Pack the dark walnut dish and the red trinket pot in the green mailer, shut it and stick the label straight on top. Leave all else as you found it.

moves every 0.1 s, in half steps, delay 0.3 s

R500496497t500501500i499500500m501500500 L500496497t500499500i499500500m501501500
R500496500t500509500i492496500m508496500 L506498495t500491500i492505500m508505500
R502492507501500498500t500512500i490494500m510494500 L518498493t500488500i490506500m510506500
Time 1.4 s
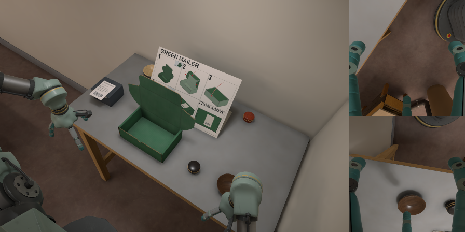C553 R550717305500600500441500581142t500418647i571541647m429541647e541682239 L401709382500600500558500419142t500582647i571459647m429459647e357604351

R507486520501500496500t500511500i491494500m509494500e499482524 L540500488500498497500t500489500i490506500m510505500
R510478536500502493500t500508499i491495499m509495499e500468536 L565500484498498496500t500492500i491505500m510505500
R518470549500502490500t500506500i491495500m509495500e505450546 L593500478498496493500t500494500i490506500m510505500
R522462560503502487500t500505500i491495500m509495500e506438552 L615502472496494492500t500495500i490506500m510506500
R528452562503502482500t500506500i490494500m510494500e503434555 L629500470494494491500t500495500i490505500m509506500
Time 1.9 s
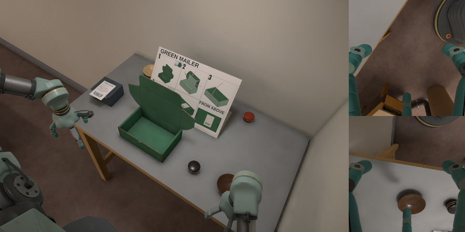C553 R550716306500600500441500581128t500428647i562536647m438536647e541682240 L403709382500600499559500419128t500572647i562464647m438464647e358605352

R532446560503504480500t500507500i490494500m510494500e496434558 L635500468494492488500t500493500i490506500m510506500
R536438552503504477500t500508500i490494500m510494500e490440556 L637500466493492487500t500492500i490506500m510506500
R537432544503504477500t500508500i496498500m504498500 L637500466493492487500t500491500i490506500m510506500
R539428535502504474500t500508500i496498500m504498500 L638500467493492487500t500492500i490506500m510506500
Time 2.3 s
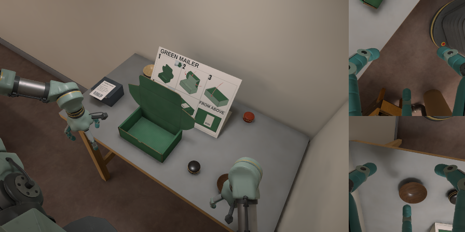C553 R554711315507600500442504582103t500437647i550529647m450529647e542673248 L420710378504600497561496421102t500563647i550471647m451471647e361614357

R541424526503506472500t500508500 L638500467491492488500t500492500i490506500m510506500
R541422519502506471500t500499500i495497499m505497499 L641500467491490488500t500492500i489506500m511506500
R541420512503506470500t500510498i483490496m517490496 L640502466491490488500t500489500i489506500m511506500
R539420505501506468500t500503500i497498500m503498500 L640504466490490487500t500488500i490506500m510506500
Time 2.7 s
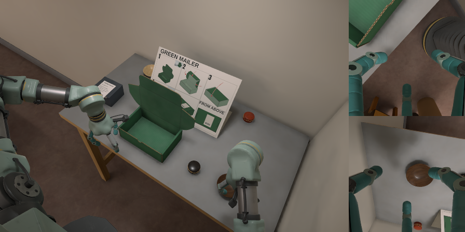C553 R560702323519598501445510583084t500447647i542524647m458524647e541664255 L442710373511599493563488424077t500553647i538478647m462478647e369633364

R540420500501506468500t500514498i489494498m510494498 L638504467490490487500t500488500i495503500m505503500
R537418498501506466500t500499501i509505502m491505502 L638506467490490487500t500487500i496502500m504502500
R537418498501506466500 L638506467490490487500t500496499i497501499m503501499
R535418497501508466500 L637510469490492487500t500492497i488507495m512507495
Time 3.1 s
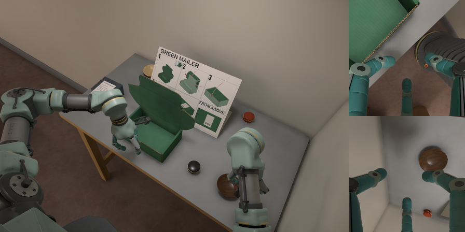C553 R567690327534594501450518585062t500455646i531518645m469518645e542656259 L464711369517598489566480428050t500540647i525485647m475485647e384652368

R534418496501508466500 L637510469490490487500t500495500i499500500m500501500
R531418496501508466500 L637512469490490487500t500494499i494504498m506504498
R530416497501506463500 L637514469490490487500t500488496i488507494m512507494
R526416499501508463500 L637518469488490486500t500499500i501500500m500499500
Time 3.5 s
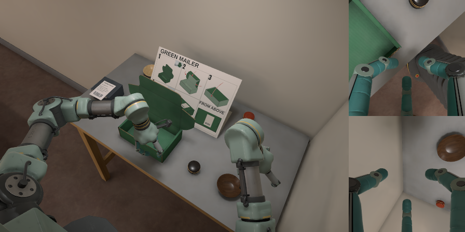C553 R574677327551586500457526587074t500455647i538522647m462522647e543649260 L486713364525596484569471433034t500530646i519488646m481488646e402663369

R523416500499508462500 L637520469487490487500t500503502i508496503m492495503
R517416501501508463500 L636524470487490487500
R514414498501506463500 L634528469487490487500
R510418493500506467500 L624532469486490489500
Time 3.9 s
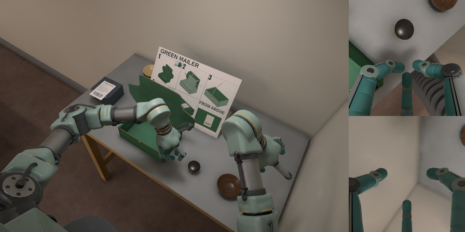C553 R580666328565576498465532588076t500454647i540523647m460523647e543644262 L506715360531593480570464438014t500520644i511494642m489494642e420671367

R504424488499506472500 L610532471486490489500i501499500
R499438484499506479500 L587530476489492491500e579526452
R497452485499504484500 L563524480492492491500
R495468486500502490500 L538516486
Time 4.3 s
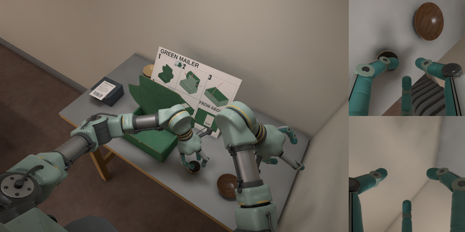C553 R584651328580560495477538589076t500454647i540523647m460523647e541638264 L530720355538589474570454446033t500525647i521488647m479487647e438676361

hold
R496490492500500497500
R496496492 L501498496500500500500
hold
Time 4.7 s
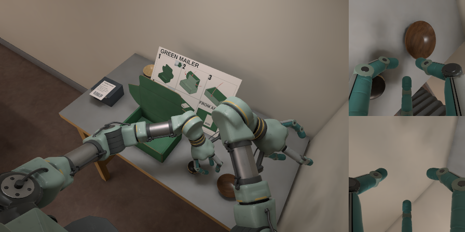C553 R584643327585552493483541590076t500454647i540523647m460523647e540636265 L542724352543585471570448452034t500525647i522488646m478487647e448680355

hold
L505506494
L510516490
L519532485
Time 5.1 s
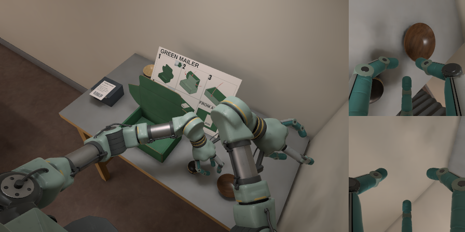C553 R584642327586551493483541590076t500454647i540523647m460523647e540636265 L543725352544585470570447452034t500525647i522488646m478487647e448680354

L526546479
L528552476
L528552476
L522542481
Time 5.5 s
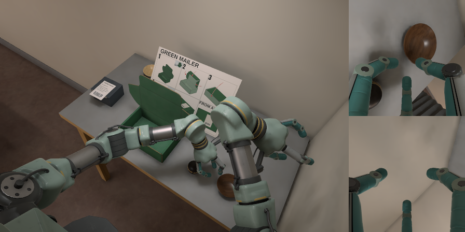C553 R584642327586551493483541590076t500454647i540523647m460523647e540636265 L545728351544585470570447452034t500525647i522488646m478487647e450681353

L515530487
hold
L502504494
hold
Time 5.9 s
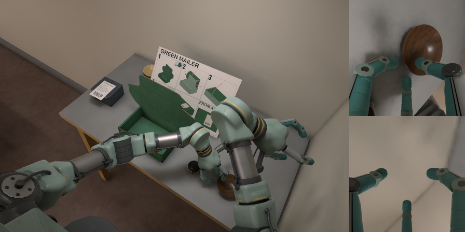C553 R584642327586551493483541590076t500454647i540523647m460523647e540636265 L550736348544585470570447452034t500525647i522488646m478487647e455683348

Lt500496500i497502500m504502500
Lt500495500i496502500m504503500
Lt500495500i496502500m504503500
Lt500495500i496502500m504503500
Lt500495500i496502500m505502500
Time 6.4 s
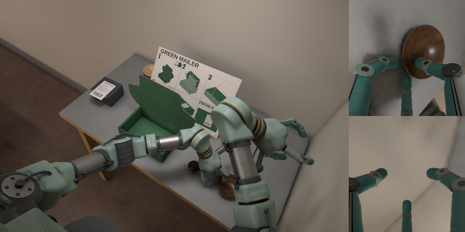C553 R584642327586551493483541590076t500454647i540523647m460523647e540636265 L550738348544585470570447452033t500525647i521488646m479488647e456684347

Lt500495500i496502500m505502500
Lt500495500i496503500m505503500
Lt500495500i496503500m505503500
Lt500495500i496503500m505503500
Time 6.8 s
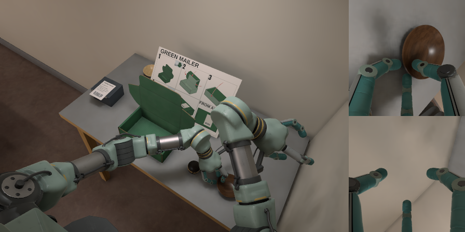C553 R584642327586551493483541590076t500454647i540523647m460523647e540636265 L550738348544585470570447452021t500518647i516490647m484491647e456684347

Lt500495500i495502500m505503500
Li495502500m503502500
Lt500500499i495503499m500501499
Lt500494497i495504497m507505496
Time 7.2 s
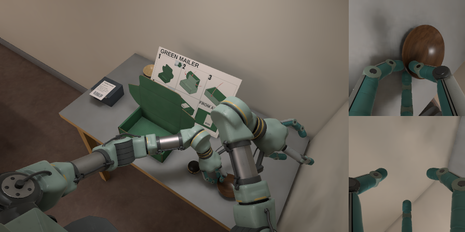C553 R584642327586551493483541590076t500454647i540523647m460523647e540636265 L550738348544585470570447452009t500512647i512493647m490494647e456684347

Lt500487493i488508491m516510489
Lt500480489i481512485m523514483
Lt500480488i481513485m523515482
Lt500480488i483513486m522515483
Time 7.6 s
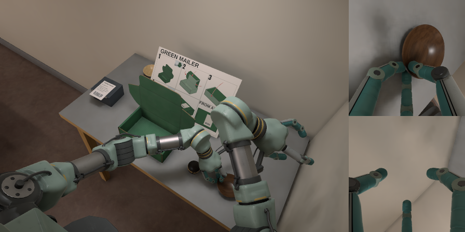C553 R584642327586551493483541590076t500454647i540523647m460523647e540636265 L550738348544585470570447452004t500511647i507495647m491494647e456684347

Lm521515483
hold
Li484513487
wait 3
Li484514487m520516483
L499494494
hold
L498494493
hold
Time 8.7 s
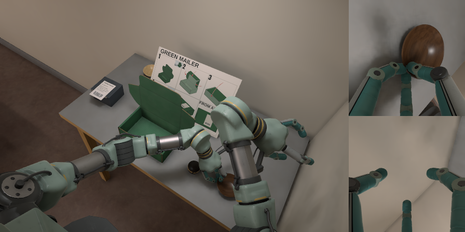C553 R584642327586551493483541590076t500454647i540523647m460523647e540636265 L550738348544585470570447452000t500509646i505495645m494495646e456684347

Li485514487m520517483
hold
hold
L491486496501502498500
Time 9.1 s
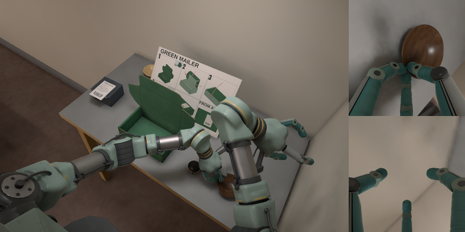C553 R584642327586551493483541590076t500454647i540523647m460523647e540636265 L550738347544585470570447452000t500509646i505495645m494495646e456684347

L482474491501506498500t499480488i486515488m519517484
L462456484505512496500
L439442474506518495500
L415428463509524494500e423498542
L394418454510528493500e408494545
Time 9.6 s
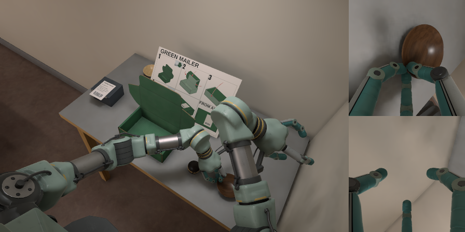C553 R584642327586551493483541590076t500454647i540523647m460523647e540636265 L550736347544585470569447451000t500509646i505496645m494495646e455684348

L383412449509532492500
L377410446509532492500
L377408446509532492500t499480487i487515488
L380408446508530493500
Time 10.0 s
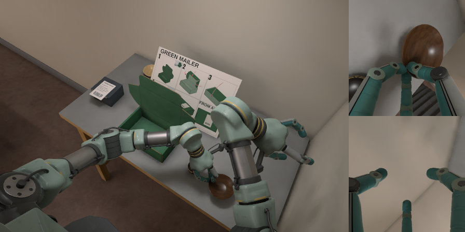C553 R584642327586551493483541590076t500454647i540523647m460523647e540637265 L539727342543585470562448442000t500509646i505496645m494495646e443683354

L389412451505526494500
L403422456504522495500t499479487i488515489m518517484e433470525
L423440466502516497500
L444456475502510497500
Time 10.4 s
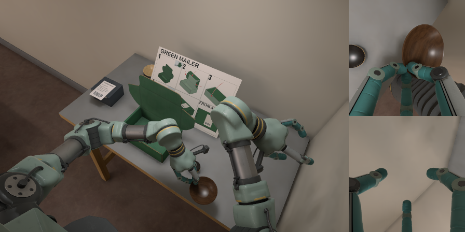C553 R584642327586551493483541590076t500454647i540523647m460523647e541636265 L519713335542585467549448429000t500510646i505496645m494496646e427679361

L467474484501506498500
hold
hold
hold
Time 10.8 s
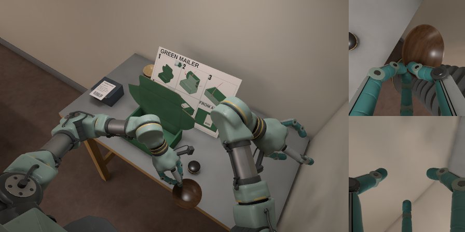C553 R584642327586551493483541590076t500454647i540523647m460523647e541636265 L506703329541584465540449424000t500510646i506496645m494496646e417675365

Lt499479487i489515490m518518484
hold
B500500502
B502499507
B504499514
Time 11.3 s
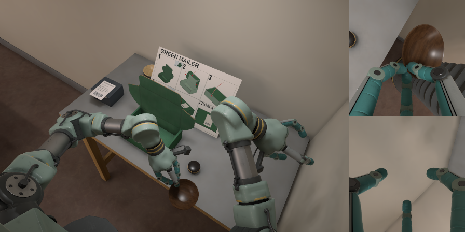C553 R584642327586551493483541590076t500454647i540523647m460523647e541636265 L504701328541584465539449423000t500510646i506496645m494496646e415674365

B506498522
Lt499479486i490515490m517518484 B508497530
Lt499478487 B510496538
Lt499478487i490515491m517518485 B512496545
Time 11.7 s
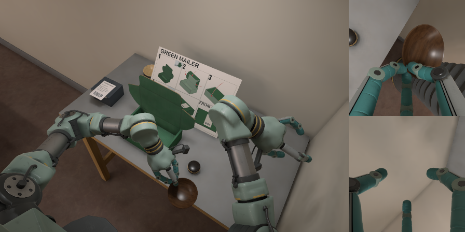C553 R583642329586551494482541589076t500454647i540523647m460523647e541636267 L503701329541584465540449424000t500510646i506496645m494496646e414674365

Lt499478486 B513496552
B515495559
B517494564
B519494569
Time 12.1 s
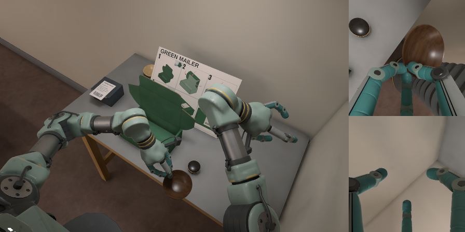C553 R577642345586551503472541587076t500454647i540523647m460523647e541636279 L497701337545584470548449429000t500510646i506496645m494496646e405674363

Lt499478486i491514491 B519494574
Lt499478486 B520494578
Lt499478486m516518485 B521493582
Lt499478486i492515491 B523493585
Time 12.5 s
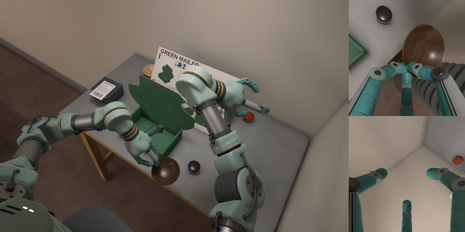C553 R561642371584551519457541580076t500454647i540523647m460523647e538636299 L484701348550584479560449439000t500510646i506497645m494496646e389674357

Lt499478486 B523493587
Lt499478486 B523493587
Lt499477486 B523493588
Lt499477486 B523493588
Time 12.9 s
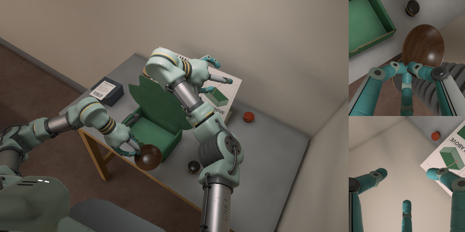C553 R535642398577551538440541568076t500454647i540523647m460523647e529636323 L465701359553584491573449454000t500510647i506497645m494496646e371674345

Lt499477486i493514492 B523493587
Lt499477485 B523493585
Lt499477485 B522494583
Lt499477485m516519485 B521494580
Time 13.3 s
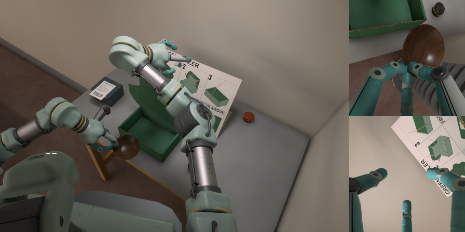C553 R500642421566551556425541551076t500454647i540523647m460523647e513636347 L443701365554584504582449474000t500510647i506497645m494496646e354674328

Lt499477485 B520494576
L502496497t499477485 B519494571
Lt499477485i494515492m515519485 B517494566
Lt499477485 B516495561
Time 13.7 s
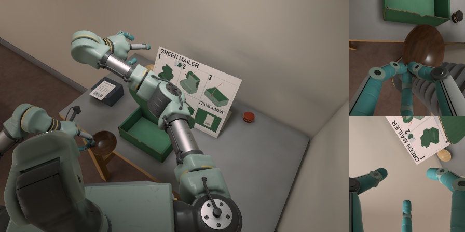C553 R463642434550551570415541531076t500454647i540523647m460523647e493636365 L421701366551584517586449494000t500510646i506497645m494496646e344674308

Lt498477485 B514495555
Lt498477485 B513496548
Lt498477485 B511496541
Lt498477485 B509497534
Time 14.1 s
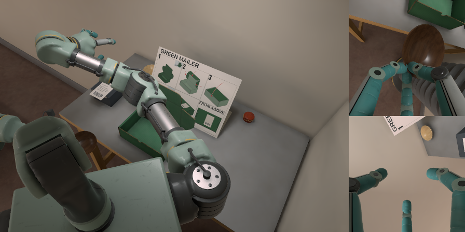C553 R431642437536551578410541514076t500454647i540523647m460523647e475636375 L403701362547584527585449511000t500510646i506497645m494496646e339674291

Lt498477485 B506497526
Lt498477485 B505498518
Lt498477485 B503499510
Lt498477485
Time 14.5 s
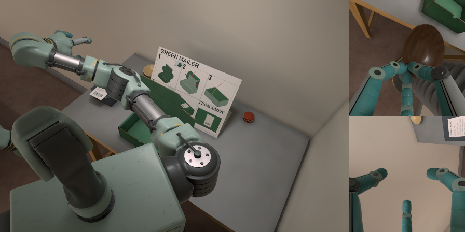C553 R411642436526551582409541503076t500454647i540523647m460523647e462636380 L392701358543584532583449521000t500510646i506497645m494496646e337674280

Lt498477485
Lt498477485
Lt498477485
Lt498477485i494514493
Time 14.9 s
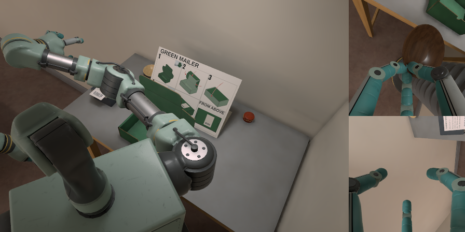C553 R405642436523551583409541500076t500454647i540523647m460523647e458636381 L389701357542584534582449524000t500510646i506497645m494496646e337674277

Lt498477485
Lt498477485
Lt498477485
Lt498477485
Lt498477485
Lt498477485m516518486
Lt498477485
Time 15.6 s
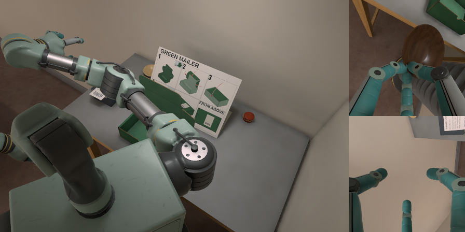C553 R405642436523551583409541500076t500454647i540523647m460523647e458636381 L389701357542584534582449524000t500510646i506497645m494496646e337674277

Lt498477485
Lt498477485
Re493514492 Lt498477484
Re484526485 Lt498477484
Re478542476 Lt498477485
Re475540473 Lt498476485m515518485
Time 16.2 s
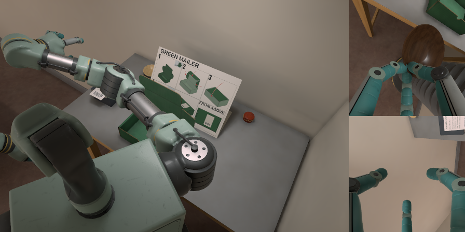C553 R405642436523551583409541500076t500454647i540523647m460523647e458636381 L389701357542584534582449524000t500510646i506497645m494496646e337674277

Re475538471 Lt498476485
Re475534471 Lt498476485
Re475528471 Lt498476485
Re474528468 Lt498476485
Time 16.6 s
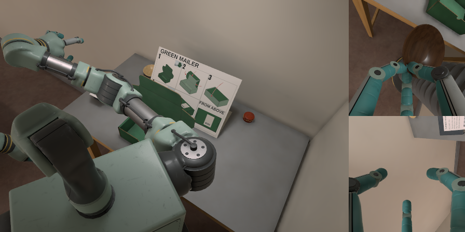C553 R405642435523551583409541500076t500454647i540523647m460523647e455642378 L389701357542584534582449524000t500510646i506497645m494496646e337674277

Re474524468 Lt498476485
Re474520468 Lt498476485
Re473516467 Lt498476485
R507496500502500501500e477516470 Lt498476485
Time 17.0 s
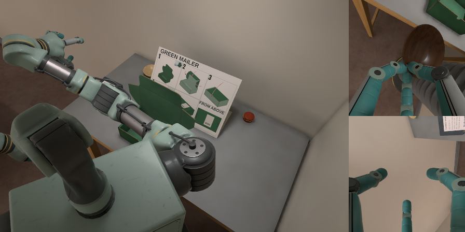C553 R406642435523551583409541500076t500454647i540523647m460523647e451648373 L389701357542584534582449524000t500510646i506497645m494496646e337674277

R515490507505498504500e493516487 Lt498476485
R527482518511496506500 Lt498476485
R543468536519494512500 Lt498476485
R562458555527490518500 Lt498476485
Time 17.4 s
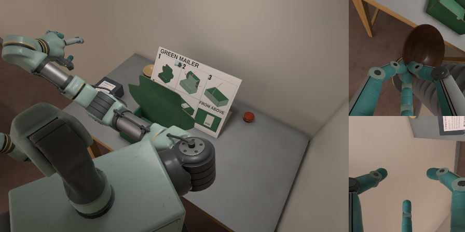C553 R406642435522551583409541500076t500454647i540523647m460523647e447652368 L389701357542584534582449524000t500510646i506497645m494496646e337674277

R582452568533484523500 Lt498476485
R599452575536478525500 Lt498476485
R617460574538470526500 Lt498476485
R632472568536464525500e701554583 Lt498476485
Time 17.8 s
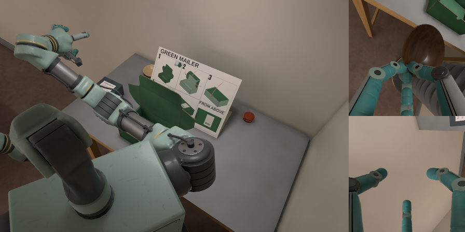C553 R410638440518545587407536500076t500454647i540523647m460523647e452656371 L389701357542584534582449524000t500510646i506497645m494496646e337674277

R644490552535458524500e732558569 Lt498476485
R650506537529454522500e754554546 Lt498476485
R655526518521452521500e765552516 Lt498476485
R656536503516452522500e772540486 Lt498476485
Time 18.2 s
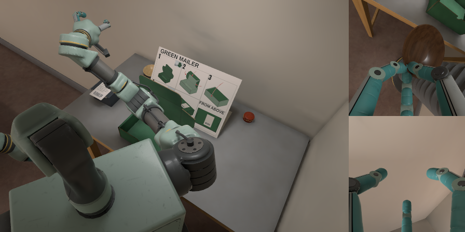C553 R429631454496526596403522490076t500454647i540523647m460523647e475664384 L389701357542584534582449524000t500510646i506497645m494496646e337674277

R656544491510454523500 Lt498476485
R655546485506458522500 Lt498476485
R655546482501462521500 Lt498476485
R656542481500466520500 Lt498476485
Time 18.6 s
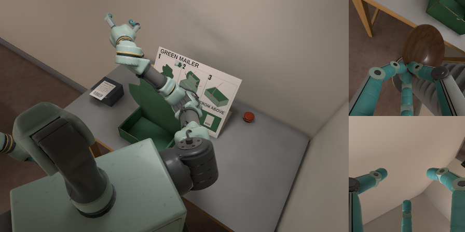C553 R452635458470513594406512468076t500454647i540523647m460523647e515673389 L390701357542584534582449524000t500510646i506497645m494496646e337674276

R658536485495470519500 Lt498476485
R660532489492472517500 Lt498476485
R660526494490476513500 Lt498476485m515518486
R652518495488478509500 Lt498476485
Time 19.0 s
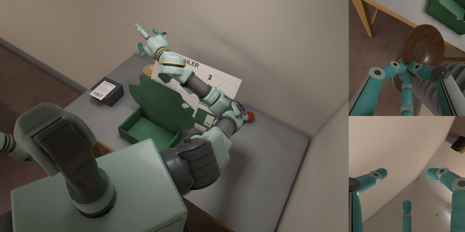C553 R473642456452508587412504452076t500454647i540523647m460523647e555673378 L390701357542584534582449524000t500510646i506497645m494496646e337674276

R618508497486484505500 Lt498476485
R581502496489488501500 Lt498476485
R554500496490492500500 Lt498476485
R541500496491494498500 Lt498476485
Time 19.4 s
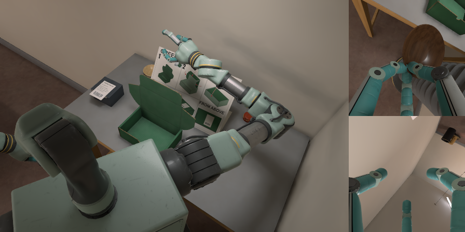C553 R501648455439508579421494439076t500454647i540523647m460523647e584656361 L390701357542584534582449524000t500510646i506497645m494496646e337674277

R542500494491496498500 Lt498476485
R543500493491496498500 Lt498476485
R542500492491496498500 Lt498476485
R543502490490496497500 Lt498476485
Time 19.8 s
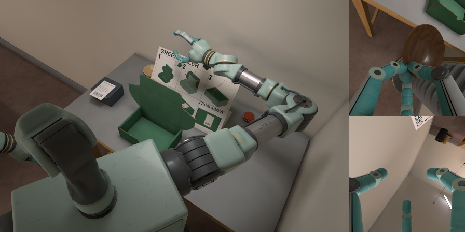C553 R510649456435513575424490436076t500454647i540523647m460523647e592638356 L390701357542584534582449524000t500510646i506497645m494496646e337674277

R560504488480494493500 Lt498476485
R587506486469492489500 Lt498476485
R609508480453492482500 Lt498476485
R619512473440496477500 Lt498476485
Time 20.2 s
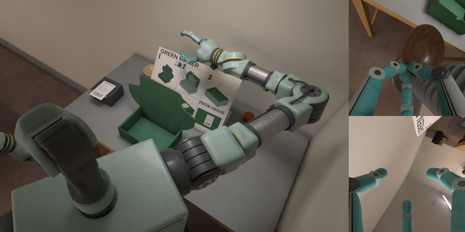C553 R517650455434518573425487435076t500454647i540523647m460523647e593626354 L390701357542584534583449524000t500510646i506497645m494496646e337674277

R619514463429506471500 Lt498476485
R617516456423516466500 Lt498476485
R616516450424528462500 Lt498476485
R618518444427536457500e369412543 Lt498476485
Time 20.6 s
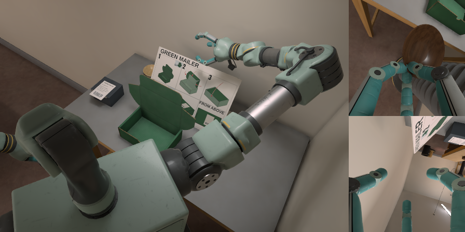C553 R534653453434541564425478437076t500454647i540523647m460523647e585595355 L390701357542584534583449524000t500510646i506497645m494496646e337674277

R622518439434546455500e393438531 Lt498476485
R627518436442552453500e416458524 Lt498476485
R634520434452558454500e436474521 Lt498476485
R637526433458560456500e454490520 Lt498476485
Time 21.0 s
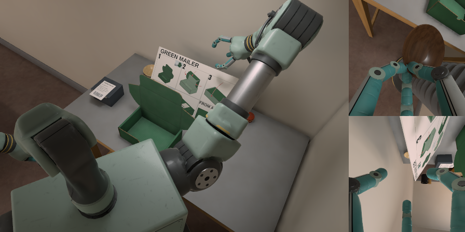C553 R550657446451571550415473455076t500454647i540523647m460523647e563573361 L390701357542584534582449524000t500510646i506497645m494496646e337674277

R635540435463558459500e479510524 Lt498476485
R632560440466556466500e492532540 Lt498476485
R621586447469548474500e502560560 Lt498476485
R603614458469540484500e511590574 Lt498476485
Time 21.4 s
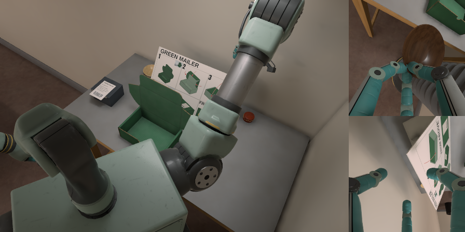C553 R574662435488593533401489493076t500454647i540523647m460523647e552567364 L390701357542584534582449524000t500510646i506497645m494496646e337674277

R579634472469528494500e520616579 Lt498476485
R554648486470518503500e530638576 Lt498476485
R533650500476510509500e535648567 Lt498476485
R519648512481504511500 Lt498476485
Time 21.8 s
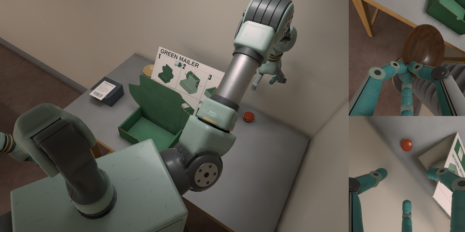C553 R593676427507598517402504519076t500454647i540523647m460523647e552574371 L390701357542584534582449524000t500510646i506497645m494496646e337674277

R509640517487500510500 Lt498476485
R507628518493500510500e541640519 Lt498476485
R503606512497500508500e551618499 Lt498476485
R504578505e567588475 Lt498476485
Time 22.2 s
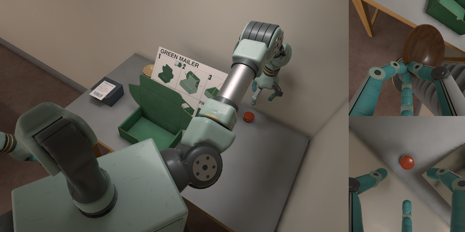C553 R599700427504600502403503524076t500454647i540523647m460523647e558596382 L390701357542584534583449524000t500510646i506497645m494496646e337674277

R505548504e565562464 Lt498476485
R504522501503502500500e549536469 Lt498476485
Lt498476485
Lt498476485
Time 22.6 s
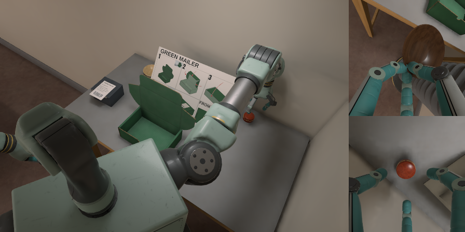C553 R599716429500600499403500524076t500454647i540523647m460523647e565616383 L390701357542584534582449524000t500510646i506497645m494496646e337674277

Lt498476485
Lt498476485
Lt498476485
R500504497e498510503 L500504497t498476485e502508504
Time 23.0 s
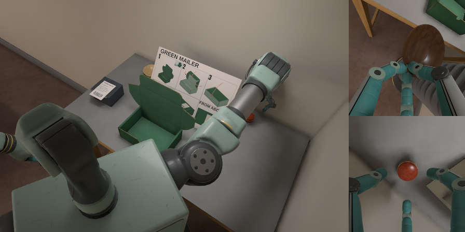C553 R600719430500600500403500525076t500454647i540523647m460523647e571620379 L390701357542584534583449524000t500510646i506497645m494496646e337674276

R500518497e498524503 L501518496t498476485e502522504
R498536496e498544503 L500538497t498476485e502538501
R499554494e504558498 L500558497t498476485e503552500
R498558496e503564500 L498560499t498476485e502560501
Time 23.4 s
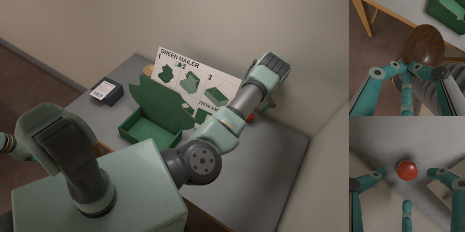C553 R600720430500600500403500525076t500454647i540523647m460523647e572620379 L390701357542584534582449524000t500510646i506497645m494496646e337674277

R500560497e504566498 L498562496t498476485e502562501
R500558497e499564502 L498558496t498476485e500562503
R500552497e492560507 L498554496t498476485e499560504
R500538497e490548507 L500540497t498476485e498552509
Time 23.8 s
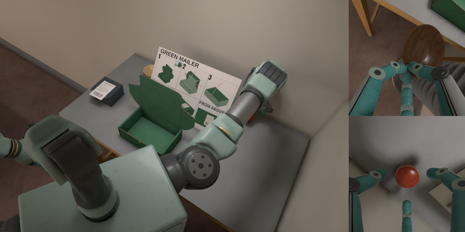C553 R600729430500600500403500525076t500454647i540523647m460523647e572628379 L390710357542584534582449524000t500510646i506497645m494496646e337681276

Lt498476485
Lt498476485
Lt498476485
Lt498476485
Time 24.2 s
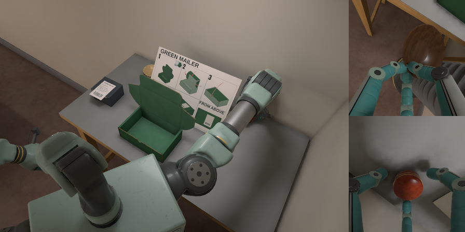C553 R600737430500600500403500525076t500454647i540523647m460523647e572637379 L390719357542584534582449524000t500510646i506497645m494496646e337691276

R498498496 Lt498476485
Lt498476485
Lt498476485
R494498501502500501500 Lt498476485
R492498504505500504500t500502500i498499500m502499500 Lt498476485
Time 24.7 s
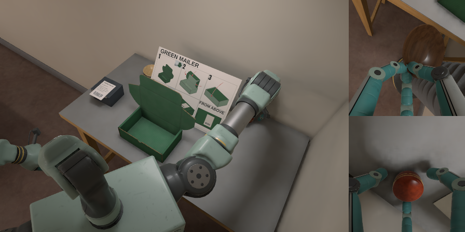C553 R600738430500600500403500525076t500454647i540523647m460523647e572638379 L390719357542584534583449524000t500510646i506497645m494496646e337692277

R491498506t500510500i491495500m509495500 Lt498476485
Rt500512500i489494500m511494500 Lt498476485
Rt500512500i489494500m511494500 Lt498476485
Rt500512500i489494500m511494500 Lt498476485
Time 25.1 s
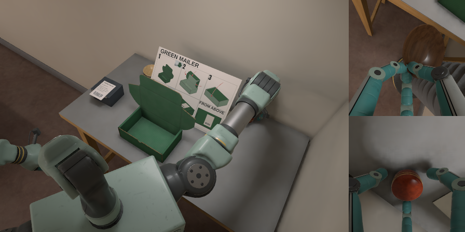C553 R600738430499600501403499525075t500455647i540523647m460523647e572638379 L390719357542584534582449524000t500510646i506497645m494496646e337692277

Rt500505498i494497498m506497498 Lt498476485
Rt500511496i486492494m513492494 Lt498476485
Rt500517493i478487489m522487489 Lt498476485
Rt500520492i476486488m525486488 Lt498476485
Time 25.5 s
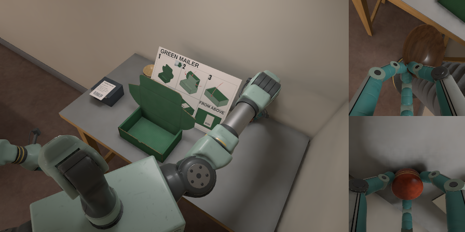C553 R599738431498600502403498525049t500469648i528516648m472517648e572639379 L390719357542584534582449524000t500510646i506497645m494496646e337692277

Rm524486489 Lt498476485
Lt498476485
Lt498476485
Lt498476485
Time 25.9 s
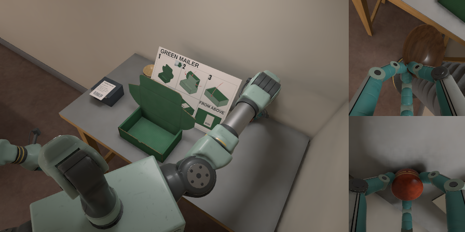C553 R599738431498600502403498525046t500470646i527515646m473516646e572639379 L390719357542584534582449524000t500510646i506497645m494496646e337692277

Lt498476485
Lt498476485
Lt498476485
Lt498476485
R498494493 Lt498476485
Lt498476485
R498494493 Lt498476485
Lt498476485
Lt498476485
Lt498476485
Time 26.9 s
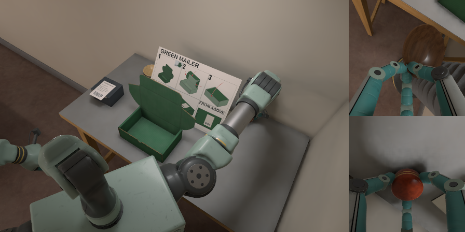C553 R599738431498600502403498525046t500470646i527516646m473516646e572638379 L390719357542584534582449524000t500510646i506497645m494496646e337692277

Lt498476485
R498494496 Lt498476485
R498486496e504494498 L500488497t498476485e500492503
R498468496e504478498 L500472497t498476485e500474503
R498450496e501458498 L500452497t498476485e500456503
R500436497e499444502 L498440496t498476485e500444503
R498436496e498442503 L498438496t498476485e500442503
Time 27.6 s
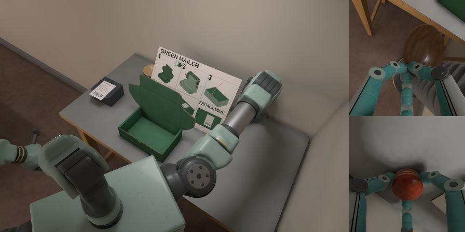C553 R599737431498600502403498525046t500470646i527516646m473516646e572638379 L390719357542584534582449524000t500510646i506497645m494496646e337692277

R498446496e496452505 L498448496t498476485e502448501
R498464496e496470505 L500468497t498476485e503466502
Re496488505 Lt498476485
Lt498476485
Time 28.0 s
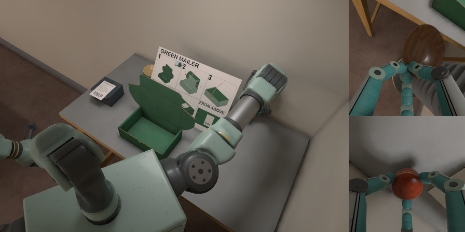C553 R599728431498600502403498525046t500470646i527515646m473516646e573630378 L390710357542584534583449524000t500510646i506497645m494496646e337684277

Lt498476485
Ri476488490 Lt498476485
Lt498476485
Lt498476485
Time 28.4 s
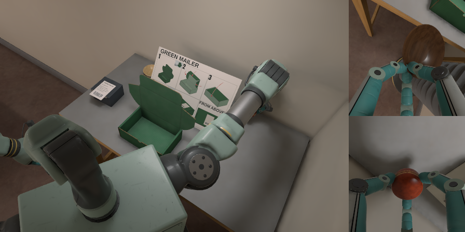C553 R599726431498600502403498525046t500470646i527515646m473516646e573626378 L390707357542584534582449524000t500510646i506497645m494496646e337680276

R499490494 Lt498476485
R499482492 Lt498476485
R500468487 Lt498476485
R497448480 Lt498476485
R496432472 Lt498476485
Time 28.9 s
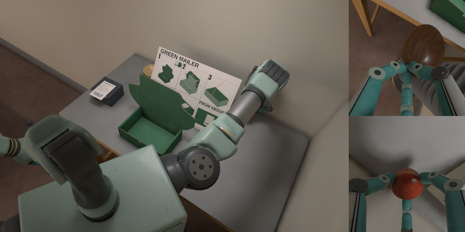C553 R599725431498600502403498525046t500470646i526515646m473516646e573626378 L390707357542584534582449524000t500510646i506497645m494496646e337680277

R492422461498500499500 Lt498476485
R487420447 Lt498476485
R480424437497500498500 Lt498476485
R475432431 Lt498476485
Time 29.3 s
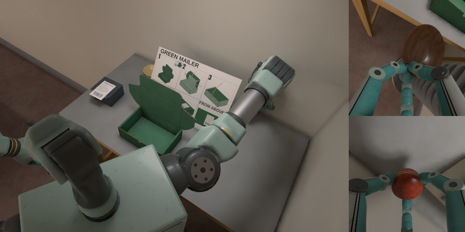C553 R599719429498600502403498525046t500470646i526515646m473516646e574619375 L390707357542584534582449524000t500510646i506497645m494496646e337680277

R469442431 Lt498476485
R469452439498500499500 Lt498476485
R472464451 Lt498476485
R481474465 Lt498476485
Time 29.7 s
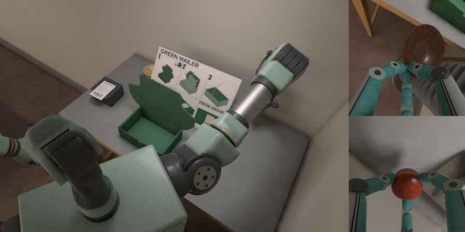C553 R596708421499600501403499525046t500470646i526515646m473516646e575604369 L390707357542584534582449524000t500510646i506497645m494496646e337680276

Lt498476485
R494492491 Lt498476485
Lt498476485
R498496496 Lt498476485
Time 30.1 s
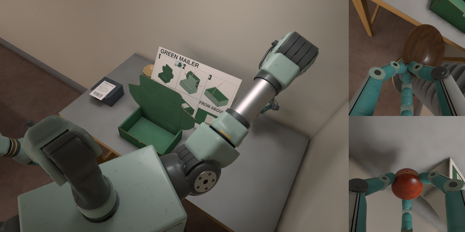C553 R592702412500600501403500525046t500470646i526515646m473516646e573594365 L390707357542584534582449524000t500510646i506497645m494496646e337680277

Lt498476485
Lt498476485
R498496496e507506498 Lt498476484
Re520512487 Lt498476484
Re533518477 Lt498476485
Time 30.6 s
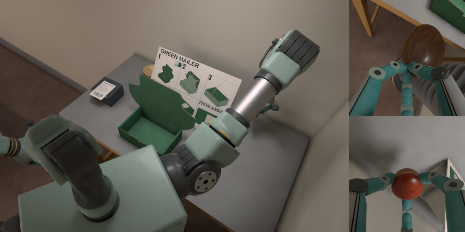C553 R592701412500600501403500525046t500470646i526515646m473516646e573593364 L390707357542584534583449524000t500510646i506497645m494496646e337680277

Re540524470 L500496497t499476485
Re543528467 Lt499476485
Re543532467 Lt498476484
Re543536467 Lt499476484
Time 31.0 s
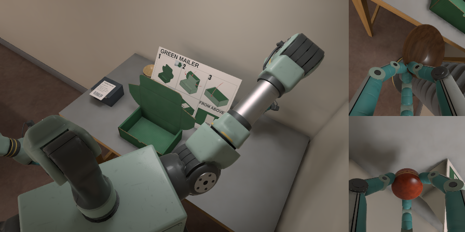C553 R591701411500600500403500525046t500470646i526515646m473516646e575594362 L390707357542584534582449524000t500510646i506497645m494496646e337680277

Re541538469 Lt499476485
Re540542470 Lt499476485
Re540546470 Lt499476485
Rt500518493i476489489m525487488e539550472 Lt499476484
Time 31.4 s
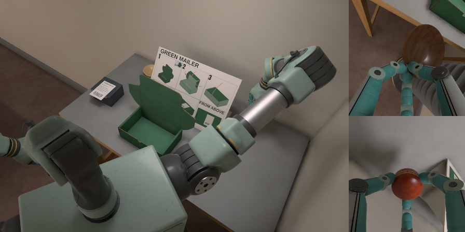C553 R592701411500600501403499525046t500470646i526515646m473516646e582598357 L390707357542584534582449524000t500510646i506497645m494496646e337680277

Re535552474 Lt499476484
Re531552476 Lt499476484
Re529554479 Lt499476485
Re526556482 Lt499476485
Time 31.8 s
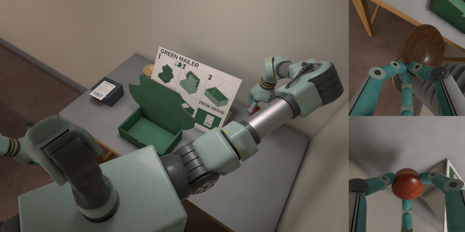C553 R592701411500600501403499525046t500470646i526516646m473516646e589604351 L390707357542584534582449524000t500510646i506497645m494496646e337680277

Re522552484 Lt499476485
Re519550485 Lt499476484
Re516548489 Lt499476484
Re514550491 Lt499476485
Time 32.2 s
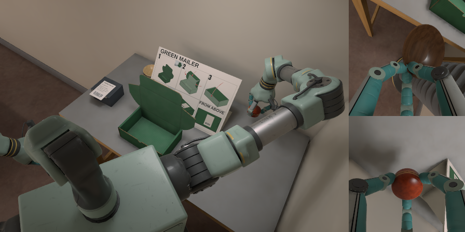C553 R592701411500600501403499525046t500470646i526516646m473516646e594612347 L390707357542584534582449524000t500510646i506497645m494496646e337680277

Re512544491 Lt499476485
Re509542494 Lt499476485
Re507536498 Lt499476484
Re506536499 Lt499476484
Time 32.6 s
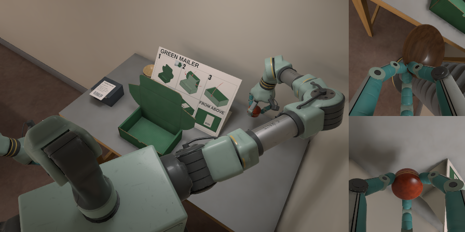C553 R592701411500600501403499525046t500470646i526516646m473516646e597619344 L390707357542584534582449524000t500510646i506497645m494496646e337680277

Re506538499 Lt499476485
Lt499476485
Re504530498 Lt499476485
Re503530502 Lt499476484
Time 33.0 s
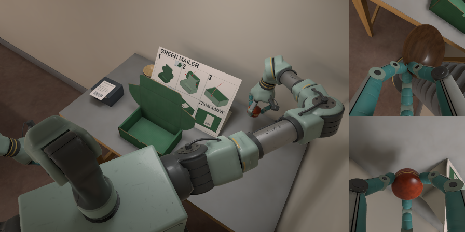C553 R592701411500600501403499525046t500470646i526516646m473516646e598625343 L390707357542584534582449524000t500510646i506497645m494496646e337680277

R498496499e503534502 Lt499476484
Re502530504 Lt499476484
Lt499476485
Lt499476485
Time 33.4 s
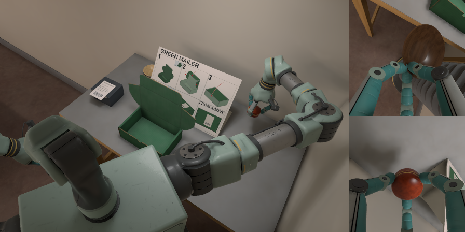C553 R592701411500600501403499525046t500470646i526516646m473516646e599630342 L390707357542584534582449524000t500510646i506497645m494496646e337680277

Lt499476485
Lt499476484
Lt499476484
Lt499476484
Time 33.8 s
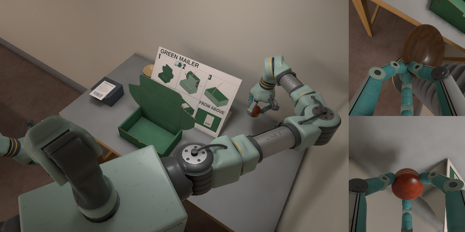C553 R592701412500600501403500525046t500470646i526516646m473516646e599633341 L390707357542584534582449524000t500510646i506497645m494496646e337680277

Lt499476485
R496492495500498500500 Lt499476485
R493482490500496500500 Lt499476485
R483466482500490500500 Lt499476484
R471446475500480497500 Lt499476484
R452426474500468497500 Lt499476484
R429412478500454497500 Lt499476485
R410408489498444499500 Lt499476485
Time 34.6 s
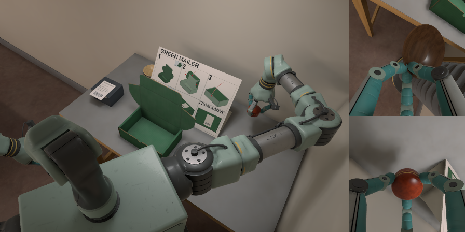C553 R591700411500600500403500523046t500470646i526516646m473516646e599633341 L390707357542584534583449524000t500510646i506497645m494496646e337680277

R394416504498434499500 Lt499476484
R384428517498428499500 Lt499476484
R377440529500424500500 Lt499476484
R372450538500424500500 Lt499476485
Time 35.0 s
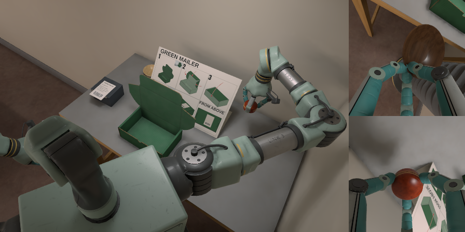C553 R583689408501600500400501506046t500470646i526516646m473516646e600631339 L390707357542584534583449524000t500510646i506497645m494496646e337680277

R372460543500422500500 Lt499476485
R369466546500422500500e432520609 Lt499476484e502500504
R368472548500422500500 Lt499476484
R370474549500422500500 Lt499476484
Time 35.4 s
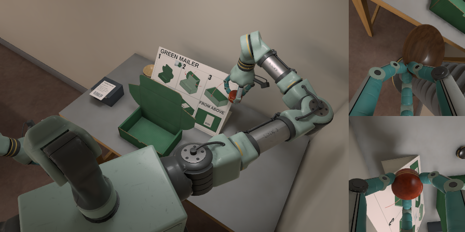C553 R563678412501600500407502463046t500470646i526516646m473516646e595633351 L390707357542584534582449524000t500510646i506497645m494496646e337680277

R370476549500422500500 Lt499476485
R371476550499420502500e410482592 Lt499476485e500500503
R373476551499420502500 Lt499476484i494515492
R381474550499420502500 Lt499476484
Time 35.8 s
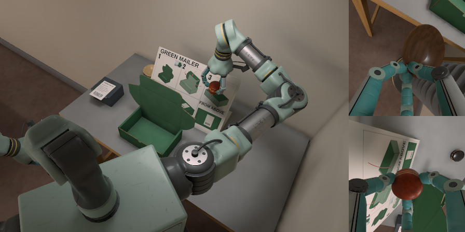C553 R542673420501600501431501428046t500470646i526516646m473516646e584635367 L390707357542584534583449524000t500510646i506497645m494496646e337680277

R394474547502428501500 Lt499476484
R413474542502438501500 Lt499476485
R437478533502452501500 Lt499476485
R460482522500468500500 Lt499476485
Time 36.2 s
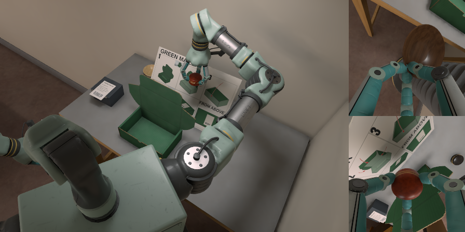C553 R522670428500600500468500405046t500470646i526516646m473516646e570632381 L390707357542584534582449524000t500510646i506497645m494496646e337680277

R479488511500482500500 Lt499476485
Lt499476485
Lt499476484
Lt499476484
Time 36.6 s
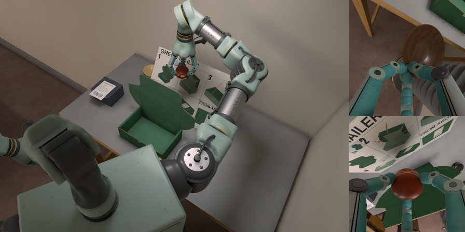C553 R510667434500600500498500400046t500470646i526516646m473516646e560628388 L390707357542584534582449524000t500510646i506497645m494496646e337680277

Lt499476485
Lt499476485
Lt499476485
Lt499476484
R501498498 Lt499476484
Lt499476485
Lt499476485
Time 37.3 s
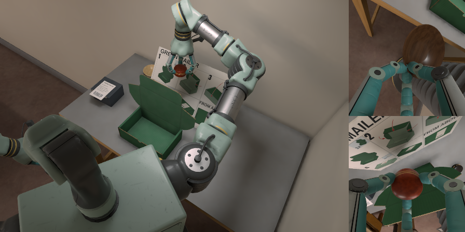C553 R509667435500600500501500400046t500470646i526516646m473516646e558628388 L390707357542584534582449524000t500510646i506497645m494496646e337680277

Lt499476485
Lt499476484
Lt499476484
Lt499476485
Lt499476485 B500501496
Lt499476485 B502505489
L500498497t499476484 B503509479
Lt499476484 B505513469
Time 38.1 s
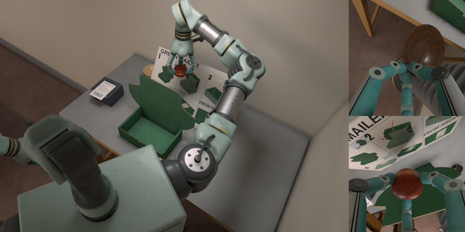C553 R509667435500600500501500400046t500470646i526516646m473516646e558628388 L390707357542584534582449524000t500510646i506497645m494496646e337680277

Lt499476485 B506516460
Lt499476485 B508520451
Lt499476485 B509523443
Lt499476484 B510526436
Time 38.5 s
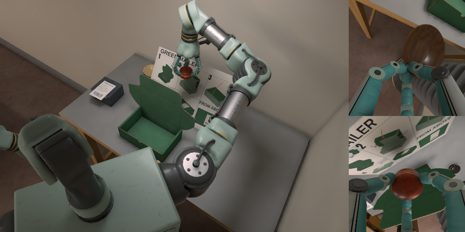C553 R516667432500600500494500400046t500470646i526516646m473516646e561628383 L392707362544584531584449519000t500510646i506497645m494496646e334680283

Lt499476484 B511528430
Lt499476485i494514493 B513530424
Lt499476485 B514532420
Lt499476485 B514533417
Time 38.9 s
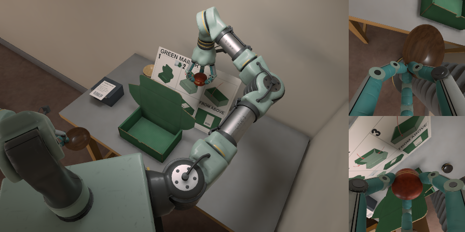C553 R531667421500600500477500403046t500470646i526516646m473516646e567628367 L396707373549584523586449504000t500510646i506497645m494496646e327680304

Lt499476484 B514534415
Lt499476484 B514534414
Lt499476484 B514534415
Lt499476485 B514533417
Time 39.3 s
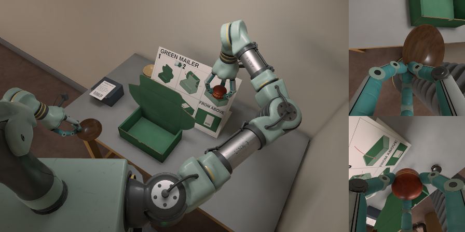C553 R546667406500600500458500409046t500470646i526516646m473516646e570628343 L405707386552584513585449487000t500510646i506497645m494496646e323680336

Lt499476485 B514532419
Lt499476484 B513531423
Lt499476484 B512529428
Lt499476484 B511526434
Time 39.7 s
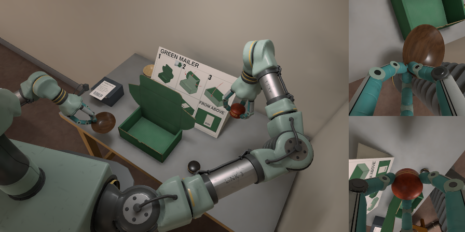C553 R561667380500600500435500424046t500470646i526516646m473516646e568628316 L420707399554584498578449464000t500510646i506497645m494496646e326680369

Lt499476485 B509523441
Lt499476485 B508521449
Lt499476484 B506517458
Lt499476484 B505513467
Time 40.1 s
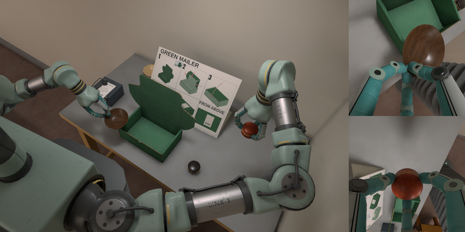C553 R568667359500600500421500439046t500470646i526516646m473516646e561628294 L433707407552584487569449449000t500510646i506497645m494496646e336680397

Lt499476484 B503510476
Rt499517494m526487488 Lt499476485 B502506486
Lt499476485
Lt499476484
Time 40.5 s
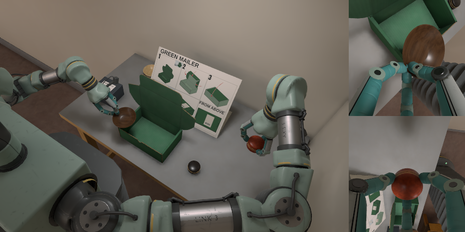C553 R569667347500600500415500448046t500470646i526516646m473516646e555628281 L441707410551584481563449442000t500510646i506497645m494496646e344680413

Lt499476484
Lt499476484
Lt499476484
Lt499476485
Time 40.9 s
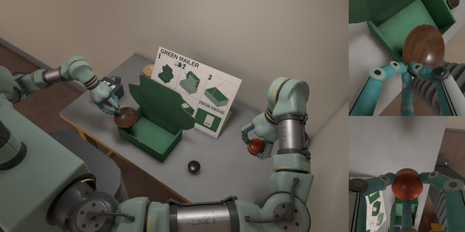C553 R570667345500600500414500449046t500470646i526516646m473516646e553628279 L442707410550584480562449441000t500510646i506497645m494496646e346680415

Lt499476485
Lt499476484
Lt499476484
Lt499476484
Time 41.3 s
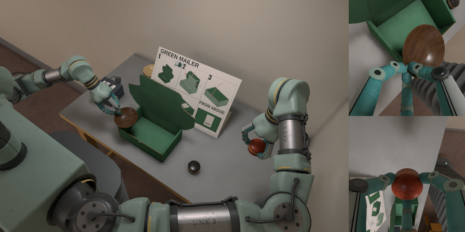C553 R570667345500600500414500449046t500470646i526516646m473516646e553628279 L442707410550584480562449441000t500510646i506497645m494496646e346680415

Lt499476485
Lt499476485
Lt499476484
L498498499t499476484
L508498496t499476484
L522500491t499476484
L548506484t499476485
L574510476t499476485
L604514466t499476484
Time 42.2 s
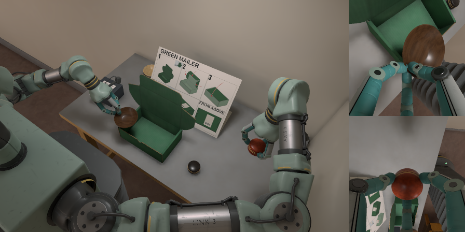C553 R570667345500600500414500449046t500470646i526516646m473516646e553628279 L443707410550584480562449441000t500510646i506497645m494496646e346680415

L626516460t499476484
L630518458t499476484
L620518461t499476484e627526489
L594514469t499476484
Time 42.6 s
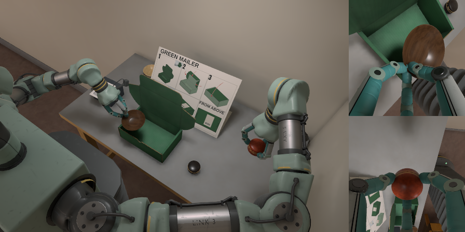C553 R570667345500600500414500449046t500470646i526516646m473516646e553628279 L450709407550584480562449441000t500510646i506497645m494496646e357683417

L567510475t499476484
L539504485t499476485
Lt499476485
Lt499476484
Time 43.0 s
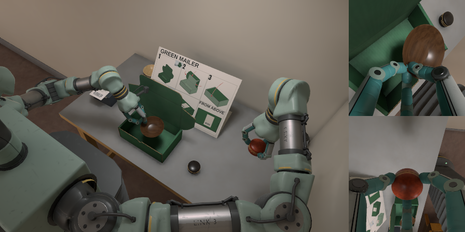C553 R570667345500600500414500449046t500470646i526516646m473516646e553628279 L472712401550584480562449441000t500510646i506497645m494496646e377687416

Lt499476484
Lt499476484
Rt499517494i477489490 Lt499476484
Lt499476485
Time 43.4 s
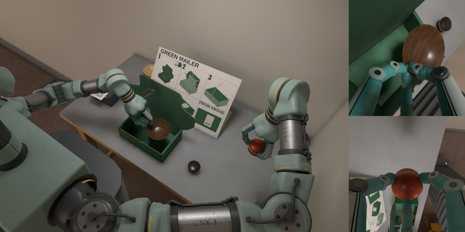C553 R570667345500600500414500449046t500470646i526516646m473516646e553628279 L477713399550584480562449441000t500510646i506497645m494496646e382688415

L496498499498500499500t499476485
L494498501t499476484
L493500502t499476484
Lt499476484m514518486
Lt499476484
Lt499476484
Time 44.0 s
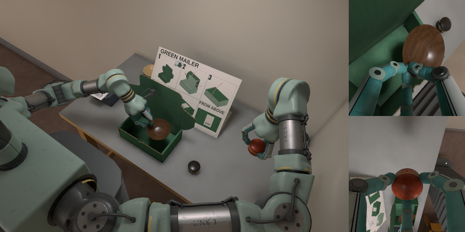C553 R570667345500600500414500449046t500470646i526516646m473516646e553628279 L477713399550584480562449441000t500510646i506497645m494496646e382688415

Lt499476484
Lt499476484
L497500498t499476484
L497512498t499476484
L498530499t499476484
L497556500500498500500t499476484
L497576500t499476484
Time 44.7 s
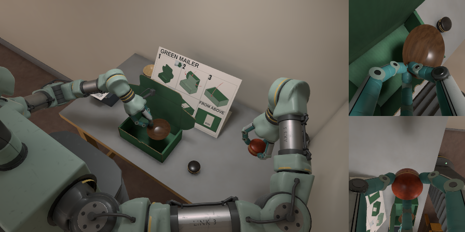C553 R570667345500600500414500449046t500470646i526516646m473516646e553628279 L477714399550584480562448441000t500510646i506497645m494496646e381688415

L496588499t499476484
L497586498t499476485
L496574499t499476485e494536468
L496558499t499476484
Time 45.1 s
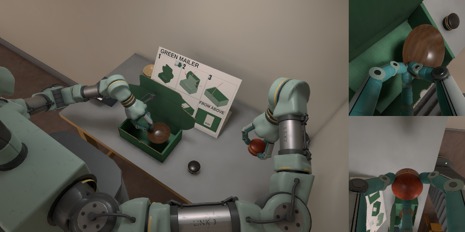C553 R570667345500600500414500449046t500470646i526516646m473516646e553628279 L477723400550584480563448441000t500510646i506497645m494496646e380691413

L497538500t499476484
L497522500t499485492i495507496m510509493
Lt500497499i499502499m502502499
Lt500501500i501500500m499500500
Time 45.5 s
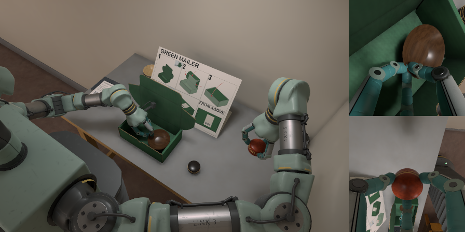C553 R570667345500600500414500449046t500470646i526516646m473516646e553628279 L477734399550584480563448442000t500510646i506497645m494496646e378697408

Lt500503500i502499500m498499500
Lt500503499i503499499m497499499
Lt500505499i506497500m493496499
Lt500510499i512494500m489494500
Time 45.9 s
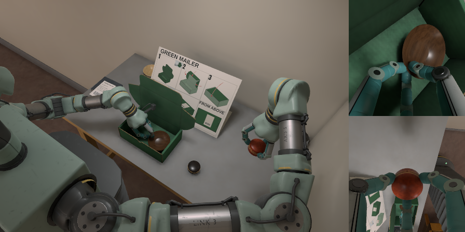C553 R570667345500600500414500449046t500470646i526516646m473516646e553628279 L477737400551584480563448442004t500512647i507496646m493495647e378699406

Lt500507500i509495501
Li506496501m494497501
hold
Li501499501
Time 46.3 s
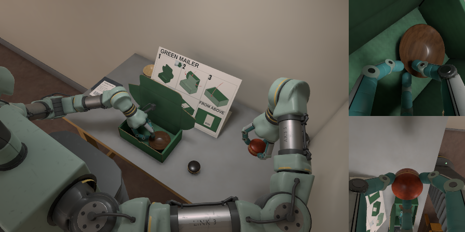C553 R570667345500600500414500449046t500470646i526516646m473516646e553628279 L477737399551584480563448442020t500520646i515492645m485491646e378699406

hold
R492496501500498500500 L496494499
R484498505500490500500 L492488501
R469500511500478500500 L488476503
R450508520500462500500 L481454505
R428516525500446500500 L474432508i499501500m501500500
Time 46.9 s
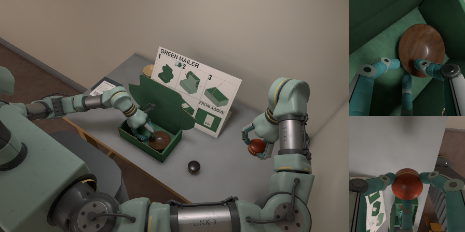C553 R570667345500600500414500449046t500470646i526516646m473516646e553628279 L477736399551584480563448442028t500522646i519489647m481489646e378699406

R405526528500432500500 L470410510500496500500t500494498i492505497m508505497
R389534531500422500500 L464396510500490500500t500498500i499501500m501500500
R379544531500418500500 L455390513499482502500t500493498i491505496m509505496e477458533
R374548530502416501500 L441392518496476502500t500501501i502499501m498499501
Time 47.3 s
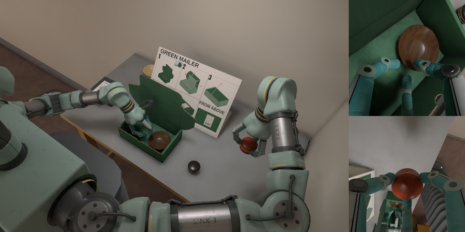C553 R562669348500600500427500432046t500470646i526516646m473516646e553628281 L474729400551584480563448442027t500522646i518489647m482489646e376696409

R374554530502418501500 L431396528494472505500t500498500i496502499m504502499
R375554532502418501500 L424396540492470507500t500502501i504498502m496498502
R375556535500418500500t499516494i477490490 L424398553491470511500t500501501
R377556539499418502500 L430398565490470513500
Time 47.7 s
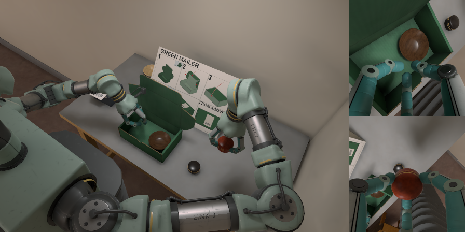C553 R544676353500600500463500407046t500470646i526516646m473516646e553632284 L468713403552584485568448448016t500518645i513492645m487492645e372689414

R379556543499418502500 L440400578489472514500m498499501
R382556546500418503500 L452404589488472516500
R384554550502416501500e472538597 L465412599488474519500
R386554554502416501500 L478424604486474522500
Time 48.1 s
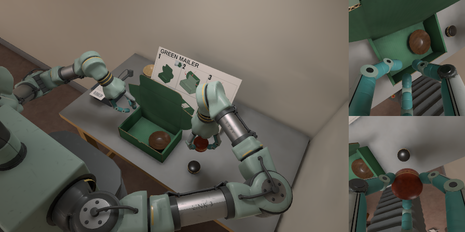C553 R525685359500600499507499400046t500470646i526516646m473516646e552636294 L456697412549586489579451463021t500519647i516491646m484491646e365679420

R388550561502416501500 L493440608486476525500e543420530
R392548566502416501500 L507460606485476526500
R395546571500416500500 L520482596487478527500
R399544576500416500500 L525500579488482526500
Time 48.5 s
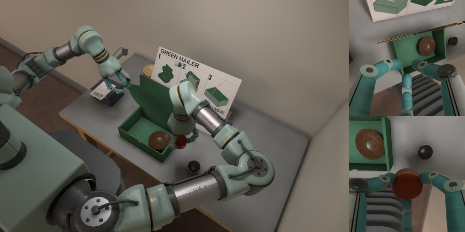C553 R507694367500600500551500414046t500470646i526516646m473516646e548641309 L451684428542590489588457478021t500519647i516491646m484491646e363665426

R402542579502416501500 L523510555491486521500
R407540582502414501500 L516512535496490515500
R410536585502414501500 L508508516498494509500
R415534588503412500500
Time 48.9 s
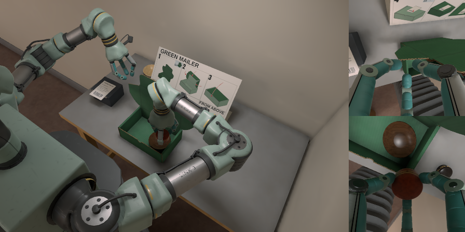C553 R490702379500600499584499445046t500470646i526516646m473516646e540644326 L453682443530594486595469492021t500519647i516491646m484491646e373654430

R422532592503412500500
R432530589502412501500e416502574
R445526579502420501500e423506562
R459520564502430501500
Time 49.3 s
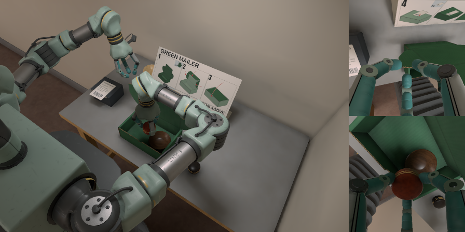C553 R478707391500600499599500484046t500470646i526516646m473516646e527644342 L454684446525596485596474495021t500519647i516491646m484491646e378651430

R472514547503446500500
R483510529503464500500
R492504514503480500500
hold
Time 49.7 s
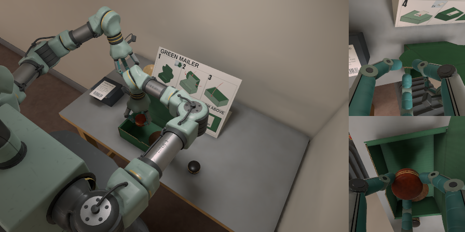C553 R467713406500600499595500532046t500470646i526516646m473516646e515644353 L454684446525596485596474495021t500519647i516491646m484491646e378651430

hold
R500498497
hold
hold
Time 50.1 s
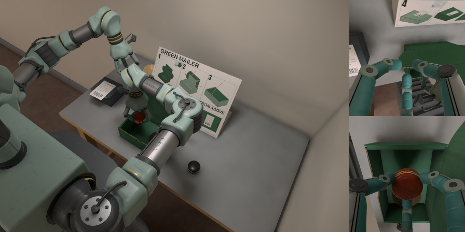C553 R466714409500600500590500544046t500470646i526516646m473516646e511644355 L454684446525596485596474495021t500519647i516491646m484491646e378651430

hold
L501496496
R502496494 L504496495
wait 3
R501498496
L501498496
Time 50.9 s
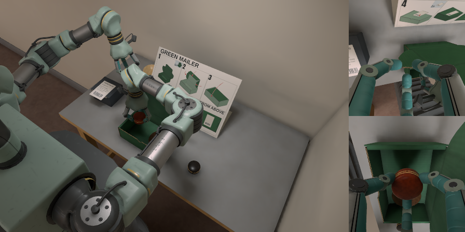C553 R466714409500600500590500544046t500470646i526516646m473516646e511644355 L455684446525596485596474495021t500519647i516491646m484491646e378651430

hold
R501506496
R501518496
R500542497
R500564497
R500582497
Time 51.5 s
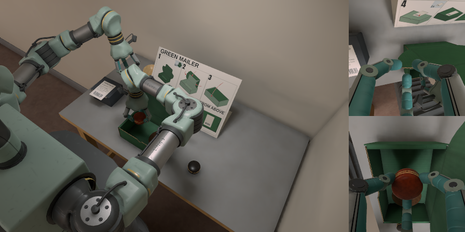C553 R466714409500600500590500544046t500470646i526516646m473516646e511644355 L455684446525596485596474495021t500519647i516491646m484491646e378651430

R500588497
R500582497500498500500
R500568497
R500548497
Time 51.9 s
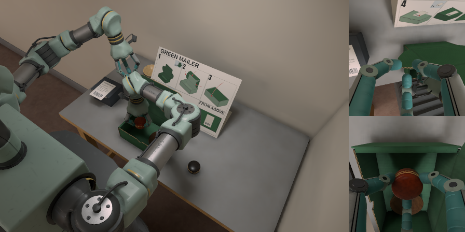C553 R466725409500600500590500543046t500470646i526516646m473516646e510650355 L455684446525596485596474495021t500519647i516491646m484491646e378651430

R501530496t499515495i480492492m524488489
Rt499507498i490496497m511494496
Rt500499500i500500501m500500501
Rt500498500i501501500m499501500
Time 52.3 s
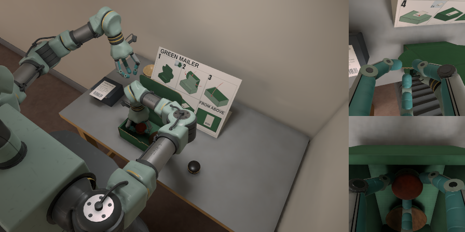C553 R466736409500600500590500544046t500470646i526516646m473516646e507657355 L455684446525596485596474495021t500519647i516491646m484491646e378651430

Rt500497500i502501500m498501500
Rt500497500i503502500m497502500
Rt500494500i506503500m495503500
R500498497
Rt500496500m497501500 L501496496
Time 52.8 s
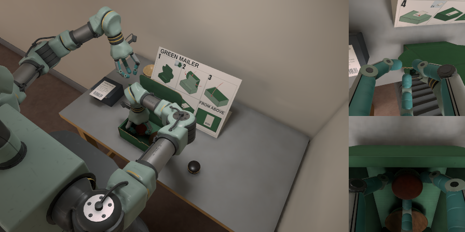C553 R466737409500600500590500544051t500467646i529517647m470517647e507658355 L455684446525596485596474495021t500519647i516491646m484491646e378651430

hold
hold
hold
hold
R500490497
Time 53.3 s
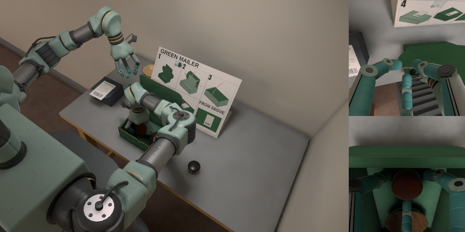C553 R466737409500600500590500544063t500461646i534520647m466519647e507659355 L455684446525596485596474495021t500519647i516491646m484491646e378651430

R500482497e500500500
R500462497 L498496493
R502440497t500501500i498499500m502499500 L494496488
R506416492502504501500t500509500i491495500m509495500 L491496483
R511398483502508501500t500511500i490494500m511494500 L487498480
R520394465502518504500t500511500i489494500m511494500 L486498479
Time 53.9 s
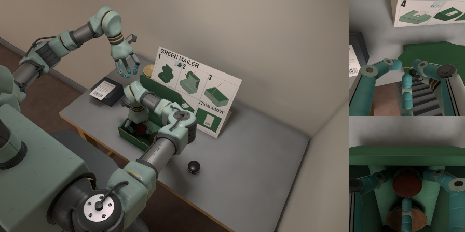C553 R465734409500600500590500544063t500461646i534520647m466519647e507658355 L455684446525596485596474495021t500519647i516491646m484491646e378651430

R532398449504528505500t500511500i489494500m511494500 L486498479
R547406432505540506500t500501500i497498499m503498499 L491498483
R560410422506548509500t500507498i491494496m509494496e589474427
R569410419504554511500t500504500i496498500m503498500
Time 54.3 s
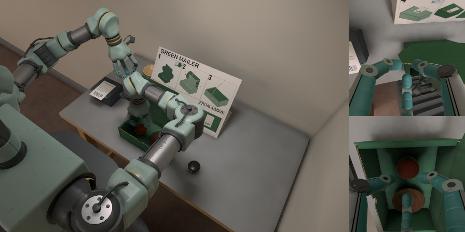C553 R467719406499600501592500539039t500473646i524514647m477513647e512649354 L453684444525596485596474495021t500519647i516491646m484491646e376652430

R578410421503556512500t500504501i498499501
R584410426503558512500t500500501i502501502m498502502
R588408434503560512500t500507497i491495496m509495496
R593406445502562514500t500502499i498499499m502499499
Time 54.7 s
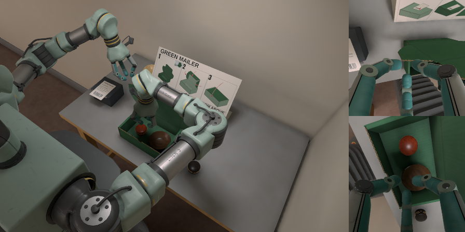C553 R476705395495600505599504514023t500480646i516509645m484509645e526643343 L452684442525596485596474495021t500519647i516491646m484491646e375652430

R595406454501562516500t500506498i492496497m508495497
R599410470499564517500t500497502i504502502m496502502
R602416482497566518500
R602426498497568518500
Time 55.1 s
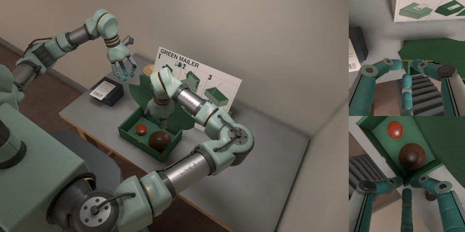C553 R489693386491599509598510486014t500484645i513507644m488507644e539638327 L452684442525596485596474495021t500519647i516491646m484491646e374652430

R601440512495568519500
R597462524495568519500
R590486534494566521500
R578514537493562520500
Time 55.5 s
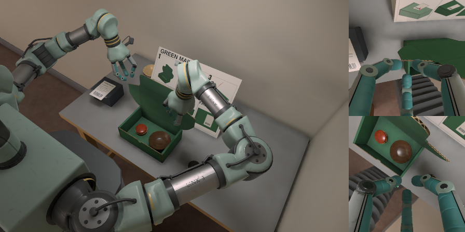C553 R506678383485598513583520449021t500481647i516509646m484509646e546634315 L452684442525596485596474495021t500519647i516491646m484491646e375652430

R565536537492556517500
R547546528493546512500
R530544520496532509500
R516530509499520504500
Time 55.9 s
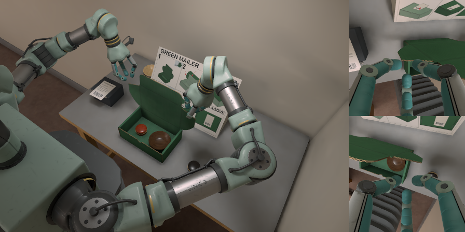C553 R520676389479596516557526422022t500481647i516509646m484509646e547634312 L452684442525596485596474495021t500519647i516491646m484491646e375652430

R505516504
R501504498500504500500
hold
hold
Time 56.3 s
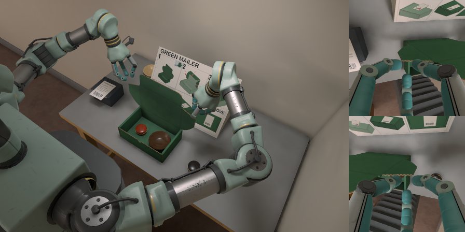C553 R525683392477596517541526413022t500481647i516509646m484509646e547639313 L452684442525596485596474495021t500519647i516491646m484491646e375652430

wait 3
R496496499
L497498498
hold
hold
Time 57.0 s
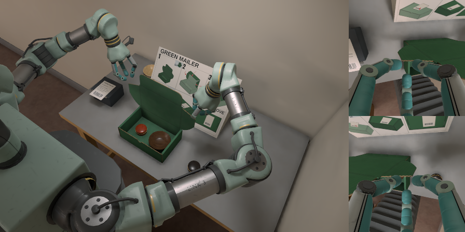C553 R526684392477596517540526412022t500481647i516509646m484509646e547639313 L452684442525596485596474495021t500519647i516491646m484491646e375652430

R498498499
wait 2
R496510499e496516509 L502508497
R492524501 L506522495
R486544505 L512542491499500502500
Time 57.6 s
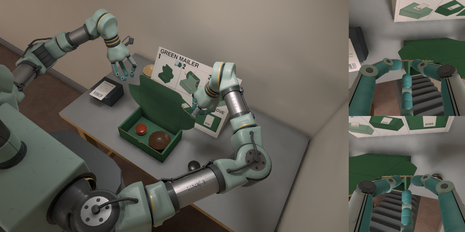C553 R525683393477596517540526412022t500481647i516509646m484509646e547639313 L452684442525596485596474495021t500519647i516491646m484491646e374652430

R484554508499500502500t500504500i497498500m503498500 L514554488t500496500i497501500m503502500
R487550507t500505500i496498500m504498500 L514552488t500495500i496502500m504502500
R489540504t500505500 L511540489t500495500m504502500
R492522501500502500500t500505500i496498500m504498500 L506522492t500495500i496502500m504503500
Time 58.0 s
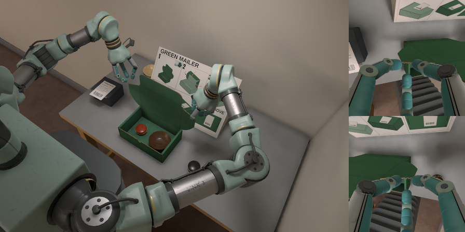C553 R525687393477596517540526412022t500481647i516509646m484509646e546642314 L453687442525596485596474495021t500519647i516491646m484491646e375655430

Rt500505500i496498500m504498500 L500510493500498500500t500495500i496502500m504503500
Rt500505500i496498500m504498500 Lt500495500i496502500m504503500
R496498495t500505500i496498500m504498500 Lt500495500i496502500m505503500
Rt500500499i496498500m500499500 L498498496t500500499i496503500m500500499
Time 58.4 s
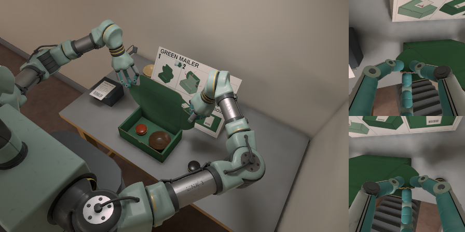C553 R523694394476596517540525412012t500487647i512507646m488507646e545646315 L455694440524596484597475495012t500513647i512493646m488493647e376659429

R498498496500502500500i495497500 L498498496500498500500t500501499i495503500m500500499
R496498495500506500500t500502499i499499499m502498499 L496498495500494500500i495503499
R493498492499514502500t500513494i487493491m515491491 L494498491497486500500t500493497i493504495m509505495
R485496483495536504500t500522488i476487480m527485480 L490496480496464502500t500483491i481510485m522512486e498524493
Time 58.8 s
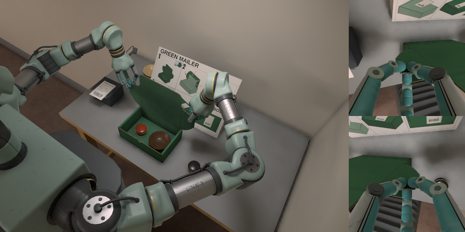C553 R522694394476596517539525412005t500490647i509505647m490506647e545647314 L455695440524596485597475496005t500509647i509495647m490494648e376659428

R475496476494562505500t500526482i469483472m533481471 L486496469492440504500t500475484i472515474m532518475e489528491
R466496472491584508500i470484473 L487496457488416506500t500475483i470516472m532519473e484530491
R459496471490598510500t500524484 L489496452486402505500e482520494
R451496475490604513500t500523484m529479473 L497496445485396503500e487508497
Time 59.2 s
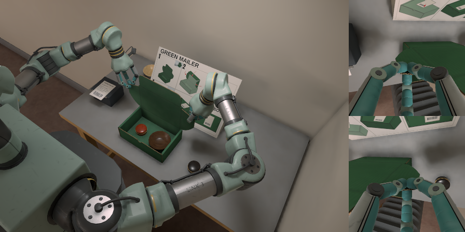C553 R522695394477596518533525409000t500493646i506503645m492505646e546648313 L454695439525596485597475503000t500507645i506498646m491495646e375661428

R445498483490608513500 L505496444485392503500m529521473e498504499
R442498493492610514500 L514496443483390502500e509494502
R442498501493610515500 L521496446483390502500e520490503
R444496507493612515500 L529496449483390499500m531520472e528480506
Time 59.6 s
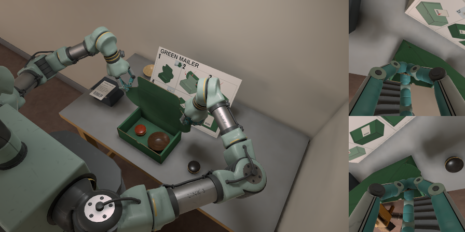C553 R517694389483596522485520403000t500495645i507502645m494508646e547652309 L452695433528596493584480550000t500505645i507498646m494493645e371664427

R443496515495612516500 L534498453481390498500e538478506
R449498521495614516500e473512555 L538498456482388497500e545470507
R452498526498610516500e476490557 L542498464482390497500i471516473e552464507
R460498530499600514500e480472553 L542498472485400496500e552462507
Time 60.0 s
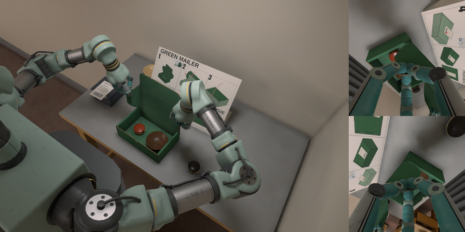C553 R510694388490596526437514423000t500495645i507502645m494507646e545657312 L454695427528596500548486587000t500505645i506497645m492494646e372663427

R468498526500582513500e484468543 L537498478486418495500e546464505
R482498514500542507500m530478472e495474524 L521498486492458497500e521466506
R497498500502496501500 L501498496498504499500
R515498484502444494500 L478498506506556502500
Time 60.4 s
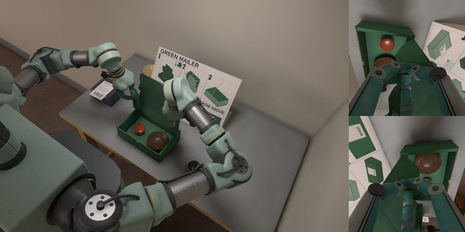C553 R502694392499596528402505480000t500495645i507502645m493507646e541657320 L460695421526596510482495598000t500506645i506498645m492494647e379658429

R529498472501404488500 L463498515512598501500
R541498469502378484500 L458498526516622502500
R548498474505372484500t500518488i477488481m524483480 L459498534517628501500t500477484i471516474m531520472
R543498480505392486500t500506497i491495495m509494495 L467498533514608501500t500485490i479511483m523515481
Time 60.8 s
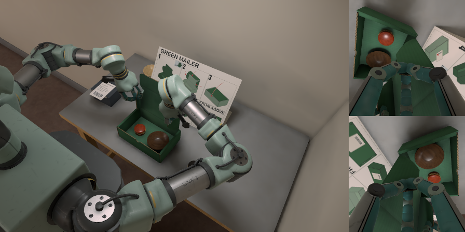C553 R502694393501596528401504490000t500495645i506502645m493507647e541653321 L461695420525596511472496596000t500506645i506498645m492494647e380652430

R533498487504422491500t500499500i501500500m500501500 L478498526510578500500t500502498i497501496m506504494
R520498493504456495500t500498500i502501500m498501500 L488498516506546499500t500514501i511493501m492496499
Rt500497500i503501500m498502500 Lt500514502i512492502m490495500
Rt500496499i503501499m498502499 L496496502t500514503i511492503m490494501
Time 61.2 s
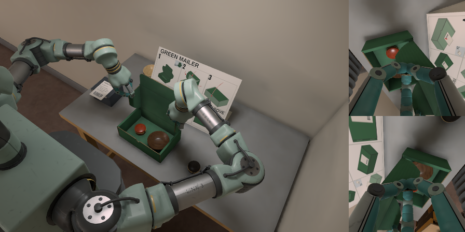C553 R508694389492596527427512433000t500494645i506502645m492507647e546648312 L455695425528596502535488593000t500506645i505498645m492494647e370648431

R500496497500498500500t500488500i509505500m491504499 L496494499t500506501i506496501m494497501
R499488494t500488501i508506501m492503500 L494486498t500501500m498499500
R500476490t500494501i504504501m496500500 L491474498t500501500i503498500m499499500
R497456485t500495501i505504501m496501500 L487454497502506501500i502499500
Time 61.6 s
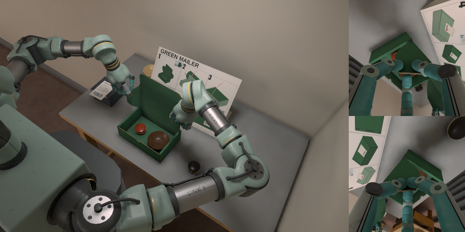C553 R511694388488596526441514420006t500490645i509504645m489509647e547647310 L454695427528596499552486584022t500520646i516491646m483490646e367647431

R489444479499500502500 L484436495506514502500
R467444470499498504500 L486422489511532506500
R448458463498498509500 L491418483517548511500
R428484455497496513500i501501500 L501420478522566514500
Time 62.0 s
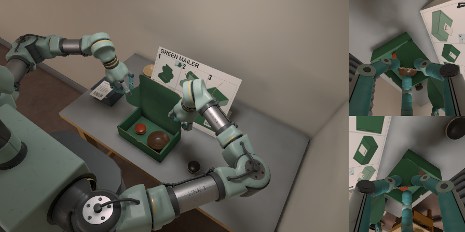C553 R511692387488596526441514420023t500480646i516509646m483510647e548646309 L453692427528596499553486584029t500523647i519489647m481489646e367645431

R420514454499496517500 L512424474525578517500
R419550451500496520500 L523432473527586518500
R424578452503496522500 L535438471527590521500
R434602455503496525500 L547446471527592521500
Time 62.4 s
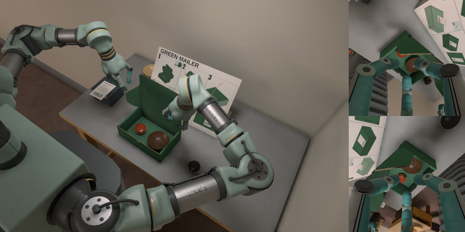C553 R504685383485596525442512420030t500477646i520511646m480512646e548643308 L451680425524597500570482569030t500523647i520489646m480488646e368635432

R444614462505496526500 L557452471526594522500
R455618470506496525500 L566458473523594523500
R463614476506498522500 L571464476522594524500
R471594485505498516500 L577470481519594525500
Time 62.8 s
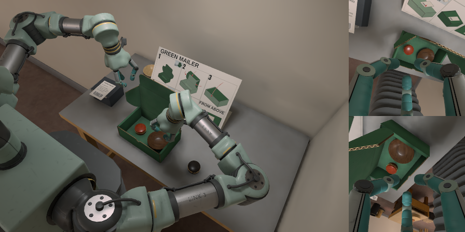C553 R492695375473593525442506418030t500477646i520512646m480512646e548654305 L456670422515599505595484526030t500523647i520489646m480488646e378622430

R478568493504498511500 L579474485518594526500
R487538497 L580478488517594528500
R491518498502500504500 L577482491517592528500
R496504499 L570488493515586527500
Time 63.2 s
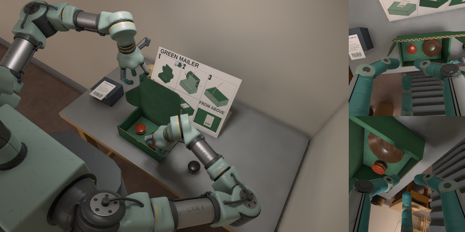C553 R486711372462589527443501418030t500477646i520512646m480512646e545669297 L465665418507599511598495480030t500523647i520489646m480488646e394610426

L561492496512578524500
L545496497509562522500
L528498499506546515500
L514498498504528508500
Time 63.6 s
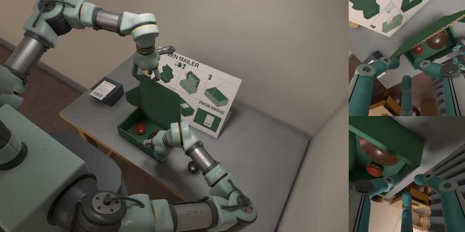C553 R484718371459587528444500417030t500477646i520512646m480512646e544673295 L479662417499598519571514431030t500523647i520489646m480488646e410602417

hold
hold
hold
hold
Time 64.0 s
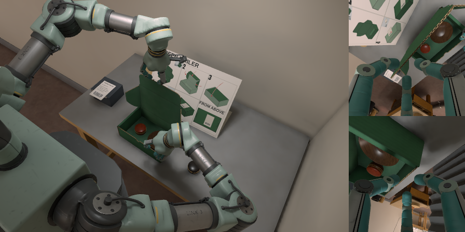C553 R484718371458586528444500417030t500477646i520512646m480512646e544673295 L486662417495597524547523415030t500523647i520489646m480488646e418600411

L497498500500500500500
hold
L496498499
hold
hold
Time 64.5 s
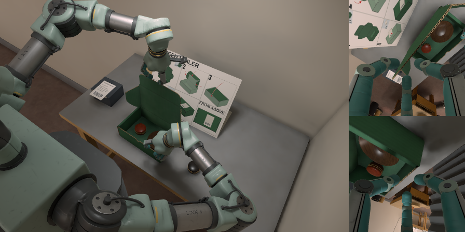C553 R484718371458586528444500417030t500477646i520512646m480512646e544673295 L486662417495597524545524414030t500523647i520489646m480488646e418600411

R496498499 L496498499
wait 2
R490502503
R485508503500502500500
R477520507500504500500
R470530510 L496500499
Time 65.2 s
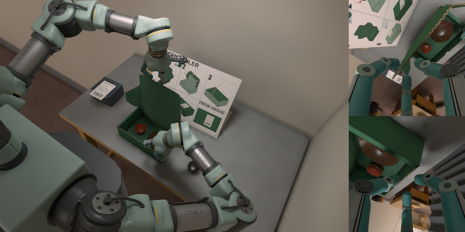C553 R484718371458586528444500417030t500477646i520512646m480512646e544673295 L486662417495597524545524414030t500523647i520489646m480488646e418600411

R469536514501504498500 L496510499500502500500
R471538515 L494524501
R476534512 L493542500500504500500
R483526509t500504500i497498500m503498500 L493552500500504500500t500496500i497502500m503502500e501544518
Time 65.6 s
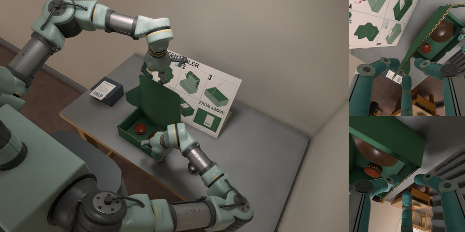C553 R481722373459586529442500418030t500477646i520512646m480512646e542676296 L486662417495597524545524414030t500523647i520489646m480488646e418600411

Rt500505500i496498500m504497500 L493546500500504500500t500495500i496502500m504502500
Rt500505500i496498500 L496532499501504498500t500495500i496502500m504502500
R496500502t500505500i496498500m504497500 L496516499t500495500i496502500m504502500
R497498500t500505500i496498500m504498500 Lt500495500i496502500m504502500
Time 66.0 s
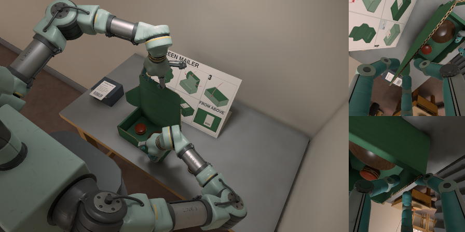C553 R477727375459587529442500419027t500479647i519511647m481511647e540680299 L486669417496597524543524413027t500521647i519489647m481489646e418603413

Rt500505500i496497500m504498500 L496500499501500498500t500495500i496502500m504503500
R499498502t500505500i496497500m505498500 Lt500495500i496503500m504503500
Rt500499500i496497500m505498500 L496496499501500498500t500495500i496503500m504503500
R499496502t500499500i495498500m505497500 L496496499502500497500t500495500i496503500m504502500
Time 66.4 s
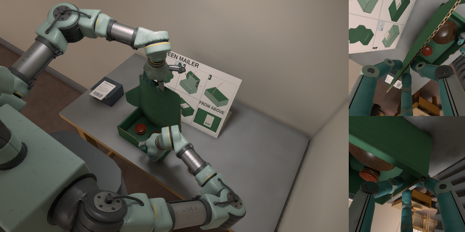C553 R477728375460587529442500419016t500485647i514508647m486508647e539680299 L485672417496597525542524412015t500515647i514492647m486492646e418607414

Ri495498500m505497500 Lt500495500i495503500m504502500
Ri495497500m505497500 L496498499504500498500t500494499i500500499m504502500
Ri495497500m505497500 L495498496505500496500i500500499m504503500
R498498499t500506498i493496496m507496496 L494500495510500493500m505503500
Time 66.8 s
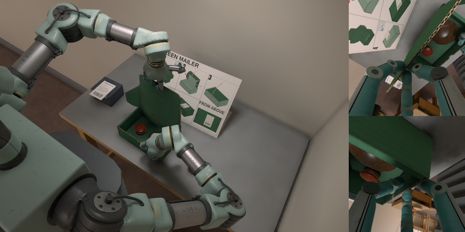C553 R477728375459587529442500419008t500486647i510506647m491505647e539680299 L485672417497597525542524413006t500510647i511494647m490495647e418607415

Rt500517491i481489485m519489485 L489504489522500484500t500489494i484510492m512507492
Rt500525485i471484474m529483473 L485510483534500476500t500480487i472517481m523514481
Rt500526483i469483471m531483470 L483514479544500468500t500473480i465521470m531518469
L481518478547500465500m530517471
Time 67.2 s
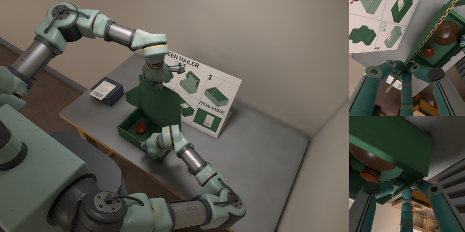C553 R477728376459587529442500419002t500487647i506503647m494503647e539680299 L485672417500596529543526414003t500507647i512493647m494496648e417606415

L483522477548500464500
Rm530483472 L479526474545500464500t500475482
L476534469537500471500
L474540465529500479500e535494477
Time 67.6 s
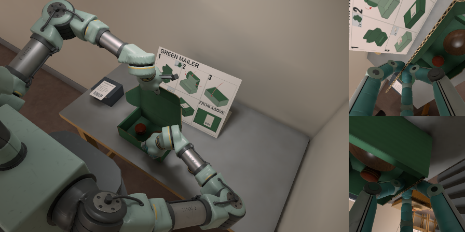C553 R477728376460587530442501419000t500489646i505502646m495502646e539680299 L483673415514585550548538421000t500505646i510494647m495497646e414605416

L472546464517500488500e539502475
L473550467509500494500t500477483i467520472m529517473
L475550471t500486489i476515481m520513482
L478548476t500504498i495504495m501502496
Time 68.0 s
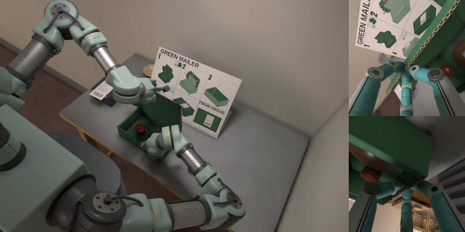C553 R477728376460587530442501419000t500489646i505502646m495502646e539680299 L480677410526570566555545430000t500504645i509494646m495496646e417604414

L483540482t500516501i510496501m487493501
L488536486t500516501i512494501m486491501
L492530491t500514501i512494502m487490502
L490528493t500506500i509496501m493495501
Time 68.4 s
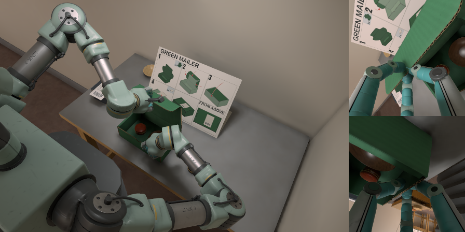C553 R477728376460587529442500419000t500489646i505502646m495502646e539680299 L477683406528568568556546431002t500508645i510494645m493498645e422604411

L490532493t500502500m498498500
L490532493t500500501
L492504494i498502500e506494492
L492470491t500499500i496504500e497462488
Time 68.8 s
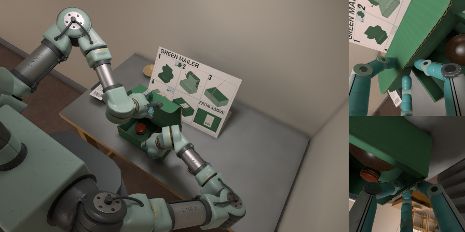C553 R477728376460587530442500419000t500489646i505502646m495502646e539680299 L476688404528568568555546431034t500524646i524485646m480488646e425607410

L483438482i494505500
L476422472i494505500
L473428467i494504499
L474442468i495503499
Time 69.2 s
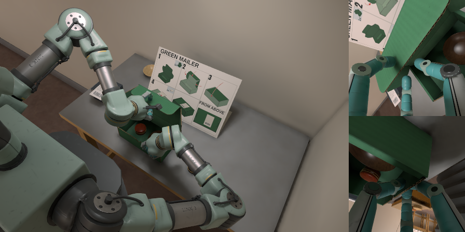C553 R477728375459587529442500419000t500490645i505502646m495502646e539680299 L475688403528568568555546431034t500523647i525486647m480488646e426607409

L480464477i496502499
Li499500500
Li501499500
hold
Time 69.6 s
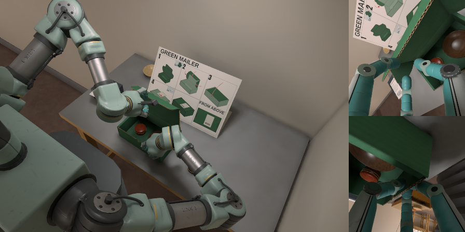C553 R477728375460587529442500419000t500490645i505502646m495502646e539680299 L472677398528568568555546431029t500523646i519490647m480488646e424597406

Li501499500
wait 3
L496498499
hold
hold
Rt500513493i483491488m517490488 L493494502495496494500t500509500i508495500m492496500
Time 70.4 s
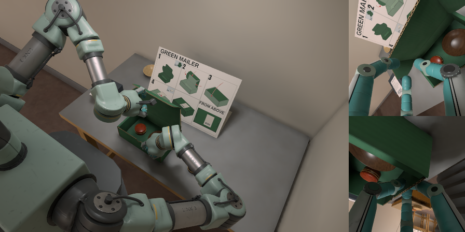C553 R477728375460587529442500419000t500490645i505502646m495502646e539680299 L471676397527568568555546431030t500523646i520489647m480488646e424595405

R498498499500498500500t500499500i499500500m501500500 L494490505487490487500t500517500i515491500m485492500
Rt500499500i501501500m499501500 L492484514474480475500t500517500i515491500
R498496499i500500499m500500499 L490478523461470462500t500510500m491495500
R500490497t500500499i500500499m500500499 L489468534449458451500
R505480494t500498499i501500499m499500499 L489462544439450441500
R513462487t500488500i511506500m488507500 L487458553435446437500
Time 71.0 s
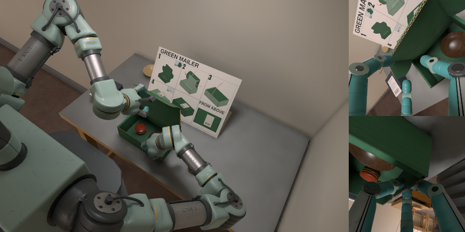C553 R477728375459586529442500418002t500488646i506503646m494503647e539680299 L471676398528570566559542431051t500535647i529484647m471483646e420596408

R520446480t500493500i506503500m494503500 L485458559430444437500
R527430475500502503500t500489501i512507501m488507501 L483462565426442439500
R533418473501504506500t500485501i515509501m485509501 L482466567425442440500
R538404474503506510500t500479500i520512500m479512500 L479474570421442445500
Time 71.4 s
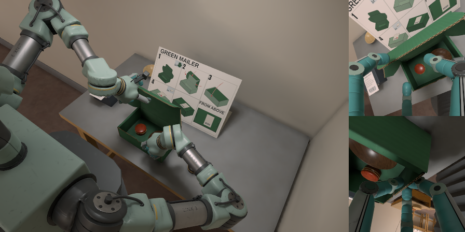C553 R479726375459587529442500418009t500483646i509505646m491505646e540679298 L470671403536579550582499443065t500541647i536479647m465480646e401605422

R543396477503508512500t500486500 L477480570419444448500
R549390482505510516500t500494500i510506500 L474490571415446453500
R553386490509514522500 L471498568413448456500
R558388499511516529500 L467506566411448462500
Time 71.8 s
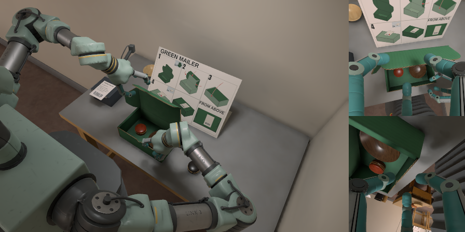C553 R483714371458585530441500419047t500465647i526515647m474515647e544672294 L468666413550581530587454481066t500541647i536479647m465480646e378622430

R566396510513520533500 L466514564408450465500
R575408520515522539500 L463522562405454470500
R581424532516522545500 L462532559402458473500
R588444542516522548500 L462542556399462478500
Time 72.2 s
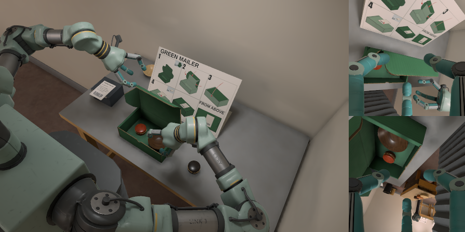C553 R491697370452579537436496424066t500459647i535520647m465520646e548665285 L464665423563577509571437531066t500541647i536479647m465480646e360639431

R590464554518522549500 L464552553396466481500
R585486563518522549500 L468562546394472484500
R578506570516520548500 L471570538395476485500
R562522570516516542500 L479572527403484489500
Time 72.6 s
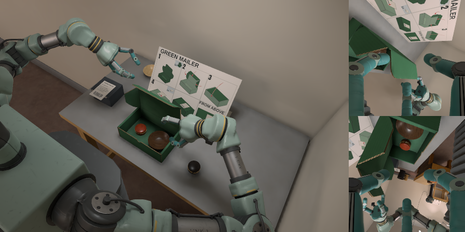C553 R502684373442566547430488430066t500459647i535520647m464521646e549664278 L459668431573567490552453571066t500541647i536479647m465480646e349652427

R546532568512514537500 L487568517413488492500
R529532555509510527500 L494554508432494493500
R514526541508508519500 L499540502451496495500
R506514522
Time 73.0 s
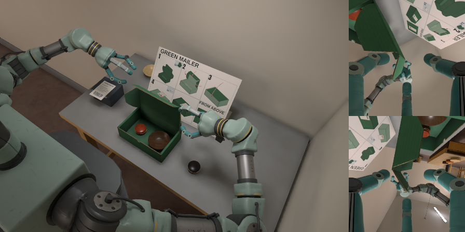C553 R515682384433545559427475436066t500459647i536520647m464521646e546672281 L455678438582548469537498593066t500541647i536479647m465480646e346665423

L501508496
hold
hold
R498498499
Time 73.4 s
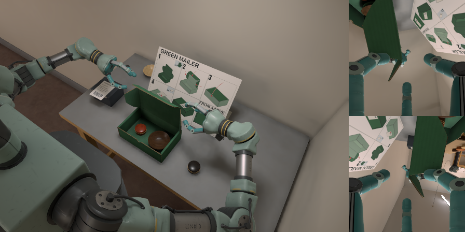C553 R520687393430530565429467438066t500459647i536520647m464521646e543678287 L454687440585530457534532588066t500541647i536479647m465480646e349672421

hold
hold
hold
R500496497 L501496496
hold
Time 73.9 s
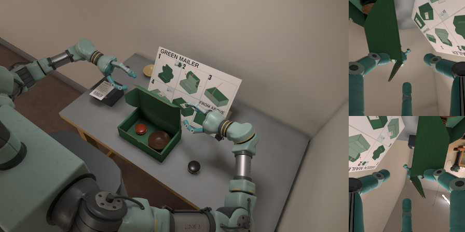C553 R520687394430530565428467439066t500459647i536520647m464521646e542678287 L454687440585530456534533588066t500541647i536479647m465480646e349673420

R501496496
hold
hold
hold
R491498498500498500500 L500498490
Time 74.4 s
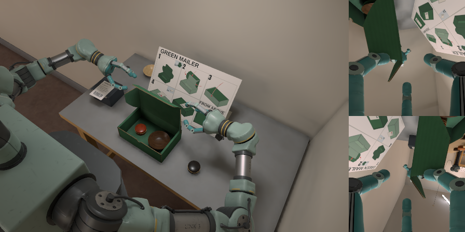C553 R520687394430530565428467439066t500459647i536520647m464521646e542678287 L454687440585530456534533588066t500541647i536479647m465480646e349673420

R481498498 L503498480501498498500
R467498500 L508498466
R456498502503498500500 L513498457
R451496505 L519498452
R450498510 L525498454
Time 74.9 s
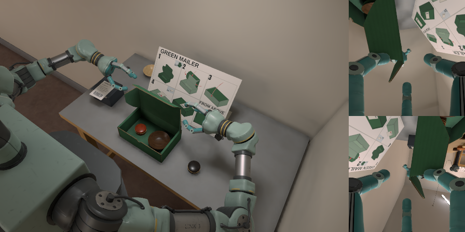C553 R519687394430530565429467438066t500459647i536520647m464521646e542678288 L455687438585530457533533588066t500541647i536479647m465480646e349673420

R457498513 L528496463
R467498513 L526498472
R478498509
L509498489
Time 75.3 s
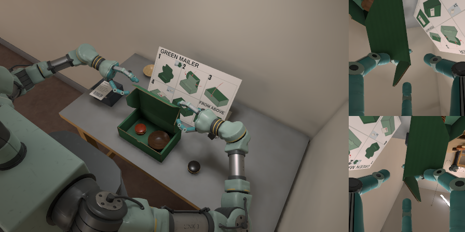C553 R512687395430529565429468437066t500459647i535520647m464521646e541680288 L458687431585530457533533589065t500541647i536480647m465480646e348675419

hold
hold
hold
Ri500501500
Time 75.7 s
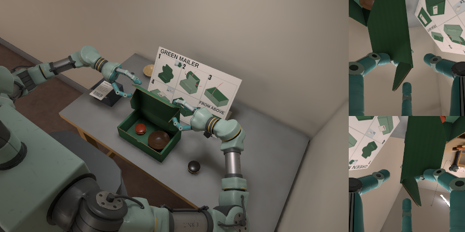C553 R509687397429529565429468437066t500459647i535520646m464521646e541681289 L461687429585530457533533588065t500541647i536480646m465480646e349675419

R497496500498498493500i500502500 L501496496506500502500
R493494502496494482500 L503494492514504508500
R486492502493488467500 L507492488529510517500
R479488504492482448500i501501501 L512488481544516528500
R472490507487476437500 L517490478553524536500
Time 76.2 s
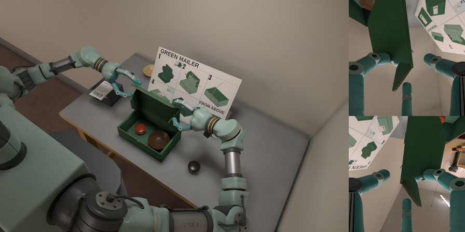C553 R508687397429530564429468437066t500459647i535520646m464521646e541681289 L461687429585530457533532589065t500541647i536480646m465480646e349675419

R471492508485470433500 L518494476555530540500
R473500509478466440500 L520500477548536542500
R474508511472460451500 L519508479537542544500
R479516511464456465500i500499500 L519516482520546546500m500499500
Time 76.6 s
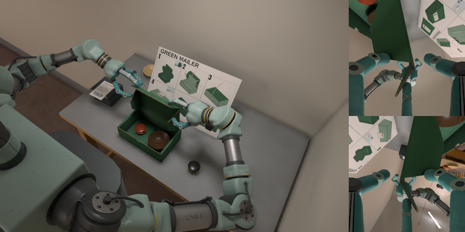C553 R505687397434552555429484431067t500459647i536522647m464520646e544672294 L463687426575552459538517591065t500541647i535479646m465480646e352668423

R480522510455450480500i499498500 L518522483501550551500m500498501
R481526508449450491500i499497499 L515526484490548553500m501498501
R479526504447454497500i498497499 L513526483484546551500i498501500
R478524499459464494500i498497499 L507524478491536538500i498502500
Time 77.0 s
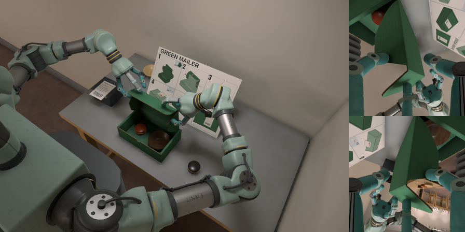C553 R502689398441575531443489419068t500459647i537523647m464520646e545659309 L465689423550575456555511583067t500541647i537478647m463480646e365655429

R477520490479476489500m502499501 L499520474505526524500m503501500
R476520479499484482500i497496500 L489520469518516509500m503503500
R473520469514490475500i496496500m502497501 L481522463528510496500i497504500
R471524463525490474500i495495499m503496500 L476524459534510486500m503504500
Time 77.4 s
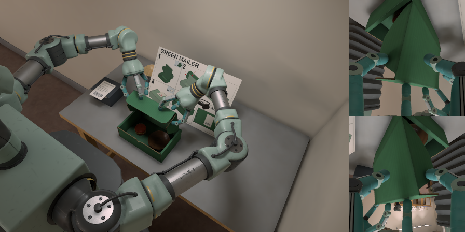C553 R499693398440580496463468413070t500459647i538522647m463522646e538649328 L466693421518580443567532567069t500541647i537477647m463477647e387646430

R470526460532490471500 L474528458539510479500i496504500m503505500
R470528460537486471500i495495499m504496500 L472528458541514476500i496504499
R472530458539482469500m504496500 L470530460542518474500m504505499
R473528457536478470500i494498499m504496499 L470530460541522476500m505504499
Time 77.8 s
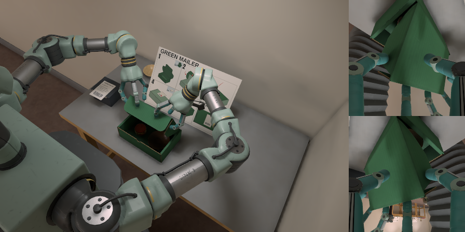C553 R496696394449586496465476410070t500459647i538522647m463523647e539648327 L463696417515586452571524566069t500541647i537478647m463477647e385646430

R476526456533472470500m505497499 L469528461540528480500i496501499
R479526459528470466500 L471526465541530486500
R480524464524468465500i495500500 L474524468542530492500i496500500m505502500
R482520471518472466500i496501500 L481520473539528495500
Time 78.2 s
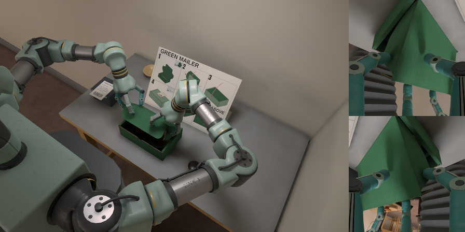C553 R493701389464593511471500404067t500459647i537518646m463520647e543651318 L459701411523593470579500562067t500541647i536481647m463480647e375648431

R486516479513478470500m503500500 L486516479532522497500i498499500m504501500
R491506486509484479500i498501500m502501500 L491512486523516500500m504500500
R497494488i500501500 Li501499500m503499500
R509482484504496501500i503501501m500502500 L496502495i502499500
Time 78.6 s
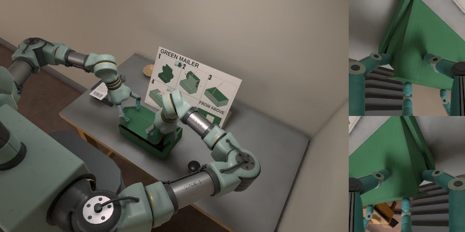C553 R490706383481596520491518402062t500459647i533519646m466518646e544651315 L455706406526596489588481544063t500541647i533481647m465482647e372648431

R524472478506498512500i504501500m498501500 Li503499500m502499500
R537472471508500526500i503501500m497501500 Lm502499499
R551482463511500538500 Lm502498499
R556498463514500548500t500502500i497498500m503498500 Lm502498500
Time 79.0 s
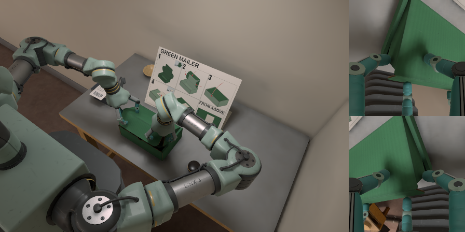C553 R490705381485596522497522403063t500459647i533520647m467520646e545649316 L454707405525597495590478538064t500541647i534480646m466481647e373647431

R557516468516502552500t500510498i487493497m513492497
R548536476516502548500t500503499i497498499m503498499 Lm501499500
R535556484515504539500t500512497i487492496m513493496
R520572493511504529500t500498501i504502502m495503502
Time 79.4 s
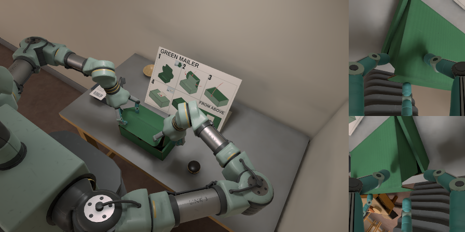C553 R497703376466590527493526404063t500460647i534520646m467519646e549652300 L454707405525597495590479538065t500541647i535480646m466479646e373647431

R507580498508504519500m495503502
R498578503 Lm500500501
R491570506
R488556506502502501500
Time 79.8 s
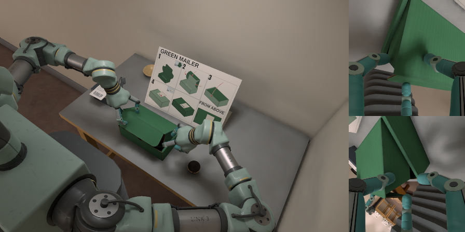C553 R502711374449579534485531406047t500467646i527515645m474515645e550661286 L454707405525597495590479538066t500541647i535480646m466479646e373647431

R489542504 Lm500501500
R492530501 Lm500501500
R494520501
Rt500499500 Lm500502500
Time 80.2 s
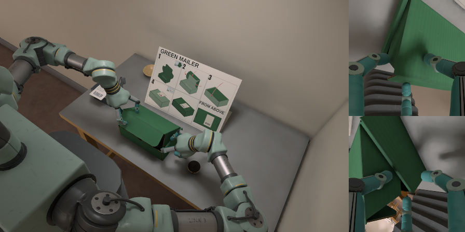C553 R501723375446576536483532407057t500464647i531518647m469518647e547668285 L454707405525597495590479538066t500541647i535480646m465478647e373647431

hold
hold
R497506500
Lm500502500
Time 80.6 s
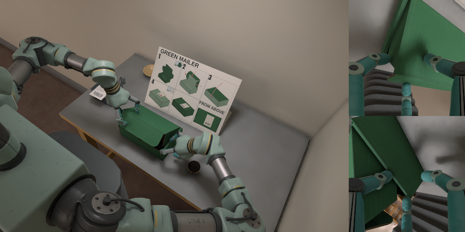C553 R501725375447576537483533407057t500463646i531518647m468518647e546670285 L454707405525597495590479538066t500541647i535480646m465478647e373647431

Rt500499501
hold
L499500502501502498500m500503500
L499498502501504498500
Rt500499501 L499498504502502501500
L502500507504498508500
L510506510510482520500
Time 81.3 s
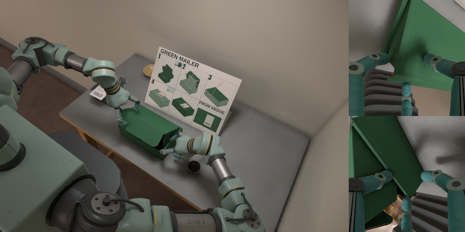C553 R501725375446576537483533407058t500463646i531518647m468518647e546670285 L454707405525597495590479538066t500541647i535480646m464479647e373647431

L517512513516468532500m502503500
Rm501500500 L523516515516456542500m503503500
L523516515516452545500
L517520511516462538500
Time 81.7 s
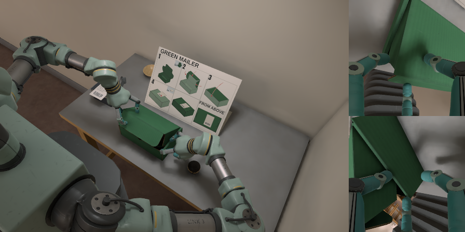C553 R501725375447576537483534407058t500463647i531518647m468518647e546670285 L454707406522598497591481538067t500541647i536480646m463479647e375646431

Rm503502499 L509524502519476527500m503505499
Rm501500500 L499526494520494513500
Rt500503500 L494526491519508502500
Rt500504500 L493524487514520498500m502507499
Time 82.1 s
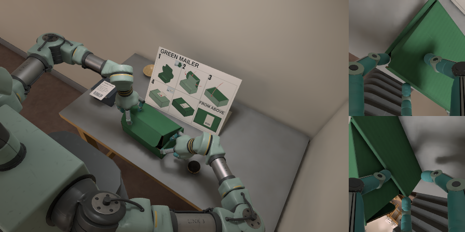C553 R501725375447576538483534407059t500461647i531518647m467518647e546670285 L457709409502600506584495555067t500541646i536480646m464478647e392642429

Rt500505499m499500500 L492524484508528496500
Rt500506499 L491522483500534497500m503507499
Rt500506499 L491522483491536498500i499501500m503504499
Rt500507499 L491520483482532504500t500494499i493505499m506504499
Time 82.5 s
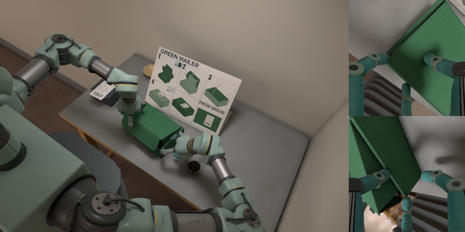C553 R501725375447576538483534407060t500459648i531518647m469518647e546671285 L457713408495598517583495556068t500541646i536479646m464478647e398641428

L492520484475524513500t500490498i487508497m511505498
Rt500507499 L497520488468514529500t500486497i483511495m514507496
L502520491466504542500t500492499i488508497m507503499
Rt500506499 L505518494468498546500t500496500
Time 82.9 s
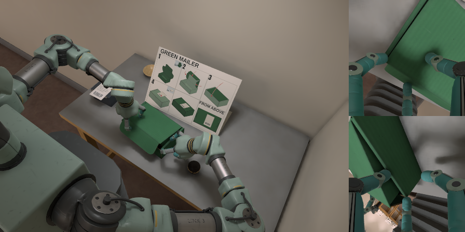C553 R501725376447576538483534407059t500461647i531518647m468519647e546670285 L456717406499599516591494541068t500543647i537477647m465481646e396643429

L505514494474496541500t500510503i510494503m488493503
Rt500507499 L501510496484498528500t500513503
Lt500516504
Lt500518504
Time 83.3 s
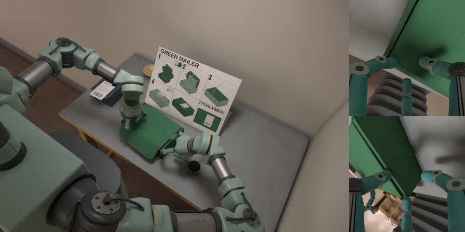C553 R501725376447576538483534408058t500462647i531518647m468519647e546670285 L456720405482598499592517536042t500531644i524486644m476486644e402644427

L493512492t500520504i502499500
L495504494t500521504
L495492494t500508504i496503500m503502500
R497500498 L493474500498500499500t500494503i490506500m510506500
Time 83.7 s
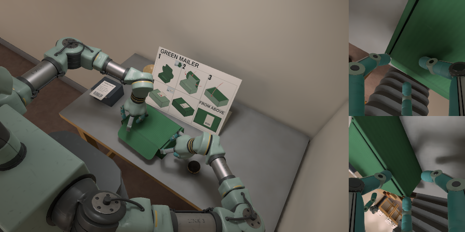C553 R501725376447576538483534408058t500462647i531518647m468519647e546670285 L456719405472596493589529536059t500532644i534480647m465480646e407643425

R498492499 L487458510502498494500t500492502i490506500m510506500
R499482502t500507499 L474446531507494485500t500494500i490506500m510506500
R498472506t500507498 L460446550514490475500t500495499i495503500m504502500
R489468514t500502499 L447452570517488465500i496502500m504502500
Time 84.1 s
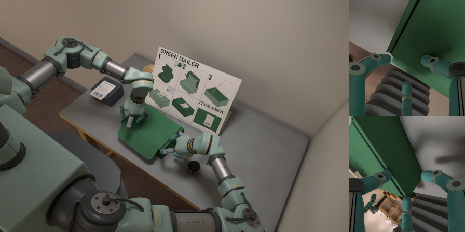C553 R501725376447576538483534408058t500462647i531518647m468519647e546670285 L456718404471596492589529535056t500535647i532482647m468482646e407642425

R481470518t500496501 L436460584520486457500t500493498i495503498m505503498
R478480519t500494501 L430464595521484453500t500489496i488507494m512507495
R479486514 L429468597522484451500t500487495i485509493m515509493
R486494509t500496501 L434468593521486456500t500504502i503498502m497499502
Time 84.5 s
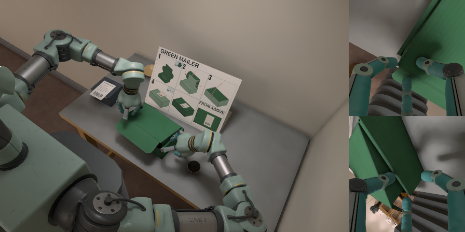C553 R501722376446576536483532407054t500469645i531518647m468519647e547669286 L452711411482598497590517540037t500526647i523487647m476486647e395637429

L440470585519488459500
L453474568514490468500
Rt500499500 L465482549511492476500
L479488527
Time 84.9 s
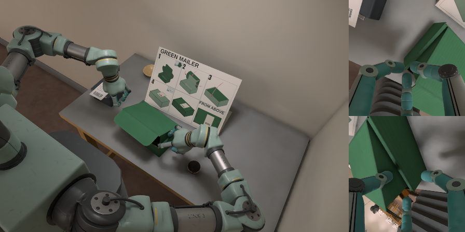C553 R498720379447576536483532407057t500464646i531518647m468519647e547669289 L442706426508599508587490548013t500516643i512493642m488493642e368637432

hold
Li501500500
hold
Rt500501500 L498498499
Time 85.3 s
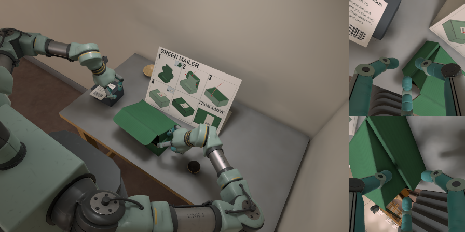C553 R498720380447576536483532407058t500463647i531518647m468519647e547669290 L436702436522596515582473551033t500525647i521488647m478488647e353638429

hold
hold
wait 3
R500500503500506500500 L503496492t500508500i507496500m493496500
R503506510500510500500 L508494483500498500500t500517500i514492500m486491500
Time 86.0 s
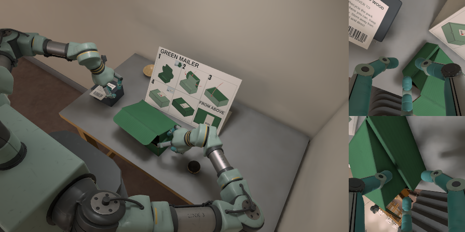C553 R498720380447576536483532407058t500463647i531518647m468519647e547669290 L435702436523596516581472551034t500525647i522488647m478488647e352638429

R503514515500516500500 L517488468497496500500t500523500i520488500m480488500
R503522520500516500500 L525484454497494500500t500519500i518489500m482489500
R501524516500514500500 L532480441496494502500i512493500
R500524510t500499500 L538480434496492502500
R498520503 L542484429495490504500
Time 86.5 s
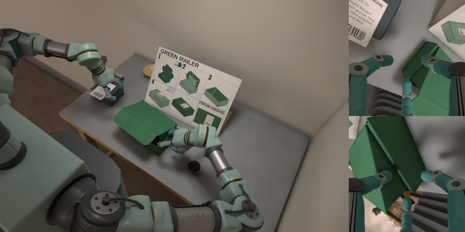C553 R498721381448576538480532407058t500463647i531518647m468519647e546670290 L436702435523596516581472552055t500536647i530483647m470483647e353638429

R497516500 L543486427495488504500
L544490426494488505500
L544494426494488505500
Rm502501501 L544496426494486505500
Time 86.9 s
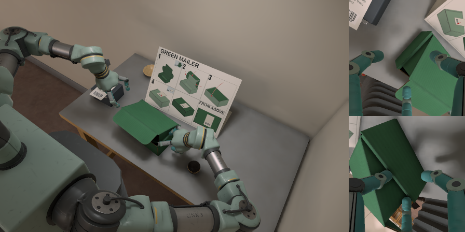C553 R499725383450576541473532409058t500463647i531518647m467518646e545672291 L442699425521597514579475556087t500551647i545474647m455474647e361637431

Rt500501500 L543500427494486505500
L541500426495486506500
Rm503502501 L540502425495486506500
L538502424495486506500
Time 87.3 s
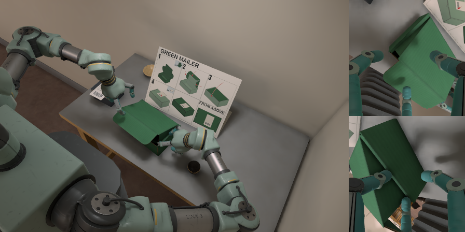C553 R499725383450576542473532409059t500462647i531518647m467518646e545673291 L449698414517598513576479562087t500551647i545474647m455474647e373637432

Rt500501500 L534504426495484506500
L532510431495484506500
Rm504502501 L529516439495486506500
L524526453496488505500
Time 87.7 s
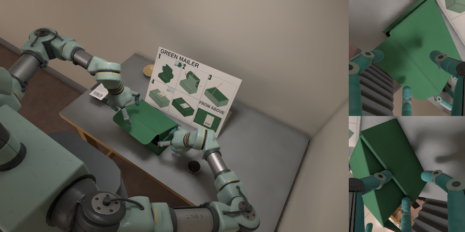C553 R499725383450576542473532409059t500463647i531518647m467518646e545673291 L456699402513598511571483568087t500551647i545474647m455474647e387638430

L516534469499490502500
Rm505503501 L509540484508494493500
L504542495517498485500
L500536500527500478500
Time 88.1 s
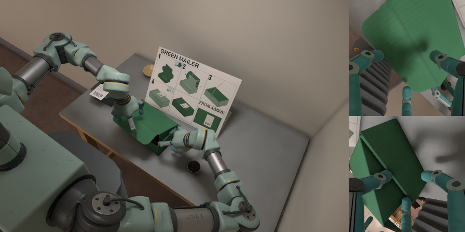C553 R499725383449575542473532409058t500463647i531518647m467518646e545673291 L461701392509599510566487574087t500551647i545474647m455474647e399640428

Rt500501500 L500530503531500473500
L504522505529500475500
Rm506503501 L508514509525500477500e516486495
L514506518e511472499
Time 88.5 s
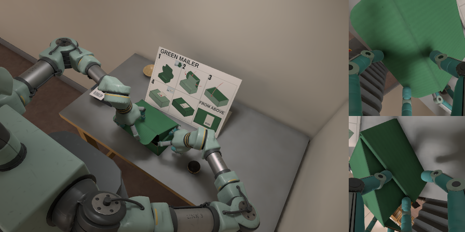C553 R499725383449575542473532409058t500463647i531518647m467518647e545673291 L463708390514598517563478575088t500551647i545474647m455474647e402644427

L521498526m500501500e507462500
Rm506503500 L524492531497500500500e499472502
R496510499m507503500 L523490533490500507500e492480504
L521490529487500510500i499502500
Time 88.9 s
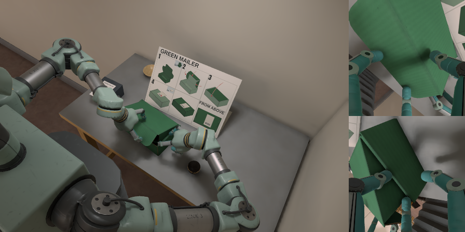C553 R499725383449576542473532409058t500463647i531518647m467518647e545672291 L464710392526592531559460570088t500551647i546473647m455473647e404643426

L517490523487500510500
L511494516
Li499504500m501503500
Rt500501500m508504500
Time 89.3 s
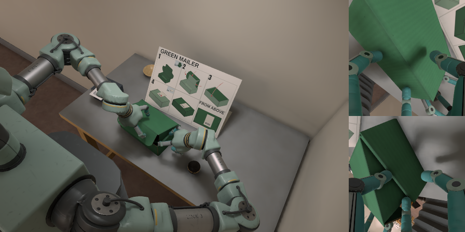C553 R499725383449575542473532409058t500463647i531518647m467518647e545673291 L468709396523593528560464571089t500551647i546472647m455472647e404639426

Rm508504499 Li499504500m501504500
Li499504500m501505500
Li499504500
Rm509504499 Li499504500m501505500
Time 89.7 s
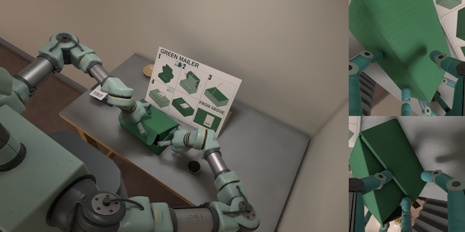C553 R499725383449575542473532409058t500463647i531518647m467518647e545673291 L469709398520595524561468573089t500551647i545473647m455472647e404639426

Li499504500m501505500
L500500503499500502500t500506500i503501500m496502500
L502500501492500507500t500509500i507499500m492500500
L502500501482500517500i508498500m491499500
L501500496471502525500i508497500m492499500
R497512498m510505500 L500498493461502531500i505497499m495500500
L495494486463502529500i501498500
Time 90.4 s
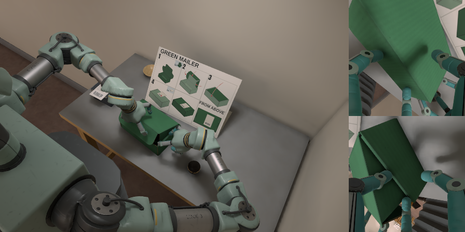C553 R499725383450576542473532409058t500463647i531518647m467518646e545673291 L469709398519595523561470573094t500556647i547474647m453473647e404639426

R495514496 L487488480470500523500i498499500m498500500
Rm510504499 L478488473486500512500m500499500
L473492469500500500500m502499500
L472504471518500486500m503499500
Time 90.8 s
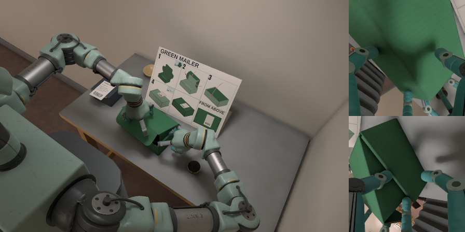C553 R499725383449575542473532409058t500463647i531518647m467518647e545673291 L469709397505600506565492576107t500560647i554470646m445471647e405639426

Rm511505499 L476516479529500475500
R495514496 L486528489540500465500
L495534496544500463500m501500500
L506534505540500465500
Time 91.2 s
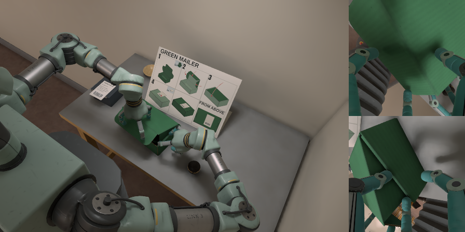C553 R499725383449575542473532409058t500463647i531518647m467518646e545673290 L466708392502600503565496576105t500560647i552470647m446470647e405639426

L511532511533500470500
L515526517521500479500m501501500
L514520518515500487500
L512514514508500493500
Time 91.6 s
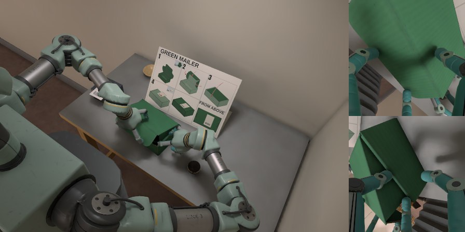C553 R499725383449575542472532409058t500463647i531518647m467518646e545673290 L465713392520595525562468572105t500560647i552470647m447469646e405641426

Rm512506500 L509508512
Li498501500
hold
Rm512506499 Lm500502501
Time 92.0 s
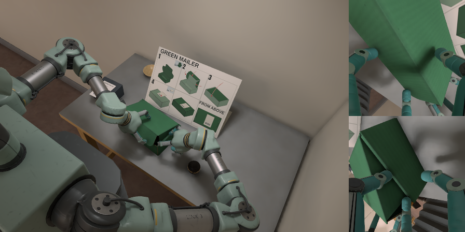C553 R499725383449575542472532409058t500463647i531518647m467518646e545673290 L468717394529590534558455568105t500560647i553469646m448469646e407643425

Li498502501
Lm501503501
hold
Rm512507499 L500500503i498502500
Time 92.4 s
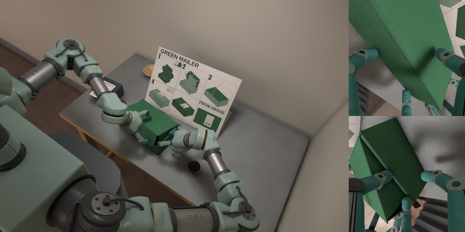C553 R499725383449575542472532409058t500463647i531518647m468518647e545673291 L468717395529589534558455568105t500560647i553469646m448469646e407644425

L501500506499500502500i498502500m500503500
L504500508495500504500
L507496513488500509500i499502500
L511488516483500515500
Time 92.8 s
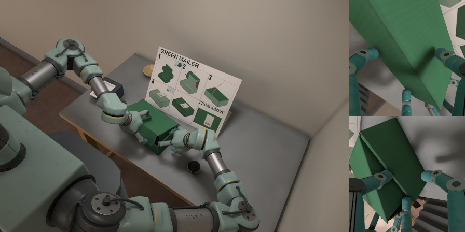C553 R499725383449575542472532409058t500463647i531518647m468518647e545673291 L468717395529589534558455568105t500560647i552469647m448469647e407644425

L513478520478500519500i499503500m501503500
L516470522473500522500
L517468523470500523500m501504500
Rm512508499 L519474525470498523500i500503500
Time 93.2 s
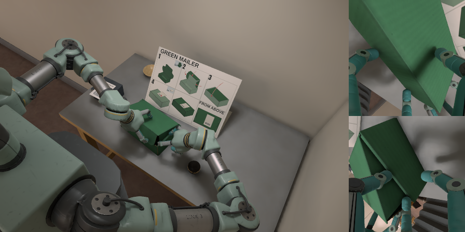C553 R499725383449575542472532409058t500463647i531518647m468518647e545673291 L469717396525592530560461570105t500560647i551469647m448469647e405644425

L520482523474500521500
L519494522478500516500
L515504519484500511500m502504499
L510510513i500503500
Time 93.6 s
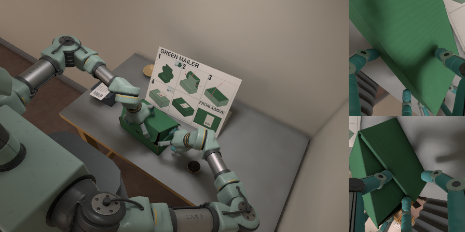C553 R499725383449575542472532409058t500463647i531518647m468518647e545673291 L471714399513598516564479574104t500560647i551470647m447469647e405641426

L506512509
L504508505500500500500i500503500m501504500
Rt500500499
Rm513508499 Lm501504501
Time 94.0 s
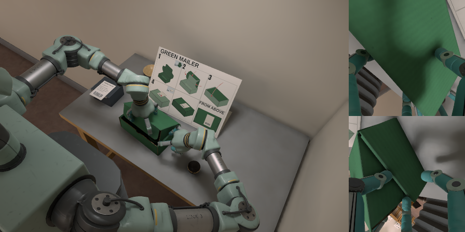C553 R499725383449575542472532409058t500463647i531518647m468518647e545673291 L473714402505600506565492576104t500560647i552470646m448470646e407641425

Rm513508498 Li500503501
Rt500500501 Lt500499499
Rm512509499
Rm512509499
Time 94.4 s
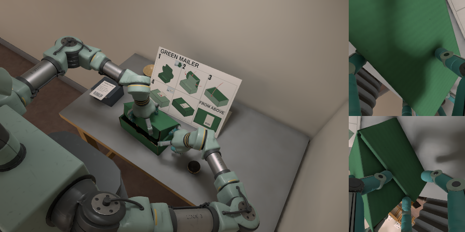C553 R499725383449575542472532409057t500463646i531518647m468518646e545673291 L474715402505600506565492576104t500560647i552470646m448470646e407642425

Rt500499501 L499502502
L497504500502500497500
L495508496504500495500t500500501m500503501
Rt500498500m512509499 L492512494505500494500
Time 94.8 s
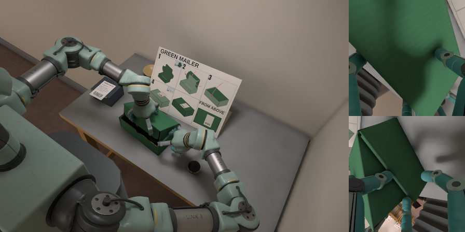C553 R499725383449575542472532409057t500464646i531518647m468518646e545673291 L474715402505600506565492576103t500560646i552470647m448470646e407642425

L489516489
L487518487i499502500
Rt500498501 L487518485499500502500m500502500
L485516486492500507500
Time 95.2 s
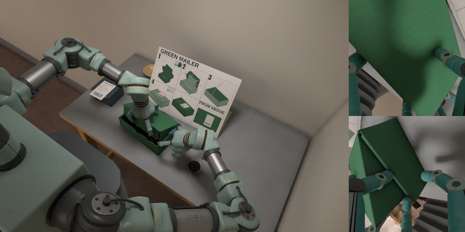C553 R499725383449575542472532410057t500464647i531518647m468518646e545673291 L474715402506600508565490576104t500560646i552471647m448471647e407642425

Rt500497501 L485516486486500512500t500496500
L490516490478500519500i499501499
L492518494472500524500t500493500m500502499
L495518496471500525500t500492501
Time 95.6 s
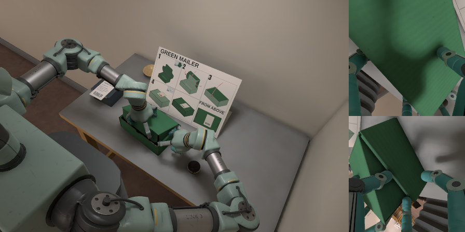C553 R499725383449575542472532409057t500464647i531518647m468518646e545673291 L472718400508599509564488576106t500564646i552470647m448470647e406644425

L497516498472500524500t500492501i500502500
Rm512510500 Lt500491502
Rt500500499 Lt500493501i500500501m500500501
Rt500502500 Lt500495501m500499500
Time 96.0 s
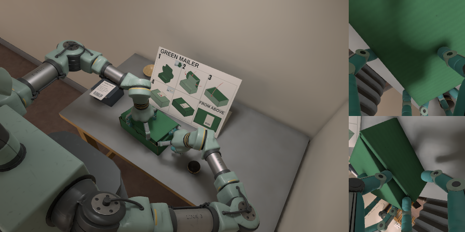C553 R499725383449575542472532409058t500463647i531518647m468518646e545673291 L471720399498600498565502576107t500564646i551469646m448469647e408645424

Rt500502500 L494504495i500499500m500498500
R496516495t500501500 L494496495i500499500
R496514495 L492484497t500496501
R496508495 L489464501497500500500
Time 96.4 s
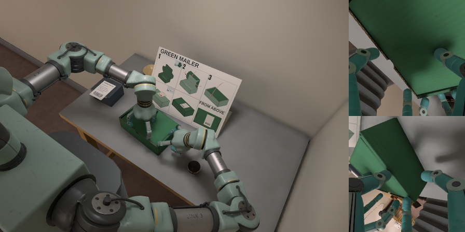C553 R499725383449575542472532409058t500462647i531518647m468518647e545673291 L471720399493599492564511576103t500559647i552471647m448471647e410646423

R498500496 L483444515502500494500t500501500
R497486498 L468436536512502484500t500504499
R493474500 L452440556519504475500t500498499i496502500m505503500
R486470502501500496500m510507498 L436446577528504466500t500490499i490506500m511506500
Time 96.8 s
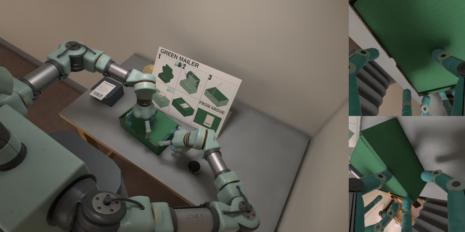C553 R499725383449575542472531409058t500463647i531518647m468519647e545673291 L471718399492599490564512575101t500555648i552470647m448470646e409645424

R477472507m499499500 L426452590533504460500t500489500i490506500m511506500
R473480509m493495500 L422458592534504458500t500492500i490506500m511506500
R473488509m491495501 L428462588532504461500i490506500m510506500
Rm492494500 L441470571526504469500t500490500i490506500m510506500
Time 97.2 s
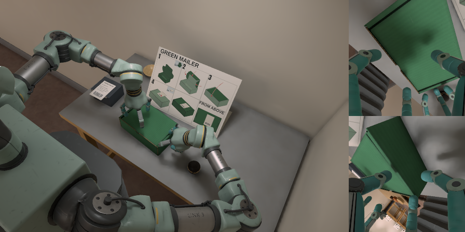C553 R498722384450576542473532409056t500463647i531518647m479528646e545671291 L464709408505600501566495575088t500551647i546473647m455474646e397638428

L458478551517502478500t500489500i490506500m510506500
L475486529510502487500t500488500i489506500m510506500
L487492513505500494500t500488500i489506500m510506500
Lt500498500i498501500m502501500
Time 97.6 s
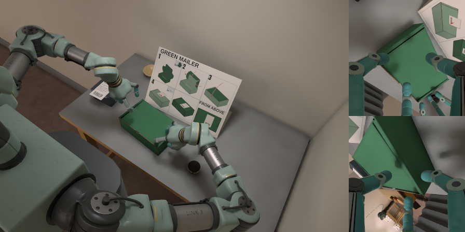C553 R494720385451576542473532409058t500463647i531518647m469520647e545671293 L454703422526595517564470571064t500541647i534480647m466480647e374636432

Lt500491497i489507496m511506496
Lt500495500i497502500m503502500
Lt500492498i490506496m509505497
Lt500502502i502499502m497498502
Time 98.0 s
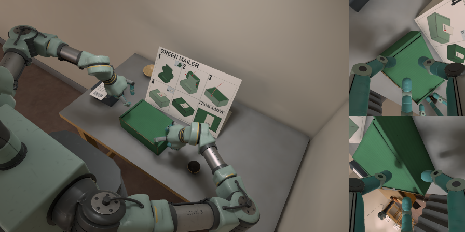C553 R495720385451576542473532409058t500463647i531518647m468519647e545671293 L452702425530593520563465569043t500531647i525485647m475486646e367636431

L500498497t500497499i496502499m504502499
Lt500490496i488507495m512507495
R500496500 Lt500500501i502498501m498499501 B499498502
R499496502500502500500 Lt500504502 B498497504
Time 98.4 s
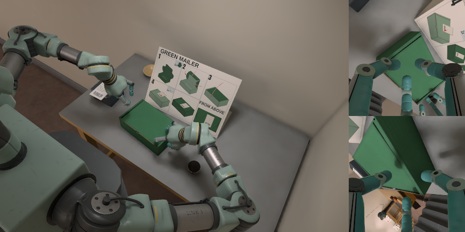C553 R494720385451576542473532409058t500463647i531518647m468519647e545671293 L452702425529593520563465569030t500525646i519489645m481489645e367636431

R500496503 B497495505
R500498503500504500500 B496493506
R501498506500504500500 B495491508
R502498507500506500500 Li501500500 B495490510
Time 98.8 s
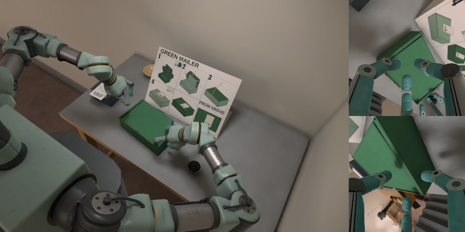C553 R494720385450576541473532409058t500463647i531518647m468519647e545671294 L451702425529593520562465570029t500524646i519489646m481489646e367636431

R503498510500506500500 B494489511
R503498512500506500500 B493488513
R503498512501506498500 B493488514
R501496511501508498500 B492487514
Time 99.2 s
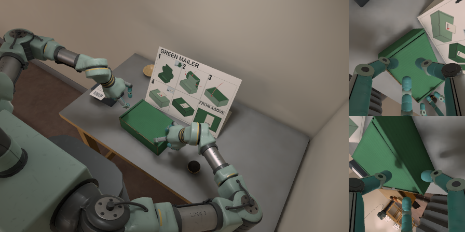C553 R495720385450576541473532409058t500463647i531518647m468519647e547671294 L450702422529593521561465571034t500525647i521487647m479487646e366636426

R502496514500508500500 B492486514
R502496514500508500500 B492485515
R503498515500508500500 B492485515
R503498515500508500500 B491485515
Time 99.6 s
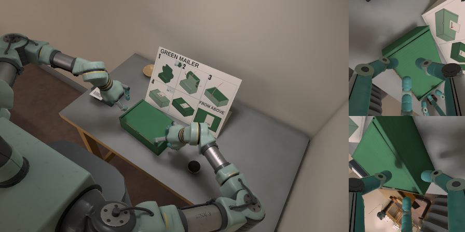C553 R494720385451577541474532409058t500463647i531518647m468519647e549672295 L448702418528593522558465574034t500525647i521488646m479487646e364636419

R503498515500508500500 B492485515
R502498514500508500500 B492486515
R502498514500508500500 B492486514
R502498514500508500500 B493487513
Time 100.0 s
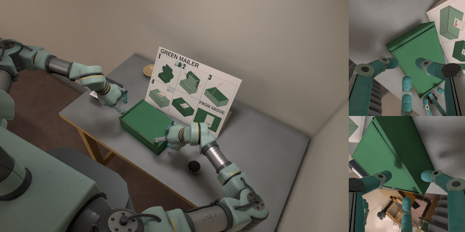C553 R494720385450576541474532409058t500463647i531518647m468519647e552672296 L446702413527593523555465576034t500525647i521488646m479487646e362637411

R501496511 B494488512
R503498510500506500500 B494490511
R501498511500506500500 B494491510
R500498507 B495492508
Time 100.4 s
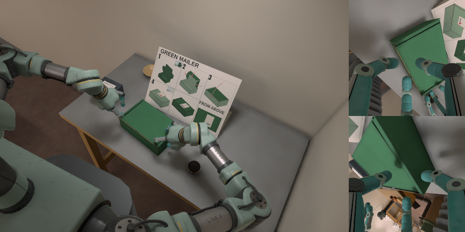C553 R494720385450576541473532409058t500463647i531518647m468519647e554672297 L445702408526593525551465578034t500525647i521488646m479487646e360637402

R498498506501504498500 B497493507
R499498504 B498495505
R500498503 B498497503
R500498503500502500500
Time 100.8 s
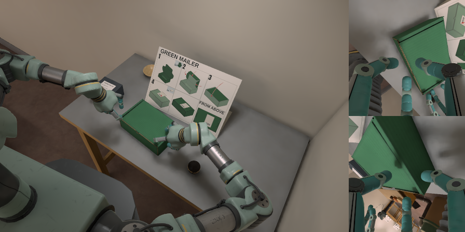C553 R494720385450576541473532409058t500463647i531518647m468519647e556673298 L444702405525593525549465580034t500525647i521488646m479487646e359637397

R498496499
hold
hold
hold
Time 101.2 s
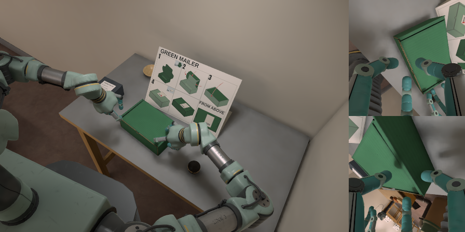C553 R495720385451576542473532409058t500463647i531518647m468519647e556673298 L444702404525593525549465580034t500525647i521488646m479487646e359637395

hold
R500502497 L489500504501500498500
R497508498 L476504515505500496500
R497516498 L456510532509502492500
R494524498 L439518547514502488500
R495526496 L417526565518502483500
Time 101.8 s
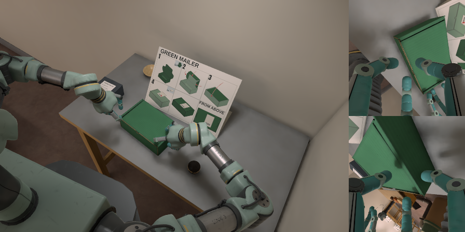C553 R495720385451576542473532409058t500463647i531518647m468519647e556673298 L443702404525593525549465580034t500525647i521488646m479487646e359637395

R495524496 L402532576523504480500
R497518498 L389536586527504478500
R498512499 L383538587528504476500e380534426
L380538587529502475500e391526425
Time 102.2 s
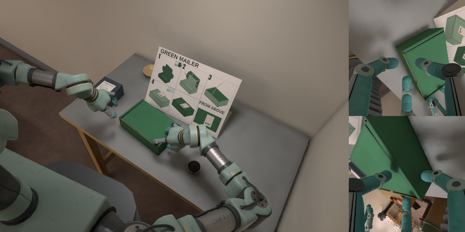C553 R494723385451576542473532409058t500463647i531518647m468519647e555675298 L437704410529591530548459578034t500525647i521488646m479487646e348640391

L384538585531502476500
L398536578530502477500
L413532567526504479500
Rt500501500 L437526553519502485500
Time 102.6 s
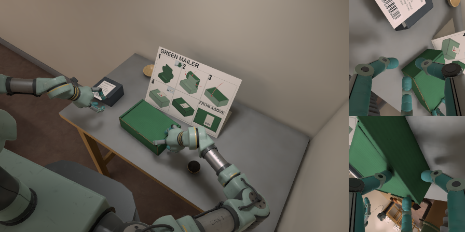C553 R494726385451576542473533410058t500463647i531518647m468519647e555676297 L421710424540582540543444570034t500525647i521488646m479487646e329646380

L458518538516502489500
L479510521
L490504510
hold
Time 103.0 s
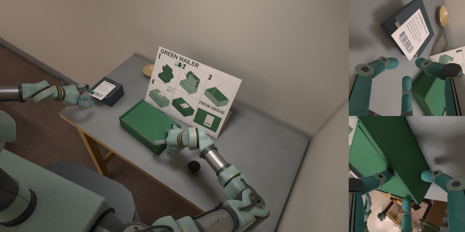C553 R494726385451576543473533410058t500463646i531518647m468518646e555676297 L404716437551568552536428560034t500525647i521488646m479487646e319649371

L500498500501500498500
hold
Rt500500501
hold
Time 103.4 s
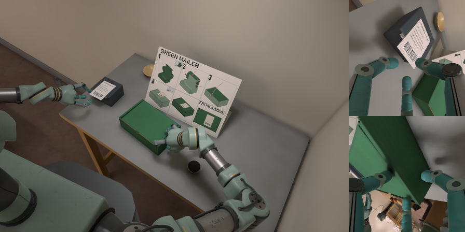C553 R494726385451576543473533410058t500463646i531518647m468518646e555676297 L401718441553565555534425556034t500525647i521488646m479487646e318650370

L504500498
L507506500
L512516504
L517528511
L522534517500498500500
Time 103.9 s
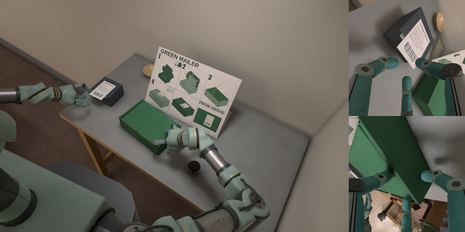C553 R494726385451576543473533410058t500463647i531518647m468518646e555676297 L401718441553564555534424556034t500525647i521488646m479487646e318650370

L525534519
L525526524
L522516524
L517508523
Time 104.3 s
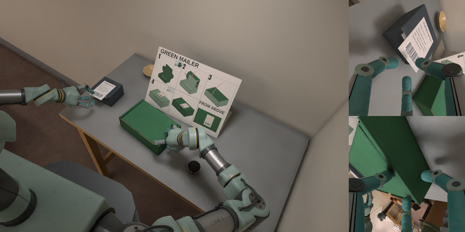C553 R494726385451576543473533410058t500463647i531518647m468518646e555676297 L403723443553565555534425556034t500525647i521488647m479487646e320653372

Rt500499500 L514502518
L509500512e517498513
L506498505e513498510
Le508498506
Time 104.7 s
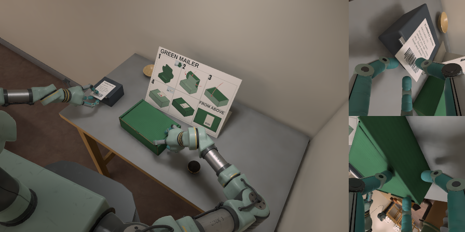C553 R494726385451576543473533410058t500463647i531518647m468518646e555676297 L407726447553564555533424556034t500525647i521488646m479487646e325656375

hold
Lt500495500i496502500m504502500
hold
L500498497t500495500i496502500m504502500
Lt500495500i496503500m504503500
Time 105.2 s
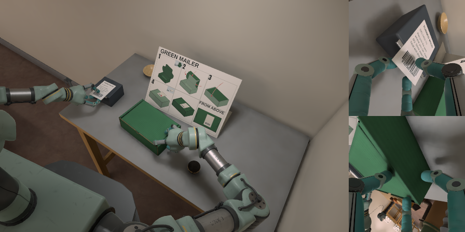C553 R494726385451576543473533410058t500463646i531518647m468518646e555676297 L408726448553565555533424556034t500525647i521488646m479487646e327656376

Lt500495500i496503500m504503500
Lt500495500i496503500m504503500
Lt500495500i495502500m504502500
Lt500495500i495502500m504502500
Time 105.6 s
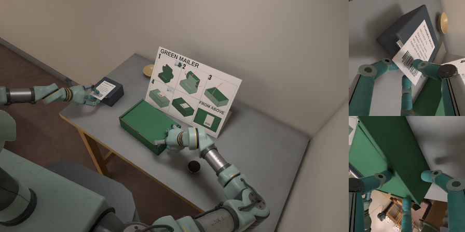C553 R494726385451576543473533410058t500463646i531518647m468518646e555676297 L408726448553565555533425556023t500519647i517490647m483490646e327656376

Lt500500499i495502500m501500500
Li495503500
Rt500500501 Lt500501499i495503500
Li495503499m500500499
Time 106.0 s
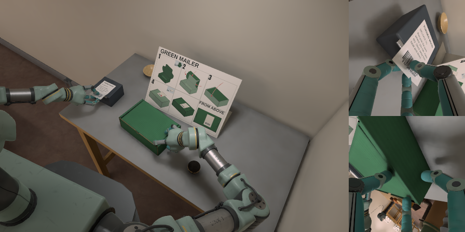C553 R494726385451576543473533410058t500463646i531518647m468518646e555676297 L408726448553564555533424556013t500514647i512493647m486492647e327656376

Li499501499m502501499
Lt500493497i491506494m511506495
Lt500486493i484510488m519511489
Lt500482490i479513483m524514484
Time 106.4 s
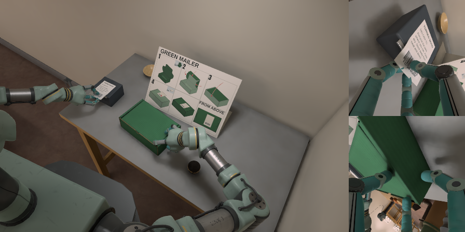C553 R494726385451576543473533410058t500463647i531518647m468518646e555676297 L408726448553565555533424556010t500515646i507496647m486492647e327656376

L501498496t500487493i484509488m514508490
Lt500488494i486507490m512506492
Rt500499500 L499500494i485507490
L499498494t500487493i484508489m513507491
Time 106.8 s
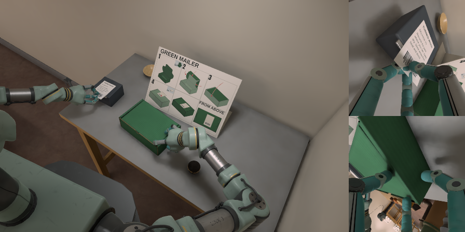C553 R494726385451576543473533410058t500463647i531518647m468518646e555676297 L408725448553564555533424556000t500513645i504499644m493497644e327656376

Lt500486493i483508488m514507490
L499496494t500485492i482509487m515508489
L499496494t500484492m516508489
L499494494t500484491i481509485m517508488
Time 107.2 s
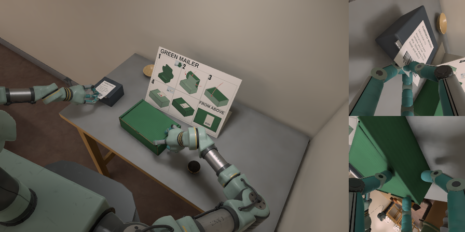C553 R494726385451576543473533410058t500463647i531518647m468518646e555676297 L408725448553564555533424556000t500513645i504499644m493497643e326656376

L499494494i480510485m518508488
Rt500499501 L499494494t500484491
L499494494
hold
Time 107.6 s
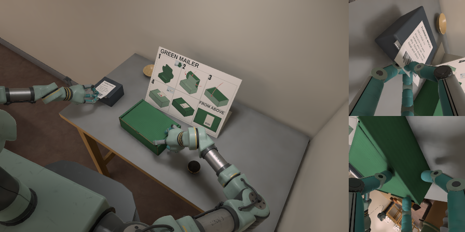C553 R494726385451576543473533410058t500463646i531518647m468518646e555676297 L408725448553564555533424556000t500512645i504500644m493498643e326656376

Lm518508488
Lt500484491
L499496494
L499492494
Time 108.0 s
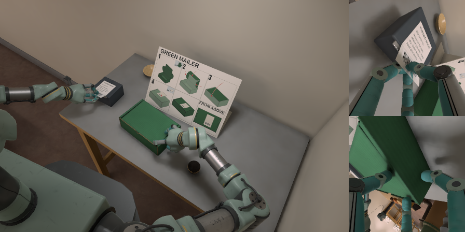C553 R494726385451576543473533410058t500463647i531518647m468518646e555676297 L408724448553564555533424556000t500512645i504500644m493498643e326655376

L500486497
L503476500
L505462506m518508487
L510450513e509468514
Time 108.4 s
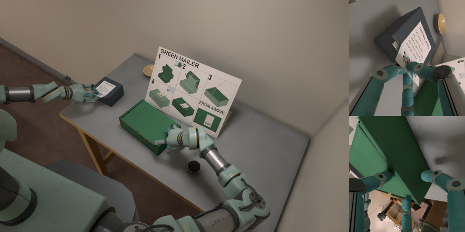C553 R494726385451576543473533410058t500463647i531518647m468518646e555676297 L408723448553564555533424556000t500512645i504500644m493498643e326655376

Rt500499500 L512440517e509464514
L514432518e509460514
L513422515e507456513
L511410511e503452510
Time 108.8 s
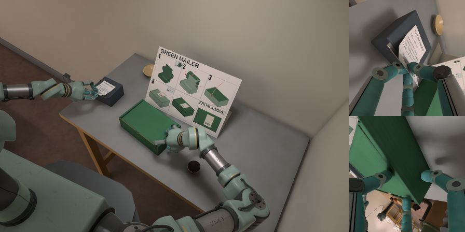C553 R494726385451576543473533410058t500463647i531518647m468518646e555676297 L408719449553564555533424556000t500511645i503500644m493498643e326652377

L509402504e498452503
L509398494499500502500e494450501
L519408482496502505500
L537430468492504507500
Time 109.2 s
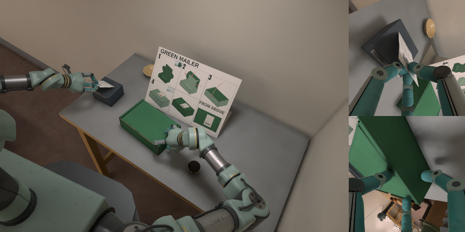C553 R494726385451576543473533410058t500463646i531518647m468518646e555676297 L410708452553564555533424556000t500511645i503500644m493498643e327645379

L560456455489506511500
L581474446486506512500
Rt500500501 L595488442485506513500
L603496435482506514500
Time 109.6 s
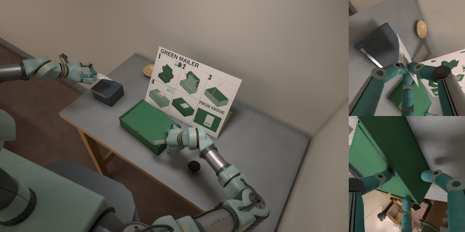C553 R494726385451576543473533410058t500462646i531518647m468518646e555676297 L412694451552566554535426557000t500511645i503500644m493498643e326638379

Re496502505 L605498435482506514500e588476550
L606498430482508514500e595472547
L606498430482508514500
L606498427482508514500
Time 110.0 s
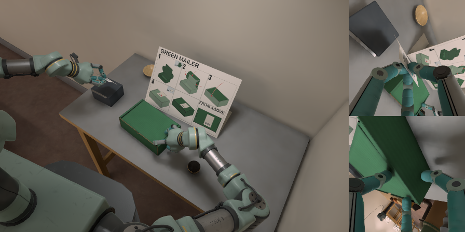C553 R494726385451576543473533410058t500463647i531518647m468518646e555676297 L426691442549574546542433562000t500511645i503500644m493498643e334635384

L606498427480508513500
L605498429480508513500
L603500428480508513500
L602502429483508512500e613484521
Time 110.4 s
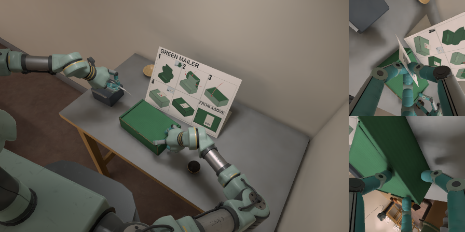C553 R494726385451576543473533410058t500463647i531518647m468518646e555676297 L442692431545581537549443566000t500511645i503500644m493498643e349631391

L598504431484508511500e612488515
L591506436486508509500e608492510
Rt500500499 L578508444488506506500
L558506457492504504500
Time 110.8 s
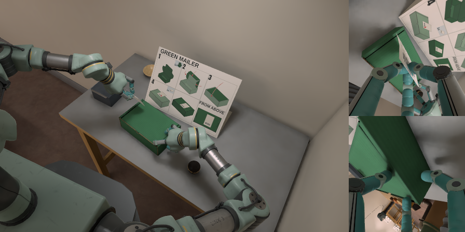C553 R494726385451576543473533410058t500463647i531518647m468518646e555676297 L457692421541587527555453569000t500511645i503500644m493498643e366628396

L537506471
R500504497 L518502483497502500500
Rt500500501
Rt500501501
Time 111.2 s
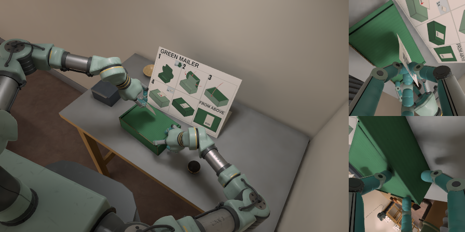C553 R494726385451576543473533410058t500463646i531518647m468518646e555676297 L472693411538591518560461570000t500511645i503500644m493498643e380627397

hold
hold
L505502504500498500500
L510506510498496499500
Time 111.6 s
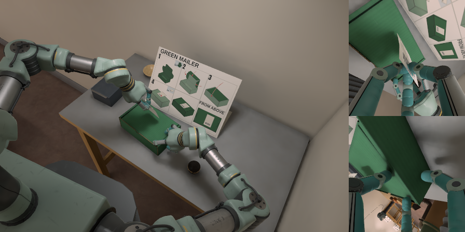C553 R494726385451576543473533410058t500462647i531518647m468518646e555676297 L475694409537591517560462570000t500511645i503500644m493498643e383627397

L521514519497492498500
L529522525496490495500
L531528526496490495500
Rt500501500 L524532521498490496500
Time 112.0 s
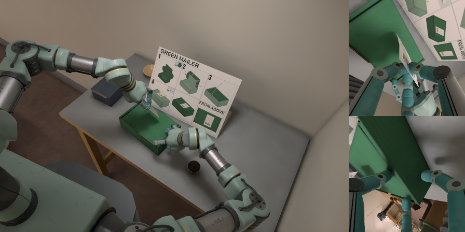C553 R494726385451576543473533410058t500463647i531518647m468518646e555676297 L476695410537591517559462571000t500511645i503500644m493498643e384628397

L509532504
L494532491
L480532477500498500500
L470534470496500502500
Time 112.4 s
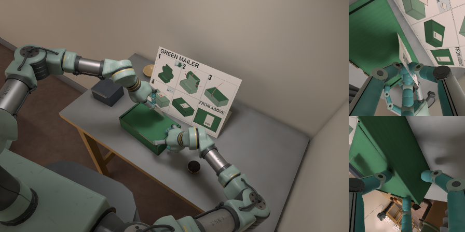C553 R494726385451576543473533410058t500463647i531518647m468518646e555676297 L480699414539591517555463575000t500511645i503500644m493498643e388632397

L470540467492500507500
L473544469486500512500
L478548476481500518500
L483548479475500523500
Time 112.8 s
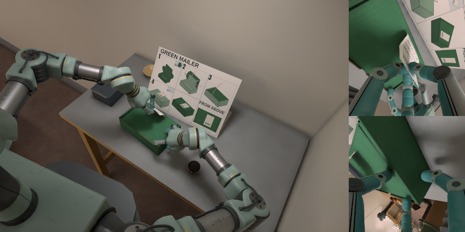C553 R494726385451576543473534410058t500463647i531518647m468518646e555676297 L478705411538591517554463576000t500511645i503500644m493498643e387635398

Rt500502500 L488544486471500525500
L493538490469500527500
L495532494472500524500
L496526495478500519500
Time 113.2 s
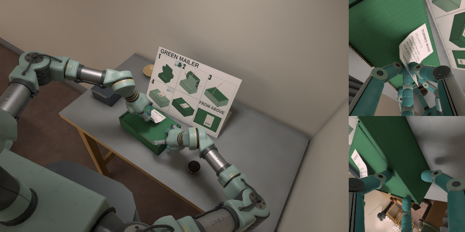C553 R494726385451576543473533410058t500463647i531518647m468518646e555676297 L474713407529595507557477579000t500511645i503500644m493498643e388638397

L496518495485500513500
L498512496490500507500t500488494i484507489m514506491
L498504496495500504500t500496498i494503497m505502497
Lt500501500i501500500m499500500
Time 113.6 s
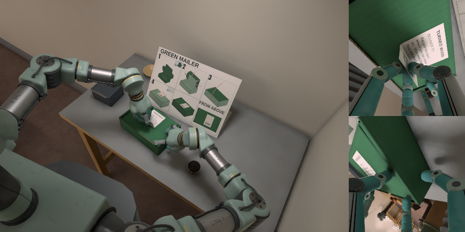C553 R494726385451576543473534410058t500463647i531518647m468518646e555676297 L473718406518598494558494581000t500511645i504500644m493498643e395640397

Lt500502500i502499500m498500500
Lt500503500i503499500m498499500
Lt500504500i504498500m497499500
Lt500514501i518489502m489493502
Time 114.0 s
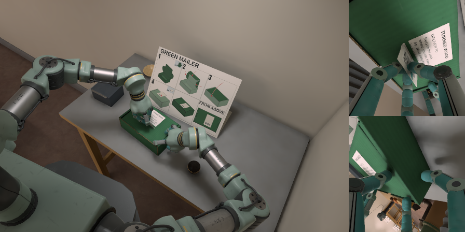C553 R494726385451576543473534410058t500463647i531518647m468518646e555676297 L473719405515598489558500581001t500512645i504499644m492497644e398641396

Lt500517501i526484502m485490502
Lt500511501i529483502m485490502
Li525486501
Li517491501m496497501
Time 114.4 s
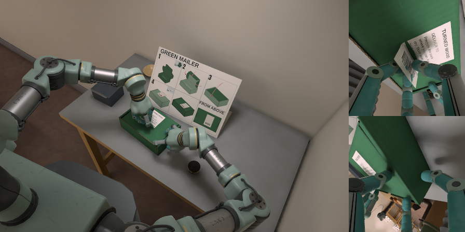C553 R494726385451576543473534410058t500463647i531518647m468518646e555676297 L473720405515598489559500581017t500522646i510494643m486493645e398641396

Rm501500500 Li498501501m499499500
Li491505501
Li490506501
Rt500503499m502500500
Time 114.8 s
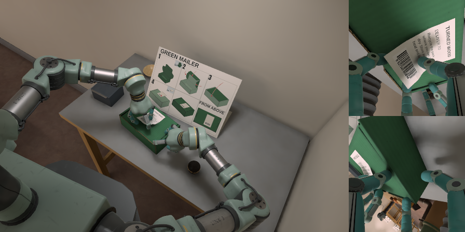C553 R494726385451576543473534410059t500462647i531518647m467518647e555676297 L473720405514598489559500581051t500530647i536479645m474485647e398641396

Rt500504499
hold
Rm502501500 L497496498
L497494498
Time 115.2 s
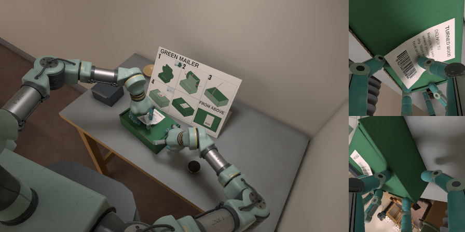C553 R494726385451576543473533410059t500462647i531518647m467518647e555676297 L473719405515598489559500581044t500530647i527485647m474485646e398641396

L495494494500502503500
L493494490500502507500
L488498483500506513500
Rt500505500 L484500478501508518500
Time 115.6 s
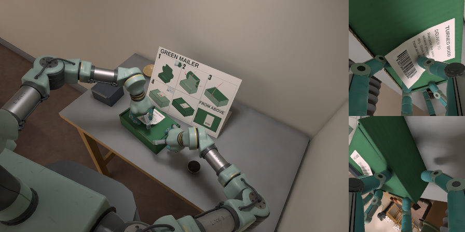C553 R494726385451576543473533410059t500462647i531518647m467518647e555676297 L473719405515598489559500581044t500530647i526485647m474485646e398641396

L479502474502510524500
Rm503500500 L478502473501510526500
L478502473501510526500
L478504473497508523500
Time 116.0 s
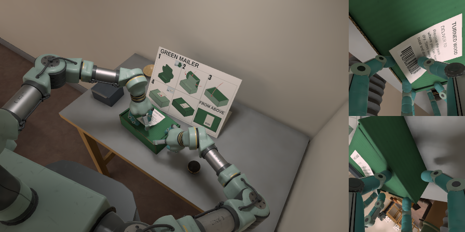C553 R494726386451576543473533410058t500463647i531518647m467519647e555676297 L471719403507599489561504579044t500530647i526485647m474485646e400640396

Rt500505499 L479506474497506518500
L481508478495504514500
Rm503500499 L483508479
Rt500505498 L483506479
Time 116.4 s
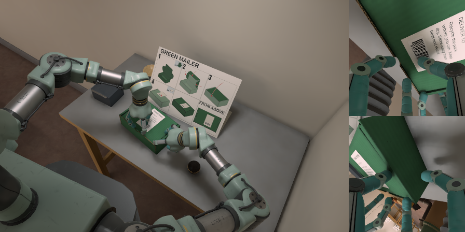C553 R494726385451576543473533410058t500463647i531518647m468519647e555676297 L467720399494599489564513576044t500530647i526485647m474485646e405637395

L485504483
L485504486t500501500
hold
hold
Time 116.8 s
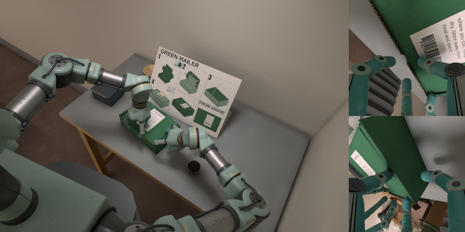C553 R494726386451576543473533410058t500463647i531518647m468519647e555676297 L465721396489599487564517575044t500529646i526485647m474485646e406637394

hold
Lt500500501
Rt500504500
Rm503500500
hold
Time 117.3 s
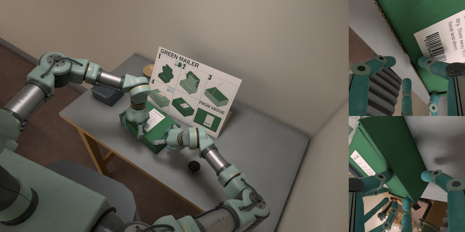C553 R494726385451576543473533410058t500463646i531518647m468519646e555676297 L464721395489599488564516575044t500530647i526485647m474485646e405637395

hold
R499508494 L502502504496500505500t500499500
L506502515494502505500
L514500528491504508500
Rt500503499 L521498541491506508500
L529494547491506508500t500504501
R500508497t500504499 L532496550494506505500
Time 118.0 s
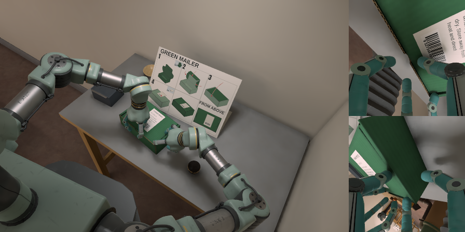C553 R494726385451576543473533410058t500463647i531518647m468519647e555676297 L464721395489599487564517575044t500529647i526485647m474485646e406637394

L531498541501504498500t500506502
L526502532510502490500t500506502
L515508519522502481500
L506510509528500473500t500507502
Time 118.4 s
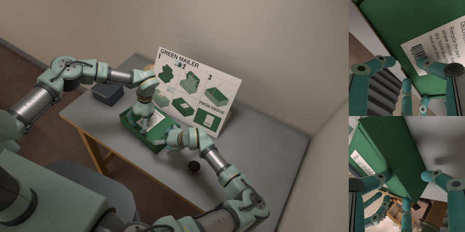C553 R494726385451576543473533410058t500463646i531518647m468518647e555676297 L468721402483597482566524571042t500527646i526485647m474485646e415638391

L507510510528500473500
Rt500504500 L514510518524500475500t500508502
Rm503501499 L530508533t500508502
L542506544t500508502
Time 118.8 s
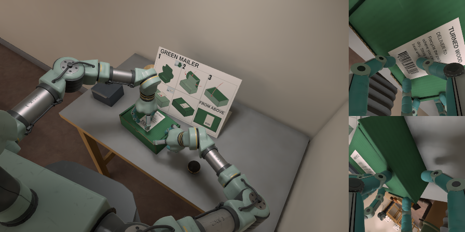C553 R494726385451576543473534410058t500463646i531518647m468518647e555676297 L472721406490599491568513572042t500527646i526485647m474485646e414638392

L553502553
L555502557
L555502557
L552504554
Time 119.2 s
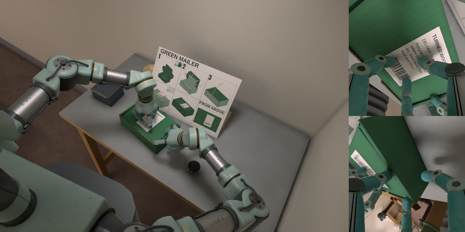C553 R494726385451576543473534410058t500463647i531518647m468518647e555676297 L475722410500600501569499573044t500529646i526485647m474485646e411639393

L544504548t500504501
Rm503500500 L535502537t500500501
Lt500496499
Rt500503499 L508502509t500495499m499501501
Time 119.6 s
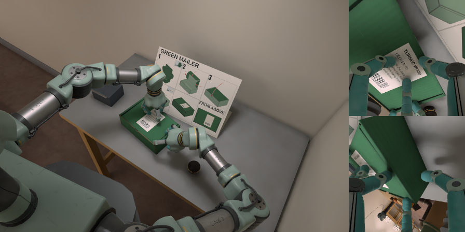C553 R494726386451576543473534410058t500463647i531518647m468519646e555676297 L484722420501600501568499573046t500533647i526484646m474485646e424643387

Li501502501
hold
Li501502501m499502501
L495504496
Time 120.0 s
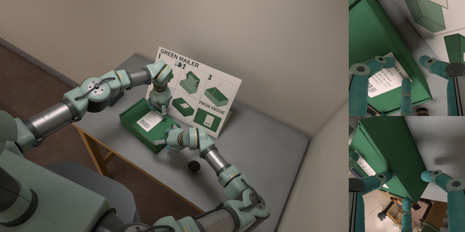C553 R494726385451575543473534410058t500463647i531518647m468519647e555676297 L489721425500600501568499573045t500532647i525484646m475484646e437648378

R498506496t500495500i507504500m496505500 L495502496t500507499i509498500m492499500
R498498496t500489500i510506500m492508500 L495496496t500515500i518493500m483493500
R498486496t500488500m490509500 L495482496t500516500i523490499m478490499
R500468497t500489500m492507500 L492464497t500511500i520489499m480490499
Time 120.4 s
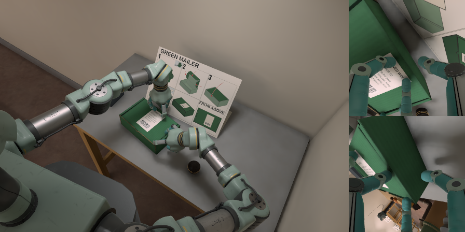C553 R494726385451576543473534410058t500463646i531518647m468518646e555676297 L489721425501600501569499573044t500530647i525485647m474484647e439648377

R495444496t500497500m494505500 L482446497i508494499m491494499
R492422491m499499500 L465432493501500498500i498499500m501499500
R487406485t500502501m501497500 L440426489i494502501m506501501
R483392479t500501500 L414426490m505502501
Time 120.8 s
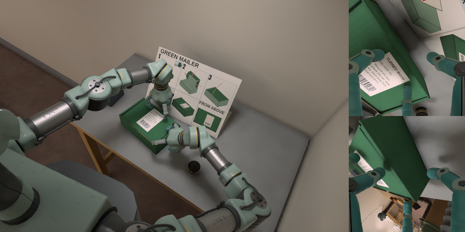C553 R494725385451576542472532409080t500451646i540523647m459526647e555676298 L490720425501600501569499573083t500546647i545476646m455476646e437646378

R479388474t500501500 L393430489
R479392471 L377436489
R479406474 L369438488i499500500
R483426479 L363438488
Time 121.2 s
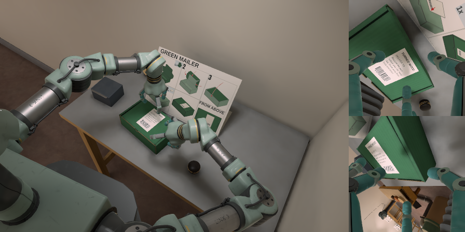C553 R493710383451576542472532409081t500452647i541524647m458525647e558669298 L481708425501600502568498573082t500548647i543476647m457475647e422635388

R488450486 L367440489m501500500
R493472490 L379446491
L399456491
L423466492
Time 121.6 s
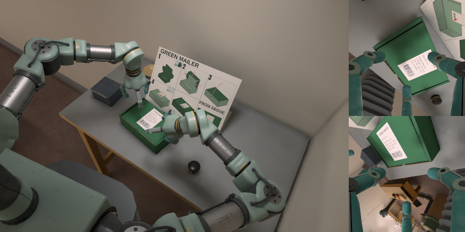C553 R490696380451576542472532409080t500452646i541524647m458524647e560662299 L461699424502600502569497573081t500548647i542476647m458476647e399624395

L449476494
hold
hold
hold
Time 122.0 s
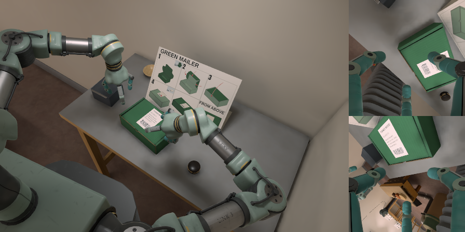C553 R490693379451576542473532409080t500452646i541524647m458524647e561660299 L447692423502600502568498573080t500548647i542476647m458476647e381618396

hold
hold
hold
hold
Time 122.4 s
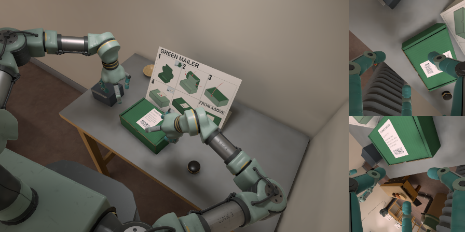C553 R490693379451576542473532409080t500452646i541524647m458524647e561660299 L443691423501600501569498573080t500548647i542476647m458476647e378617396

hold
hold
hold
hold
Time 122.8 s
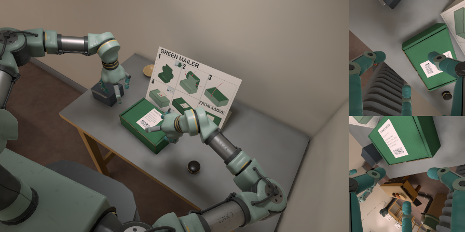C553 R490693379451576542473532409080t500452646i541524647m458524647e561660299 L443691423501600501569498573080t500548647i542476647m458476647e378617396

L497498498
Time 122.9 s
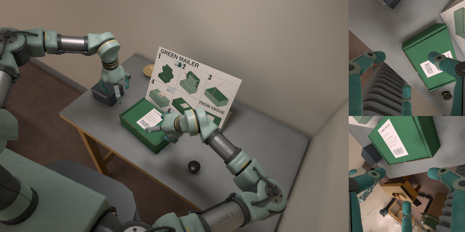C553 R490693379451576542473532409080t500452646i541524647m458524647e561660299 L443691423501600501569498573080t500548647i542476647m458476647e378617396

done
